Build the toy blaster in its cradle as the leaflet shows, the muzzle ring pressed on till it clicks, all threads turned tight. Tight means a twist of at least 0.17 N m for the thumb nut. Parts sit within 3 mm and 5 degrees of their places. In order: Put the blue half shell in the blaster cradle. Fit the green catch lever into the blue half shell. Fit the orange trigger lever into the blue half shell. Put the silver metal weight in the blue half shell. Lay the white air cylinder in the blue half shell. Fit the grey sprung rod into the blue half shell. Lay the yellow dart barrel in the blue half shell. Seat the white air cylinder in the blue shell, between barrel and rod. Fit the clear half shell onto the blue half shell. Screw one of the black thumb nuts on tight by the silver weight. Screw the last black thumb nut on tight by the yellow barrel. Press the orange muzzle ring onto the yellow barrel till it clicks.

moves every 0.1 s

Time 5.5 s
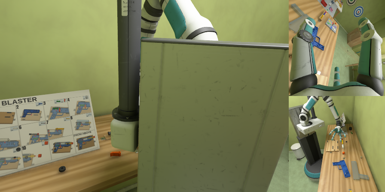C520 R548569483590529534533509406158t500410647i585472647m553573647r447573647l415472647e516461421

R501499499
Ri502499499l498499499
Ri510497495l490497495
Ri519494490l481494490
Ri518494489l482494489
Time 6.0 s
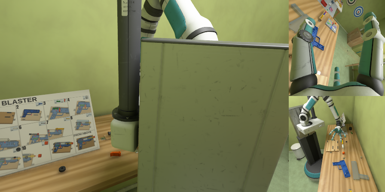C520 R549569484590529534533508406158t500410647i600467640m553573647r447573647l400467640e516461421

Ri517495487l483495487
hold
Ri509497492l491497492
hold
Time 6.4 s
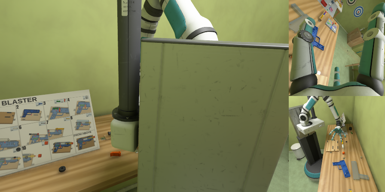C520 R549569484590529534533508406158t500410647i610464632m553573647r447573647l390464632e516461421

Ri504498496l496498496
R503498499502501504500t500504500m498497500r502497500
R507497499504501509500t500507500m496494500r504494500
R511496500506502518500t500510500m494492500r506492500
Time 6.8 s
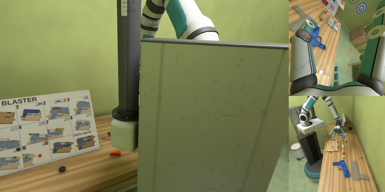C520 R550569484588533534531513406156t500414647i612463630m550569647r450569647l388463630e518458419

R513495503508502527500t500510500m494492500r506492500
R514494505509502533500t500508500m494492500r506492500
R514494505509503537500t500506500m494492500r506492500
R513495506509505538500t500505500m494491500r506491500
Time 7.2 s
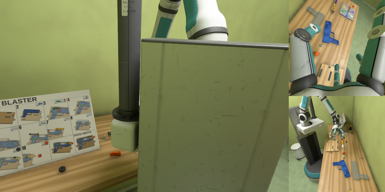C520 R555568486567564538516538409131t500426647i612463629m543559647r457559647l388463629e533446405

R514496508508507538500t500506500m494491500r506491500
R514497509508509535500t500507500m494491500r506491500
R513497509508510531500t500508500m493491500r507491500
R512498508507510528500t500508500m494492500r506492500
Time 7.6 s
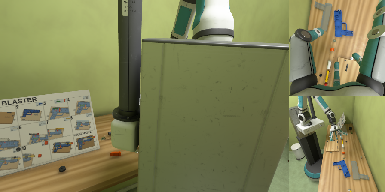C520 R560568490530585543477550416104t500436647i612463629m534547647r466547647l388463629e544440394

R511498508505510522500t500508500m497497500r503497500
R509498508504509516500t500508500m498497500r502497500
R508499506503509513500t500508500
R509499505503509512500t500504499i499501501m495493499r505493499l501501501
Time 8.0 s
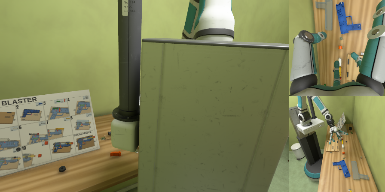C520 R563568493515588545454547425091t500446647i612463629m531543647r469543647l388463629e548440393

R509499506503510512500t500500499i501500500m500499500r500499500l499500500
R513500511504517515500t500501500m501501500r499501500
R518502516505526518500
R520504519505531518500
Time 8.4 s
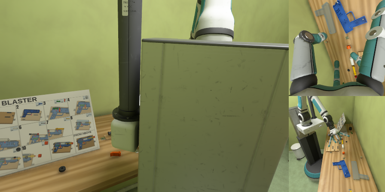C520 R569568499509587548424537446090t500447647i612463630m531542647r469542647l388463630e551442397

R519504520504532517500
R519506521504532516500
R519508520504532516500
R518509519504531515500
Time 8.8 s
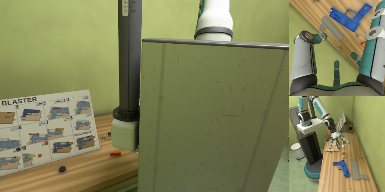C520 R578572508511587549402518491090t500447647i612464630m531542647r469542647l388464630e554445405

R517510519503529514500
R515512519499528512500
R515514519496528510500
R515517519493529510500
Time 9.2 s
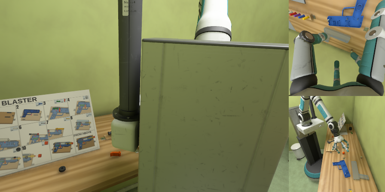C520 R585578517516590541406502533090t500447647i612464630m531542647r469542647l388464630e557452416

R515520519489530511500
R515525519486529512500
R515530519484527512500
R513536517484524512500
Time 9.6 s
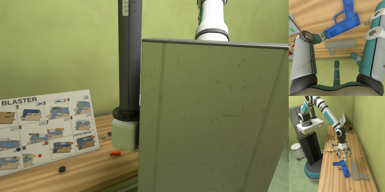C520 R590588524512598518425498566090t500447647i612464630m531542647r469543647l388464630e563467432

R510544514486521512500
R508547510489516509500
R506543506494510505500
R503535503499505502500
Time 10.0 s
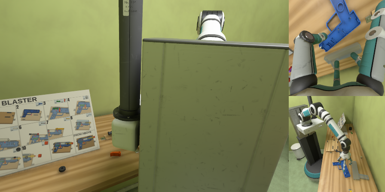C520 R594610528500600499444501583090t500447647i612464630m531543647r469543647l388464630e569490446

R501525500
R501515499
R501506499
hold
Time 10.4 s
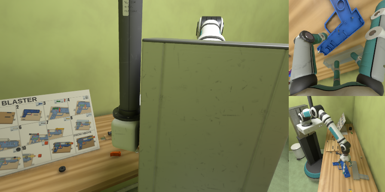C520 R594616528500600500445500583090t500447647i612464630m531543647r469543647l388464630e570495447

hold
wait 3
R500498498
hold
R501498498
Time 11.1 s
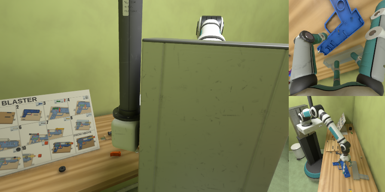C520 R594615528500600500445500583090t500447647i612464630m531543647r469543647l388464630e570494447

hold
hold
R499504496
R498510494
R497516494500500501500
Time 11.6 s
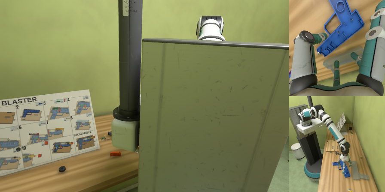C520 R593618527500600500445500583090t500447647i612464630m531543647r469543647l388464630e570495447

R498518495
R500520497
R501520499
R500521498
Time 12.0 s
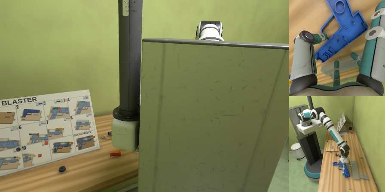C520 R593627526499600500445500583090t500447647i612464630m531543647r469543647l388464630e570500449

R500519499
R500515499
R501511499
R501505499
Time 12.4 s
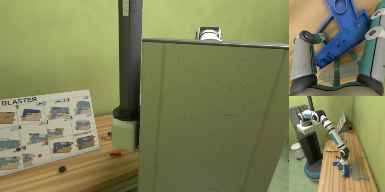C520 R592634526500600500445500583090t500447647i612464630m531543647r469543647l388464630e571506451

hold
hold
Rt500502500m499499500r501499500
Rt500505500m497496500r503496500
Rt500508500m495493500r505493500
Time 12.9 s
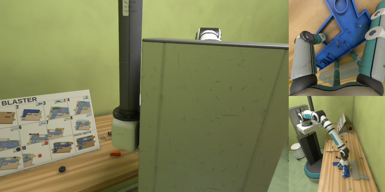C520 R593634526500600500445500583087t500449647i612464630m530541647r470541647l388464630e571506451

Rt500510500m493491500r507491500
Rt500511500m493491500r507491500
Rt500505500m497497500r503496500
Rt500505498i500501500m498497498r502496498l501500500
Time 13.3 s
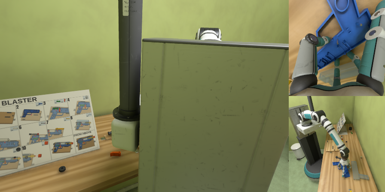C520 R593634526500600500445500583067t500459647i612464630m523532647r475535647l388464630e571506451

Rt500510496i497501502m496494497r505491496l503501502
Rt500516494i494502505m493490496r508487495l505502505
Ri494502505l505502504
Rt500516495i496501503m494490497r508486496l505502503
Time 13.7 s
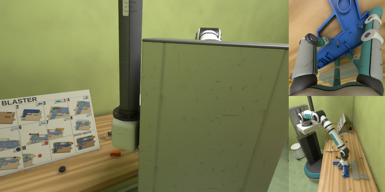C520 R593634526500600500445500583062t500461646i604467637m521530645r477533646l395466636e571506451

Ri497501502l505501503
Rl506502504
Rr506487496l507502504
hold
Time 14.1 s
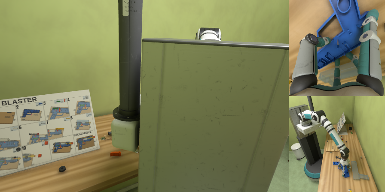C520 R593634526499600500445500583061t500461646i600468640m520530646r478533646l401467640e571506451

R500498499t500516494i499500500m496489496l507503504
R500492499
R500485499r505486495l506503504
R500476499r504485496l506503503
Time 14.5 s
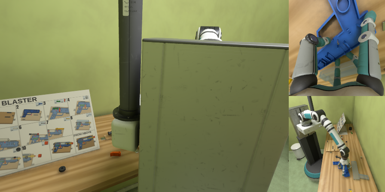C520 R592631526500600500445500583061t500461646i597468642m521530646r479534646l405468642e571504450

R500472499
R501476499
R501485498r503485496l504503502
R501492499
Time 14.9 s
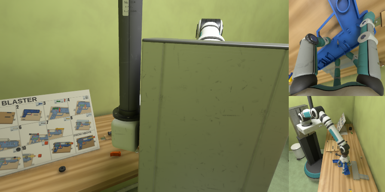C520 R592622526500600500445500583061t500461646i596469643m521530646r479534646l407468643e570497448

Rr502484496
hold
hold
B497497500
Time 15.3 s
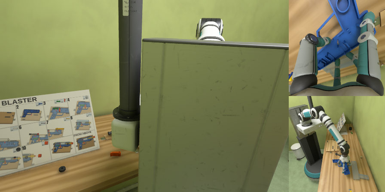C520 R592622526500600500445500583061t500461646i596469643m521530646r478533646l408468643e570497448

B489489500
Rr501483496 B480479500
B476475500
B481479500
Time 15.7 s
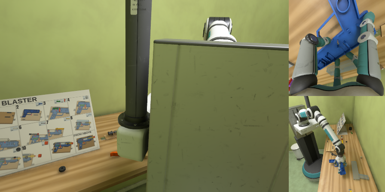C520 R599621515499600500445499583061t500461646i596469643m521530646r478533646l408468643e575496439

B491490500
hold
hold
Rm496489496r500483495
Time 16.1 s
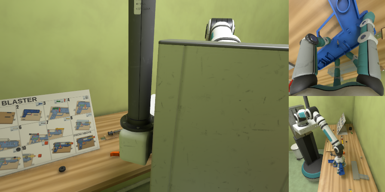C520 R599622515500600500444500583061t500461646i596469643m521530646r478533646l408468643e577497436

hold
hold
hold
hold
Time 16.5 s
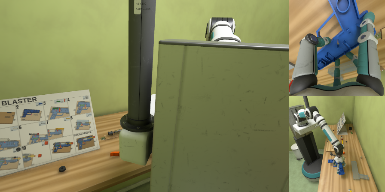C520 R599622514500600500445500583061t500461646i596469643m521530646r478533646l408467643e576497436

hold
R499491498r499482496
R496482496501500500500
R487474491504501499500
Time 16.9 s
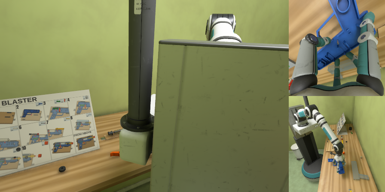C520 R598617514500600501445499583062t500461646i596469643m521530646r477533646l407467643e576493435

R477472484508501498500
R468473478512502498500
R462478473514502499500
R456483470513502500500
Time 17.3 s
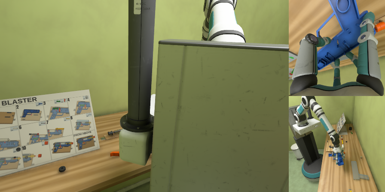C520 R583607505503598520447485583062t500461646i596469643m521530646r477533646l407467643e568473426

R452487466511502501500
R450490463507502502500
R450493461502502503500
R451497461499502504500
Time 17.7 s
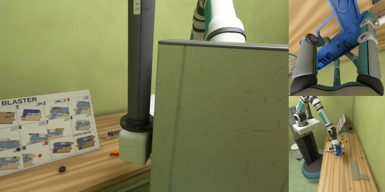C520 R560603491502596528450477583062t500461646i596469643m521530646r477533646l407467643e557460416

R451500461498502504500
R451503460497502504500
R452505459494502504500t500517494m497489496r498482496
R454509459490502503500
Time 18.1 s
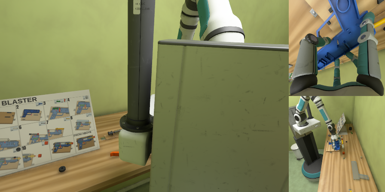C520 R538605475498597522454479586062t500461646i596469643m521530646r477533646l407467643e547456411

R455513459486502502500
R458519461485502500500
R462525464485502499500
R471528472489501499500
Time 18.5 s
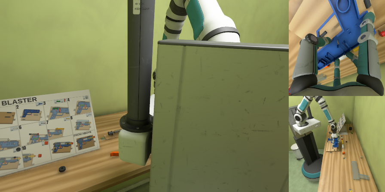C520 R520615459499600502457498590062t500461646i596469643m521530646r477533646l407467643e536459413

R483529481494501500500
R493525490
R498519496
R500511498
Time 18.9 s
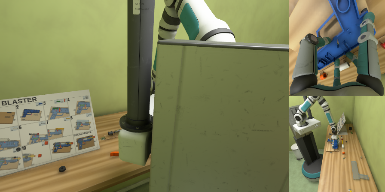C520 R517625455498600499458500591062t500461646i596469643m521530646r477533646l407467643e531467419

hold
hold
hold
R501499499
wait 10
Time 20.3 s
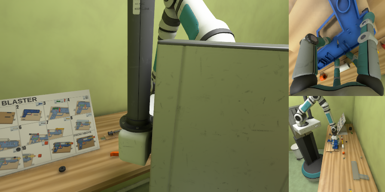C520 R517625455498600499458500591062t500461646i596469643m521530646r477533646l407467643e531468420

R501502499
R502504499499501501500
hold
R501501499500500501500
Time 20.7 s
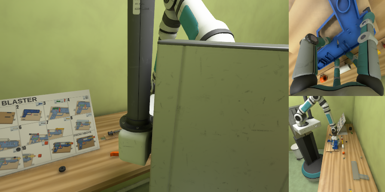C520 R517627456497600498458501591062t500461646i596469643m521530646r477533646l407467643e531469421

R501501499
R501503499
R500505499
R500505499
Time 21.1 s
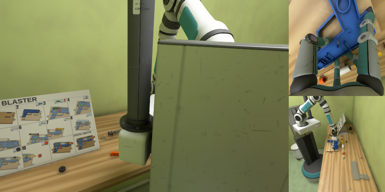C520 R517629456497600498458500591062t500461646i596469643m521530646r477533646l407467642e531470422

R501503499
hold
hold
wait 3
Rt500508497i500500501m499494498r501493498l502502501
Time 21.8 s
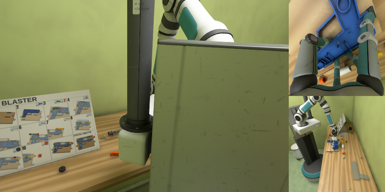C520 R517629456498600499458500591062t500461646i596469643m521530645r477533646l407466642e530471422

Rt500501500i501500500m500499500r500499500l500500501
Rt500499500i499500500m500501500r499500500l500501500
Ri498501501m501501500r499500500l500501500
Rt500500499i499500501r498500500
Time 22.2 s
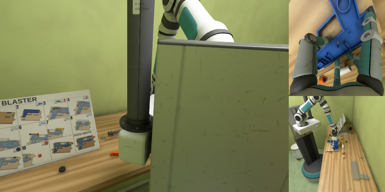C520 R517629456498600498458500591065t500458647i596469643m522531646r477534646l407466642e531471422

R501500498t500499500m501501500r498501500l499500500
R501495498t500496500i501500499m504504500r496503500l497500499
R501490498t500496500r496504500l496500498
R501487499i506498496m503503500r498502500l494500497
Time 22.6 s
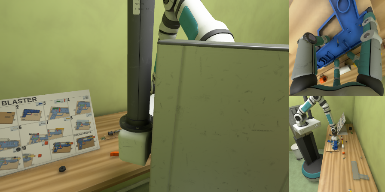C520 R517627455497600498458500591073t500455646i596469643m525534646r473537646l404466641e531469421

R500487499i510496493m502502500l490499494
R500492499i512496491l489498493
Rl490498492
Ri507498494m501501500l493499494
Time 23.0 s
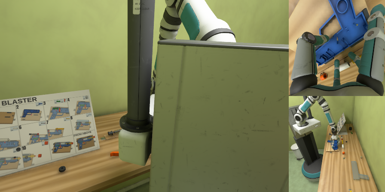C520 R517624456497600498458500591076t500454646i607465634m526536646r473538646l392464634e532467419

Ri505498495
R501498498m500501501l497499497
R500492497
R500485497l499500499
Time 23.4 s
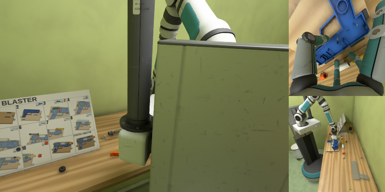C520 R517623455497600498458500591077t500454646i612463630m527537647r473538646l388463629e532466419

R500477497
R501472498
R501477501
R501486501
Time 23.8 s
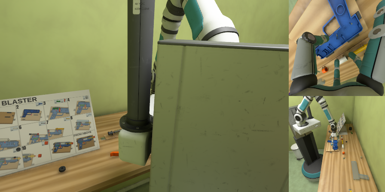C520 R517613455497600499458500591077t500454646i612463629m527537647r473538646l388464629e534459412

R501493501
hold
hold
hold
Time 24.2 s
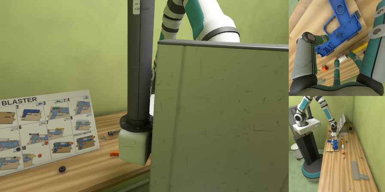C520 R517611456497600498458500591077t500454646i612463629m527537647r473538646l388464629e535458411

B503503500
B511511500
B519519500
B520521500
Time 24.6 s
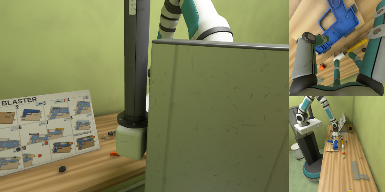C520 R514611462497600499458500591077t500454646i612463629m527537647r473538646l388464629e532458416

B513514500
hold
hold
hold
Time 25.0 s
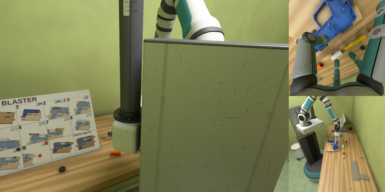C520 R513611464497600498458500591077t500454646i612463629m527537647r473538646l388464629e530458420

hold
hold
hold
hold
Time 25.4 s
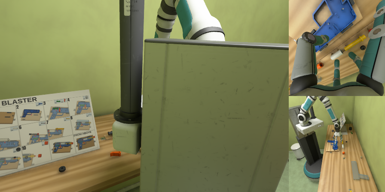C520 R512612465497600498458500591077t500454646i612463629m527537647r473538646l388464629e529458421

hold
R493500502t500501500m499498500r501498500
R484501506t500505500m497495500r503496500
R474502509t500508500m495492500r505493500
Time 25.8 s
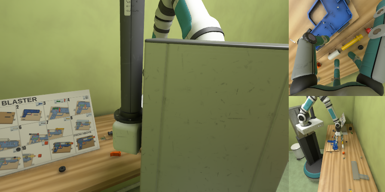C520 R508612467497600498458500591070t500457646i612463629m525534647r475535646l388464629e528460421

R466502512t500510500m494491500r506492500
R456504515t500511500m493491500r507491500
R449504517501500500500t500511500m493491500r507491500
R444505517502500501500t500511500m493491500r507490500
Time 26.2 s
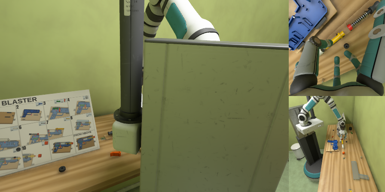C520 R488614475498600499458500591043t500471646i612463629m517524647r482525647l388464629e518466424

R442505516t500504500m496495499r506492500
R442505515502500501500t500504500m497496499r503496500
R442504514503500501500r501499499
R442504513503500502500t500507497i497501503m496494497r503496497l501500502
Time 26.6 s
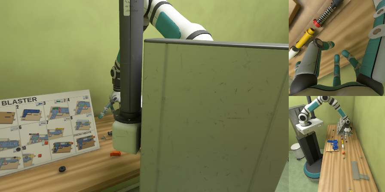C520 R463617483497600502458497591031t500476646i612463629m513519646r486519646l388464629e506476426

R441504511503500502500t500502500i501500500m499499500r501498500l499500500
R441504508502500502500t500502499i500501500m499499499r501498499l500500501
R440505506t500506497i497501503m497496498r503495498l504501504
R440505502501499501500t500499501i501500499m501501501r499501501l501500500
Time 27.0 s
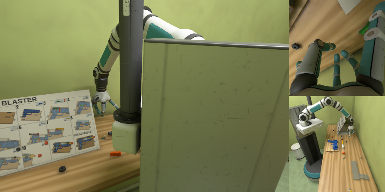C520 R437619488496600504458495591021t500482644i609465633m511515644r489515644l389464631e494490426

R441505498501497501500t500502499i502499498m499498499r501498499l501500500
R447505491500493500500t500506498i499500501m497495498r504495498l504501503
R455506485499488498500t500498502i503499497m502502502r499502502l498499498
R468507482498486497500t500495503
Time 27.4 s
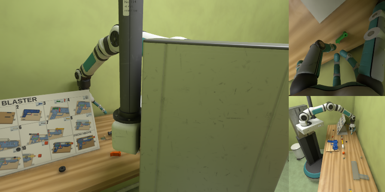C520 R417622485497600503449496586017t500484644i609464632m510513644r490514644l391464632e484507424

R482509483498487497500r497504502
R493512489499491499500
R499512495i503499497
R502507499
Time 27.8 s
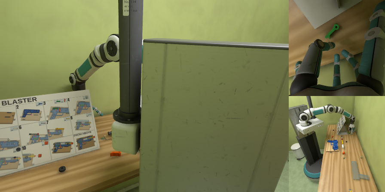C520 R411628481500600500438500578028t500478647i611464631m513517647r487517646l388463629e480515422

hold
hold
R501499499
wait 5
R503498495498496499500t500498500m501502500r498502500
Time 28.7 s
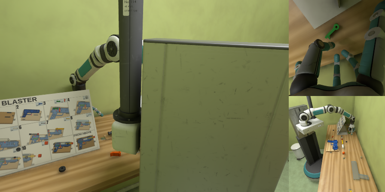C520 R411628481499600501438499579028t500478647i611464631m513517647r487517646l388463629e480516422

R505498490495492498500
R507499487494489497500
R507499486494488497500
R506500485494488498500
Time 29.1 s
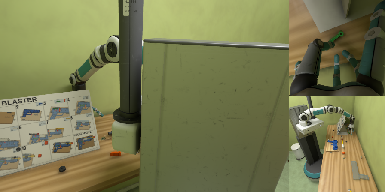C520 R413628476503600493427508568032t500476647i611464631m514519647r486519647l388463629e480516422

R506500484494489499500
R506500485494490499500
R504500488495492499500
R503500492
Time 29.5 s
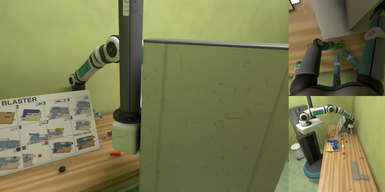C520 R415628471506599486419513557032t500476647i611464631m514519647r486519647l388463629e480516422

hold
R501498499500500500500
hold
hold
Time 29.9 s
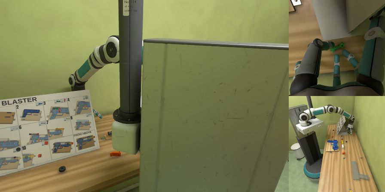C520 R415628470507599484418514555032t500476647i611464631m514519647r486519647l388463629e480516422

hold
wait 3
R500504499
R500510498
R501511498501499500500
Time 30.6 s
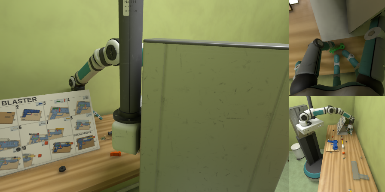C520 R415631469507598484418515555032t500476647i611464631m514519647r486519647l388463629e480519422

R501508499
R501504499
hold
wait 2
Rt500504500m498497500r502497500
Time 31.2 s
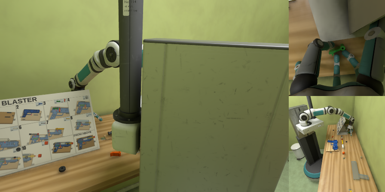C520 R415633470507599485417514554032t500476647i611464631m514519647r486519647l388463629e480521422

Rt500505500m497495500r503496500
Rt500505500m497495500r503496500
Rt500505500m496495500r503496500
Rt500505500m496495500r503496500
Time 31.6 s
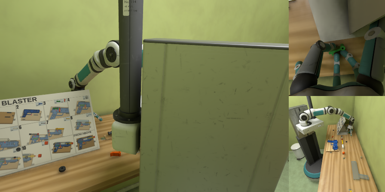C520 R415633470507599485417514554022t500481647i611464631m511515647r488516647l388463629e480521422

Rt500505500m496495500r503496500
Rt500505500m496495499r503496500
Rt500505500m496495499r503496500
Rt500505500m496495500r504495500
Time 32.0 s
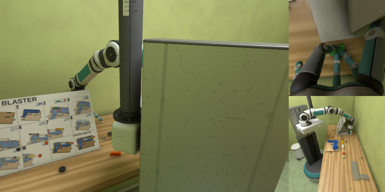C520 R415633470507599485417514554009t500488647i611464631m507509647r492511647l388463629e480521422

Rt500501499m498498500r504495499
Rt500500499m500500499r505494500
Rt500503499m497497498r505493501
Rt500508497i501500499m495494496r504495496l501501501
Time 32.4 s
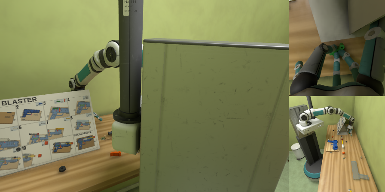C520 R415633470507599485417514554006t500488647i611464631m507508648r494508650l388463629e480521422

Rt500512494i498501502m492491494r506493491l503501503
Rt500514492i495502505m491489493r507491490l506502505
Ri493502506r507491492l506502505
Rt500512493i493502505l506502505
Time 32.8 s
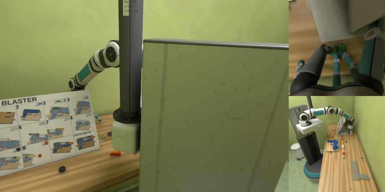C520 R415633470507599485417514554003t500490647i606466635m506507648r494507648l393465634e480521422

Ri494502504l506502505
Ri496501503l506502504
Ri494502504l506502504
Rm492490492l506502504
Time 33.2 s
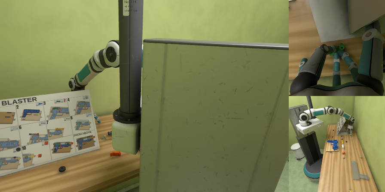C520 R415633470507599485417514554003t500490647i600468640m506507648r494507647l400467639e480521422

Ri498501501l507502504
Ri498501501l507502504
R502499499i498501501r507492493l507502504
Ri497501502l505502503
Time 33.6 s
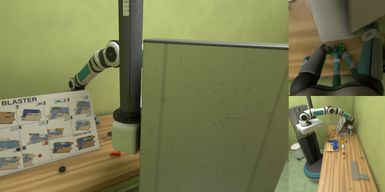C520 R415633469507599485417514554003t500490647i596469642m506507647r494507647l408470644e480521422

hold
hold
R500493501
R500487504502501501500
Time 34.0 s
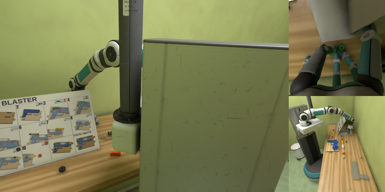C520 R415633470507599485417514554003t500490647i594470644m506507647r494507647l411471645e480520422

R498484513505504503500
R499485521508505504500
R508485527508506503500
R520483529506507502500
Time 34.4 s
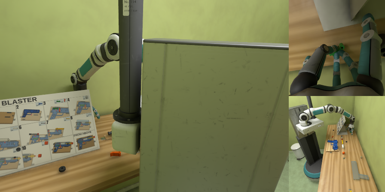C520 R416626479502600494421505561003t500490647i594470644m506507647r494507647l411471645e482513423

R530481529504506502500
R536481529502506501500
R539481528501506500500
R539479526502506500500
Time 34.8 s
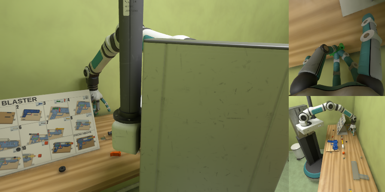C520 R430619491500600498427502568003t500490647i594470644m506507647r494507647l411471645e490502428

R538473520503506501500
R538466511503506502500
R534458497504506503500
R529453485504506503500
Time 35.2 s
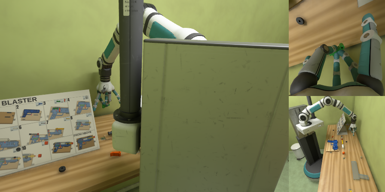C520 R445608497498600502433497574003t500490647i594470644m506507647r494507647l411471645e500484427

R525451477505505504500i501500499m493489493
R523450473505505504500
R521450470504505504500i500499500
R518452468504505505500i498500501
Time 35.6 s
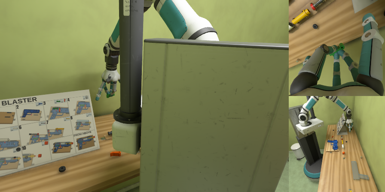C520 R454587487492599510439487578003t500490647i594470643m506507648r494507647l411471645e511460413

R511456462505505507500
R504461455505505509500i499500500m492489492
R495470449505505511500
R488479448506504512500i499501500
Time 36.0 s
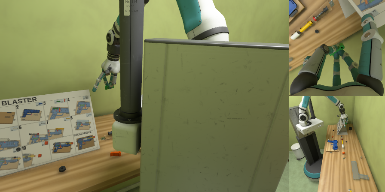C520 R456568467480596521449472581003t500490647i592470644m506507648r494507647l411471645e523445394

R484487452505503512500
R484493460504502510500i497501501
R488496471502501508500
R492497481501500505500
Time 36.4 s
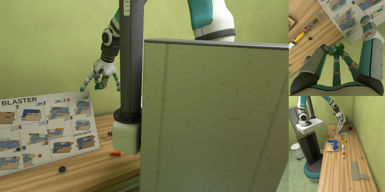C520 R449564450467590529457459580003t500490647i590471645m506507648r494507647l411471645e528440382

R497498491
R500499497500500501500
hold
hold
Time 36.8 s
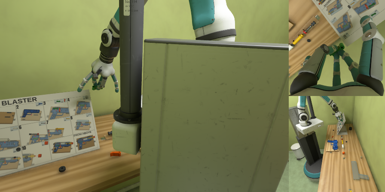C520 R447564448465589529458457580003t500490647i589471645m506507648r494507647l411471645e528440381

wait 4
R501499500
hold
R501500500
hold
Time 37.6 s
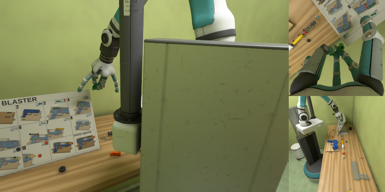C520 R447564448465589529458457580003t500490647i589471645m506507648r494507647l411471645e528440381

B501498500
B505491500
B511481500
B518471500
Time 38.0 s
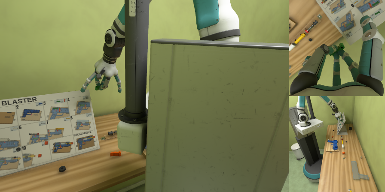C520 R453564449465589529458457580003t500490647i589471645m506507648r494507647l411471645e533440382

B523462501
B527454501
R501499501 B530449500
B533446500
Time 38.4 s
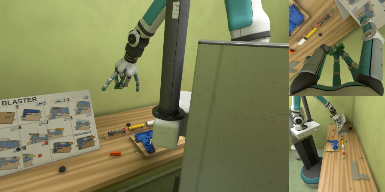C520 R476563455465589529458457580003t500490647i589471645m506507648r494507647l411471645e554440387

B534444501
B534443501
B533444501
B531448500
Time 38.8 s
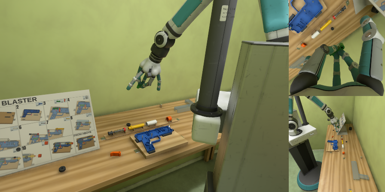C520 R504564461465589529458457580003t500490647i589471645m506507648r494507647l411471645e581440394

Rt500511494m492488492 B527454500
B523461500
B519469501
B513478501
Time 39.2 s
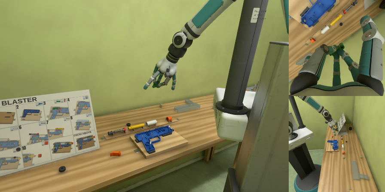C520 R522564466465589529458457580003t500490647i589471645m506506648r494507647l411471645e601440399

B507487500
hold
hold
hold
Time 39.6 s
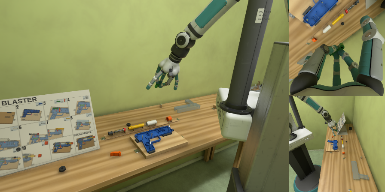C520 R523564466465589529457457580003t500490647i589471645m506506648r494507647l411471645e605440399

hold
hold
hold
hold
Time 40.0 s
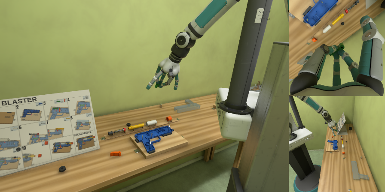C520 R524564466465589529458457580003t500490647i589471645m506506648r494507647l411471645e605440399

hold
hold
R501501499
R501506499e499507501
R501512500e500514500
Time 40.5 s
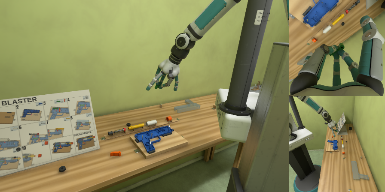C520 R524566466465589529458457580003t500490647i589471645m506506648r494507647l411471645e605441399

R501517500e500520500
R501521500e499521501
R501525499e496522503
R501523499e497521502
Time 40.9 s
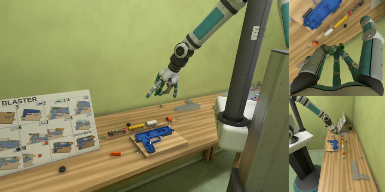C520 R524576466465589529458458580003t500490647i589471645m506506648r494507647l411471645e604450400

R501520500e499521501
R502520500e499521501
R501519500e499521501
R501519499e499521501
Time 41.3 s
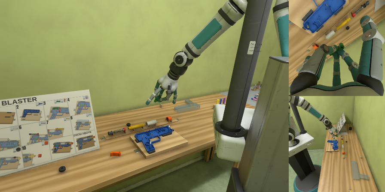C520 R524585466465589529458457580003t500490647i589471645m506506648r494507647l411471645e604459400

R501519499e500521500
R501520500e499521500
R501520500e499521501
R501519500e499521500
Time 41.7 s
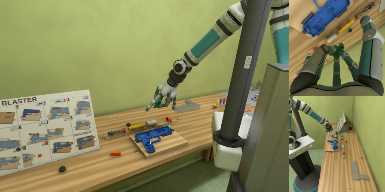C520 R524594466465589529458457580003t500490647i589471645m506506648r494507647l411471645e604468400

R501520499e499521501
R501519499e499521500
R501520500e499521501
R501520500e499521501
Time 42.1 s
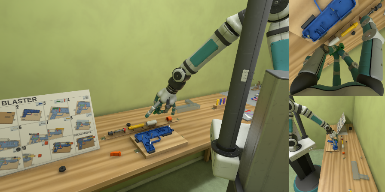C520 R524603466465589529458457580003t500490647i589471645m506506648r494507647l411471645e604477400

R501519500e499521500
R501519499e499521500
R501518499e500521500
R501517500e501520499
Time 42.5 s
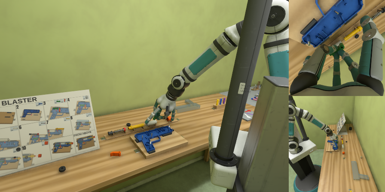C520 R524611466465589529458457580003t500490647i589471645m506506648r494507647l411471645e604486400

R501512500e502519498
R501507500e502512499
hold
hold
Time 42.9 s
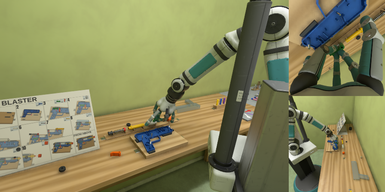C520 R524614466465589529458457580003t500490647i589471645m506506648r494507647l411471645e605491399

R498493496498500498500
R494488491495500495500
R485488481489500489500
R477492470483499483500
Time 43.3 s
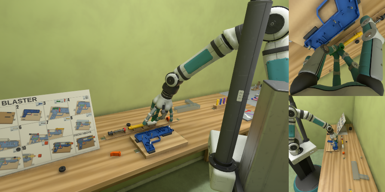C520 R519610460475595518454472584003t500490647i589471645m506506648r494507647l411471645e603491399

R471499462480499483500m492487491
R470507460481499487500
R476515468483499491500
R485521479486500494500
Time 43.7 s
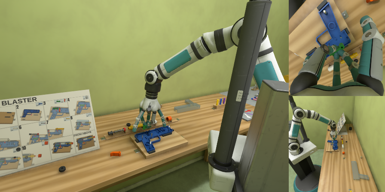C520 R508614445493599492450504587003t500489647i589471645m506506648r494507647l411471645e589497405

R494521490492500497500
R499517497
R501509499499500501500
hold
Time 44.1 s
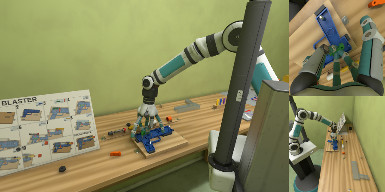C520 R507620444494599487450509586003t500489647i589471645m506506648r494507647l411471645e583501408

hold
R501499500
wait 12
R501501500500500499500
R501502501500501498500
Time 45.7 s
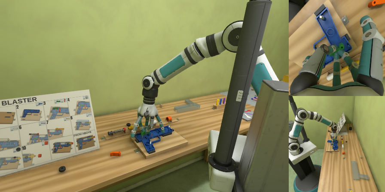C520 R507621444494599486450509586003t500489647i589471645m506506648r494507647l411471645e583501408

hold
R501500500
R501501500
R501503500
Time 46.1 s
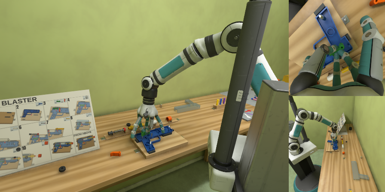C520 R507621444495599486451510587003t500489647i589471645m506506648r494507647l411471645e582502409

R501505500
R501506500
R501506500
R501506500
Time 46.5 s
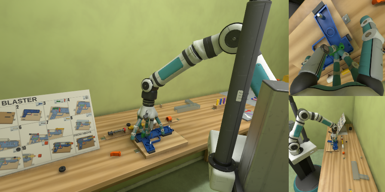C520 R507624444495599486451510587003t500489647i589471645m506506648r494507647l411471645e581503409

R501507499
R501506499
R501503499
hold
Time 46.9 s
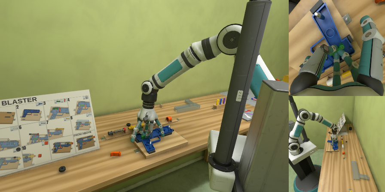C520 R507627444495599486451510587003t500489647i589471645m506506648r494507647l411471645e580504410

hold
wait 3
Rt500506497m495494496r504496497
Rt500501500m500499500r500499500
Rt500499500m500501500r500501500
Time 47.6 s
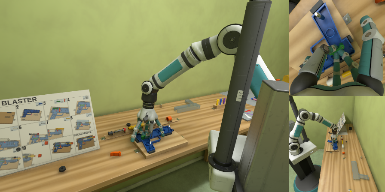C520 R507627444495599486451510587005t500488648i589471645m507507648r493508647l411471645e580504410

Rr500501500
Rt500500499m500500499r500501499
Rt500499499m501501499r499501499
Rt500495499i502500499m503504499r497504499l498499499
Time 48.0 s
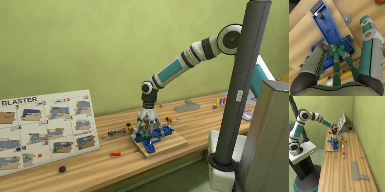C520 R507627444495599486451510587008t500487647i589471645m507508647r492509646l411471645e580504410

Rt500494499i511496494m503505499l488496493
Rt500497500i516495491l487496492
Rt500501500i513496492r500502501l487496492
R500498500t500499500i512496491m501503500r499503501l488496491
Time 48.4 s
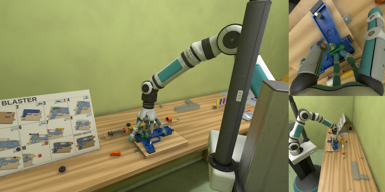C520 R507627444495599486451510587017t500483647i604466636m510513647r490513647l396466637e580504410

R501492500t500496499i509497493m503505500r497505500l490497492
R500485499500498501500t500495500i507498494r497505500l493498494
R497481496503491503500
R493481492507482505500l498499498
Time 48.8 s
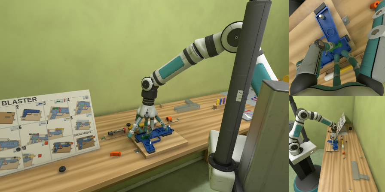C520 R506621443494599489443505582027t500478647i612464630m513517647r487517647l388464630e583502408

R490484489511475508500
R488488487514471510500
R488491486515469510500
R487493486514468509500
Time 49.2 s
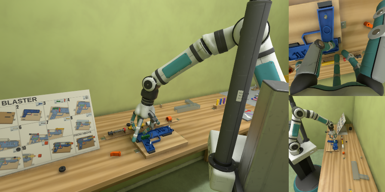C520 R500616438482598504415482549028t500478647i613464629m513517647r487518647l387463629e587497401

R487494486513467506500
R486495486512467504500
R486496487511467501500
R485497487510466499500
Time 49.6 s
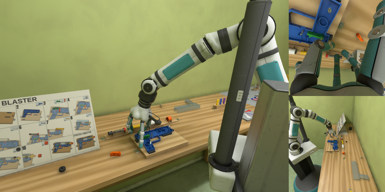C520 R493614433475596510403475498028t500478647i613464629m513517647r487518647l387463629e588496397

R485499486509466498500
R486499486508466498500
R486500487508466498500
R485501487508466498500
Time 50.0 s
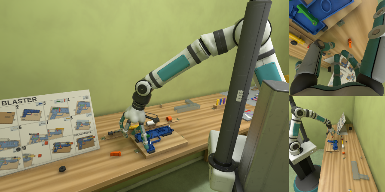C520 R486615427474596508417482448028t500478647i613464629m513517647r487518647l387463629e585498396

R485502487508466496500
R485503486507466494500
R485505487505466492500
R485506487503467490500
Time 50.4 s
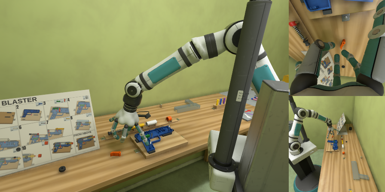C520 R479617422481598504452494412028t500478647i613464629m513517647r487518647l387463629e577502396

R485508487502467488500
R485510488501468487500
R486515489501471488500
R489519490501476491500
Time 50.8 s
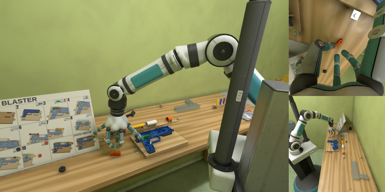C520 R473623417498600501495500400028t500478647i613464629m513517647r487518647l387463629e565512397

R494518494500486496500
R499515498500495499500
R501508500
hold
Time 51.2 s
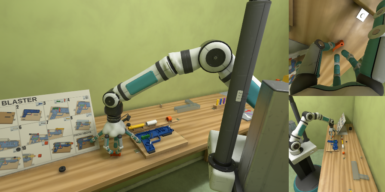C520 R472628416501600501504500400028t500478647i613464629m513517647r487518647l387463629e560517397

hold
hold
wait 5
R502505500
R502510499500501500500
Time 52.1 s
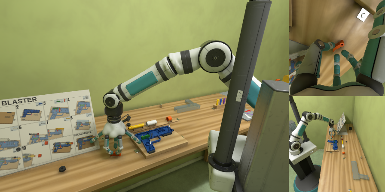C520 R472630416500600501503501400028t500478647i613464629m513517647r487518647l387463629e560517397

R502511499
R501509499
R501505500
hold
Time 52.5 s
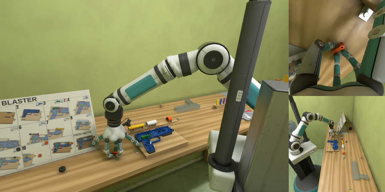C520 R472633415501600501502501400028t500478647i613464629m513517647r487518647l387463629e558518397

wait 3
Rt500504500m498497500r502497500
Rt500506500m497496500r503496500
Rt500506500m497496500r503496500
Rt500506500m497496500r503495500
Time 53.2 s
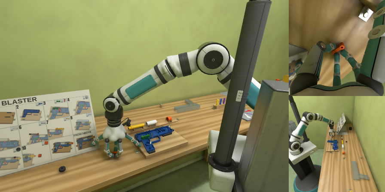C520 R472633415501600501502501400019t500484647i613464629m511514647r490515647l387463629e558518397

Rt500506500m497496500r503495500
Rt500506500m497496500r503495500
Rt500506499m496495499r504495499
Rt500503499m499498499r501498499
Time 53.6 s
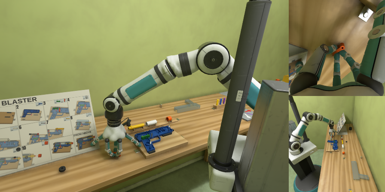C520 R472633415501600501502501400010t500489648i613464629m508511648r492511648l387463629e558518397

Rt500506496i498500502m497495497r503495497l502501502
Rt500510493i494502505m495493494r505492494l506502505
Rt500512492m494491493r506491493
Ri494502505m495492494l506502505
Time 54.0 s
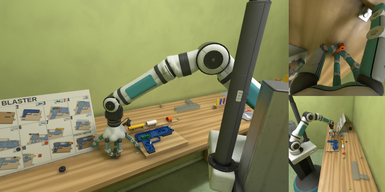C520 R472633415501600501502501400008t500489647i607465634m507510646r493510646l392465634e558518397

Ri494502505m495492495l506502505
Rt500511494i494502505r505492495l506502505
Ri494502504l506502504
Ri494502504l506502504
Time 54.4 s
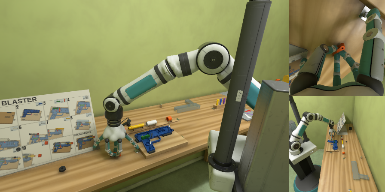C520 R472633415501600501502501400008t500490647i600468640m507511646r493510646l400467639e558518397

Ri495502503l507502504
R501495500i494502503l507502504
R502487500500501500500
R504478502500508502500i495501502l505502503
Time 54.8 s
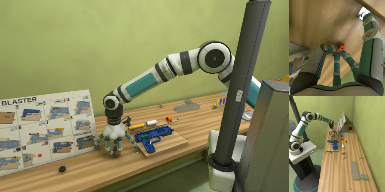C520 R472629415500600501500501400008t500490647i593470643m507511646r493510646l407470643e559517397

R508472504500519505500i495501502
R512472505499528509500
R514477505499532512500
R515483506498533513500
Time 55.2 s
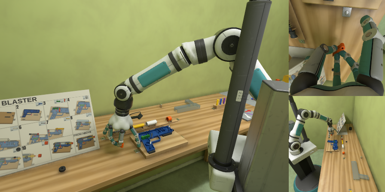C520 R476619417486599503460497408008t500490647i589471645m507511646r493510646l410471645e570507396

R514486507497534514500
R514488508495535513500
R515490507494534513500
R515491507492534512500
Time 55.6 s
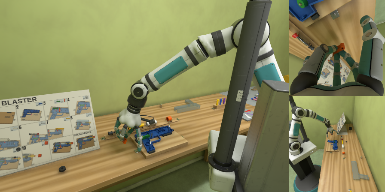C520 R482615420469595508422480440008t500490647i589471645m507511646r493510646l410471645e582499394

R515492508490534510500m496491495r504491495
R515493509489534508500
R515494508489534507500
R514494508488535506500
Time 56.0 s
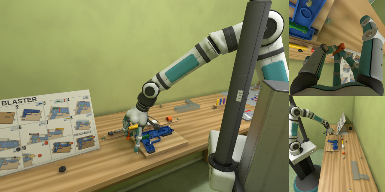C520 R488612424462592511408463490008t500489647i589471645m507510646r493510646l410471645e590495393

R514494508487535504500
R514495509486534503500
R515496509486534504500
R515496509487535504500
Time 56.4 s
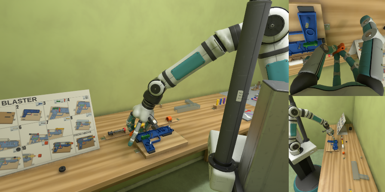C520 R494610427462592512419461544008t500489647i589471645m507510646r493510646l410471645e595493393

R515497509487535503500
R514498509487534503500
R514498510487534504500
R515498510487535503500
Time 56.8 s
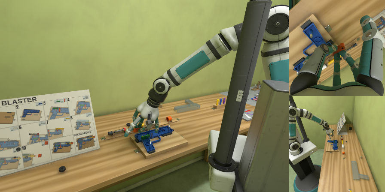C520 R500609431464592514455470584008t500489647i589471645m507510646r493510646l410471645e599491393

R515499510487535502500
R514499510487535501500
R514500510487535499500
R513501510487534497500
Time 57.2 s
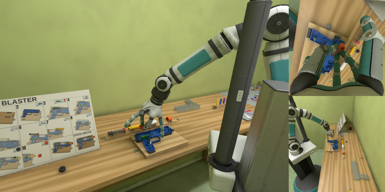C520 R506610435471595513505488599008t500489647i589471645m507510646r493510646l410471645e601491393

R513502510487534495500
R513502511488535493500
R514503511489535492500
R513504511490535491500
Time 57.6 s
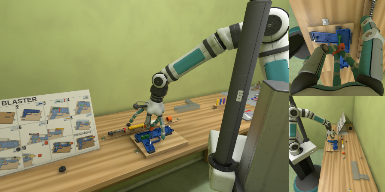C520 R512611440486599507554502584008t500489647i589471645m507510646r493510646l410471645e598492396

R513506511490535491500
R513510510492533492500
R512514509495529494500
R508516506497520496500
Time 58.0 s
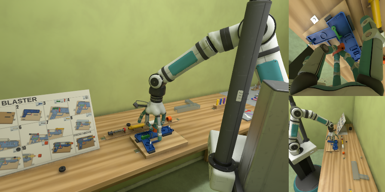C520 R517616444498600500586502551008t500489647i589471645m507510646r493510646l410471645e592495401

R504515503499509498500t500512493m497491495
R502511501
R501505500
hold
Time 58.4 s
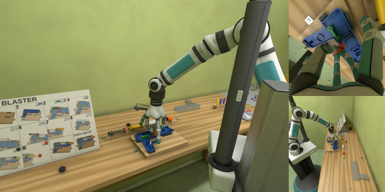C520 R518620444499600499588501548008t500489647i589471645m508510646r493510646l410471645e590497403

R501499499500500501500
hold
hold
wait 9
R501500500499501500500
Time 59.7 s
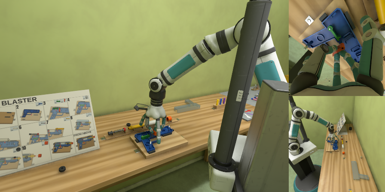C520 R518620444498600499588502548008t500489647i589471645m508510646r493510646l410471645e590497403

R502501500
R502501500499501501500
R501501500
R501502500m497491496r503491496
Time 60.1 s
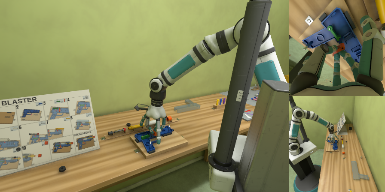C520 R518621444498600498589503546008t500489647i589471645m508510646r493510646l410471645e590497404

R501504500
R501505500
R501506500
R501507499
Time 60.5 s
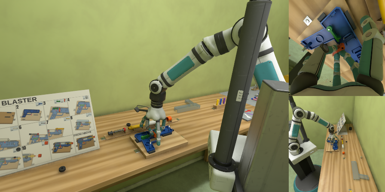C520 R518623444498600498589503546008t500489647i589471645m508510647r493510647l410471645e589497404

R501507499
R501506500
R501506500
hold
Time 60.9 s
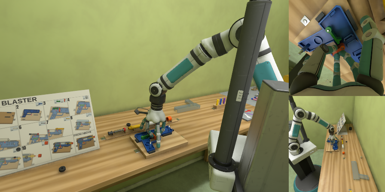C520 R518627444498600498589503546008t500489647i589471645m508510647r493510647l410471645e587498405

hold
hold
hold
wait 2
Rt500506497m499496498r501495498
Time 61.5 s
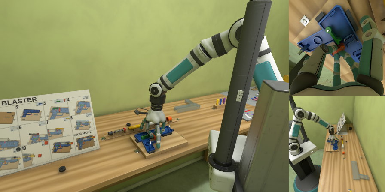C520 R518627444498600498589503546008t500489647i589471645m507510646r493510647l410471645e587498405

R501501500t500499500m500499500r500499500
Rm500501500r500501500
Rm501501500r500501500
Rt500500499m501502500r499501500
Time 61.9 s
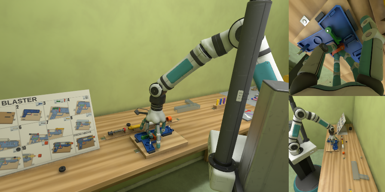C520 R518627444498600498589503546010t500487648i589471645m507510646r492511647l410471645e587498405

Rt500499499i502500499m502502500r499501499l499500499
Rt500498499m503504501r498502500
Rt500498499
Rt500499500m503504502
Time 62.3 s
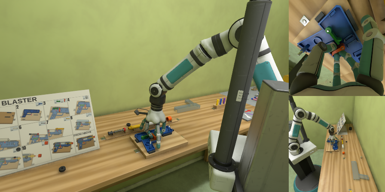C520 R518627444498600498589503546014t500485646i591471644m508511645r491512647l409471644e587498405

Rm503504502r500501500
Rm504505503
hold
hold
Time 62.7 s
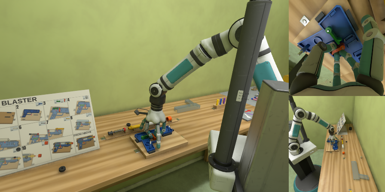C520 R518627444498600498589503546015t500485647i591471644m509512645r491513647l409471644e587498405

Rm504505503
hold
R502500500m504505503
Rm504505503
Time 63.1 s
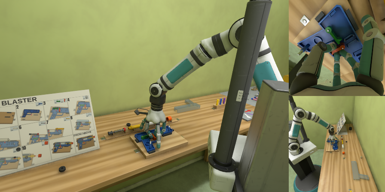C520 R518627444498600498589503546016t500485647i591471644m510512646r491513647l409471644e587498405

Rm504506503
hold
Rm503506503
hold
hold
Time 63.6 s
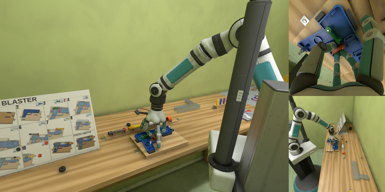C520 R518627444498600498589503546016t500485647i591471644m510513646r491513647l409471644e587498405

hold
hold
R502501501
hold
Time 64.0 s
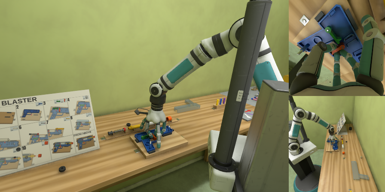C520 R518627444498600498589503546016t500485647i591471644m510513646r491513647l409471644e587498405

hold
hold
Rm502506503
hold
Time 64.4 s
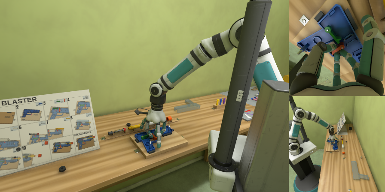C520 R518627444498600498589503546016t500485647i591471644m510513646r491513647l409471644e587498405

hold
Rm502505503
hold
hold
R501497499t500496500i508497496m505509503r498503500l492497496
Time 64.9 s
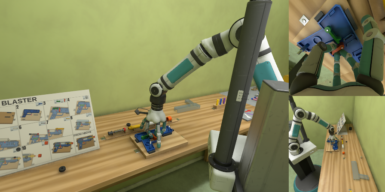C520 R518626444498600498589503546017t500484647i591471644m510514647r491513647l408471644e587498405

R501490499t500492500i514495491m508513502r496506500l485495491
R501479502t500492500i515495490m507511501r495506500l485495490
R502470506i513496491m501501498r497504500l489496492
R504465517504500505500i509497493m498496498l492497493
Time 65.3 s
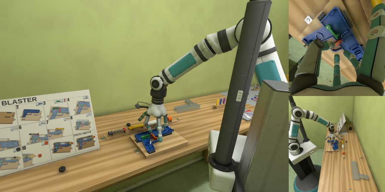C520 R519617446497600499589504546035t500476647i609465632m516524648r486519647l392465633e591496403

R507464530510500512500
R510468541515500517500i502499498l497499497
R511475549519498519500i504499496l498499498
R512483554521493515500i504499496
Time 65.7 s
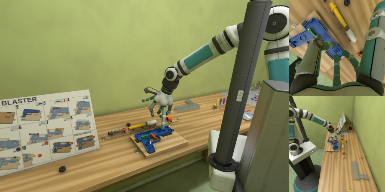C520 R523605466473594522585513551033t500476647i611464631m514520647r486519647l388463630e605491398

R512488556521488509500m500499500
R511493557519483501500i503499497
R511496558518480494500
R510499559517477489500
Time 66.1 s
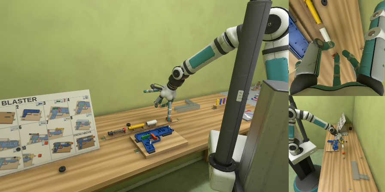C520 R527602491466586537568495573032t500476647i611464631m514520647r486519647l387463629e607491402

R511502559516475486500
R510505559514474484500
R510507559512474483500
R509509558508473481500
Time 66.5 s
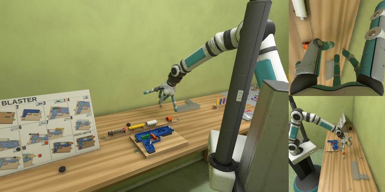C520 R532605516472587540531468590032t500476647i612464630m514520647r486519647l387463629e601497416

R508510558504472479500
R506512554500474481500
R505512547496478484500
R504512542495480486500
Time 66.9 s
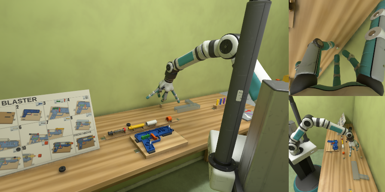C520 R536610539483594528487470594032t500476647i612464630m514520647r486519647l387463629e594511436

R503511538496483488500
R502512533496485491500
R502512530496487493500
R502515527497488495500
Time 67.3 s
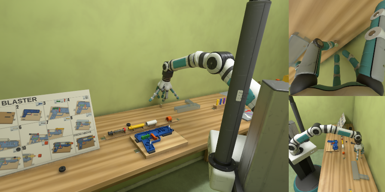C520 R537617553491598518463480591032t500476647i612464630m514520647r486519647l387463629e589530451

R501520524499490497500
R501520517501493498500
R501517507
R501509500
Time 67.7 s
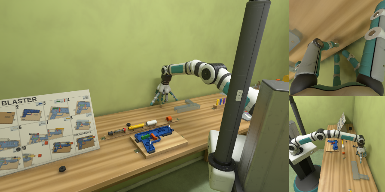C520 R538625559492598516455482587032t500476647i612464630m514520647r486519647l387463629e588545458

hold
R500499499
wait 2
R501498499
hold
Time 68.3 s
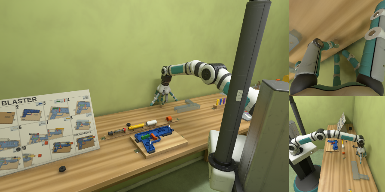C520 R538625559492598517455481587032t500476647i612464630m514520647r486519647l387463629e588545458

R501502498
R500509498
R499512499
R500512499
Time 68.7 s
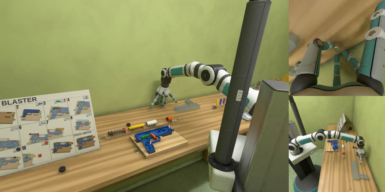C520 R537630559492598517455481587032t500476647i612464630m514520647r486519647l387463629e587547458

R501507499
hold
hold
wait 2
R500499498
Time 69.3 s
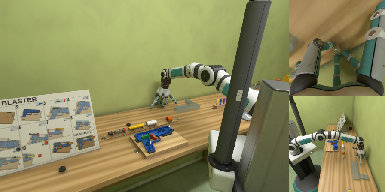C520 R537631559492598517455481587032t500476647i612464630m514520647r486519647l387463629e587547459

R500498497
hold
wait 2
Rt500502500i501499499m498498500r501498500
Rt500505500m497496500r503496500
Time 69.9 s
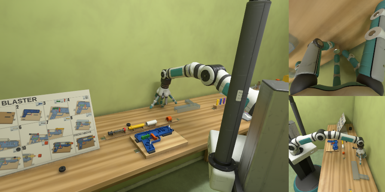C520 R537631559492598517455481587032t500476647i612464630m514519647r486519647l387463629e587547458

Rt500505500m497496500r503496500
Rt500505500i501500499m497495500r503495500
Rt500505500m496495500r503495500
Rt500505500m496495500r503495500
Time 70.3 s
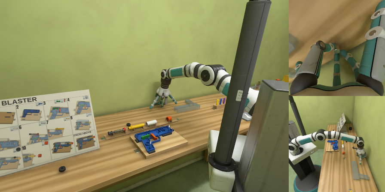C520 R537631559492598517455481587019t500483647i612463630m510514647r490514647l387463629e587547458

Rt500505500m496495500r504495500
Rt500503498m498497498r502497498
Rt500507496i499500500m496494496r504495496l503501503
Rt500511493i496501503m494492493r506492493l506502505
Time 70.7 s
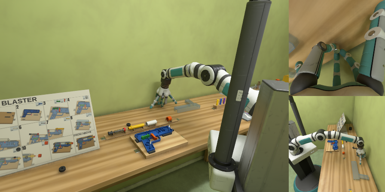C520 R537631559492598517455481587015t500484647i610464631m509512647r491512647l388463630e587547458

Rt500512493i494502505m494492494r507492494l506502505
Ri495502504l506502505
Rt500511494i497501502r506492495l506502505
Ri499501501l506502505
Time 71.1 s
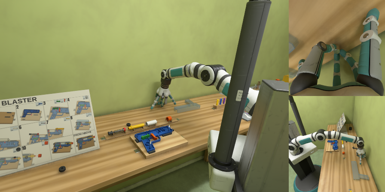C520 R537631559492598517455481587014t500485646i600467640m509512647r491512647l395466636e587547458

Rl506502504
R501497499i501500499l505502504
R501490498
R501483494500501500500l504501502
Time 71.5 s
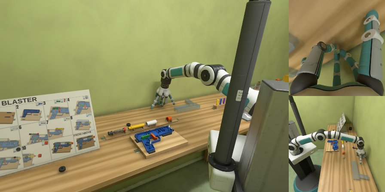C520 R537630559492598517455481587014t500485646i599468640m509512647r491512647l401468641e587546458

R501478485502503502500i497501502l499500500
R502477476504506503500i496501503l499500499
R503478471505507505500l502501501
R503483468506508506500i499500500
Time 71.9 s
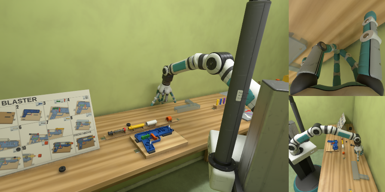C520 R537621550489597523463475589014t500485646i597469642m509512647r491512647l403468641e590528450

R504486467507508507500i503499498l504501502
R503486464508508509500
R504485457508510511500l503501501
R503484449506512513500
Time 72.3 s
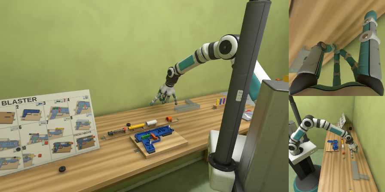C520 R538615535481591536479460589014t500485646i599468641m509512647r491512647l407470643e595509434

R502484443503513514500l503501501
R501485441500513513500r505492495l503501501
R498487440496513512500
R496488440492513510500
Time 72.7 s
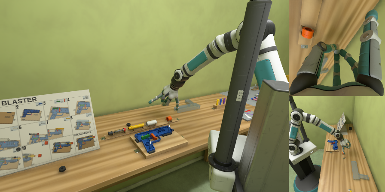C520 R537609511471585543505456590014t500485646i599468640m509512647r491512647l411471645e602496415

R495489440490513509500
R493490440489513509500
R491492441489513509500
R489493441488513507500
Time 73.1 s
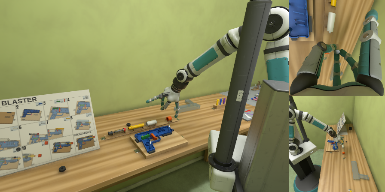C520 R533605489467586538526469591014t500485646i599468640m509512647r491512647l411471645e609490400

R486494441487514505500
R484496441485514501500
R481499443484514496500
R478502444484515490500
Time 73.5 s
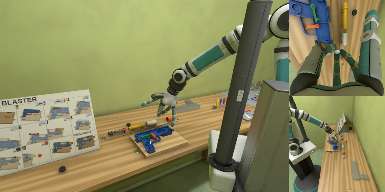C520 R525603460472592527549490587014t500485646i599468640m509512647r491512647l411471645e611489393

R475506445485516484500
R473510447487517480500
R474518453491515480500
R477525461495512483500
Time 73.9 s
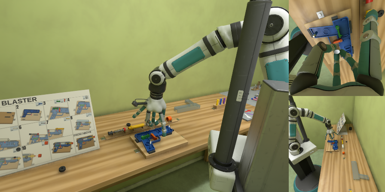C520 R514608438501599513566490574014t500485646i599468640m509512647r491512647l411471645e595493396

R484528475497508490500
R492527487498504497500
R498522495
R500516498
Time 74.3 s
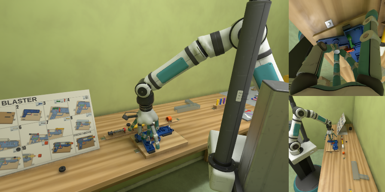C520 R510620431511599510571486569014t500485646i599468640m509512647r491512647l411471645e582499398

R501508500
hold
hold
hold
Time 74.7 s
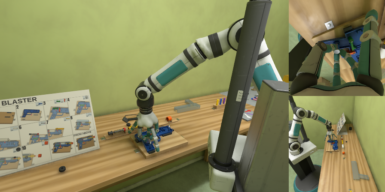C520 R510622431510599509571486569014t500485646i599468640m509512647r491512647l411471645e582500398

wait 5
R501500501
hold
hold
hold
R501500501501501500500
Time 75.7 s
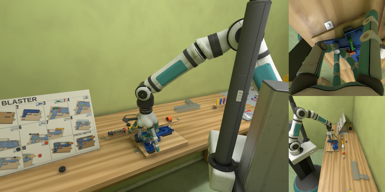C520 R510622431510599509571486569014t500485646i599468640m509512647r491512647l411471645e581500398

R501501502
R501501501500500500500
R501500500
R501501500
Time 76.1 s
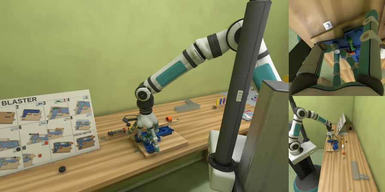C520 R510623432511599510571486569014t500485646i599468640m509512647r491512647l411471645e581500398

R501503500
R501505500
R501505500
hold
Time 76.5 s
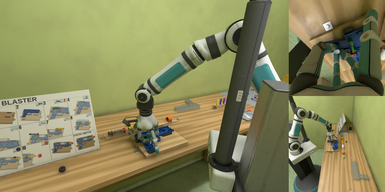C520 R510625432511599510571486569014t500485646i599468640m508512646r491512647l411471645e580501399

R501500500t500511493m496493496
hold
hold
hold
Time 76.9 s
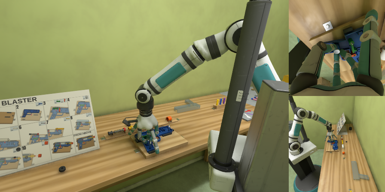C520 R510625432511599510571486569014t500485646i599468640m509512646r491512647l411471645e580501399

Rt500506497m498496498r503496498
Rt500500501m499500500r500499500
Rt500499500m500501500r500501500
Rm500501500r500501500
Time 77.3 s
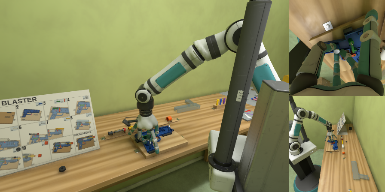C520 R510625432511599510571486569017t500483647i599468640m509513647r490513647l411471645e580501399

Rt500500499m501501499r499501499
Rt500499499i501500499m501501499r499501499l498500499
Rt500496500m502503500r497503500
Rm502503500r498503500
Rt500498500i505498496m502503500l491497496
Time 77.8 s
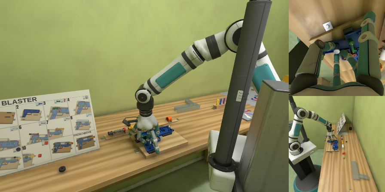C520 R510625432511599510571486569024t500479647i597469642m511516646r488516646l409471644e580501399

Ri511496491l485495492
Ri511496492r500501500l487495492
Rl490496492
R501498500t500498500i511496491m501502500r499503500l496498496
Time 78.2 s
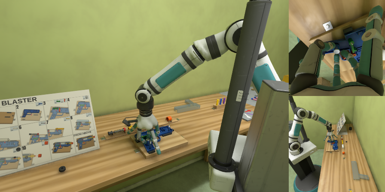C520 R510625432511599510571486569026t500479646i606466636m512517646r488517646l395466636e580501399

R501492500t500494500i507498494m503505500r497505500l496499496
R501484501i506498494m503505500
R503475504500497502500l495499496
R506471508501493506500i503499497
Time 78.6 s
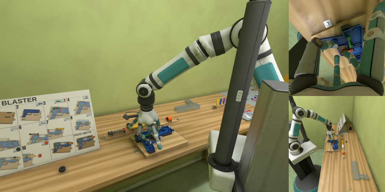C520 R510617433508599510569487571037t500473646i610464632m515522646r485521646l394466635e584499398

R510472517503487514500i502499498r499501500l495498496
R512476525505482521500l496499497
R511481531507479520500i504499496l496499496
R509487533508478516500l497499497
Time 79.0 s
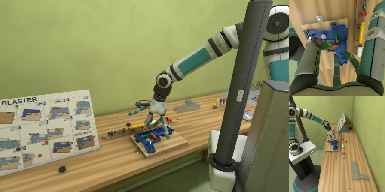C520 R514608444478596517550496587038t500473646i610464631m515522646r484522646l390465632e601491395

R506492540510475508500l496499496
R505495548513471500500
R503499553514469492500i503499497
R502504553514469488500
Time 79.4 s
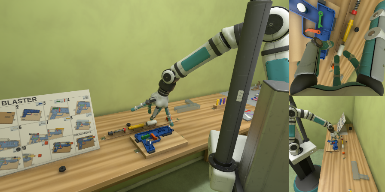C520 R516607465472594522508480598038t500473646i611464631m515522646r484522646l389465631e602491399

R500512551512471484500
R499520547511474480500
R498526537509479482500
R498529524506486489500
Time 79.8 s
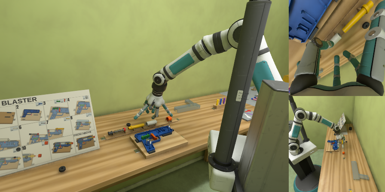C520 R516615482487596526471471591038t500473646i612464630m515522646r484522646l389465631e590499411

R500526512503493496500
R501519503
R501511500
R500504499
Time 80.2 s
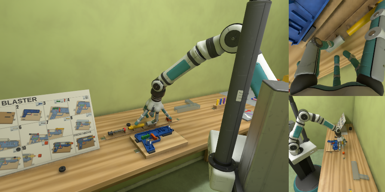C520 R516624486489596527464471589038t500473646i612464630m515522646r484522646l389465631e586503416

R500500499500500500500
hold
hold
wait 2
R501506499
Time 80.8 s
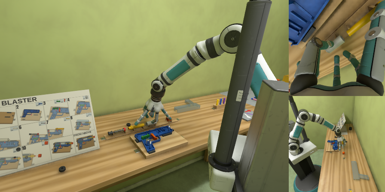C520 R516624485489596527464471589038t500473646i612464630m515522646r484522646l389465631e586503416

R501513499
R500514499
R500510499
R501505499
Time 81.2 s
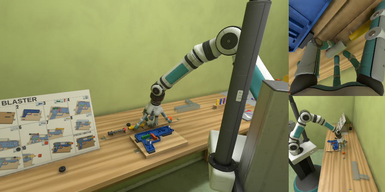C520 R515630485489596527464471589038t500473646i612464630m515522646r484522646l389465631e583505417

hold
R501499500
hold
Rt500501500i501500499m500499500r501499500l498499498
Rt500504500m498496500r503496500
Rt500508500m496493500r505493500
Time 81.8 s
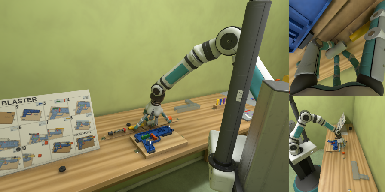C520 R516630485489596527464471589033t500476646i611464631m515520646r486520647l389464631e583505418

Rt500510500i502499498m494492500r506492500
Rt500501499m499499499r501499499
Rt500504496i500499500m499499497r502496496l501500501
Rt500509494i496501504m497496496r504492494l504501504
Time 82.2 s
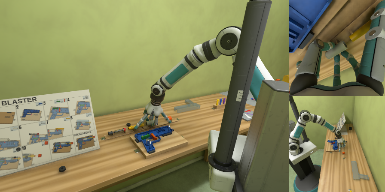C520 R516630485489596527464471589027t500478646i611464631m512517645r488518646l389464631e583505418

Ri493502506l507502506
Rt500509496i492503506m498495498l507502506
Ri494502505l507502505
Rl505502504
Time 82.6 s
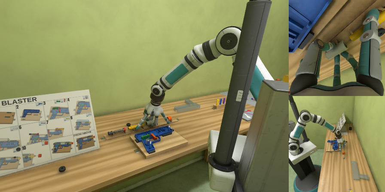C520 R516630485489596527464471589025t500479645i601467639m511516645r488517645l397466637e583505418

Ri499500500r503492497l504501503
Rl504501503
Ri503499498l498499498
Ri503500498m499495498l498499498
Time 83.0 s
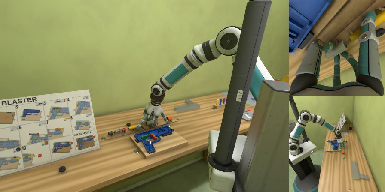C520 R516630485489596527464471589025t500479646i598468641m511516645r488517646l401468640e583505418

hold
Ri502499498l497499498
Ri502499498l497499498
Ri502499498
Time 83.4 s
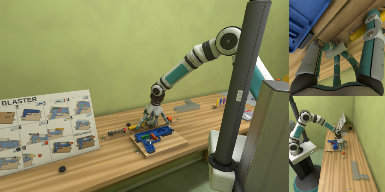C520 R516630485489596527464471589025t500479646i600467639m511516645r488517646l400467640e583505418

Ri502499498l498499498
hold
hold
hold
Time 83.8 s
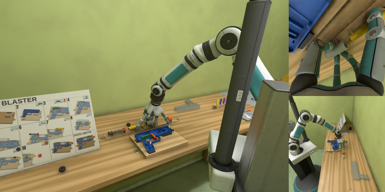C520 R516630485489596527464471589025t500479646i602466637m511516645r488517646l399467638e583505418

R501493499
R501485498
R502478493498500499500
R503475485496499498500
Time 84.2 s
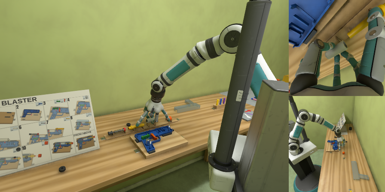C520 R516624483490596525464473589025t500479646i602466637m511516645r488517646l398466638e585503416

R504475472494498497500
R505478460494498497500
R506484454498498499500
R506492454503498500500
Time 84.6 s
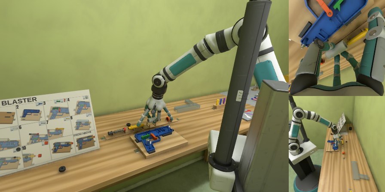C520 R517616467491597521460478589025t500479646i602466637m511516645r488517646l398466638e591497407

R505503463506498501500
R503512476506498501500
R502515488
R502513496501500500500
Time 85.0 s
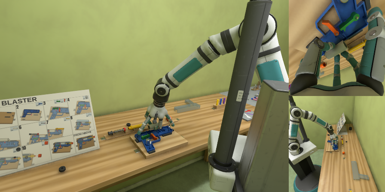C520 R518621458490596527458471586025t500479646i602466637m511516645r488517646l398466638e593495401

R501507500
hold
hold
hold
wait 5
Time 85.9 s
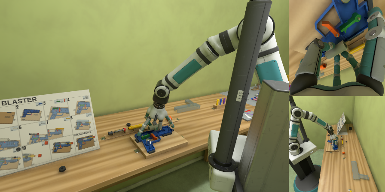C520 R518622458490596527459471586025t500479646i602466637m511516645r488517646l398466638e592495402

R501502500
R501505500
R501506500
R501505500501500500500
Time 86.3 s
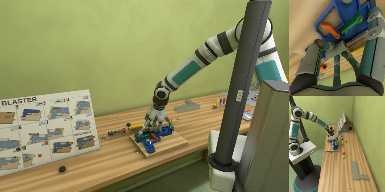C520 R518624458490596527459471586025t500479646i602466637m511516645r488517646l398466638e591496403

R501504500
R501504499
R501504500
R501504500
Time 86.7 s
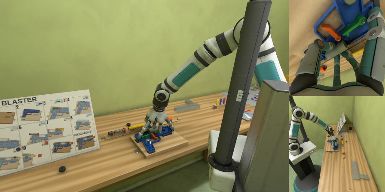C520 R518626458490595528459471586025t500479646i602466637m511516645r488517646l398466638e590497403

hold
hold
R501500500i502500498l498500498
hold
Ri502500498
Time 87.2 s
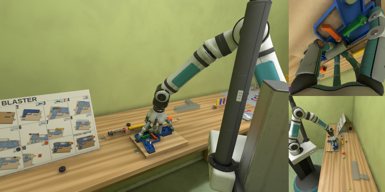C520 R518627458490596528459471586025t500479646i604467636m511516645r488517646l397467637e589497403

Ri504499497l497499497
Rt500507497m499496499r502494498
Rt500502499i500499500m500499499r501498499l499500500
Rt500499500i497501502m500501500r500501500l502501502
Ri497501502
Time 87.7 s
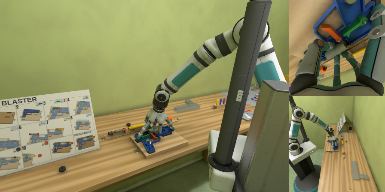C520 R518627458490596528459471586026t500478646i606466634m511516645r488517646l394466635e589497403

hold
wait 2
Rt500501499
Rt500502499
Ri499500501
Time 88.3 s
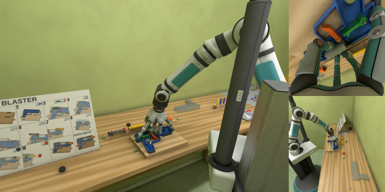C520 R518627458490596528459471586028t500477646i605466635m511517645r488518646l397467637e589497403

hold
Ri498501502r500499500
Rm501499500
R501498500
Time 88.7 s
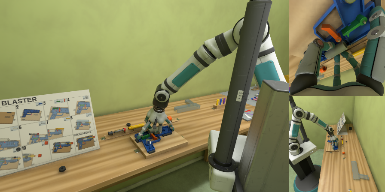C520 R518627458490596528459471586028t500477646i604467636m511517645r488518646l397467637e589497403

R501493500t500502499r500499499
R500486500
R498476501499500500500i500500499r500498499
R493470503498500501500
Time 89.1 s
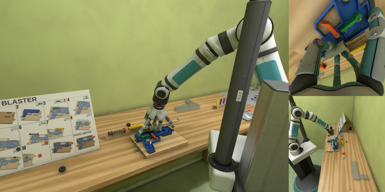C520 R518621458490596527459471586028t500478646i603467637m512517645r488518646l397467637e592495402

R482472507495498506500t500502500
R468477510492496511500i501499499
R456486510493496512500t500503499
R448495507497496509500
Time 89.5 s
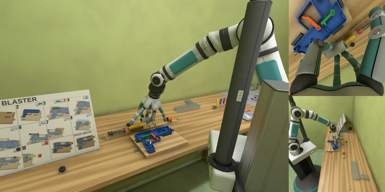C520 R507612462479596519459473587027t500478646i603467636m512517645r488518646l397467637e591496404

R444502502498497504500
R445505498498498499500m500499499
R455507495496498492500
R465509494493498487500
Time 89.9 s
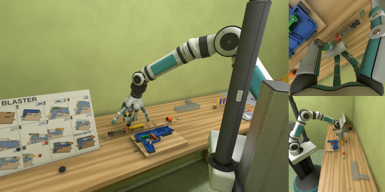C520 R482614463479597513455478586027t500478646i603466636m512517645r488518646l397467637e575507410

R471509495492499485500
R475514494493500487500
R480520494494500490500m500498500
R488520496496500494500r500498500
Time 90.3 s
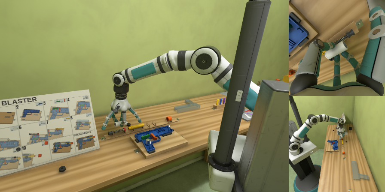C520 R471621460498600502452498588027t500478646i603466636m512517644r488518646l397467637e559525416

R496516498
R500508499
R501503499
R501500500500500500500
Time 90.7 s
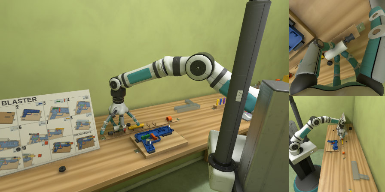C520 R470625460500600500452500588027t500478646i603466636m512517645r488518646l397467637e557529417

hold
hold
Rr500497499
hold
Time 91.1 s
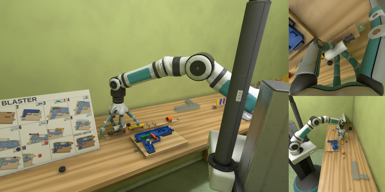C520 R470625460500600500452500588027t500478646i603466636m512517645r488518646l397467637e557529417

R501504500
R501510500m500498499
R501514500r500498499
R501512500
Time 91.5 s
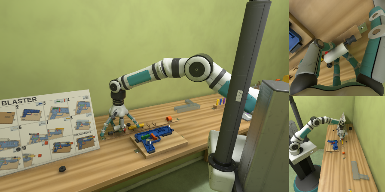C520 R470629460500600500452500588024t500480645i603466636m512516644r488516646l397467637e556531417

R501506500t500499500i503499498m500501501r499502500l497499498
R501501500t500497501i506498496m501503502r499503501l494498495
Ri506498496r499503501l493498495
Rt500498501i505498496m502502501r499502501l494498495
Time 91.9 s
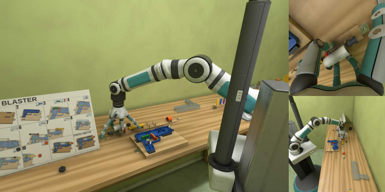C520 R470631460500600500452500588028t500478646i608465632m513517646r487518646l392465633e555532417

Ri504499497m501501501l495498496
Rt500503501m498498501r502497501
Rm497497500
Rt500505500m497496500r503496500
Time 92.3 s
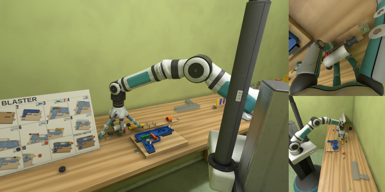C520 R470631460500600500452500588024t500480647i612464629m511516647r488516647l387463629e556531417

Rt500505500m497495500r504495500
Rt500505500m497496500r503495500
Rt500505500m497495500r504495500
Rt500503498m498497498r502497498l501500501
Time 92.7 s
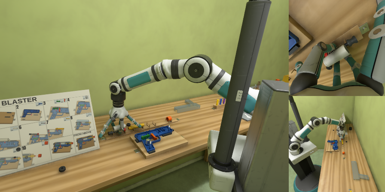C520 R470631460500600500452500588017t500484648i612464629m509513648r491514648l387463629e556531417

Rt500507495i497501503m496494495r504494495l503501503
Rt500511493i494502505m494492494r505491493l506502505
Ri494502505m495492495l507503506
Ri494502505m496493496l506502505
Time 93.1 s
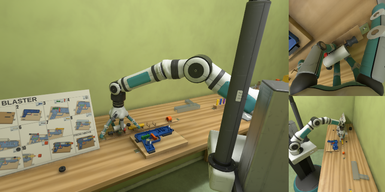C520 R470631460500600500452500588014t500484646i607465634m508512646r492512646l393466635e555532417

Ri494502505m497492496r504493496l506502505
Ri494502504r503493496l506502505
Ri494502504l506502504
Ri493502504l503501502
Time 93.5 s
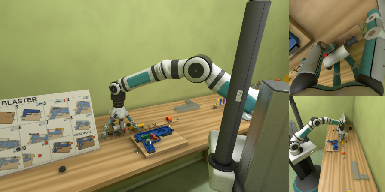C520 R470631460500600500452500588015t500484646i600468639m508512646r492512646l401468640e555531417

R501494500i493502504m497492496r503492496l502500501
R502486500i493502504l503501502
R510478499501500503500t500511494i494502503m498492496r502492496
R521473498502500506500i495502503l503501502
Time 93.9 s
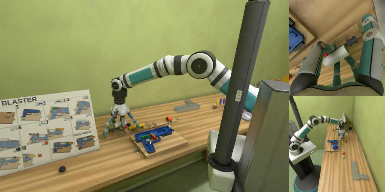C520 R472625460497600501452498588015t500484646i592470644m508512646r492512646l403469642e558527416

R533472495504500507500
R542477490504499507500
R547483486503499505500
R549489483499500499500
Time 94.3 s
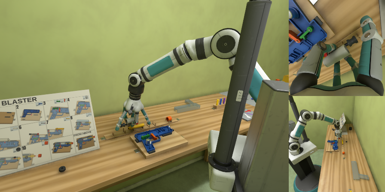C520 R490616455489599506451489587015t500484646i589471645m508512646r492512646l404469643e575507409

R545497483496500494500
R533508486495500491500
R520515491495500491500
R509517495
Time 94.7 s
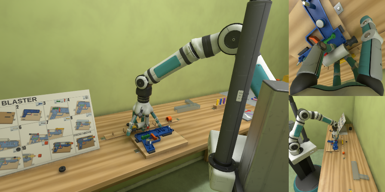C520 R502620449499600499451500587015t500484646i589471645m508512646r492512646l404469643e580503408

R503512499
R502505499m499491496r501492496
hold
hold
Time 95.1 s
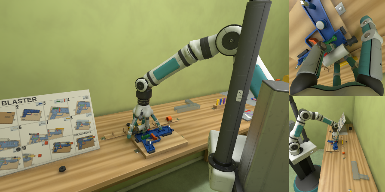C520 R502622449500600499451501587015t500484646i589471645m509512646r492512646l404469643e578504408

R500499500
hold
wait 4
R501502500
R501505500500501501500m499491496r500491497
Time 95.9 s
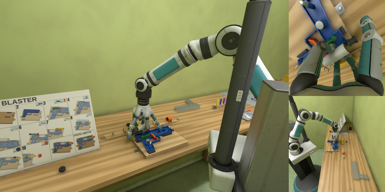C520 R502622449500600499451501587015t500484646i589471645m509512646r492512646l404469643e578504408

R501506500
R501505500
R501504500
R501504500
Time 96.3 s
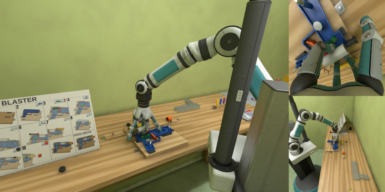C520 R502625449499600499452500588015t500484646i589471645m509512646r491512647l404469643e577505409

R501504500
R501504500
hold
hold
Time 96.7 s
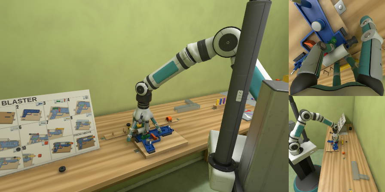C520 R502627449499600499452500588014t500484646i589471645m509512646r491512646l404469643e577506409

hold
hold
Rt500512493m500491496
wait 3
Rt500506497m500495498r500496498
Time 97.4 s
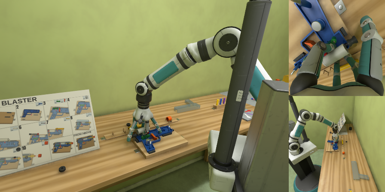C520 R502627449499600499452500588014t500484646i589471645m509512646r491512646l404469643e577506409

Rt500500501m499500500r500499500
Rt500499500m500501500r500501500
Rm501501500r499501500
Rt500499499r499501500
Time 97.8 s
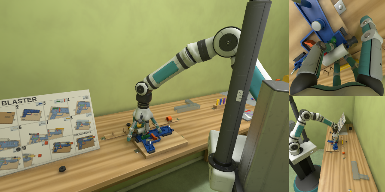C520 R502627449499600499452500588016t500482647i589471645m508513646r491512646l404469643e577506409

Rm502501500r499501500
Rt500499500
Rr498502500
Rt500498501r498502501
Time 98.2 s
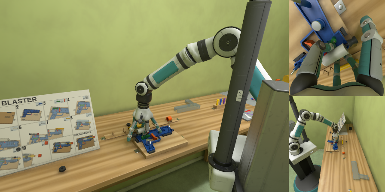C520 R502627449499600499452500588017t500482646i589471645m509513646r491513646l404469643e577506409

Rm502501501
hold
R501498499m503501501
R501492499
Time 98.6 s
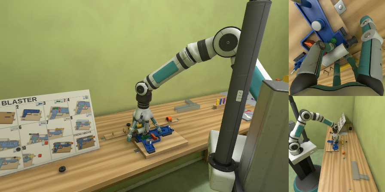C520 R502627449499600499452500588018t500482646i589471645m509514646r491513646l404469643e577506409

R500485502t500498500m501500500r498501501
R498479508502500502500t500499500i506498497r499501500l496499497
R496478518505500504500t500501500i511496494m499500500l492498495
R495483531508500506500l493498495
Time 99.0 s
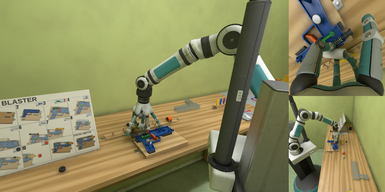C520 R501619453496600503452496587022t500480647i595469643m511514646r489515647l401468640e580503408

R495492540510500507500
R495501542513499508500t500501500i505499497l497499497
R497507538514500508500i508498494m500501500l496498497
R499512527513500508500i508497493l488496490
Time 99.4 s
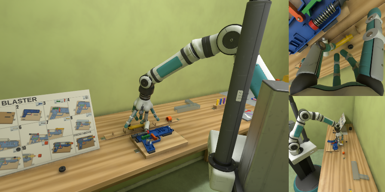C520 R499619471486597520453476585021t500482647i603467637m511514646r489515647l399467639e581504411

R500515516510500506500i507497494l490496491
R500515506i506498495l493498494
R500511500i504499496l494498494
R501505498l495499495
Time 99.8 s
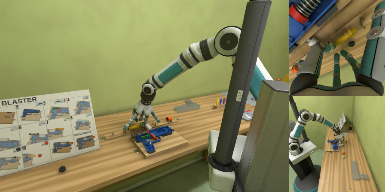C520 R499625476481594528454466582021t500482647i611464631m511515646r489515647l391465633e579505413

R501501499i502499498
Rl498499498
Rl498499498
hold
Rl496499496
hold
Rl497499498
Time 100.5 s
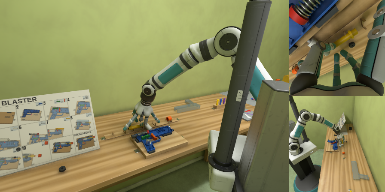C520 R499626476481594528454466582021t500482647i613463629m511515646r489515647l391465633e579505413

hold
Rl496499496
Rl497499497
hold
hold
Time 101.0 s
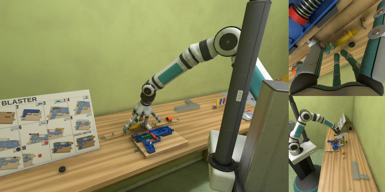C520 R499626476481594528454466582021t500482647i613463629m511515646r489515647l388464629e579505413

R501505499t500497500m502502500r499502500
R501511498500499500500t500496500m502503500r498503500
R501513498
R501510499
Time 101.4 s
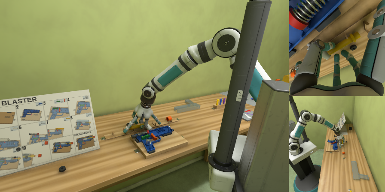C520 R499630475481594528453466582027t500478647i613463629m512517646r487517647l387464629e578507414

R501505499
hold
hold
hold
Rt500504500m498497500r502497500
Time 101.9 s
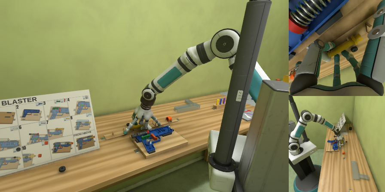C520 R499631475481594528453466582028t500478647i613463629m513518646r487518647l387464629e577507414

Rt500507500m496494500r504494500
Rt500510500m494492500r506491500
Rt500505500m497496500r503495500
R501500500t500502498m499497498r501498498
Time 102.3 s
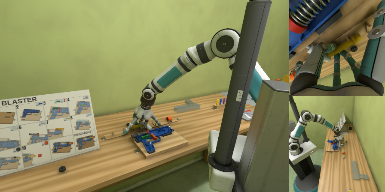C520 R499631475481594528453466582018t500484648i613463629m510514648r490514648l387464629e577507414

Rt500506496i497501503m497494496r503495496l503501502
Rt500510493i494502505m495491494r505492494l506502505
Rt500512493i494502505m494491494r505491494l506502505
Rt500511494i494502505l506502505
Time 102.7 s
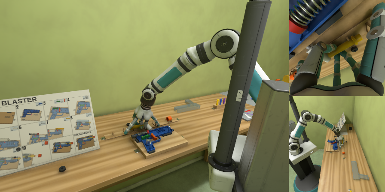C520 R499631475481594528453466582016t500485646i607465634m509514646r492514646l393465634e577507414

Ri494502505l506502505
Ri494502505m496491495r504492496l506502504
Ri494502504l506502504
Ri494502504l507502504
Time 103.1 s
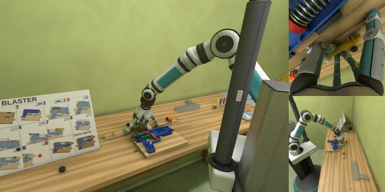C520 R499631475481594528453466582016t500485646i600467639m508514646r491514646l400468639e577507414

R501495499i494502504m497491495r504491495l507502504
R501488499i494502504l506502504
R506479499499500501500l505502503
R515472500497500502500i498501501l505502503
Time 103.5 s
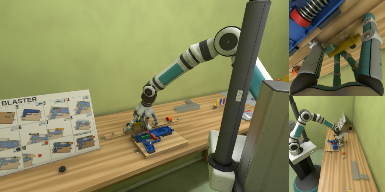C520 R499627475481594528454467582016t500485646i594469643m509513646r492513646l407470643e580505413

R529471500495499502500
R543473499493499502500
R553477499494499501500i498500501r503491496l502500501
R558482498498500499500
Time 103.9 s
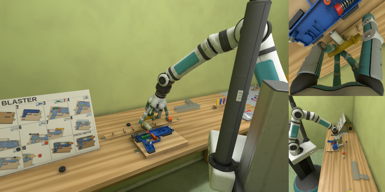C520 R516616474477595520454472584016t500485646i594470643m509513646r492513646l410471645e594496408

R558490497502500497500
R556499496505501497500
R547508496506501497500
R534515497505501498500
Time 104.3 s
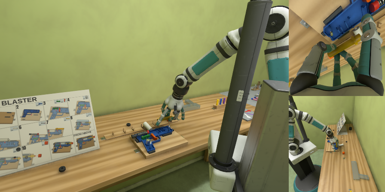C520 R539615472481595525453469583016t500485646i592470644m509513646r491513647l411471645e607491400

R520518498
R509517499501500500500i500501500m498491495r503491495
R503512499
hold
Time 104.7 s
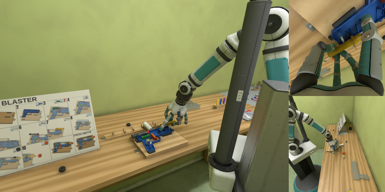C520 R544622472481594527453467582016t500484646i592470644m509513646r492513646l411471645e607491402

hold
hold
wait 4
R500502500500501500500
R500505500500502500500
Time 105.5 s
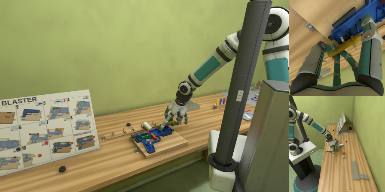C520 R544622472481594527453467582016t500484646i592471644m509513646r492513646l411471645e606491402

R500506500
R501505500
R501505500
R501505499
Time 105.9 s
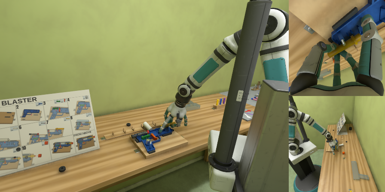C520 R544625472482594527455467583016t500484646i592471644m509513646r492513646l411471645e605492404

R501505499i499500500m498491497r502491496
R501505499
hold
Rt500510495i498500501m499492497r501491496
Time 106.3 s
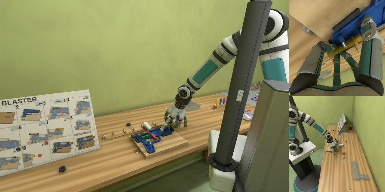C520 R544627472482594528455467583015t500484646i591471645m509513646r491513647l411471645e604492405

R501501499t500511494m499491496r502491495
hold
Rm500491496
hold
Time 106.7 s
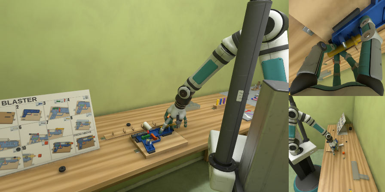C520 R544627472482594528455467583015t500484647i589471645m509513646r491513646l411471645e604492405

Rt500509495m499494497r502493497
Rt500503498m500498499r501498499
Rt500499500m500500501r499500500
Rm501500500r499500500
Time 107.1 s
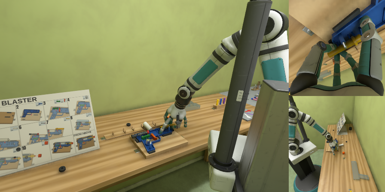C520 R544627472482594528455467583018t500484646i589471645m509515647r490514647l411471645e603492405

Rt500498500r499500499
Rm501500499
R501499499t500497500m501501499r499501499
R501494499t500496501m502501500
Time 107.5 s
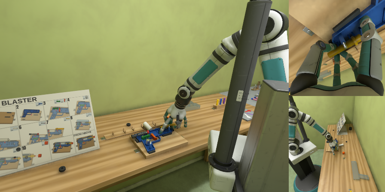C520 R544627472482594527455467583020t500483646i589471645m510515646r489515646l411471645e603492405

R501489499r499500500
R501486500i506498497l494498497
R500487500t500500501i513496492l487496492
R500492500t500501500i514496491l487496492
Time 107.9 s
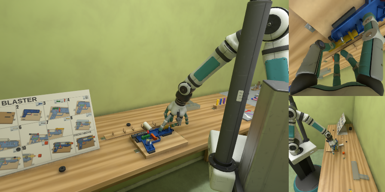C520 R544622472482594528455467583023t500480647i597468641m511516646r489515646l403468641e606491402

Ri513496491l487496491
R501499500i512496491l490497492
Ri509497493l492497493
R501498499500501500500t500498500m502502500r499502500l494498496
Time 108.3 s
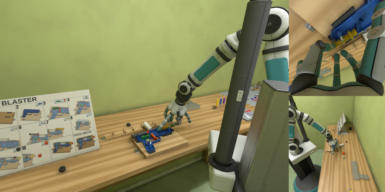C520 R544622472482594527455467583022t500481647i610464632m511516646r489515646l392465633e606491402

R500492500500502500500t500495500i503499498m503504500r497504500l496499497
R497484501498504500500t500495500m503504500l498499498
R489478504492511500500l499500499
R481476506486520500500i501500499
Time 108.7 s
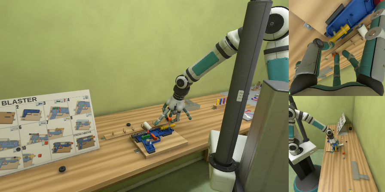C520 R541615473485596522466474590032t500476647i611464631m514520646r486519646l388464629e607491401

R474480508484527501500
R471486508486532501500
R470492507489534502500
R471497506492535503500
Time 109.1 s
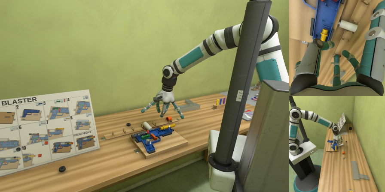C520 R528610476490599509513492599033t500476647i611464631m514520646r486519646l387464629e599495408

R472501505494535504500
R472504504493535504500
R473510502490534503500
R475516501487532502500
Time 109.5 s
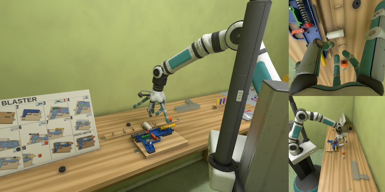C520 R516613478489599502560505580033t500476647i611464631m514520646r486519646l387464629e590500415

R482523499488526501500
R488527498490518501500
R494524498495509501500
R499518499
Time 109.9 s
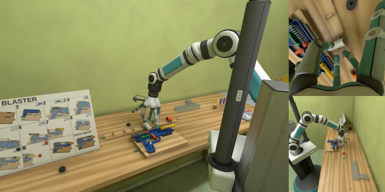C520 R511623478488599493576514563033t500476647i611464631m514520646r486519646l387464629e583508422

R501508499500500500500
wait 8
R500499499
hold
hold
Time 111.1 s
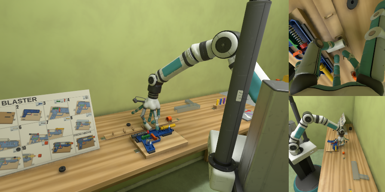C520 R511625478488599493576514563033t500476647i611464631m514520646r486519646l387464629e582509423

R501499499
hold
R501500499
R500503498500501499500
R500507497500502497500
R499510498
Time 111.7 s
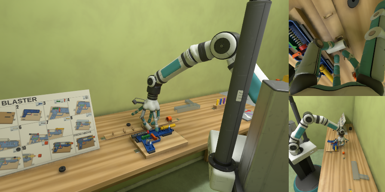C520 R511627477490599493578512562033t500476647i611464631m514520646r486519646l387464629e581510423

R500511498
R500509499
R501506499
hold
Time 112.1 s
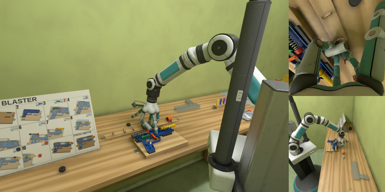C520 R511631477491599493578512562033t500476647i611464631m514520646r486519646l387464629e579511424

R501500499
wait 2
Rt500504501i502499498m498497500r502498500l499499499
hold
Rr502498500l499500499
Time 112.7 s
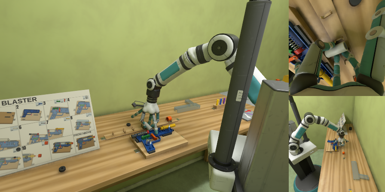C520 R511631477490599493578512562029t500478648i613463629m513519647r487518646l386463628e579511424

Rt500504500i502499498m499497500r502498500l499500498
Rt500505500i502499498r502498500l499500499
Rm499497500r501497500l501500500
Rt500508498i502500498m499497500l502501501
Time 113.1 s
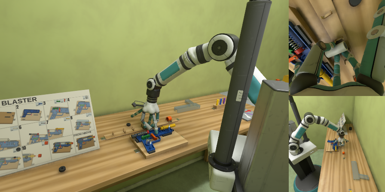C520 R511631477490599493578512562027t500479649i615462627m513518648r488518647l388463629e579511424

Rt500511495i502500498r500497500
Rt500513494m499497500
hold
Rt500503497i502499498m499497499r502496499l498499499
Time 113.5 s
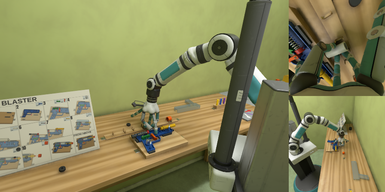C520 R511631477490599493578512562027t500482648i615463627m513520649r487519649l391465631e579511424

Rt500504497r501495499
R501500499t500505496l498499499
R501493499t500509495i502499498m500498500r501496499
R501483499500499500500t500511495i502499498
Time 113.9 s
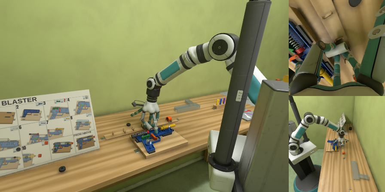C520 R511630477491599493578512562028t500481647i617462625m513520649r487519649l388464629e580511424

R502472496503494500500t500509497m499496499l500500499
R503466492506487500500
R504468486509477500500
R505473482511468499500
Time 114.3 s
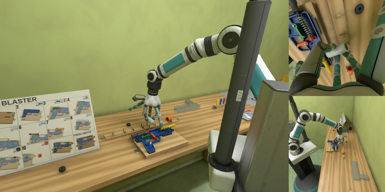C520 R512617473491600501559505580028t500483647i618461623m513521650r488520650l390464630e585504417

R505480480512464498500
R506485480512464497500
R507490480512465496500
R508494480511465495500
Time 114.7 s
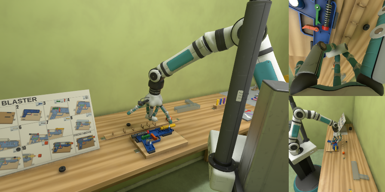C520 R514611466493599513516489598028t500483647i618461623m513521650r488520650l390464630e591497407

R509499480512465494500
R510504481513466493500
R510510482512471493500
R509516485511477494500
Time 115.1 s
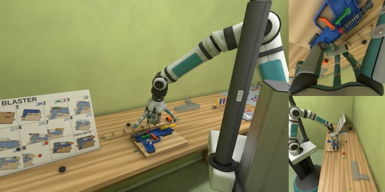C520 R518614458493596528462471588028t500483647i618461623m513521650r488520650l390464630e595494400

R506517491507487496500
R503515497502495499500
R502509500
hold
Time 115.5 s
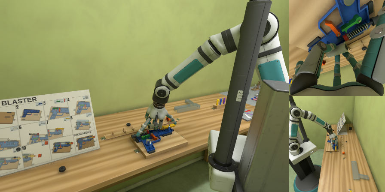C520 R519619456492595531454469583028t500483647i618461623m513521650r488520650l390464630e593495400

hold
hold
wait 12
R501500500502499500500
R502502500503498500500
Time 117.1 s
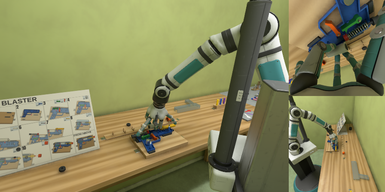C520 R519619456492594532454468583028t500483647i618461623m513521650r488520650l390464630e593495400

hold
R501501500
R501504500
R501507500
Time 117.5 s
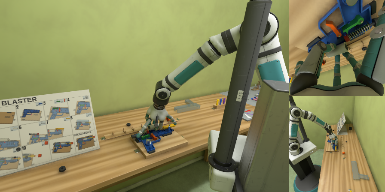C520 R519621456492594534453467582028t500483647i618461623m513521650r488520650l390464630e592495400

R501507500
R501506499
R501506499
R501505500
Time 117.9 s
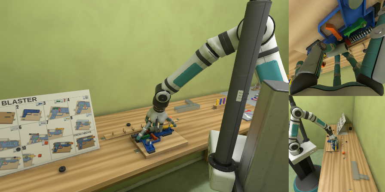C520 R519624456492594534453467582028t500483647i618461623m513521650r488520650l390464630e591496401

R501504500
R501503500
hold
hold
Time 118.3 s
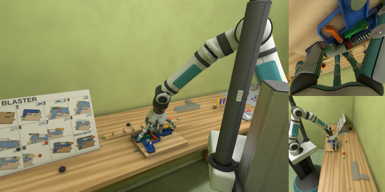C520 R519626456492594534453467582028t500483647i618461623m513521650r488520650l390464630e590496401

hold
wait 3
Rt500496500m502502500r498502500l498499499
hold
Rm502502500r498502500
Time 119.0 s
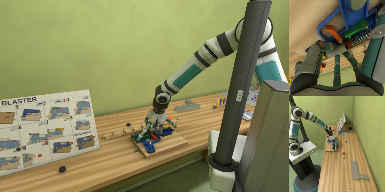C520 R519626456492594534453467582033t500480647i618461623m515523650r486522649l388463629e590496401

Rt500496499m502503500r498502500
Rm502502500r498502500l500500499
Rt500495500m503502500r497502500
Rl500501500
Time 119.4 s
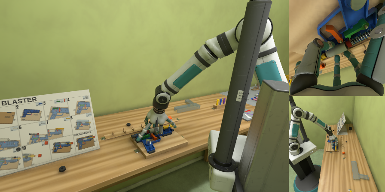C520 R519626456492594534453467582041t500475646i618461623m517525650r484524649l389464630e590496401

Rm503502500r498502500l499500500
Rr498502500
Rm502502500
Rm502502500r498502500l500500499
Rm502502500l499499499
Rm502502500r498502500l500500499
R501495499m501501499r498502499l501500500
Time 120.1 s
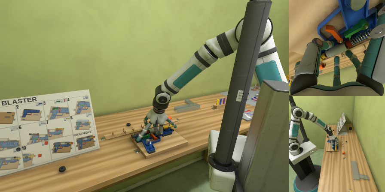C520 R519625456492594534453467582048t500474647i618461623m521529650r480528649l388464629e590496401

R501490499
R502485499m500500499
R502482499m499499499r501499499
R502484499
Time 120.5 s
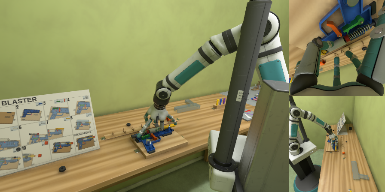C520 R519619456492594534453467582048t500474647i618461623m521528648r480528648l391464631e593494399

R501489499m499499499r501499499
R501494499m499499499r501499499
Rm499499499
R501499500m499499499
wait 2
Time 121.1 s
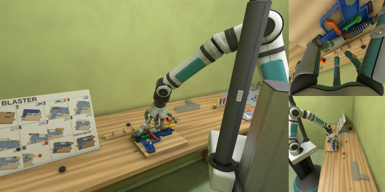C520 R519617456492594534453467582045t500474647i618461623m519526647r481527647l391464631e595494398

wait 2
Rt500496500i495502506m499499500r501498500l497499498
Rt500492500m501501500r499501500
Rt500490500m503504500r497504500
Rt500489500m505507500r495507500l499500500
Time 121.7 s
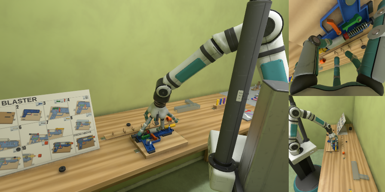C520 R519617456492594534453467582055t500465647i614463628m521528647r479528647l387463629e595494398

Rt500489500m506509500r494509500l501500501
Rt500489500m507509500r493509500l500500501
Rt500489500m507510500r493510500
Rt500489500m507510500r493510500
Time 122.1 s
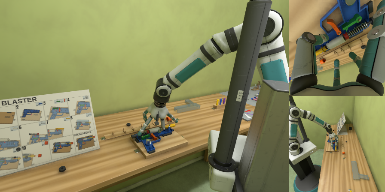C520 R519617456492594534453467582082t500450647i613463629m529539647r471539647l387463629e595494398

Rt500489500m507510500r493510500
Rt500489500m507509500r493509500
R502498502500502501500t500503499m499498499r502498499
R505495506499506503500t500510499i498501502m494492499r506492499l501501501
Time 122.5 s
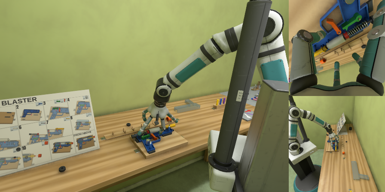C520 R520617457492594534455466583096t500444647i613463629m533545646r467545647l387463629e595494398

R511492514497511506500t500501500i499500500m499499500r501499500l500500499
R518491523495517512500t500499500m500499500r500499500l500500499
R523492531494523517500t500500501m500500501r500499500
R527493536494527519500t500507499i500500501m497495499r503495499l500500501
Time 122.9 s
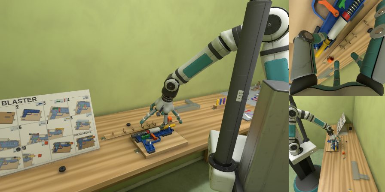C520 R526614465484594531481467592091t500446647i612463629m532543647r469543647l388464629e602492399

R528494539495529519500t500501500i501500500m499500500r501500500l499500500
R529495539496530518500t500501500m499500500r501500500
R530496539496531517500r500501500
R531497539496531516500
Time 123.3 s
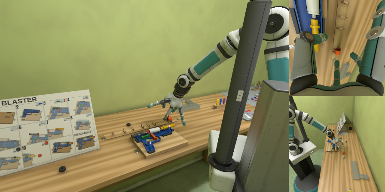C520 R540612484473589535538476590086t500449647i613463629m530542647r470541646l388464630e608491401

R530497540496531514500
R530497541496531512500
R530498541495531511500
R530498540495531511500
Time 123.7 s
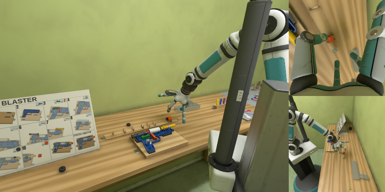C520 R553611501474587542577493563086t500449647i613463629m530542647r470541646l388464631e610492406

R529498540495531511500
R529499540495531511500
R529500539495531512500
R529500539495531512500
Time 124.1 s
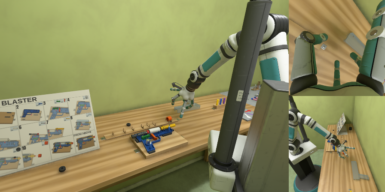C520 R566611518479586546597512521086t500449647i613463629m530542647r470541646l388464631e610494414

R529500538495531511500
R527501537493531510500
R526502537490531509500l498499498
R524503536487530508500
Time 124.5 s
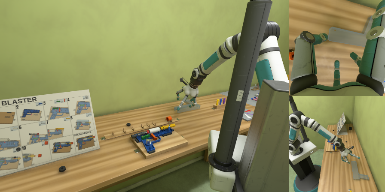C520 R577612533486589544595525479086t500449647i613463629m530542647r470541646l388464630e611499425

R522504534484530506500
R520505532482529504500
R518506529481528502500
R515508526481526500500
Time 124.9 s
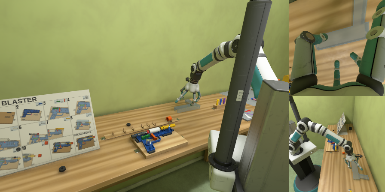C520 R586615546495597523574519435086t500449647i613463629m530542647r470541646l387463629e611511442

R513509523482524499500l501500500
R511515520486522499500
R509519516490520499500
R504519508494512499500
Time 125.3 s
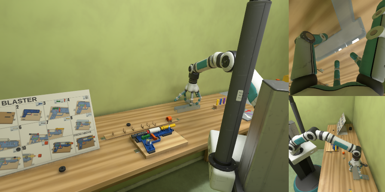C520 R591623555500600500546500411086t500449647i613463629m530542647r470541646l388463629e610530457

R501514502l499500500
R500507499l500500501
Rl500500501
hold
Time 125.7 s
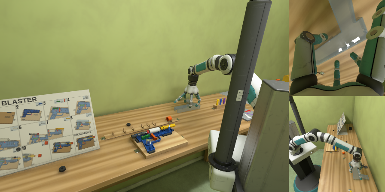C520 R591626555500600499545500411086t500449647i613463629m530542647r470541646l387463629e610533460

hold
Rl499500499
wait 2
R500491498
R498483495501497501500
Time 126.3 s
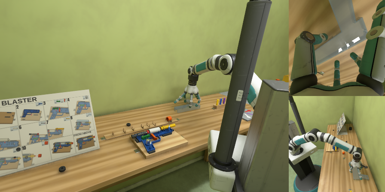C520 R591625555500600500545500411086t500449647i613463629m530542647r470541646l389464631e610533459

R491478486506489502500
R483477477511480503500
R478480471516475503500
R477486469519473502500
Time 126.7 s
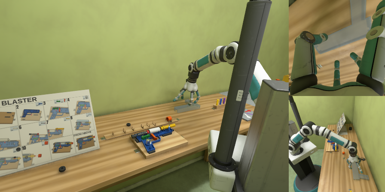C520 R584617548495599514566514426086t500449647i613463629m530542647r470541646l389464631e609516447

R475489467520472501500
R473490465520471499500
R471491463519470497500
R470491462517469494500
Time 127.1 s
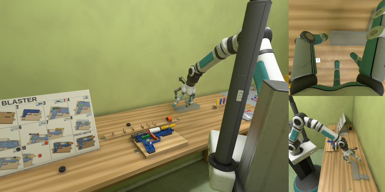C520 R571613535485591538590528468086t500449647i613463629m530542647r470541646l389464631e609501428

R468491461515468492500
R467491460512468491500
R466492460509468489500
R465492460507467488500
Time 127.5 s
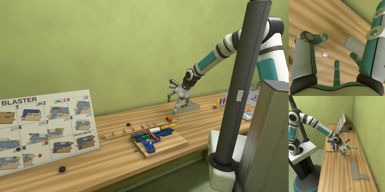C520 R556609519478586546597515518086t500449647i613463629m530542647r470541646l389464631e608495416

R465492459507467488500
R466492459506467489500
R466493460506467489500
R465494460507467490500
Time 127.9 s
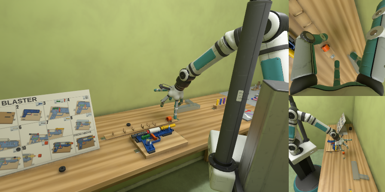C520 R540606502471586542577495563086t500449647i613463629m530542647r470541646l389464631e607493408

R466495460508467490500
R467495461507468490500
R467495462506467490500
R467497463506467490500
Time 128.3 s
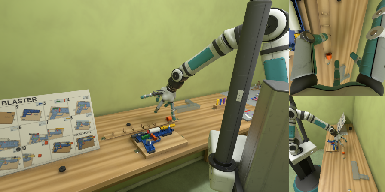C520 R525605485466587535536478591086t500449647i613463629m530542647r470541646l389464631e605492403

R469499464506467490500
R470501465506467490500
R472503467507466491500
R474506468508466492500
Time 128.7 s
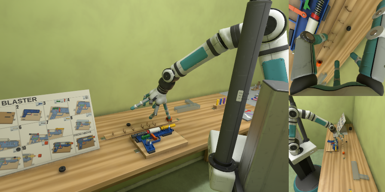C520 R511605471464590526484467593086t500449647i613463629m530542647r470541646l389464631e601492402

R480511472509468493500
R485514478510472494500
R491515487508481497500
R497515494504491499500
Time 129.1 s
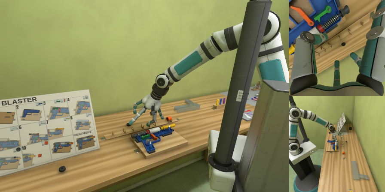C520 R503611461463590523447459574086t500449647i613463629m530542647r470541646l389464631e596494402

R501509498501497500500
hold
hold
R501499500
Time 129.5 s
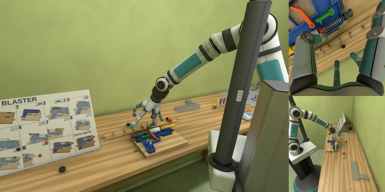C520 R503614461463590523445459572086t500449647i613463629m530542647r470541646l389464631e595495402

hold
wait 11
R500503500
R500506501
R501507501
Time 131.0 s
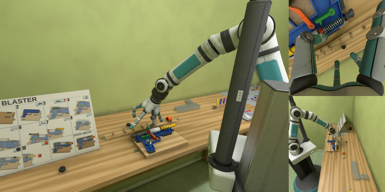C520 R503616461463590523445459572086t500449647i613463629m530542647r470541646l389464631e594495403

R502505500
R502503500
R502501500
R502500501
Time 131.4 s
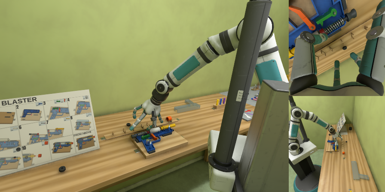C520 R504617462463590523445459572086t500449647i613463629m530542647r470541646l389464631e593496404

R502499501
R503499501
hold
hold
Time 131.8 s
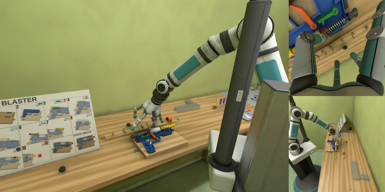C520 R504617462463590523445459572086t500449647i613463629m530542647r470541646l389464631e593495404

hold
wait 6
R500492499
R499485499
R505480505
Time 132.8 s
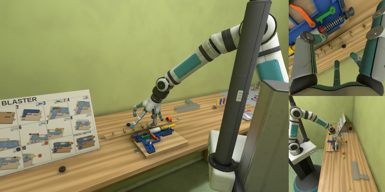C520 R504613462463590523445459572086t500449647i613463629m530542647r470541646l389464631e595495403

R514480514500500499500
R525485526502501499500
R534492535506501499500
R541498541509502499500
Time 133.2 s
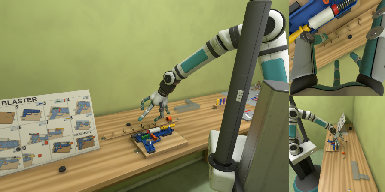C520 R516608474464589528445455570086t500449647i613463629m530542647r470541646l389464631e601493402

R543502544510502499500
R543505545508502498500
R542505546506503497500
R542505546505504497500
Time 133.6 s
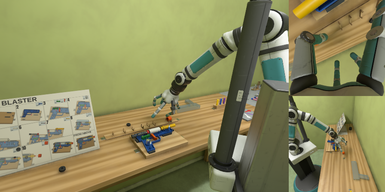C520 R532610491467587537445450568086t500449647i613463629m530542647r470541646l389464631e605492406

R542506547504505497500
R541506547503505496500
R541506547502506496500
R541506548498506496500
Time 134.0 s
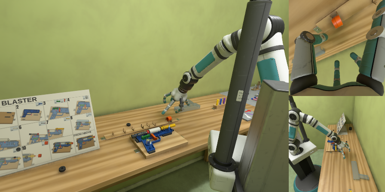C520 R550613511474587543448450569086t500449647i613463629m530542647r470541646l389464631e606495414

R541505548494507495500
R540505548490507493500
R539505548487507492500
R536505547485506493500
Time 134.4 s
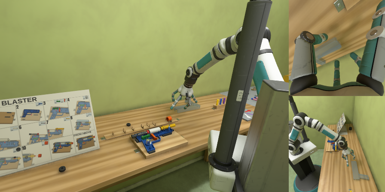C520 R568616531486594531451466581086t500449647i613463629m530542647r470541646l389464631e607503430

R534505544484506493500
R531506539484505493500
R527506535486505494500
R524506532489504495500
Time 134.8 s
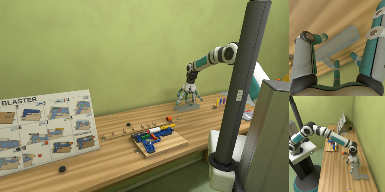C520 R584619550497600506457493590086t500449647i613463629m530542647r470541646l389464631e608520450

R522509527492504496500
R518512521496503498500
R510514512499502499500
R503513504
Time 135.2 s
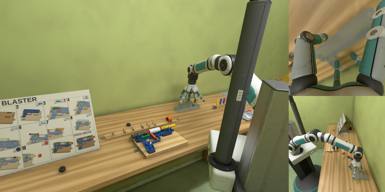C520 R590625557500600499460501592086t500449647i613463629m530542647r470541646l389464631e610534460

R500507500
hold
hold
hold
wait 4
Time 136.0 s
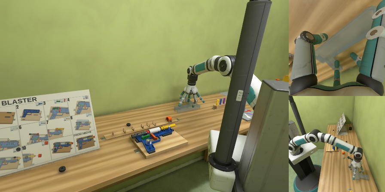C520 R590626557500600500460500592086t500449647i613463629m530542647r470541646l389464631e609535461

R500505498
R500511498
R500513499
R501510499500500500500
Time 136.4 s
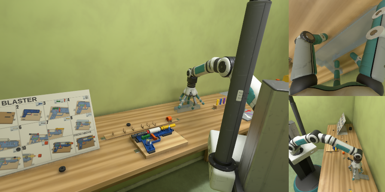C520 R590631557500600500460500592086t500449647i613463629m530542647r470541646l389464631e609537461

R501505499
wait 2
Rt500502500m499498500r500499500
Rt500505500m497496500r502496500
Rt500508500m496493500r504493500
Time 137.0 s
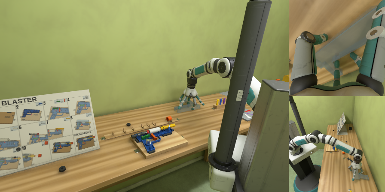C520 R590632557500600500460500592083t500451647i613463629m529540647r471540646l389464631e609537462

Rt500510500m494491500r506491500
Rt500511500m494491500r507491500
Rt500503500m499498500r501499500
Rt500507497i498501502m497497498r503495498l501500500
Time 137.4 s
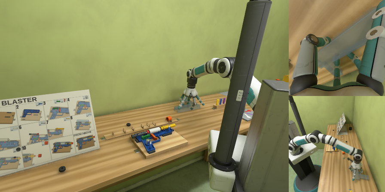C520 R590632557500600500460500592065t500460647i613463629m523532647r476534647l389464631e609537462

Rt500513494i495502505m494492496r506490496l503501503
Rt500515494i493502506m493490496r508488496l506502505
Rt500516494i493502506m493488496r508486495l505502504
Ri494502505l505502504
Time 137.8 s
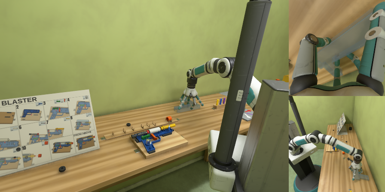C520 R590632557500600500460500592062t500462646i609465633m522532646r477533646l394466636e609537462

Rt500516495i494502505r507487496l506502504
Ri493502506m495489497
R500498499i492502506r506487496l504501503
R500491499l505502503
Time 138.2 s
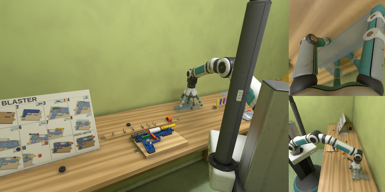C520 R590632557500600499460500592062t500462646i606466636m522532646r477533646l399467639e609538462

R498483499501498500500
R491472493504491500500m495488496l503501502
R485467485508484501500i495502504r505486496l505502503
R482468477512479501500
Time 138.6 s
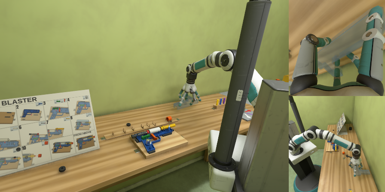C520 R586622555499600505449495586062t500462646i604466637m522532646r478533646l400468639e608528456

R483473473515477502500
R481477470518475501500
R480478466520473500500l506502504
R477479461520470498500
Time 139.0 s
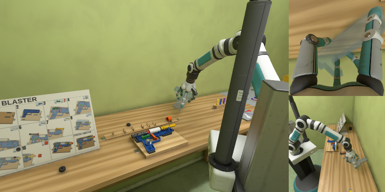C520 R576611542491594533418474551062t500462646i603466638m522531646r478533646l400467640e608507437

R477480459518469496500
R476482458516469495500t500516494r504486496l505502503
R476483458513469493500
R475484457511468490500
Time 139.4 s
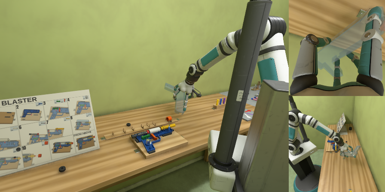C520 R566604527482587546404475508062t500461646i603466638m522531646r478533646l400467640e610495418

R474485457508467488500
R474487456506467487500m495488496r503485496l506502504
R474488456505468488500
R474490456506468488500
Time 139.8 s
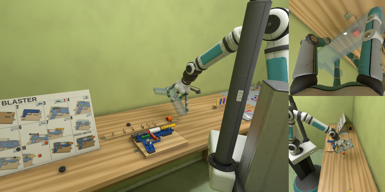C520 R552598506475586544411497454062t500461646i603466638m522531646r477533646l400467640e612491405

R474491456506467488500l505502503
R474493456506467488500
R474495457504467488500
R474497458502467487500
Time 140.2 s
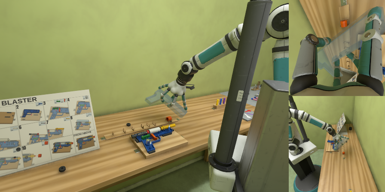C520 R540596488471589536445516418062t500461646i603466638m522531646r477533646l400467639e614489397

R475499459500468486500m496488496r503485496l506503504
R475502460497468485500
R476504461495468483500
R476508462493469482500
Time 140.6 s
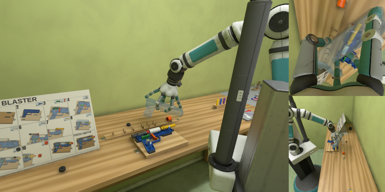C520 R529597471480596520494519402062t500461646i603466638m522531646r477533646l400467639e610490397

R476512463491469482500
R477519466491470483500
R479527468492472485500
R484532474494479490500
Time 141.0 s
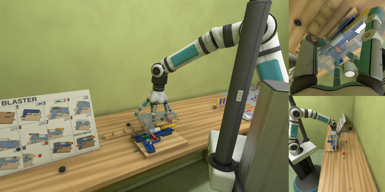C520 R519607456500600502539502408062t500461646i603466638m522531646r477533646l400467639e595495403

R491533483496487495500
R497529492499494499500m496487496r502484496
R500522497500498501500
R500512500
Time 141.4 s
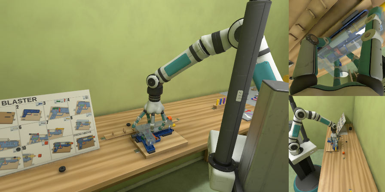C520 R517619453502600500546500411062t500461646i603466638m522531646r477532646l400467639e588499407

R501504500
R501500500
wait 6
Rm497487496r501484496
hold
hold
hold
hold
hold
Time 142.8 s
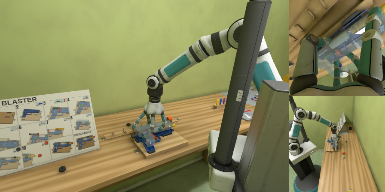C520 R517619453501600500546500411062t500461646i603466638m522531646r477532646l400467639e587499407

R501500499501500498500
R500500499502500497500
R500500499
R500500499
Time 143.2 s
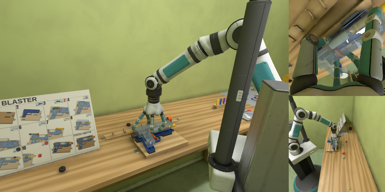C520 R517620453504600502546500411062t500461646i603466638m522531646r477532646l400467639e586499407

R501502499
R501504500
R501505500
R501506500
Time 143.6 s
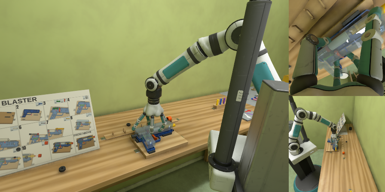C520 R517622453504600502546500411062t500461646i603466638m522531646r477532646l400467639e585500407

R501506499t500517493m498487496r500484496
R501506499
hold
hold
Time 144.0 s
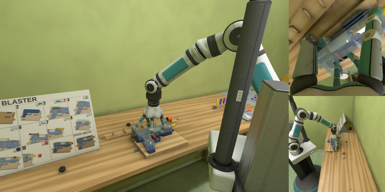C520 R517624453504600502546500411062t500461646i603466638m522531646r477532646l400467639e584501408

R501500500
hold
hold
Rt500509497i499500501m499494498r501493498l503501502
Rt500500501i501500500m499500500r500499500l500500501
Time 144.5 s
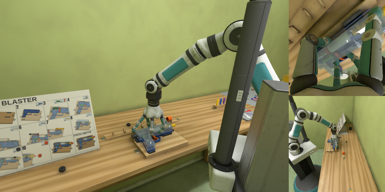C520 R517624453504600502546500411062t500461646i603466638m522531646r477532646l400467639e584501408

Rt500499500m500501500r499500500
Rm501500500r499500500
Rt500500499i499501501m501500500r499500500l501500500
R501499499t500499500i497501502m502501500r499501500l500501500
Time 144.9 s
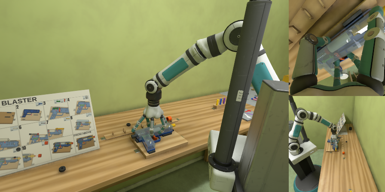C520 R517624453504600502546500411066t500459647i604466637m523533646r476534646l399466639e584501408

R501493499t500496500i497501502m504504500r496504500
R501486500t500495500i503499497m504505500r495504500l495499496
R501479500i509497493m503503500r497503500l492498493
R501477500t500499500i509497493r500501500l491497493
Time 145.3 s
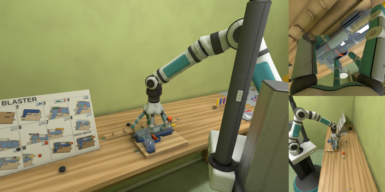C520 R517618453504600502546500411077t500454647i608465633m527537647r472538646l394465634e587499407

R500479500i506498495r501500500l493498494
R500484500
R501491499l499500499
Ri501500499l496499496
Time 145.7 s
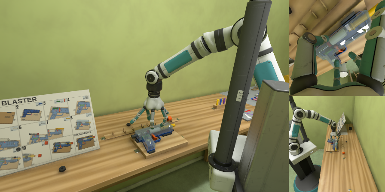C520 R517612453504600502546500411076t500454647i612464630m527537647r473538646l391465632e589497405

Rl496499496
Ri501500499
Ri502499498l498499498
hold
Rt500498501i501500499m501502501r499501501l499499499
Rt500487503i494502505m507511503r493510503l505502504
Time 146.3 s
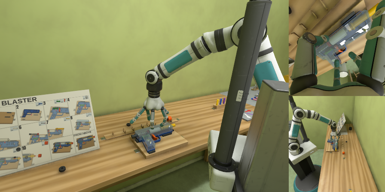C520 R517613453504600502546500411077t500454647i612463630m527537647r473538646l390464632e589497405

Rt500472503i483505512m517523503r484522503l514505510
Rt500465500i477507514m522530499r479529500l521507512
Rt500473497i480507511m518525497r482525497l518506510
Rt500483496i488504506
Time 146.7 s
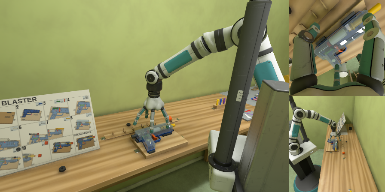C520 R517613453504600502546500411149t500418649i591470644m549567649r452567649l409471644e589497405

Rt500491498r495506498
hold
Rt500499500
Rt500501500
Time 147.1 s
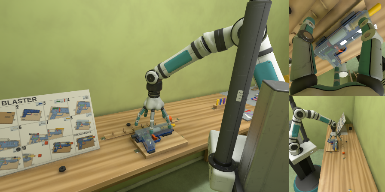C520 R517613453504600502546500411158t500409647i586472646m553572647r447573647l414472647e589497405

B494502500
B484507500
B471512500
B460516500
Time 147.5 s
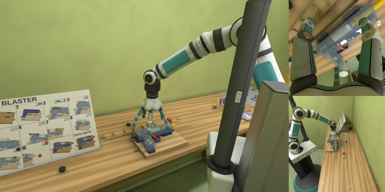C520 R513613448504600502546500411158t500410647i586472646m553572647r447573647l414472647e585498400

B453518500
B449520500
B448521500
B450520500
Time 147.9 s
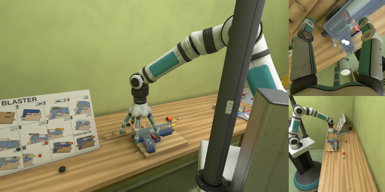C520 R500613432504600502546500411158t500410647i586472646m553572647r447573647l414472647e570498382

B455517500
B464514501
B475510501
B487505500
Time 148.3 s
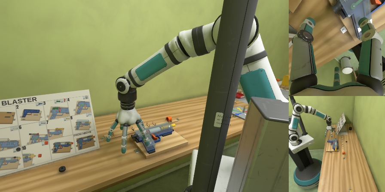C520 R487612415504600502546500411158t500410647i586472646m553572647r447573647l414472647e560497368

hold
hold
hold
hold
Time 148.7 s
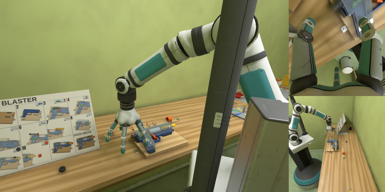C520 R487613415504600502546500411158t500410647i586472646m553572647r447573647l414472647e559497368

hold
hold
hold
R500499499i499500500l501500500
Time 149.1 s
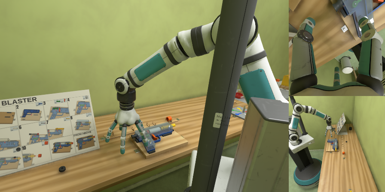C520 R487613415504600502546500411158t500410647i585472646m553572647r447573647l414472647e559497368

R495499497502499503500t500504500i496501500m498497500r502497500l504501500
R488500494504497508500t500507500i493503500m496494500r504494500l507502500
R482500489507495516500t500510500i491503500m495492500r506492500l509503500
R476500486510494523500t500510500i490503500m494492499r506492500l509503500
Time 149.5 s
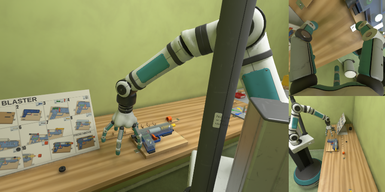C520 R480613412487599510550515414145t500419647i576475647m547565647r453565647l423475647e561496365

R469500483512492527500t500509500i490503500m494492499r506492500l510503500
R462502481512490526500t500506500i490503500m494492500r506492500l510503500
R455502479509489519500t500505500i490503500m494492500r506491500l510503500
R450503477506488511500t500506500i490504500m494491500r507491500l510503500
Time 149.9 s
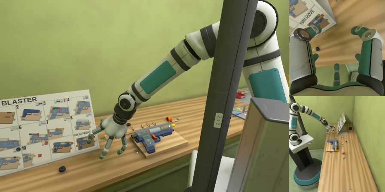C520 R461614405456587521552544427122t500428647i564479647m540555647r460555647l435479647e563494360

R447504477504488505500t500507500i489504500m493491500r507491500l510504500
R447505477502488501500t500508500i489504500m493491500r507491500l510504500
R451506479499489492500t500508500i489503500m493491500r506491500l511504500
R456508481497490484500t500508500i489503500m493491500r506491500l511503500
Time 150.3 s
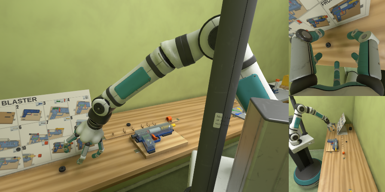C520 R439617396459590514567540437097t500438647i551483647m532544647r468544647l448483647e548502361

R464508485496491480500t500508500i489503500m493491500r507491500l511503500
R473508489496493480500t500508500i489504500m493491500r507491500l511503500
R479507492496495481500t500509500i489504500m493490500r507491500l511504500
R480510492496496483500t500510500i489504500m493490500r507490500l511504500
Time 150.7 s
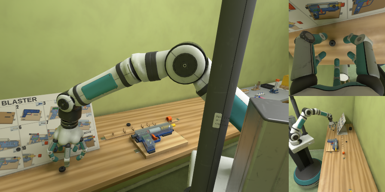C520 R428620392483598506580517442075t500447647i539487647m524534647r475534647l459487647e530518364

R480516492496495485500t500511500i489504500m493490500r507490500l511504500
R484520493497496488500t500511500i489504500m493491500r507490500l511504500
R492518497498498494500t500511500i494502500m497495500r504495500l506502500
R498512499t500511499i495501499m497496499r503496499l506502499
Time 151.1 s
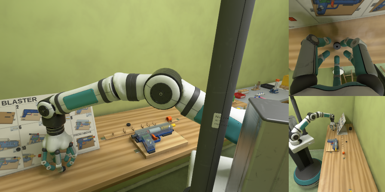C520 R421629389500600500584500446047t500463647i527491647m517523647r483523647l472491647e517536365

R501505500t500511499
Rt500506500m499498500
Rt500504500i499500500r501499500
Rt500501499i497501499m498497499r502497499l504501499
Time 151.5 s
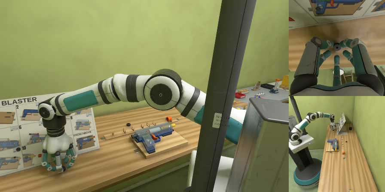C520 R422630389500600500584500446038t500472646i525492646m516521647r484522646l475492646e517537365

Rt500501500i501500500m500499500r500500501l500499500
Rt500501500i499501500m499498500r501499500l501500500
Rt500505498i493502497m495494497r504494497l507502497
Rt500499500i501500501m500501500r500500499l499500500
R502499501t500500501m502503501r498502501
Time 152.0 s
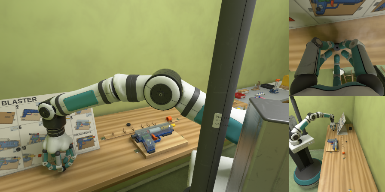C520 R421630389500600500584500446030t500475645i521493645m513517645r487518645l479493645e517537365

Ri504499502r498503502
hold
hold
R501505501
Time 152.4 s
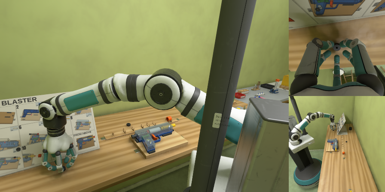C520 R422630390500600500584500446036t500474647i525492647m515521647r485521647l475492646e517537365

R501510501
R501512501
R502509500
R502505500
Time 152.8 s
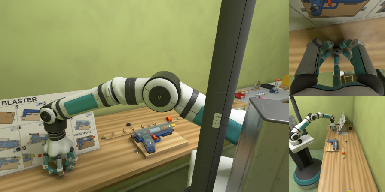C520 R422635390500600500584500446036t500474647i525492647m515521647r485521647l475492646e516539366

hold
hold
Rt500504500i496501500m498497500r502497500l502501501
Rt500507500i493502500m496494500r504494500l506502501
Rt500510500i490503500m494492500r506492500l509503500
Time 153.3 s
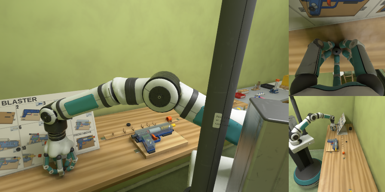C520 R422635390500600500584500446030t500477647i522493647m514519647r487518647l477493647e516539366

Rt500505500i495502500m497496500r503495500l506502500
Rt500503500i494502500m496495500r502497500l506502500
Rt500504498i495502498m497496498r503496498l504501498
Rt500509495i489504493m493490493r507490493l511503493
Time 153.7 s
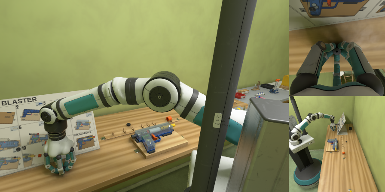C520 R422634390500600500584500446022t500481647i517495648m511515648r489515648l482494648e516539366

Rt500513493i483506489m490485489r512484489l517506489
Rt500514492i482506488m489484488r512483488l518506488
Rm488486490r512484489l518505490
Rt500513493l518505490
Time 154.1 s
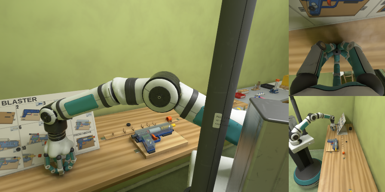C520 R422635390500600500584500446019t500483646i516495646m511514646r489514647l483495646e516539366

Ri483506490
hold
R502497501
R503490501
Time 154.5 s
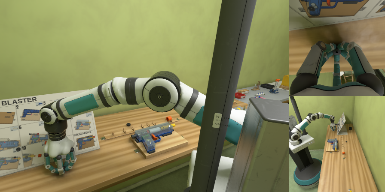C520 R422634390500600500584500446019t500483646i516495646m511514646r489514647l483495646e516539366

R508485503501500503500
R516484506502500508500
R523484508503500512500
R527485509504501514500
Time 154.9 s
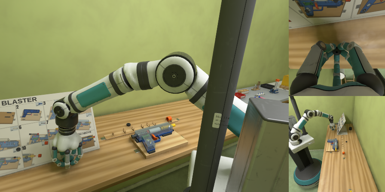C520 R429628393487599504583513446019t500483646i516495646m511514646r489514647l483495646e524525365

R529487510505502516500
R530488510505502518500
R535487512505502518500
R545485515506504518500
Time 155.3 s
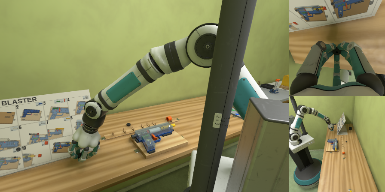C520 R442622397462592513575538446019t500483646i516495646m511514646r489514647l483495646e542506363

R552484518505506515500
R555483519503507508500
R554484521501508502500i483505490m488486490l518504489
R554485521499509499500
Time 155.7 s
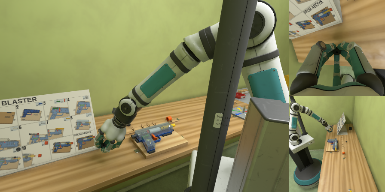C520 R465615405454586521563549440019t500483646i516495646m510514646r489514647l483495646e562495360

R555486521498509497500
R555487521498510495500
R555488522496510491500
R555490523491510484500
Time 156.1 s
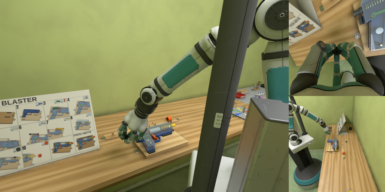C520 R489610414465591522558540429019t500483646i516495646m510514646r489514647l483495646e577490356

R553493522487510479500
R548498521484510476500
R542504519485509478500
R532510514489507484500
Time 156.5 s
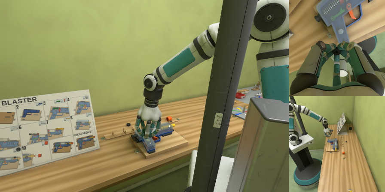C520 R509610421495600504554506416019t500483646i516495646m510514646r489514647l483495646e577490361

R521513508494504491500
R510514504498502496500
R504512501m487487489r513485488
hold
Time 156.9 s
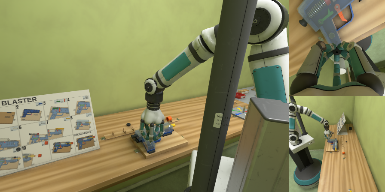C520 R513615422500600500552500415019t500483646i516495646m510514646r489514647l483495646e573492366

hold
R500499499
hold
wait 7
R500500499
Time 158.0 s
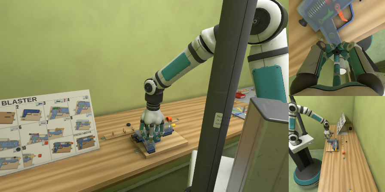C520 R513616422500600500552500415019t500483646i516495646m510514646r489514646l483494646e573492366

hold
hold
hold
R501500499
R500501498
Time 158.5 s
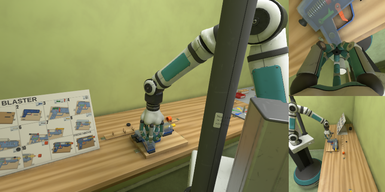C520 R513616422500600500552500415019t500483646i516495646m510514646r489514646l483494646e573492366

hold
R500501499
R501502500
R501503500
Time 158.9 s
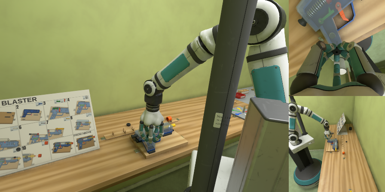C520 R513617422500600500552500415019t500483646i516495646m510514646r489514646l483494646e572492366

R501506499
R501507499
R501505499
hold
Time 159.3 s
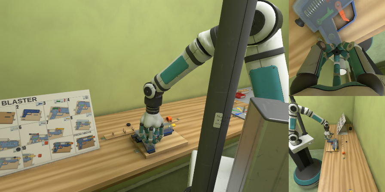C520 R513620422500600500552500415019t500483646i516495646m510514646r489514646l483494646e571493367

hold
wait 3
R501500500499521501500
R501500500499543501500t499513493i483504490m488487490r514485489l518505489
R501500500500552500500
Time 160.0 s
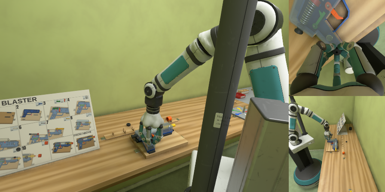C520 R513620422499600500524500403019t500483646i516495646m510514646r489515646l483495646e571493367

R501500500500553500500
R501500500500553500500
R501500500500553500500
R500500500500553501500t499513493i484506491r513484489l518503490
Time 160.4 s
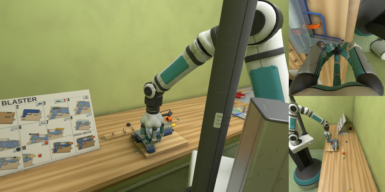C520 R513620422500600500449500414019t500483646i516494646m511514646r490515647l483495646e571493367

R500500500500554501500
R501500500500554500500
R501500500500553500500
R501500500500553501500
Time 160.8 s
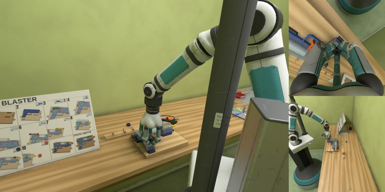C520 R513620422500600501403500475019t500483646i516495646m511514646r490515647l483495646e571493367

R501500500500553501500
R501500500499553501500
R501500500499553500500t499513493i483506490m486488490r512484488
R501500500500553500500
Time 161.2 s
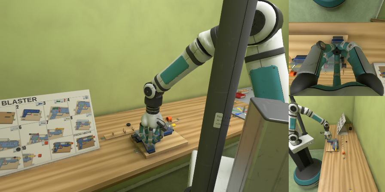C520 R513620422500600500414500550019t500483646i516495647m511514646r490515647l483495646e571493367

R501500500500553500500
R501500500500553501500
R501500500500553501500
R501500500500553500500
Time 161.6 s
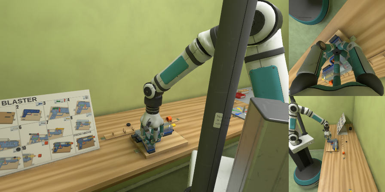C520 R513620422500600500475500597019t500483646i516495646m510515646r490514647l483495646e571493367

R501500500500553500500
R501500500500552501500
R501500500500552501500
R501500500500553500500
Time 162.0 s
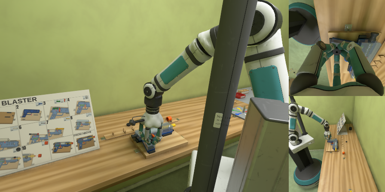C520 R512620422500600500550500587019t500483646i516495646m510515646r490514647l483495646e571493367

R501500500500553500500
R501499499500552501500t499513493m488487491
R502499499500552501500
R501500500500553500500
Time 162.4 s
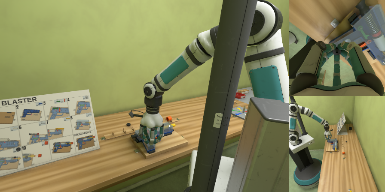C520 R513620422500600500593500536019t500483646i516495647m510515646r490514647l483495646e571493367

R501500500500553500500
R501499499500552501500
R501499499500539501500
R501500500500518500500
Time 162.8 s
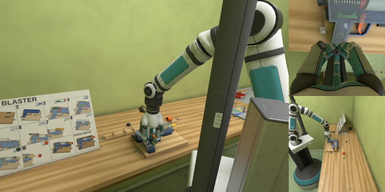C520 R513620422500600500590500457019t500483646i516495647m510515647r490514647l483495646e571493367

hold
R501499499500500500500
Rt499513493i484506490m488487490r512485489l517504490
Rt500506497i492503496m494494496r506492496l508502496
Rt500499500i499500500m500500501r500500501l500500501
Ri501500500m500501500r500501500l499500500
hold
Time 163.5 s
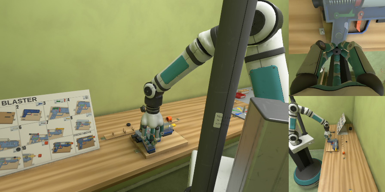C520 R513619422500600500589500454023t500481647i518494647m511516647r488516647l481494647e571493367

R500499500500486500500t500500499i500500499m500501499r500501499l500500499
R500499500500465500500t500499499i501500499m501501499r499501499l499500499
R501499499500452500500t500495499i505498499m503504499r497504499l495498499
R501499499500449500500t500493500i508497500m504505500r496506499l493498500
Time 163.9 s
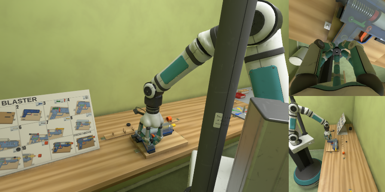C520 R513619422500600500600500505029t500478646i520493646m513518646r487518646l479493646e571493367

R501499500500448500500i506498500r497504500l495498500
R501499500501447500500l498499501
R501500500501447500500
R501499499500448500500
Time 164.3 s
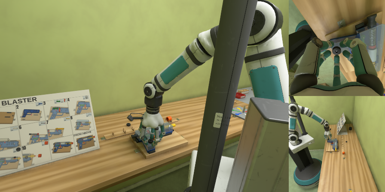C520 R513620422500600500568500574037t500474646i525492646m515521647r484521646l475492647e571493367

R500499499500448500500
R500499500500448500500
R501499500500447499500
R501499500501447499500
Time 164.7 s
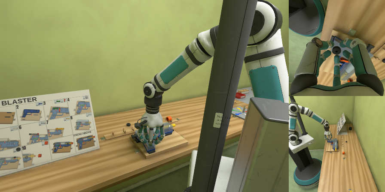C520 R513619422501600500496500600037t500474646i525492646m515521647r484521646l475492647e571493367

R501500499501448500500
R501500499500448500500
R501499499500448500500
R501499500500448500500
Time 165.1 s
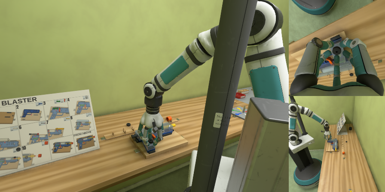C520 R513620422500600500427500569037t500474646i525492646m515521647r484521646l475492647e571493367

R501499500500447500500
R500499500500447499500
R500499499501448499500
R501499499501448500500
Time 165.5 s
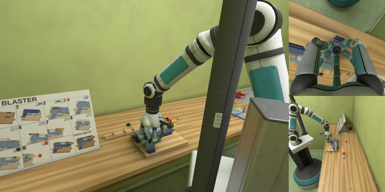C520 R513619422500600501400500497037t500474646i525492646m515521647r484521646l475492647e571493367

R501499499500448500500
R501499500500448500500
R501500500500447500500
R501499499501447500500
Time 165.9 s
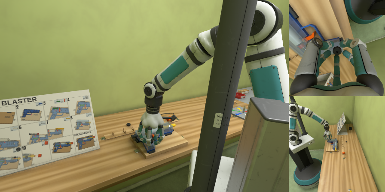C520 R513620422500600500431500427037t500474646i525492646m515521647r484521646l475492647e571493367

R501499499501448500500
R501499499500448500500
R501499500500448499500
R501499500501447500500
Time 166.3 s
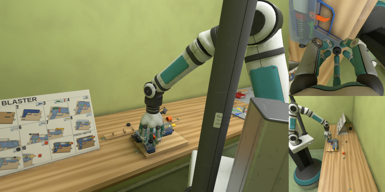C520 R513619422500600500502500400037t500474646i525492646m515521647r484521646l475492647e571493367

R501499499501447500500
R501499499500454500500
R500499500500474500500
R500500500500492500500
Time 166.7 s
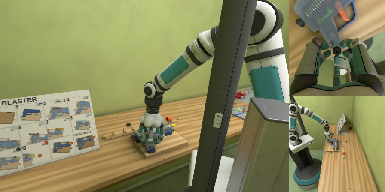C520 R513619422500600500552500415037t500474646i525492646m515521647r484521646l475492647e571493367

hold
hold
R501499499500500500500t500502500i499500500m499498500r501499500l503501500
Rt500505500i495502500m497495500r503496500l506502500
Rt500508500i492503500m495492500r505493500l509503500
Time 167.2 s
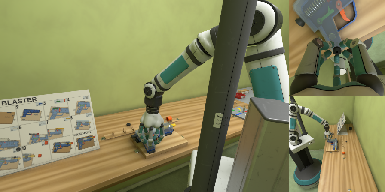C520 R513620422500600500552500415033t500476646i524492646m514520647r485520646l478493647e571493367

R501499500t500507500i490503500m497496499r506492500l505502499
Ri495501500m496495499r503496500l505502499
Rt500499500i499500500m499499499r501499500l502501499
R501500500t500504498i493502496m495493496r505494496l509502496
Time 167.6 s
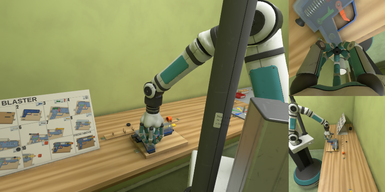C520 R513619422500600500552500415023t500481647i518494647m512516647r489515647l482494647e571493367

R501501500500504500500t500510495i487504492m491488492r509488492l515504492
R501501500500522500500t500513493i483506489m489484489r511485489l519506489
R501500500500541500500
R501500499500550501500t500511494
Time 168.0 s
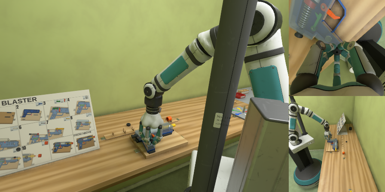C520 R513620422500600500514500401019t500483646i516494646m511514646r490514646l483495646e571493367

R501499499500552501500i484506491m488486490
R501499499500553500500l518504489
R501499500500553500500
R501499500500552500500
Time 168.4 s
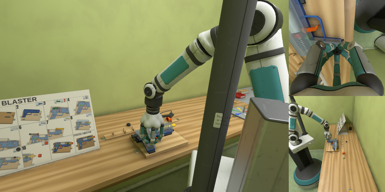C520 R513620422500600501440500420019t500483646i517494646m511515646r490514646l484495646e571493367

R501499500500552500500
R501499499500552501500
R500499499500553501500
R501499500499553501500
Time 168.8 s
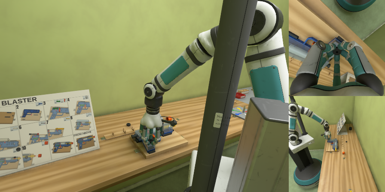C520 R513620422500600501401500485019t500483646i517494646m511515646r490514646l484495646e571493367

R501499500499552500500
R501499500500552500500
R500499499500553500500i484507490r509486490
R501499499500553501500
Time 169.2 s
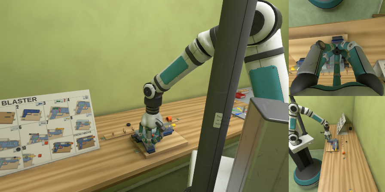C520 R513620422501600500419500559019t500483646i517494646m511515646r490514646l484495646e571493367

R501499500500552501500
R501499500500552501500
R501499500500553500500
R501499499500553500500
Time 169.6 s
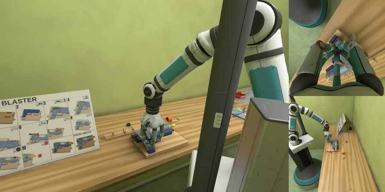C520 R513620422501600500484500599019t500483646i517494646m511515646r490514646l484495646e571493367

R501499500500552501500i485508490r509486491l519503489
R501499500500552501500
R501499500500553500500
R501499500500553500500
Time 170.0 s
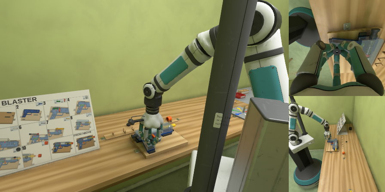C520 R513620422501600500558499581019t500483646i517495646m511515646r489514646l484495646e571493367

R501499500500552501500
R501499500500552501500
R501499500500553501500
R501499500500553500500i485506491r510487491l518505489
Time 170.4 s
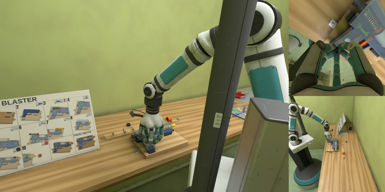C520 R513620422500600500597500526019t500483646i517495646m510515646r489514646l484494646e571493367

R501499499500552500500
R501499499500552501500
R501499500500539501500
R501499500500518500500
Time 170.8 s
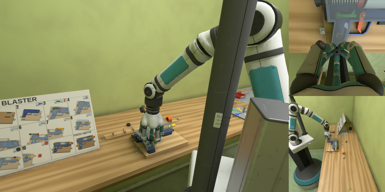C520 R513620422500600500589500455019t500483646i517495646m510515646r489514646l484495646e571493367

hold
hold
R501498500500500500500t500508496i489505494m492490493r507491494l514503493
R501497500t500502499i497501498m497497498r502497498l504501498
Rt500499500i501500500m500501500r500501500l499500500
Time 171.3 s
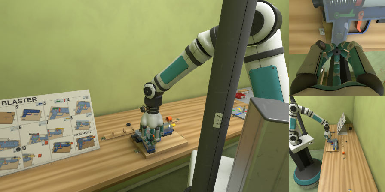C520 R513620422500600500589500454020t500482646i517495646m511515646r489515646l483495647e571493367

R501498499500496500500
R501499499500478500500m500501500r500500499
R501499499500459500500t500499499i501500499m501500499r500500499l500500499
R501499500500450500500t500497499i503499499m502502499r498502499l497499499
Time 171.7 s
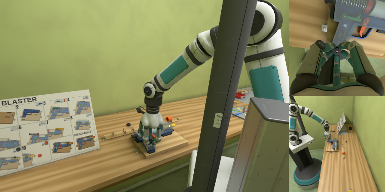C520 R513620422500600499599500484024t500481646i519495646m511517646r488516646l482494647e571493367

R501499500501448500500t500494500i506497500m504504500r497505500l493498500
R501499499501448500500l493498500
R501499499500448500500l496498500
R500499500500447500500
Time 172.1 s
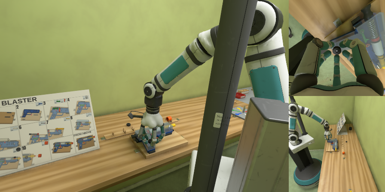C520 R513619422500600500582500557034t500475646i524492646m515520646r485520646l475492646e571493367

R500500500500447500500
R501500499500448499500
R501499499500448499500
R501499499500447500500
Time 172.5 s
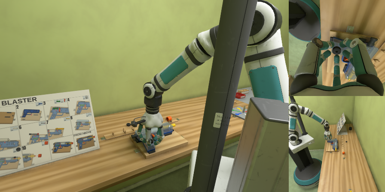C520 R513619422501600500518500598035t500475646i525492646m515521646r485521646l475492646e571493367

R501499499500447500500
R501499500501448500500
R501499500501448500500
R501499499500448500500
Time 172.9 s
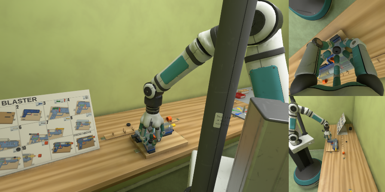C520 R513619422500600501443500582035t500475646i525492646m515521646r485521646l475492646e571493367

R501499499500448500500
R500499500500447500500
R501499500500447499500
R501500500501448499500
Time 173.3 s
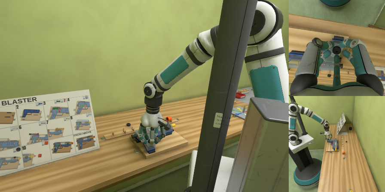C520 R513619422500600500404500528035t500475646i525492646m515521646r485521646l475492646e571493367

R501500499501448500500
R501499499500448500500
R501499500500448500500
R500499500500447500500
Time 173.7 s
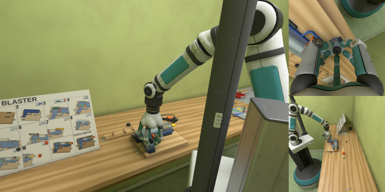C520 R513620422500600500417500444035t500475646i525492646m515521646r485521646l475492646e571493367

R501499499500447500500
R501499499501448500500
R501499500501448500500
R501499500500448500500
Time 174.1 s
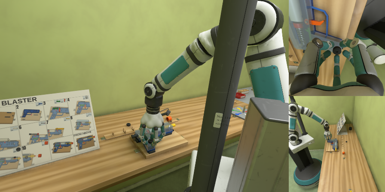C520 R513619422500600500481500402035t500475646i525492646m515521646r485521646l475492646e571493367

R501499499500448499500
R501499499501448500500
R500499499501461500500
R501499500500482500500
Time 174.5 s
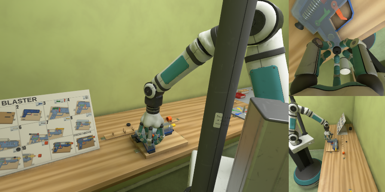C520 R513619422500600500549500413035t500475646i525492646m515521646r485521646l475492646e571493367

hold
hold
R501500499500500500500t500499500i501500500l499500500
Rt500502500i497501500m498497500r502498500l503501500
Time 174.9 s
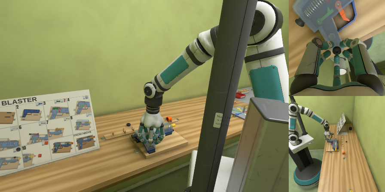C520 R513620422500600500552500415035t500474646i525492646m515520646r485521646l475492646e571493367

Rt500506500i494502500m496495500r504495500l506502500
Rt500509500i491503500m494492500r506492500l509503500
Rt500504500i496501500m497496500r503496500l506502500
Rt500504501i496501500m497496500r503496500l504502500
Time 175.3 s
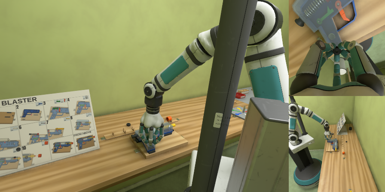C520 R513619422500600500552500415022t500481647i518494647m511515648r489515647l482494647e571493367

Rt500502499i498501499m497497498r502497498l502501499
Rt500507496i491503495m493491494r506491494l509503495
R501501500500504500500t500511493i485505491m489485490r510486490l515505491
R501500500500522500500t500512493i483506490m489484489r511485490l517505490
R501499500500541501500i485506491
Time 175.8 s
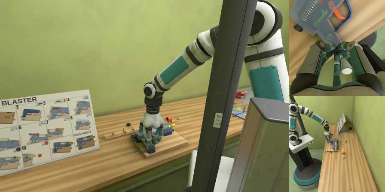C520 R513620422500600500532500405019t500482646i516494645m510514646r490514646l483495646e571493367

R501499499500550501500
R501499499500552500500
R501499500500552500500
R501499500500553500500
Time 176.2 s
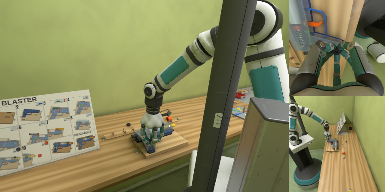C520 R513620422500600500457500410019t500482646i516494645m510514646r490514646l483495646e571493367

R501499500500553500500
R501499500500552501500
R501499500500552501500l517503491
R501499500500553500500
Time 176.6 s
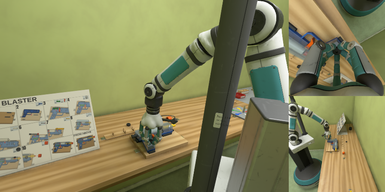C520 R513620422500600501406500466019t500482646i516494645m511514646r490514646l483495646e571493367

R501499500499553500500
R501499500500552500500
R501499500500552500500
R501499499500553501500
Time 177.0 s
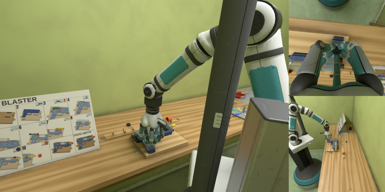C520 R513620422501600501406500533019t500482646i516494645m511514646r490514646l483495646e571493367

R501499499500553501500
R501499500500552500500
R501499500499552500500i486507491m489485489r509485490l517502490
R501499499500552501500
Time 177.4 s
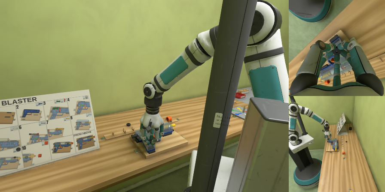C520 R513620422501600500465500594019t500482646i517494645m510514646r490514646l483494646e571493367

R501499499500553501500
R501499499500553500500
R501499499500553500500
R501499499500552501500
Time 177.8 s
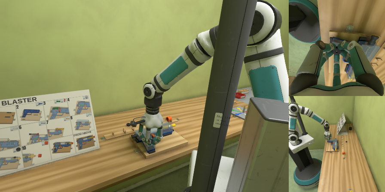C520 R513620422501600500542499591019t500482646i517494645m510514646r490513646l483494646e571493367

R501499499500552501500
R501499500500552501500
R501499500500553500500
R501499499500553500500
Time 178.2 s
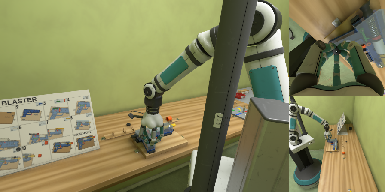C520 R513620422501600500594499535019t500482646i517494645m510514646r490513646l483494646e571493367

R500499499500552501500i486506492r510487491l516504491
R501499500500552501500
R501499500500553501500
R501499500500539500500
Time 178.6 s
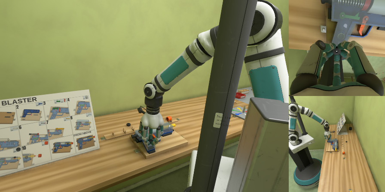C520 R513620422500600500592500461019t500482646i517494646m510514646r490513646l483494646e571493367

R501499500500518500500
hold
hold
R501498499t500509496i490505495m493489494r507490494l512502494
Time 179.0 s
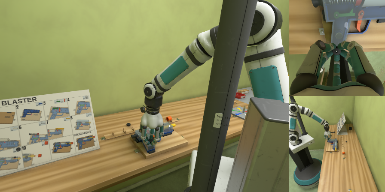C520 R513620422500600500589500454019t500482646i517494646m510514646r490513646l483494646e571493367

R501497499t500503499i497501499m498497499r502497499l504501499
Rt500499500i500500499m500501500r500501500l499500500
R501498500500496500500i500500499
R500499500500478500500t500499499i500500499m500500499r500500499l500500499
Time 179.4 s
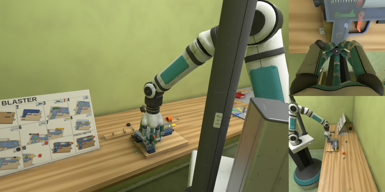C520 R513620422500600500591500460023t500480646i518494646m511516647r489515647l481494647e571493367

R500499500500459500500i501500500m500500499r500500499l500500499
R501499499500450500500t500497499i503499500m502502499r498502499l497499499
R501499499500448500500t500495500i506498500m505506500r496506500l494498500
R501499499500448500500
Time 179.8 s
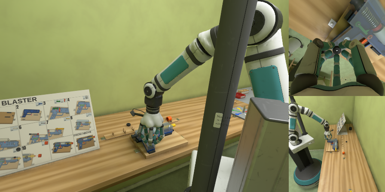C520 R513619422500600500598500522028t500477646i521493646m513518646r487517646l479493646e571493367

R501499500501448500500t500497501i504499501m503504501r498504501
R501499500501447500500
R501499499500447500500
R501500499500448499500
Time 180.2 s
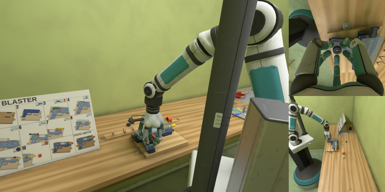C520 R513619422500600500554500584036t500474646i525492647m516521647r485521647l475492646e571493367

R501500500500448499500
R500499500500447500500
R501499500500447500500
R501499499500448500500
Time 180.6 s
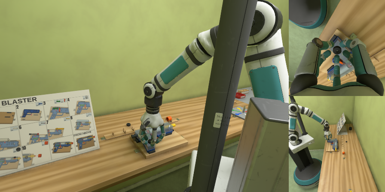C520 R513620422501600500469500595036t500474646i525492647m516521647r485521647l475491646e571493367

R501499499500448500500
R501499499501448500500
R501499500501448500500
R500499500500448500500
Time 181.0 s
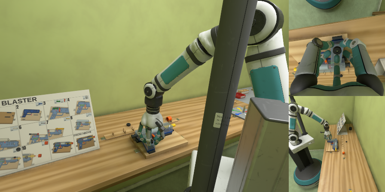C520 R513619422500600501411500546036t500474646i525492647m516521647r485521647l475491646e571493367

R500499500500447499500
R501500499500447499500
R501499499500448500500
R501499499500448500500
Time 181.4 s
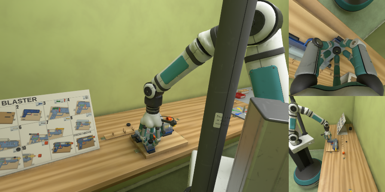C520 R513619422500600500404500470036t500474646i525492647m516521647r485521647l475491646e571493367

R501499500501448500500
R501500500501447500500
R501499499500447500500
R501499499500448500500
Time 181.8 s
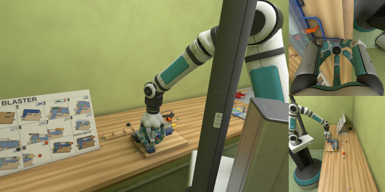C520 R513619422500600500453500412036t500474646i525492647m516521647r485521647l475491646e571493367

R501499500500448500500
R501499500501448500500
R500499499501448500500
R501499499500448500500
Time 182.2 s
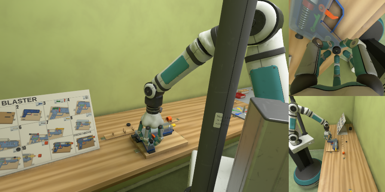C520 R513619422500600500529500404036t500474646i525492647m516521647r485521647l475491646e571493367

R501499500500461500500
R501499500500482500500
hold
hold
R500500500500500500500t500502500i498501500m498498500r501498500l501501501
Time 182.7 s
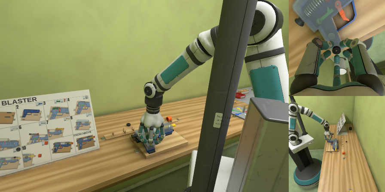C520 R513619422500600500552500415036t500474646i525492647m516521647r485521647l475491646e571493367

Rt500505500i495502500m496495500r504495500l504502501
Rt500508500i492503500m494492500r505493500l508503500
R501499499t500505500i495502500m496495500r503495500l506502500
Rt500505500i495502500m496495500r504495500l506502500
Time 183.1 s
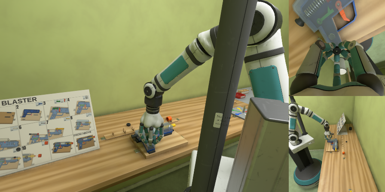C520 R513620422500600499552500415023t500481647i519494647m511516648r488516647l481494647e571493367

Rt500502499i497501498m497496497r503497498l504501498
Rt500507496i490503494m493490493r507491494l510503494
R501501500500503500500t500511493i484505490m489485489r510486489l516505489
R500500500500519500500t500513493i483505490m489485489r511485489l517506489
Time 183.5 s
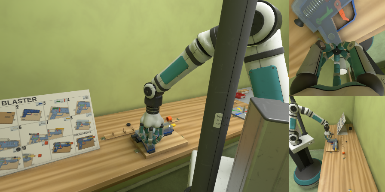C520 R513620422500600499551500414019t500482646i517494646m510514646r490514646l483494646e571493368

R500499500500537500500i484506491r510486490
R501499499500545500500t500511494l516504491
R501499499500546501500
R501499499500546501500
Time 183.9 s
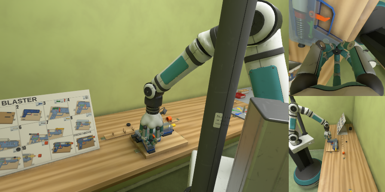C520 R512620422499600500484500401019t500482646i516494646m510514646r490514646l483495646e571493367

R501499500500547500500
R501499500500547500500
R501499500500547500500
R501499500500546500500
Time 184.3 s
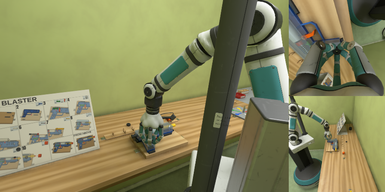C520 R513620422500600500424500434019t500482646i516494646m510514646r490514646l483495646e571493367

R501499500500546500500i485507491r509485490l517503491
R501499499500547501500
R501499499500546501500
R501499500500540500500
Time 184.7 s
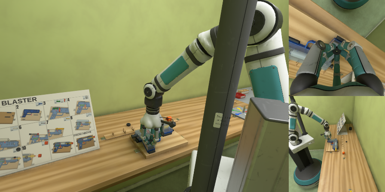C520 R513620422500600501400500496019t500482646i517494646m510514646r490514646l483494646e571493367

R501499500500534500500
R501499500500531501500
R501499499500530501500
R501499499499531500500
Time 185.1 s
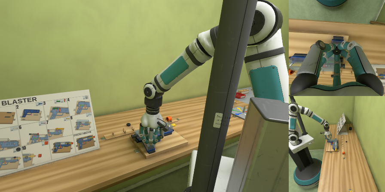C520 R513620422500600501409500541019t500482646i517494646m510514646r490514646l483494646e571493367

R501499500499531500500
R501499500500531500500
R501499500500530500500
R501499499500530501500
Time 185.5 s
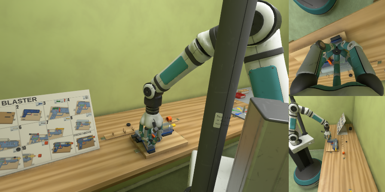C520 R513620422501600500436500577019t500482646i517494646m510514646r490514646l483494646e571493368

R501499499500531501500
R501499499500531500500
R500499500500531500500t500512493i486509491m489486490r507484490
R500499500500531500500
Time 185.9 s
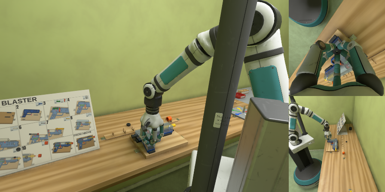C520 R512620422500600500478500597019t500482646i516493646m511513646r491515646l483495646e571493368

R501499499500529500500
R501499499500518500500i486510491r506483490l517502491
Rm486488490r504482490l517499491
Ri486511491m485489490r503481490l517498491
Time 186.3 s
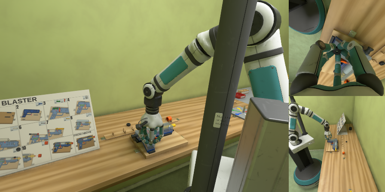C520 R512620422501600500498500600019t500482646i517494646m513512646r493516646l483496646e571493368

hold
Rt500509495i489507493m489491493r505488493l512500493
Rt500503499i496502498m496497498r501495498l504500498
Rt500499500i500499500m501500500r499500500l500501500
Ri500499500m500501500r499500500l499500500
Ri501500500r499500500
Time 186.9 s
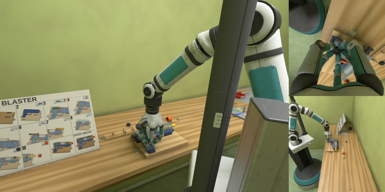C520 R512620422501600500499500600023t500480646i518493646m515513647r493518646l481497646e571493368

R501498499t500499500m500501500r499500500l500499500
R501497499t500497499i503499499m501503499r498502499l498498499
R501497500t500493500i506498500m503508499r493505499l493496500
R501498500m502507500r492505500
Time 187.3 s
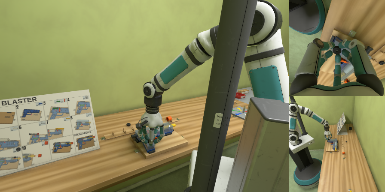C520 R512619422501600500499500600032t500476646i522492646m516518646r489521646l478494646e571493367

Ri505499501m501506501r494503501
hold
hold
R501492500t500501500i500501500m499500500r500499500l501499500
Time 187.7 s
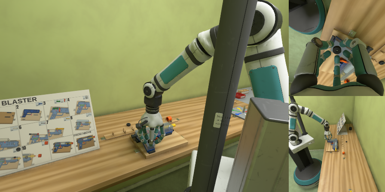C520 R513619422501600500499500600038t500473646i525491647m516521647r484523647l474492646e571493367

R500484501501499501500t500502499i496502498m497497498r502496498l504500499
R496478509505494505500t500500501i499501500m499500500r500499500l501500500
R491477518511489510500t500501500i497501499m498497499r501498499l502501499
R488481526517485514500t500505498i494502497m496494497r504495497l506502497
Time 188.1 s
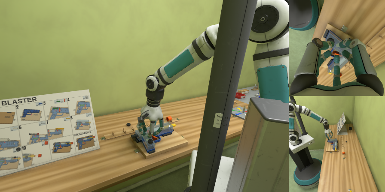C520 R509610428490599511488488599034t500475646i523493646m514519646r485520646l477493645e576491363

R485488531522482516500t500499500i501499501m501501501r500500501l499500501
R482492536524479513500t500498501
R479495541523477508500i504499502
R476499547520475501500
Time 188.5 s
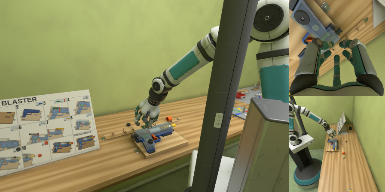C520 R501607445469588535463455581035t500474647i524492647m515521647r485520647l476492646e578490363

R473503551516473494500r499501500
R472506553512473488500
R473509551508474485500
R478511542500478484500
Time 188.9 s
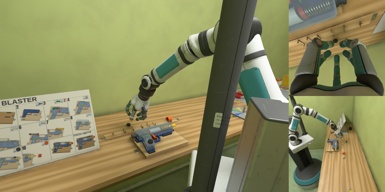C520 R490611468471589534427456553036t500474647i524492647m515521647r485521647l476492647e566498378

R482511533493483483500
R485511527490486483500
R489512521489488485500
R491512517489490487500
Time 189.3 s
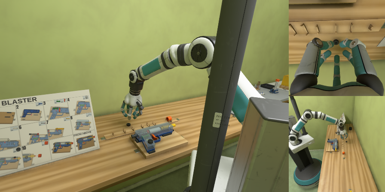C520 R485616478486598517411480542036t500474647i524492647m515521647r485521647l476492647e554514395

R491511515489491488500
R492517514491492490500
R493526513494493494500
R496526508497495497500
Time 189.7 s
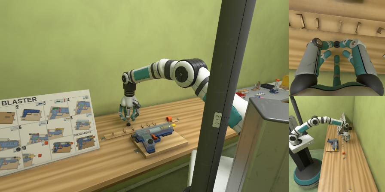C520 R482626484500600501405499531036t500474647i524492647m515521647r485521647l476492647e545534406

R499519503499498499500
R500509499
hold
hold
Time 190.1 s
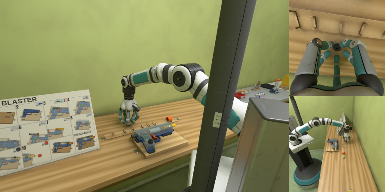C520 R481630485500600500405500530036t500474647i524492647m515521647r485521647l476492647e543538408

R501499499
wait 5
R501498498
hold
hold
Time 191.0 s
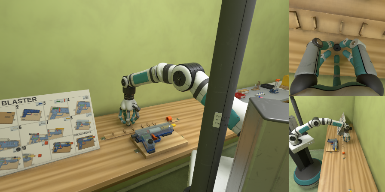C520 R481630484500600500405500530036t500474647i524492647m515521647r485521647l476492647e544538408

R500504499
R500509498
R500511498
R500508499
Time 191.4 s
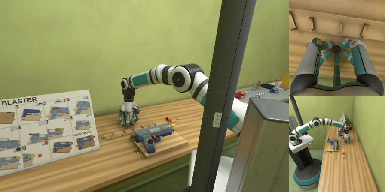C520 R481633484500600500405500530036t500474647i524492647m515521647r485521647l476492647e543540408

R501504499
hold
hold
hold
Rt500504500i497501500m498497500r502497500l503501500
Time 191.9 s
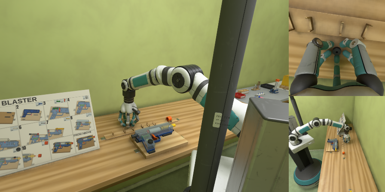C520 R481635484500600500405500530036t500474647i524492647m515521647r485521647l476492647e543540409

Rt500507500i493502500m496494500r504494500l507502500
Rt500510500i491503500m494491500r506492500l510503500
Rt500505500i495502500m496495500r503496500l505501500
Rt500505500i495502500r503495500l506502500
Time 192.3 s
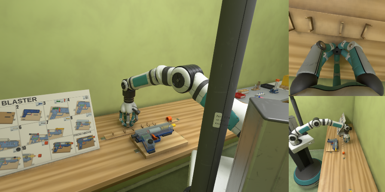C520 R481634484500600500405500530022t500482647i518494647m512516648r488516647l482494648e543540409

Rt500504498i495501497m496495497r503495497l506502497
Rt500509495i488503493m492489493r508490493l512504493
Rt500513492i482505489m488484488r511485488l518506488
Rt500513492i482506489m488484488r511484488l519506488
hold
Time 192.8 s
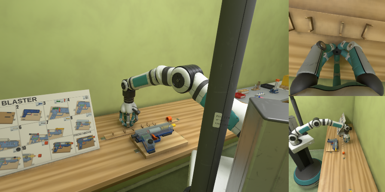C520 R481635484500600500405500530019t500483646i516494646m511514647r490514646l483495647e543540409

Rr511486490l518505489
Rm488485489
hold
R501495499
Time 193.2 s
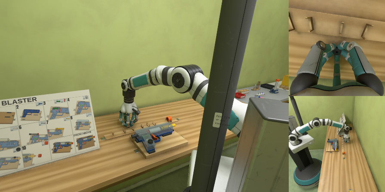C520 R481635484500600500405500530019t500483646i516494646m511514647r490514646l483495647e543540409

R501488499
R504477497502496501500
R509468494505491504500l519504489
R514467491509487506500
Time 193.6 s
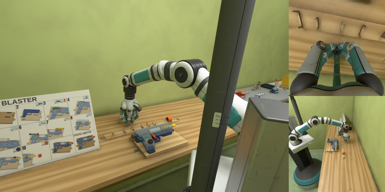C520 R482629484499600502404498526019t500483646i516494646m511514647r490514646l483495647e546532405

R517473490513485508500
R518479490515484509500
R520482489518482508500
R524483487521479507500i483507489
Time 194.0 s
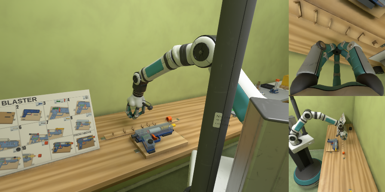C520 R490617480483596524402483498019t500483646i516494646m511514647r490514646l483495647e557511393

R528484485522476504500
R532485485522474499500
R534487485519472493500
R536489485514470487500
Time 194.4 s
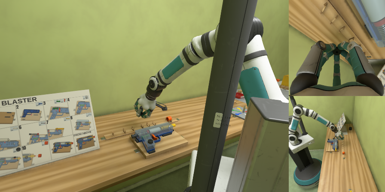C520 R502610474470585543411491456019t500483646i516495646m511514647r489514646l483495647e570498380

R537491487512470483500
R537492487511470482500
R536494488508470481500
R535496489503471480500
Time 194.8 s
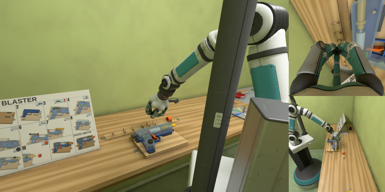C520 R517607468473587542440520422019t500483646i516495646m511514647r489514646l483495647e578493372

R533498491497472479500
R530500492492472478500
R528501494487473479500
R527503495483475481500
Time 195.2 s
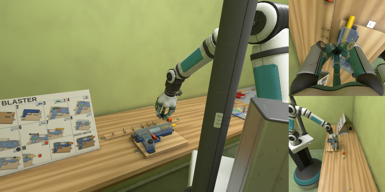C520 R529608464485595527479523405019t500483646i516495646m511514647r489514646l483495647e580493373

R525507496483477485500
R521512497486480489500
R515515498491486494500
R507515498
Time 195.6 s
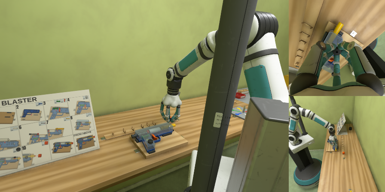C520 R540613462499600500515501401019t500483646i516495646m511514647r489514646l483495647e577497382

R502510498499499499500
R500504498
R500500499
hold
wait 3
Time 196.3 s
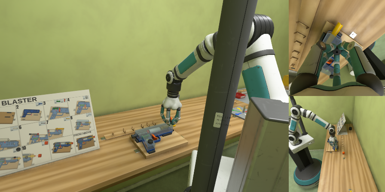C520 R540616462500600499516499401019t500483646i516495646m511514647r489514646l483495647e577498384

R501499499
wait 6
R500501499501499501500
R499502498
Ri484506490l519503488
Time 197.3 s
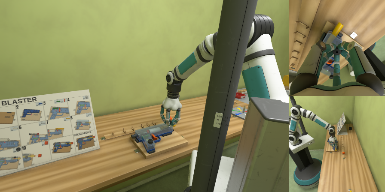C520 R540616462499600500517500401019t500483646i516495646m511514647r489514646l483495647e577498384

R500501499
R501502499
R501503499
R501505499l519505489
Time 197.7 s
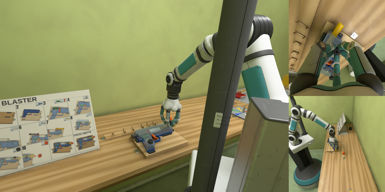C520 R540617462499600500517500401019t500483646i516495646m511514647r489514646l484494646e576498384

R501507499
R501505499
hold
hold
Rl519506489
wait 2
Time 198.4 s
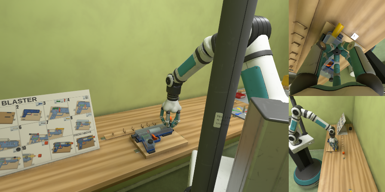C520 R540620462499600500517500401019t500483646i516495646m511514646r489514646l483494646e576499385

R500500499500521500500
R500500499500543500500
R500500499500552500500
R500500499500553501500
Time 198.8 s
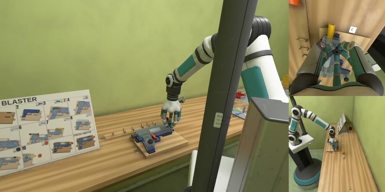C520 R540620462500600500477500403019t500483646i516494646m511514646r490514646l483495646e576499385

R500500499500554501500
R501500499500554501500
R500500499500553500500
R500500499500553500500
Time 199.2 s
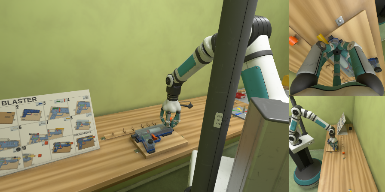C520 R540620462500600501415500447019t500483646i516494646m511514646r490514646l483495646e576499385

R500500499500553501500
R501500499500553501500
R501500499500553501500
R500500499500553500500
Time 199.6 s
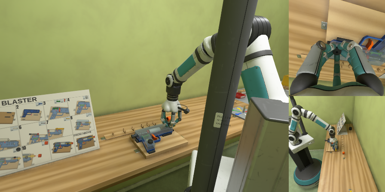C520 R540620462500600501405500531019t500483646i516494646m511514646r490514646l483495646e576499385

R500499499499553500500
R500499499500553501500
R501500499500554501500
R501499499500553501500
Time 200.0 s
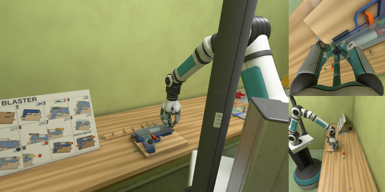C520 R540620462500600500455500590019t500483646i516494646m511514646r490514646l483495646e576499385

R501499499500552501500
R501500499500552501500i484508490r509485491
R501499499500553500500
R501499499499553500500
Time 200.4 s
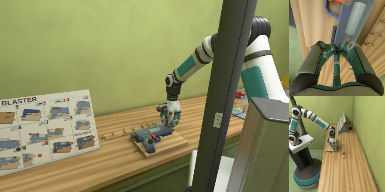C520 R540620462500600500531500595019t500483646i516495646m511514646r489514646l483495646e576499385

R501500499500552501500
R501499499500552501500
R501499499500553501500
R501499499500553501500r511486490
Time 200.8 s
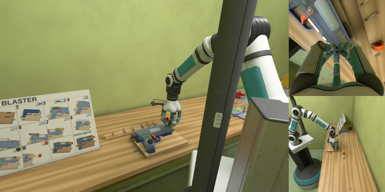C520 R540620462500600500584500554019t500483646i516495646m511514646r489514646l483495646e576499385

R501499499500552500500
R501499499500552500500
R501499499500553501500
R501499499500553501500
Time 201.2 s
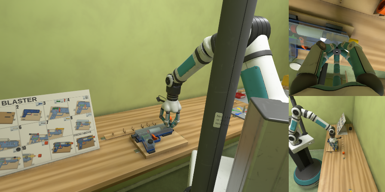C520 R540620462500600500598500479019t500483646i516495646m511514646r489514646l483495646e576499385

R501499499500552500500
R501499499500539500500
R501499499500518500500
hold
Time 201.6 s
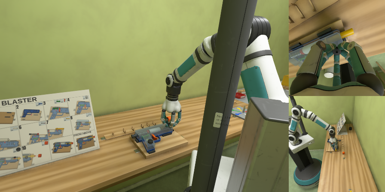C520 R540620462500600500565500424019t500483646i516495646m511514646r489514646l483495646e576499385

Ri484506490m488485490
Ri484506491m489486491r511487491l518504490
Rt500506497i492503496m494493496r505494496l509502496
R501498499t500499500i500501500m500500499r500499500l500501500
Ri501500500m501500500r500501500l499500500
R500498499m501500500r500501500
R500498499500487500500t500500499i501500499m500500499l500500499
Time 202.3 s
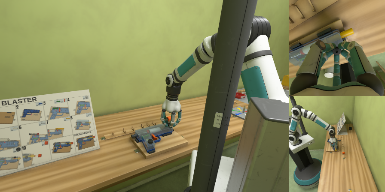C520 R540619462500600500566500424023t500481647i518494647m512516647r488516647l481494647e576499385

R501499499501466500500t500499499i501500499m501501499r499501499l499500499
R501499499501452500500t500495499i505498499m503504499r497504499l495498499
R501499499500448500500t500493500i506498500m504505500r496506499l494498500
R500499499500447500500t500495501i505498501m503504501r497505501
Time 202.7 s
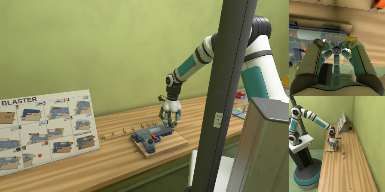C520 R540619462500600500597500477031t500476646i522493646m514519646r486519646l478493646e576499385

R500499499500447500500r499502501
R501499498500448500500m500501500
R501499499501448499500
R501499499501448499500
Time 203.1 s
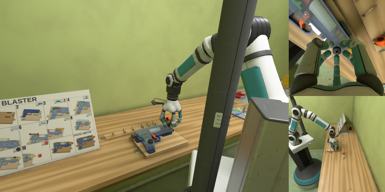C520 R540619462500600499590501543036t500474647i524492647m515521647r484521647l475492647e576499385

R500498499500448500500
R500499499500447500500
R501499499500447500500
R501499498500448499500
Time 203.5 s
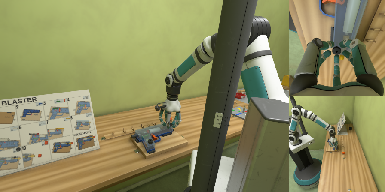C520 R540619462500600500524500597036t500474647i524492647m515521646r484521647l475492647e576499385

R501499499501448499500
R500499499501448500500
R500499499500448500500
R501499499500447499500
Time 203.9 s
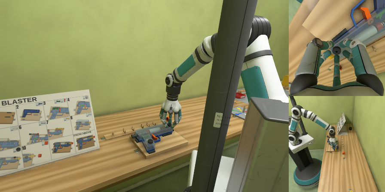C520 R540619462500600500458500591036t500474647i524492647m515521646r484521647l475492647e576499385

R501499499500447499500
R501499499500448500500
R501499499500448500500
R501499499501448500500
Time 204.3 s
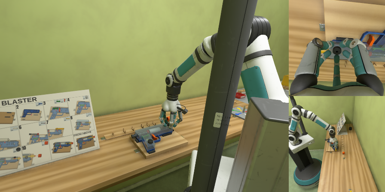C520 R540619462500600500403500525036t500474647i524492647m515521646r484521647l475492647e576499385

R500498499501447500500
R500498499501447499500
R500499499500448499500
R501499498500448500500
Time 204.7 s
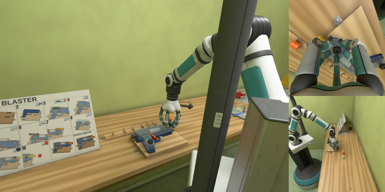C520 R540619462500600501414500450036t500474647i524492647m515521646r484521647l475492647e576499385

R501499499500448500500
R501499499501448500500
R500499499501447500500
R501499499501447500500
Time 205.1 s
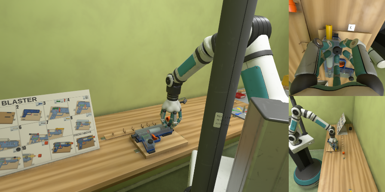C520 R540619462499600500474500403036t500474647i524492647m515521646r484521647l475492647e576499385

R501499499501454499500
R501499499500474499500
R500499499500492500500
hold
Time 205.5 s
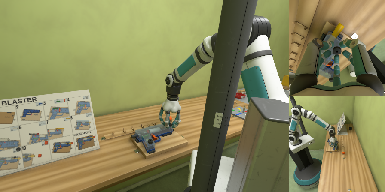C520 R540619462500600500517500401036t500474647i524492647m515521646r484521647l475492647e576499385

hold
R502498499500500500500t500503500i498501500m499498500r502498500l502501500
Rt500506500i494502500m497496500r504495500l506502500
Rt500507500i491503500m495493500l509503500
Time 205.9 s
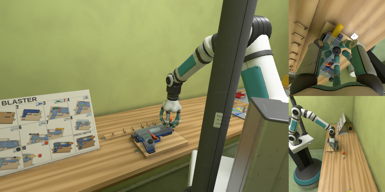C520 R540619462500600500517500401031t500477647i522493647m514519647r486519647l477493647e576499385

Rt500505500i495501500m497496500r504495500l505502500
Rt500505500i495502500m497496500r504495500l506502500
R501500499t500502499i497501498m498498498r502497498l504501498
Rt500506496i490503494m494492495r506492494l511503494
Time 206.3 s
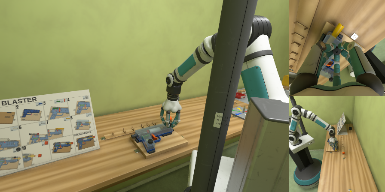C520 R540619462500600500517500401022t500482647i517495647m511515647r489516647l482494647e576499385

R501501499500503500500t500509494i487504492m492489492r508489491l514504491
R501500499500522500500m492490493
R501500499500541501500t500507496r507490493l513504493
R501499499500550501500t500508496r508489493l514504492
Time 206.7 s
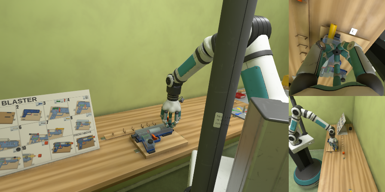C520 R540620462499600501477500403020t500483645i516494646m511514646r489515646l483495646e576499385

R501499499500552500500t500510495i485505492m490488492r509487492l516505491
R501499499500553500500t500511494i484506490m489487490r510485490l518506489
R501499499500553501500
R501499499500553501500
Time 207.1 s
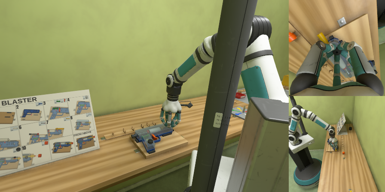C520 R540620462500600501415500448020t500484645i516495646m511514646r489515646l483495646e576498385

R500499500500553500500i484506491m489487491l518505490
R500499500499552500500
R501499500500552501500
R501499499500553501500
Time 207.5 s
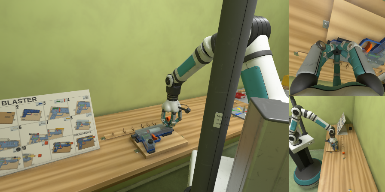C520 R540620462500600501403500523020t500484645i516495646m511514646r490515646l483495646e576499385

R501499499500553501500
R501499499500552500500
R501499499500552500500
R502499500500552501500
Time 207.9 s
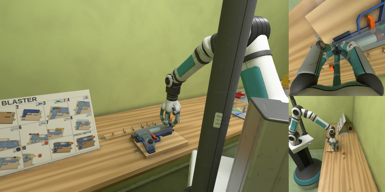C520 R540620462501600500439500579020t500484645i516495646m511514646r490515646l483495646e576499385

R502499500500553501500t500510495i484507490m488487490r509484490
R502499499500553501500
R502499499500552500500
R502499499500552500500
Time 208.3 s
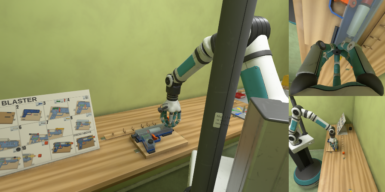C520 R540620462500600500522500598020t500483646i516495646m511514646r490515646l483495646e576499385

R502499499500553501500
R502499499500553501500
R502499499500553500500r509486491
R502499499499552500500
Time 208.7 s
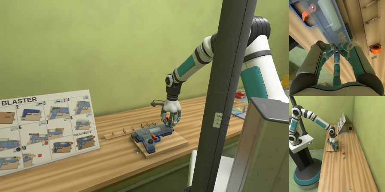C520 R540620462500600500584500554019t500483646i516495646m511514646r489514646l483495646e576499385

R502499499500552501500
R502499499500553500500
R502499499500553500500
R502499499500552500500
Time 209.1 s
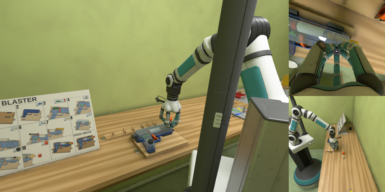C520 R540620462499600500598501479019t500483646i516495646m510514646r489514646l483495646e576499386

R502499499500552500500
R502499499500552500500
R502499499500539500500
R501499499500518500500
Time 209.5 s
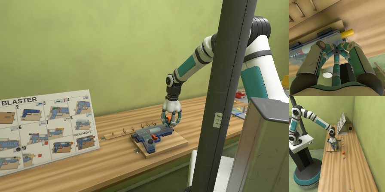C520 R540620462499600500566500425019t500483646i516495646m510514645r489514646l483494647e576499385

hold
hold
R501498499t500506497i490504495m493492495r506492495l511503494
R501497499t500502499i497501499m498498499r502498499l503501499
Rt500499500i501500500m500501500r500501500l500501500
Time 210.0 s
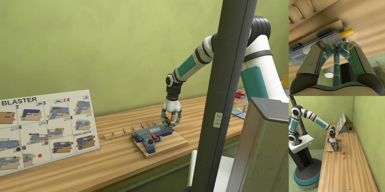C520 R540620462500600500566500424021t500482646i516495646m511515646r488515647l481494647e576499385

R501498499500497500500l500500499
R501498498501479500500i501500499m500500499r500500499l500500499
R501499498501459500500t500499499m501500499r500500499l500500499
R501499499500449500500t500497500i503499500m502502500r498502500l497499500
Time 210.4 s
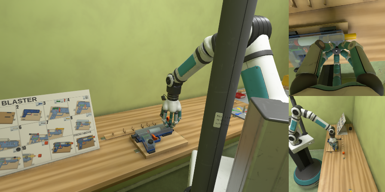C520 R540619462499600500585501448024t500480646i518495646m511516645r487516646l480494647e576498385

R501499499500448500500t500494500i507497500m504505501r497505500l494498500
R501499499500448500500t500494500i507497500
R500499499501447499500i504498500l497499500
R500499499501447499500t500499500
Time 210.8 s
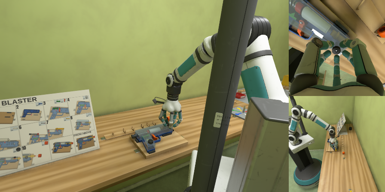C520 R540619462500600500595500533035t500474646i524492646m515520646r485521646l475492647e576499385

R501499498500448500500i500500501
R501499499500448500500
R501499499500448500500
R500499499500448499500
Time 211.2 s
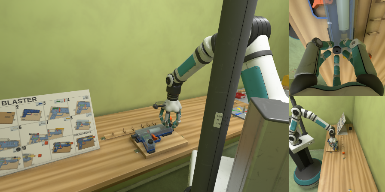C520 R540619462500600500545500589036t500474646i525492647m515521646r484521646l475492647e576499385

R500499499501448499500
R501499499501447500500
R501498499500447500500
R501498499500448499500
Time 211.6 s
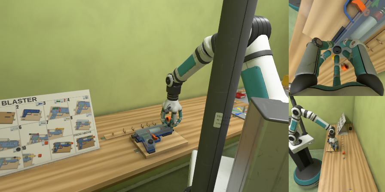C520 R540619462500600500478500598036t500474646i525492647m515521646r484521646l475492647e576499385

R500499499500448499500
R500499499500448500500
R501499499500448500500
R501499499501447500500
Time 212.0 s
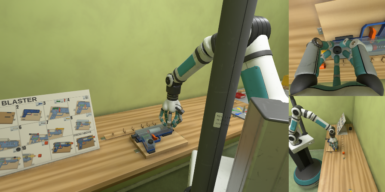C520 R540619462500600500416500554036t500474646i525492647m515521646r484521646l475492647e576499385

R501499498501447500500
R501499498501448499500
R501499499500448499500
R500499499500448499500
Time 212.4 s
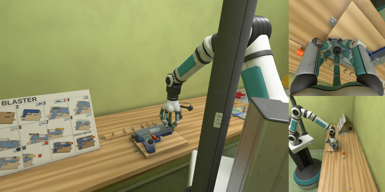C520 R540619462500600500405500470036t500474646i525492647m515521646r484521646l475492647e576499385

R500499500500448500500
R500499499501447500500
R501499499501447500500
R501498499500448500500
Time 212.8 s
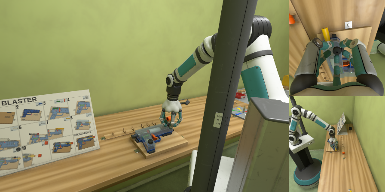C520 R540619462500600501454500411036t500474646i525492647m515521646r484521646l475492647e576498385

R501498499500448499500
R501499499501448499500
R501499498501461500500
R501499499500482500500
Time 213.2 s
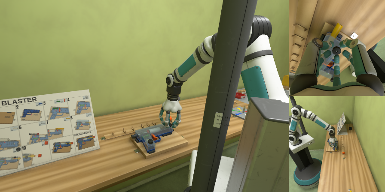C520 R540619462500600501513501401036t500474646i525492647m515521646r484521646l475492647e576498385

hold
hold
Rt500499500i499500500
R500499499t500503500i496501500m498497500r502498500l504501500
Rt500507500i493502500m496494500r504495500l507502500
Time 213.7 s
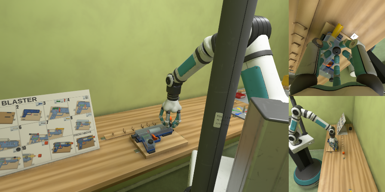C520 R540619462500600500516500401033t500476646i522493647m514519647r485520646l477492647e576499385

Rt500510500m494492500r506492500l510503500
Rt500504501i494502500m497496500r503496501l505502500
Rt500504500i495502499m500500499r501498500
Rt500503498i494502497m495494496r504495497l507503496
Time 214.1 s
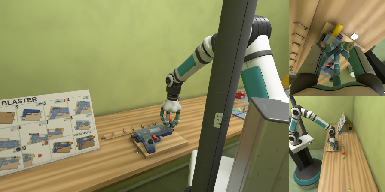C520 R540619462500600500516500401023t500482647i517495647m512516647r488516647l482494648e576499385

R500500499t500508495i488504493m491488492r508489492l514505492
R500500499500503501500i488504493l514505492
R501500499500521501500i489504493
R501499498500541500500
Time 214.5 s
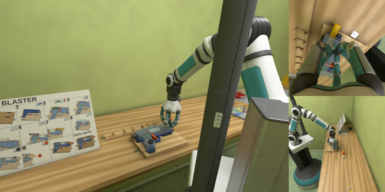C520 R540620462499600500503500400020t500483646i515494646m511514646r489515646l483494647e576499385

R501499498500551500500t500507496m491490493r507489493l514505492
R500499499500553500500t500509495i487506492m489488492r509487492l516506491
R500499499500553501500t500511494i485506490m488486490r510486490l518507489
R500499499500552501500i485506491
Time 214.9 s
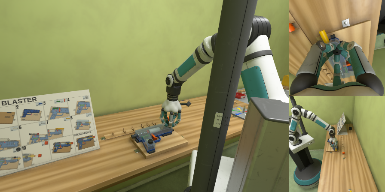C520 R540620462500600501426500433020t500483645i515494646m511514646r490515646l483494646e576499385

R501499499500552501500m487486490r509485490
R501499499500553500500
R501499499500553500500
R501499499500552501500
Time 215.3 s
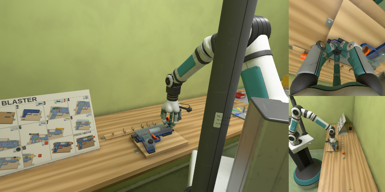C520 R540620462500600501400500504019t500484645i515494646m511514646r489515646l483494646e576499385

R501499500500552501500
R501499500499553501500
R501499500499553500500
R501499500500552500500
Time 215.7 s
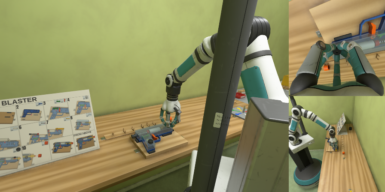C520 R540620462501600500432501573020t500484645i516494646m511514646r490515646l483494646e576499386

R501499499500552500500
R501499499500553501500i486507491m486487489l517507490
R502499500500553501500
R502499500500552500500
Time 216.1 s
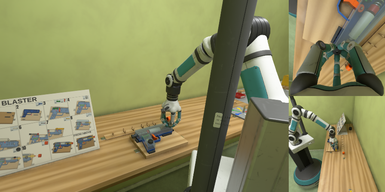C520 R540620462500600500503500600019t500483645i516494646m511515646r490515646l484494646e576499385

R502499499500552500500
R502499499500553501500
R502499499500553501500
R502499499500552500500
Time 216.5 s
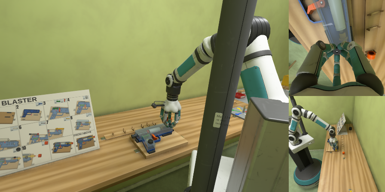C520 R540620462500600500573500569019t500483645i516494646m510515646r490515646l483494646e576499386

R502499499500552500500i485508491m488486490r508485491
R502499499500553501500
R502498499500553501500
R502498499500552500500
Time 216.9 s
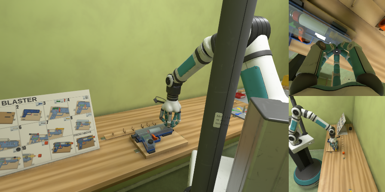C520 R540620462499600500600501498019t500483645i516495646m510515646r489515646l483494647e576499385

R502499499500552500500
R502499499500553501500
R502498499500553501500i486507491l517509489
R501498499500539500500
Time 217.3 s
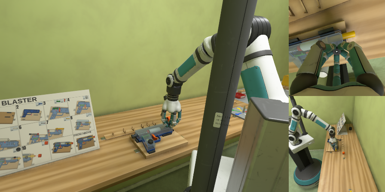C520 R540620462499600500571501429020t500483645i516495646m510515646r489515646l483494647e576499385

R501499499500518500500
hold
Rt500507496i492505495m492490493r507490493l512506492
hold
Rt500505497i493504496m493492495r506492495l510505494
R501498499t500502499i497501499m497497499r502497499l504502499
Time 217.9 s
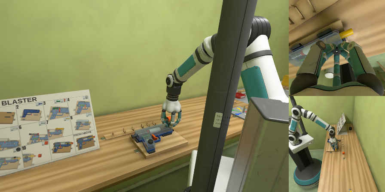C520 R540620462499600500565501424020t500483645i516495646m510515646r488515646l482494646e576499385

R501497499t500501500i500500499m500501500r500500501l500500501
Rt500499500i501500500r499500500
R501498498500497500500m500501499r500500499l500500499
R501498498500480500500t500499499i501500500m500500499r500500499l500500499
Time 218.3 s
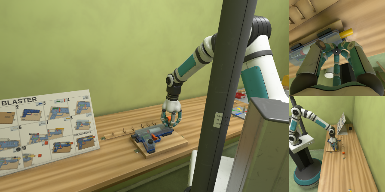C520 R540619462499600500566501425024t500481646i517494646m511516647r487516647l481493648e576499385

R500499499500461500500t500498500i502500500m502502500r499502500l498500499
R500499499500450500500t500494500i507498500m504505500r497505500l494499499
R501499499501448499500t500494500
R501499499501448499500l496499500
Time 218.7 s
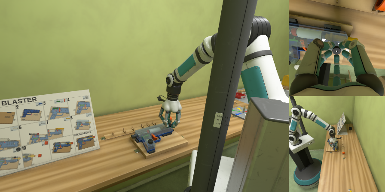C520 R540619462500600500598500482033t500476646i522493646m514520646r485519646l477492646e576499385

R500499499500448500500
R500499499500447500500
R501499499500447500500
R501499498500448500500
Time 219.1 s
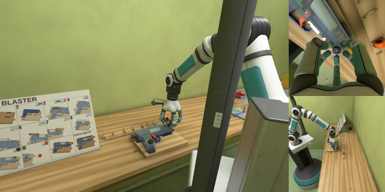C520 R540619462500600500582500557036t500474646i525492646m515521646r484521646l475492646e576499385

R501499499501448500500
R501499499501448499500t500500501
R501498499500448499500
R500499499500447500500
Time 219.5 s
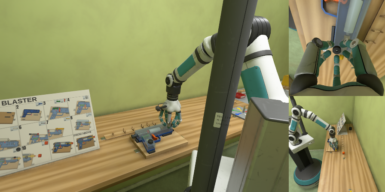C520 R540619462500600500519500598036t500474647i525492646m515521646r484521646l475492646e576499385

R500499499500447500500
R501499499501448499500
R501499499501448499500
R501499498500448500500
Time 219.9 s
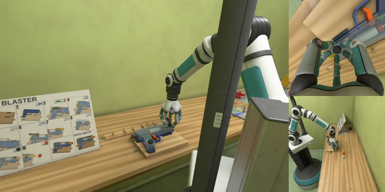C520 R540619462501600500444500583036t500474647i525492646m515521646r484521646l475492646e576499385

R500499499500447500500
R500499499500447500500
R500499499501448499500
R501498499501448499500
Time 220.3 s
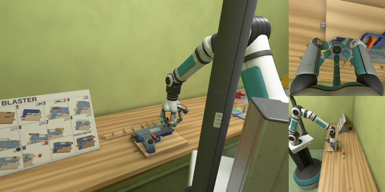C520 R540620462500600501402500520036t500474647i525492646m515521646r484521646l475492646e576499385

R501498499500448500500
R501499499500448500500
R501500499501447500500
R501499499501447499500
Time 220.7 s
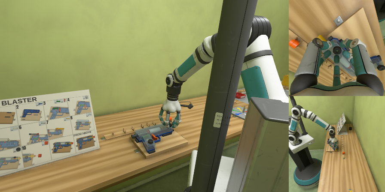C520 R540619462500600501417500445036t500474647i525492646m515521646r484521646l475492646e576499385

R501498499500448499500
R500499499500448500500
R500499499500448500500
R501499499501448500500
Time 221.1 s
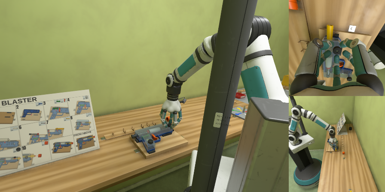C520 R540619462500600500479500402036t500474647i525492646m515521646r484521646l475492646e576499385

R501499499501459500500
R501499498500480500500
R501499499500495500500
hold
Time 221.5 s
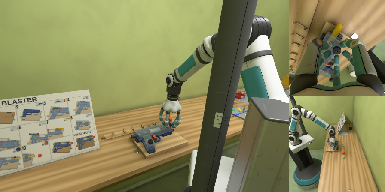C520 R540619462499600500516500401036t500474647i525492646m515521646r484521646l475492646e576499385

hold
R500499498t500504499i497501500m499498500r502498500l503501500
Rt500507499i494502500m497495500r504495500l506502500
Rt500510500i491503500m495492500r506493500l509503500
Rt500504500i495501500m498496500r503496500l505501500
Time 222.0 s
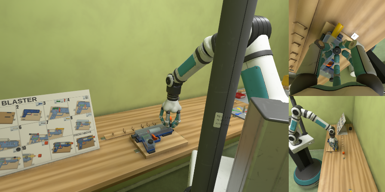C520 R540619462499600500516500401025t500481646i520494647m512517646r488517647l480494647e576499385

Rt500502500i495501500m497496500r503496500l505502500
Rt500503498i496501498m498497498r502497498l504501498
Rt500508496i490503494m494491494r506491494l511503494
R501500499500503500500t500513493i484505490m490486490r510486490l517505490
R501500499500519500500t500513493i483506489m490486490r510486490l517506489
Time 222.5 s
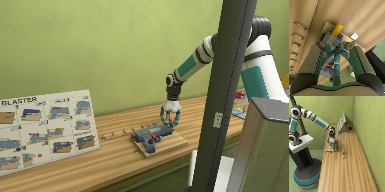C520 R540620462499600500514500401020t500483646i517494646m511515646r489514646l483494646e576499385

R501499499500536500500i484506490
R501499498500545500500l517505490
R501499498500546500500
R501499499500546501500
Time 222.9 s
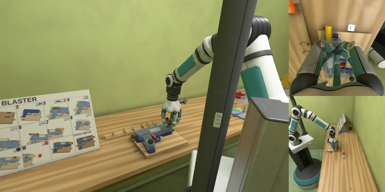C520 R540620462500600501456501410019t500483646i516494646m511515646r490515646l483495646e576499385

R501499499500547501500
R500499499500547500500
R500499499500546500500
R500499499500546501500
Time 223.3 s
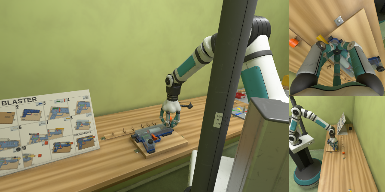C520 R540620462500600501409501459019t500483646i516494646m511515646r490515646l483495646e576499385

R501499499500547501500i485507491r508485491
R501499499500547501500
R501499499500545500500
R501499499499540500500
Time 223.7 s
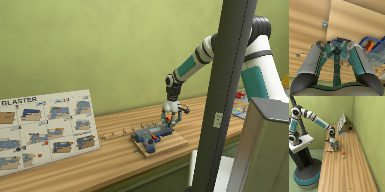C520 R540620462501600501404500526019t500483646i516494646m511515646r490515646l483495646e576499385

R500499499500534501500
R500499499500531501500
R501498499500531500500
R501499499500531500500
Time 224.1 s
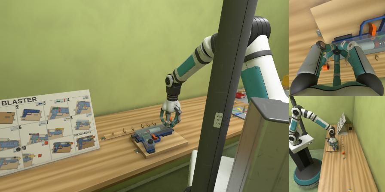C520 R540620462500600500423500564019t500483646i516494646m511514646r490515646l483495646e576499385

R500499499500531501500i485508491l517504491
R501498499500531501500i485509490m489487491r507484490l517503490
R501499499500531500500
R500499499500530500500
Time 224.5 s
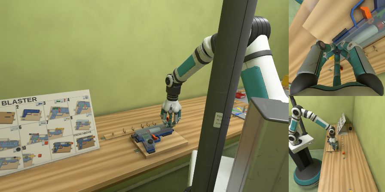C520 R540620462501600500465500594019t500483646i516494646m511514646r491515646l484495646e576499385

R500498499500530501500
R501499499500531501500
R501499499500532500500i485512490m487489491r504482491l517501491
R501499500500531500500
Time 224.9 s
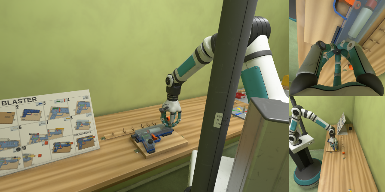C520 R540620461500600500510500600020t500483646i516493646m514512646r493516646l484497645e576499385

R500498500500529500500m484491491r502481491l517498492
R501498499500519500500i486512490m484493491r502480490l518496490
Rm483494491r504482490l519494490
Rl519493490
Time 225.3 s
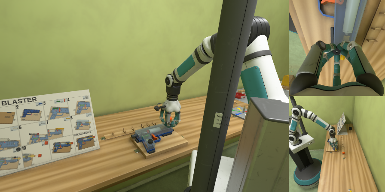C520 R540620462500600499536500593019t500483646i516494646m514510645r490515646l483498646e576499386

Rm482495491l520492490
Rt500509495i490509493m489494494r505488493l514499493
Rt500503498i496503498m495499498r502495498l505500498
Rt500499500i500499500m501500500r500501500l500501500
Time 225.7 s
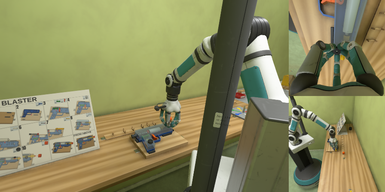C520 R540620462500600499536501593020t500483646i516493646m514511645r490515646l482497646e576499386

Ri501500500l499500500
Rm500501500r499500500
R501498499t500500499i501501499l499500499
R501497499t500497499i502500499m500503499r497502499l497499499
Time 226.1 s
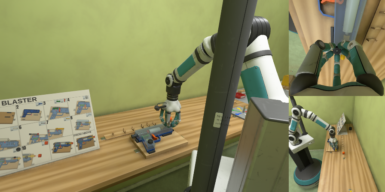C520 R540619462500600499536500593024t500481646i518492646m516512646r489516646l481497646e576499385

Rt500492500i507499500m502508500r495506500l494497500
Ri508499500m502509500l494496501
Ri506499501m501507501r497504501l496496501
Ri502500501m499503501
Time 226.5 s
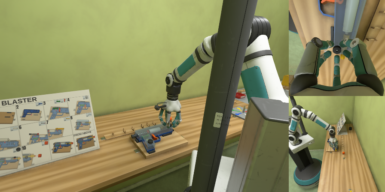C520 R540619462500600499536500593038t500473646i526491647m517521646r484522646l475493646e576499385

Rm499501501
hold
R500497499t500498500i502500499m501502500r498502500l498499500
R500491499t500497500i504499499m502503500r498503500l496498500
R501484501501497501500i503499500
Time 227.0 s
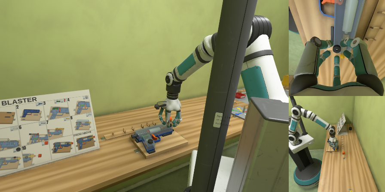C520 R540617462500600500536500593043t500471646i528491646m518523646r483524646l472491646e576498385

R502482506503487503500m501502500
R503482511506476504500
R503485515509469503500
R503489516511466502500
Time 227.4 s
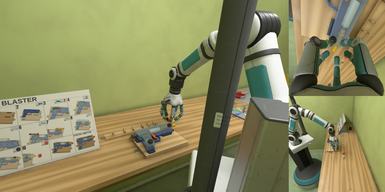C520 R541610467494599508500492600045t500470646i529491647m518524646r482525647l471491646e579496381

R503492517512465499500
R503493518511465496500
R502495518509465494500
R502496518507465493500
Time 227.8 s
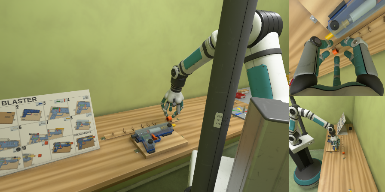C520 R542608476493598519449480584045t500470646i529491647m518524646r482525647l471491646e580496381

R502498518505464493500
R503498519504464492500
R503500519504464492500
R502501519504464493500
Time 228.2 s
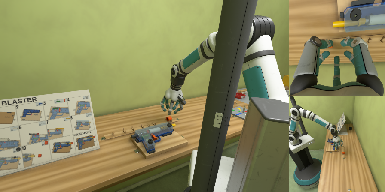C520 R543608483493598520415484550045t500470646i529491647m518524646r482525647l471491646e579499386

R503503518502465495500
R503504518500465497500
R504506518498465500500
R503507518496467504500
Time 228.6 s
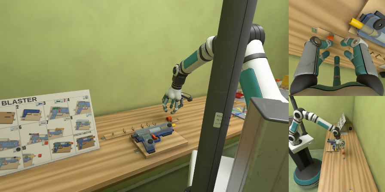C520 R544611493486598513401486495045t500470646i529491647m518524646r482525647l471491646e579504395

R504509518495468509500
R504512517495469513500
R504517515496472515500
R503520512498477513500
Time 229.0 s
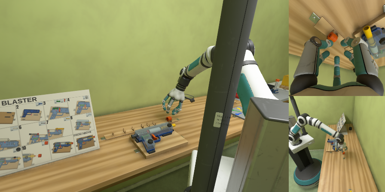C520 R545617500465594496416467456045t500470646i529491647m518525646r482525647l471491646e582514409

R502520507500486508500
R501516502
R501509499
hold
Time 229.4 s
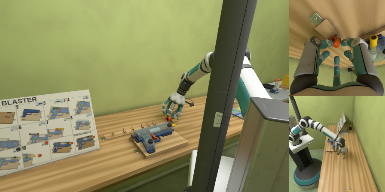C520 R545623501461592493422463450045t500470646i529491647m518525646r482525647l471491646e584521414

hold
hold
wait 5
R500506498
R499513498500500501500
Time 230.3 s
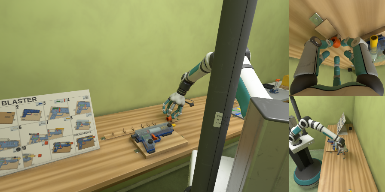C520 R545624501462592494422464450045t500470646i529491647m518525646r482525647l471491646e584521414

R499515498
R501511499
R501506499
hold
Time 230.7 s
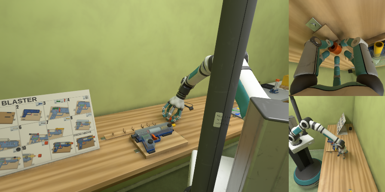C520 R545630501461592493422463450045t500470646i529491647m518525646r482525647l471491646e583523416

hold
hold
Rt500507501i496501501l504501501
hold
Rt500506500
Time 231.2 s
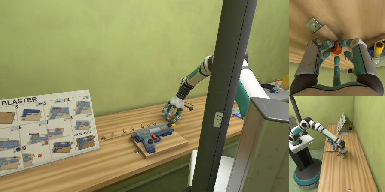C520 R545630501461592493422463450041t500475647i526491648m518525646r482525647l473491647e583523416

Ri496501500l504501500
Ri496501500l504501500
Ri496502500l504501500
Ri496502500l504501500
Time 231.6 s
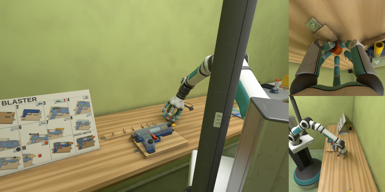C520 R545630501461592493422463450040t500477647i522493648m518525646r482525647l477492647e583523416

Ri495502500l504501500
Rl504502500
Ri494501499
Ri493501498l504501500
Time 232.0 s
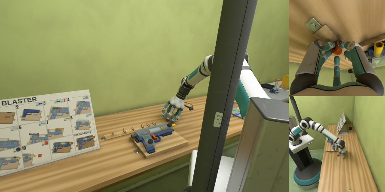C520 R545630501461592493422463450040t500477647i520494649m518525646r482525647l478494649e583523416

Ri491501496l506501499
Ri490500496
Ri490500496
hold
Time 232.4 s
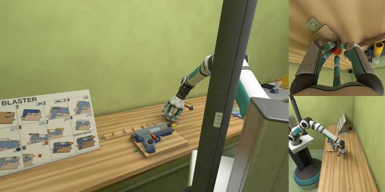C520 R545630501461592493422463450040t500477647i518494648m518525646r482525647l477494650e583523416

R500500499
hold
hold
R500499499
hold
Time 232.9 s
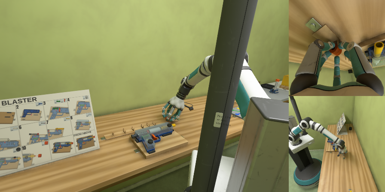C520 R545630501461592493422463450040t500477647i518494648m518525646r482525647l476494650e583523416

R500495499
R500489499
R502481497501500499500
R505474493502500496500
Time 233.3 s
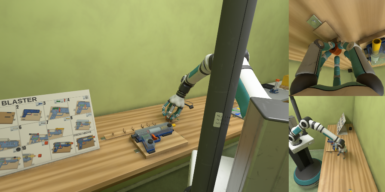C520 R545626500461592494422464449040t500477647i517494648m518525646r482525647l476494651e583521414

R514472486502501494500
R526474478503502491500
R533482473503502492500
R532493472502502496500
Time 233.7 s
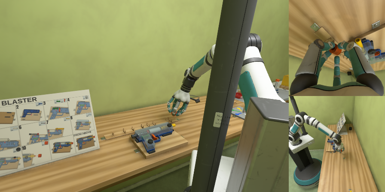C520 R554616492471596498417475450040t500477647i517494648m518525646r482525647l476494651e586509403

R522506471500502501500
R508517470499501504500
R499522473499501504500
R496521481
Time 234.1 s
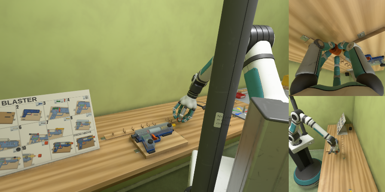C520 R559622480468595499417471452040t500477647i517494648m518525646r482525647l476494651e588504397

R494515487500500501500
R492507491
R493500494
R497498497
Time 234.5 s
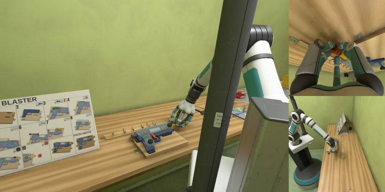C520 R555626476467594499417471452040t500477647i517494648m518525646r482525647l476494651e587504397

hold
hold
R500499499
R500499499
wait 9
R500498499497501504500
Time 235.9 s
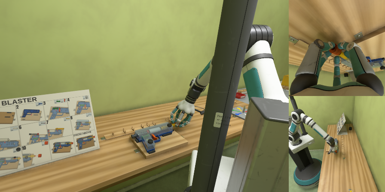C520 R555626476467594499417471452040t500477647i517494648m518525646r482525647l476494651e587504397

R499498498495502508500
R498498497496501506500
R496498496
R494499495
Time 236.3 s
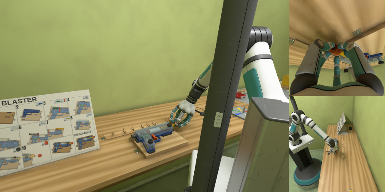C520 R554626476460592495419462455040t500477647i517494648m518525646r482525647l476494651e588505399

R495499495
R495499495
R495499495
R495499495
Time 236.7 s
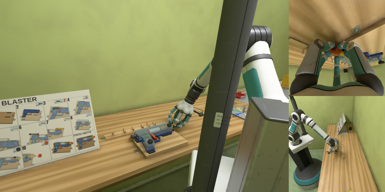C520 R551626474460592495419462455040t500477647i517494648m518525646r482525647l476494651e587505398

R495499496
R495499496
R494499495i498503498
R492499494i498505498m501505501l508502497
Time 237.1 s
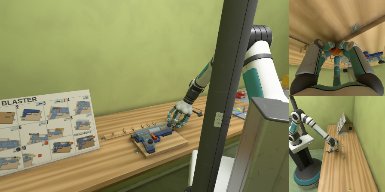C520 R549625473460592495419462455037t500477647i517492648m518520645r482524646l476492651e586504397

R491500493i498507497l507503497
R493501493t500503499i496506497m501509503l506504498
Rt500507497i495503497m500506502l508503497
R495501494t500510496i494499498
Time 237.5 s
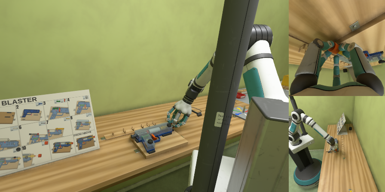C520 R548625473460592495419463455035t500474648i516499646m517516643r483520645l477493650e586504397

hold
hold
Rt500506498i499494501
R496502495t500504498i500498500
R500502497t500503499i499498500m500504501r500503501l504502498
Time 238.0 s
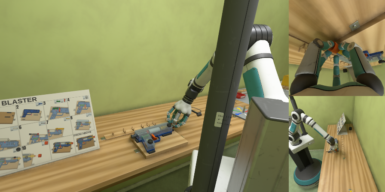C520 R548625473461592495419463455034t500474648i517497647m517515643r483520645l477492650e586504396

R505502500i499499500
R507502502l504501499
R507501502m501502501
R506499502t500501500i497500499m501502501l503499499
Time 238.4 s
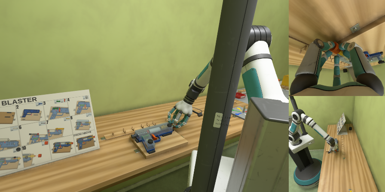C520 R550626474460592495419462455036t500476647i518497647m517519644r483522646l478494650e586505398

R505499502
R505499501l502499499
R504499501i498499499
hold
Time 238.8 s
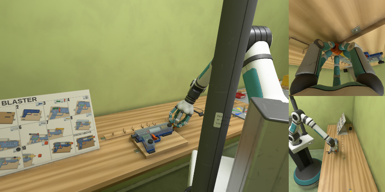C520 R552626475460592495419462455036t500476647i518498647m518520644r483522646l478494650e587505398

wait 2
R500498498
R498498497
R497498497
R497498497
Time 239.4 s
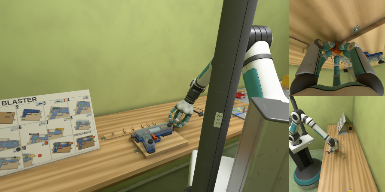C520 R551625474460592495419462455036t500476647i518496647m518520644r483522646l478493650e587505398

R497498497
R497499497
R498499497
hold
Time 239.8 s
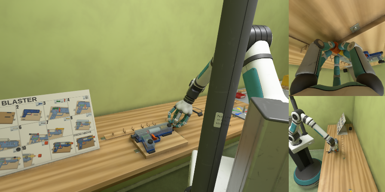C520 R550625474460592495419462455036t500476647i517496647m518520644r483522646l478493650e587504397

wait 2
Ri499500500l501500500
Ri500500501l501500500
Rt500499500i501500500l499500500
Rm501501500r499501500
Rt500498500i502500499m501502500r499502500l499500499
R501498499t500498500i502499500m501502500r499502500l498499500
R502492500t500495500i505498500m503505500r497504500l495498499
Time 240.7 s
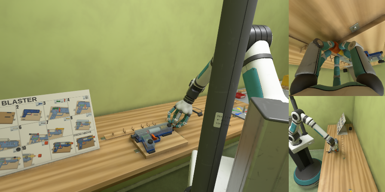C520 R550625473460592495419462455041t500474647i520495647m519522644r482524646l476492650e587504397

R504485501501500500500t500493499i510496500m505509501r495507500l493498498
R506477502505501498500i511495500m504508502r496506501l493498498
R508471502511502495500i508496500r498503501
R509470502517503491500i504498500m500502501l498500499
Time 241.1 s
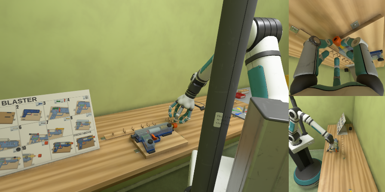C520 R553615475465594506416472453056t500468646i530491647m523530646r478530647l469490648e587499390

R511473503522505489500m499500501r501499500
R511475504524505488500r502498500l501500499
R510476503522504489500m498499500r502498500
R507481502518503491500m498498500r502498500
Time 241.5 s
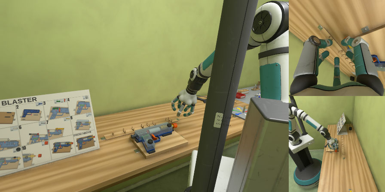C520 R557605477483591538411502455054t500467646i531490647m522530647r480528647l470490647e588492373

R505487502513502494500t500501500m498498500r502497500
R503493501507501497500m498497500r501498500
R502497500502501499500
hold
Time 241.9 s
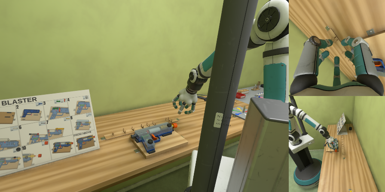C520 R559602478488588546410510457049t500468646i531490647m520527647r481526647l470490647e588490368

Rm499499500
R500500499499500500500t500501500i498500500m499499500r501499500l501501500
R499503499496499502500t500502500i496501499m498497499r502497499l503501499
R498506500491498504500t500505498i491503497m495493497r505493497l508503497
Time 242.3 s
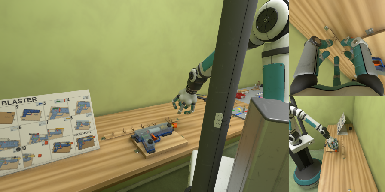C520 R558604478486590542411507456045t500470646i528491646m518525646r482524646l472491646e588491369

R496511500485496507500t500501500i498501500m499499500r501499500l501500500
R492515499480495510500t500499501i502499501l498500501
R489517497476494512500
R488517494475493513500r499502501
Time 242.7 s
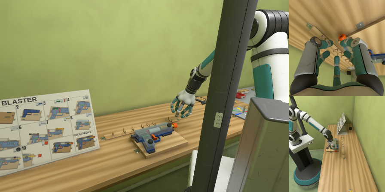C520 R553610477469594511415478451043t500470647i528491647m517524646r483524646l472491646e587495382

R490519493480494511500
R493520492486496508500i501500500
R497517494493499504500
R500513497498500501500
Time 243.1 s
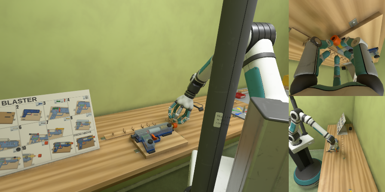C520 R550618474459591493421461453044t500470647i529491647m517524646r482525647l471491646e587502395

R501506499500500500500
R501502499
hold
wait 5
R500503499499500501500
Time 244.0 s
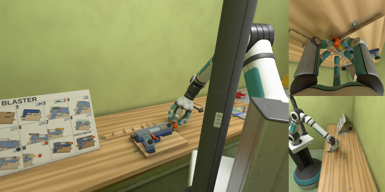C520 R550620474460591493421461453044t500470647i529491647m517524646r482525647l471491646e587503396

R500508499499500502500
R500511499499500503500
R501511498499500503500
R501511499499500502500
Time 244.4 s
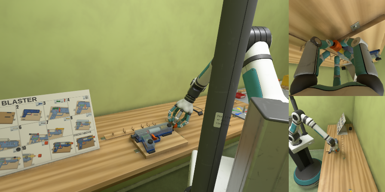C520 R550624474456590492422458453044t500470647i529491647m517524646r482525647l471491646e588505399

R501509499499500502500
R500505499
hold
hold
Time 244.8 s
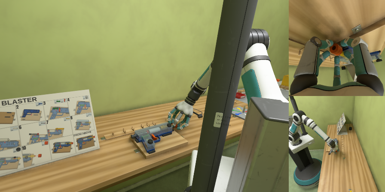C520 R550627474455589491423456454044t500470647i529491647m517524646r482525647l471491646e588507401

Rt500508500i496501501l504501501
hold
hold
Ri496501501l504501501
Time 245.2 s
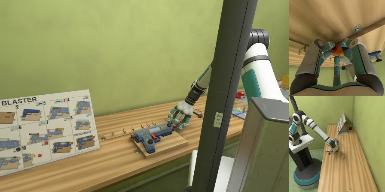C520 R550627474455589491423456454039t500477647i526492648m517524646r482525647l474492647e588507401

Ri496501501l504501501
hold
Ri494502499l505502499
Ri494502499l506502499
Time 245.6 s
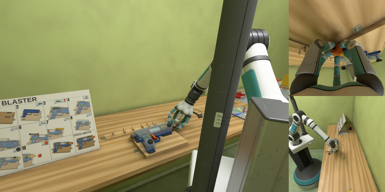C520 R550627474455589491423456454039t500478647i521493649m517524646r482525647l478493648e588507401

Ri493503498l506502499
Ri492503497l507501498
Ri491503496l509502497
Rl509501496
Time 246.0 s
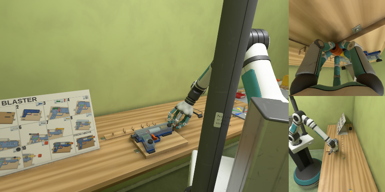C520 R550627474455589491423456454039t500478647i520494649m517524646r482525647l479494649e588507401

Ri497500499l503499499
R499497499502499496500i498500500l502500500
R498495499504498493500i498500499l502500499
R497495498504498495500
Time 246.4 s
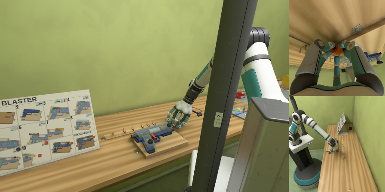C520 R549626474461592493421462451038t500478647i521493649m517523646r482525647l478493649e586506399

R498497498i497501499
R499498498i498501499
hold
hold
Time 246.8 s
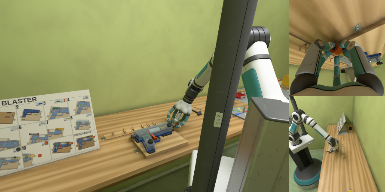C520 R549625474461592493421463450037t500478647i521493649m517522645r482524647l478493649e586505398

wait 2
Ri499501499m500501500l501501499
Ri499500500m500501500l500501500
Rt500499500i501500500l499500500
Rm501502500r499501500
Rt500498500i501500500r499502500l499499500
R500498498t500498500i502499500m502503501r498503500l498499500
R501492499t500495500i505498499m505507501r496507500l495498499
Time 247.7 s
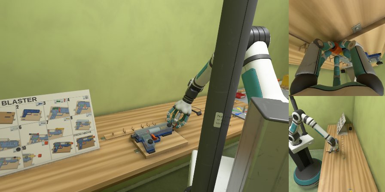C520 R549625474461592493421463450039t500476647i522492649m517521645r482524646l476492649e586505398

R503485500t500492500i509497499m508512502r493511501l492498499
R506477502505501497500i508498498m507511501r495508500l493498498
R509472503511502495500m503506501r499502501
R510470502518503492500i502500499m499500500r501498500l498500499
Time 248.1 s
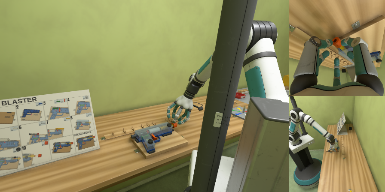C520 R551617475465594501419470449060t500468647i530490647m524533646r476533647l469490647e587500391

R511473503523504489500m497497500r502497500
R510475503524505488500r502497500l501500500
R510477503523504490500m498497500r502497500
R508482502519503492500m498497500r502497500
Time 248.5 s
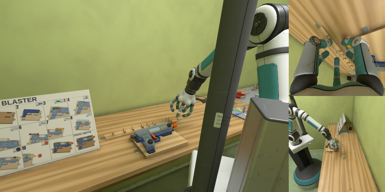C520 R556606478482592534414502449054t500468647i531490647m522530646r479529647l469490647e587492374

R506488501513502494500
R503493501506501497500m498498500r502498500
Rm498498500
hold
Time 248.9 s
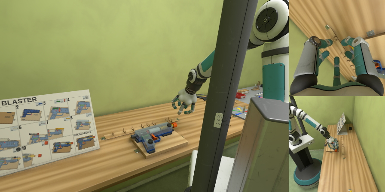C520 R558603479488588545413512452050t500468647i531490647m519527646r481527647l470490647e588491369

hold
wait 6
R501499499501500500500
hold
hold
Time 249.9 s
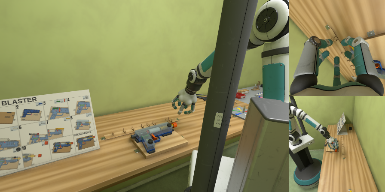C520 R558603479488588545413513452049t500468647i531490647m519526646r481526647l470490647e588491369

hold
hold
hold
hold
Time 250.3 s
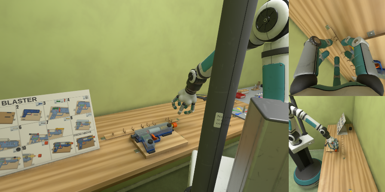C520 R558603479488588545413513452049t500468647i531490647m519526646r481526647l470490647e588491369

done
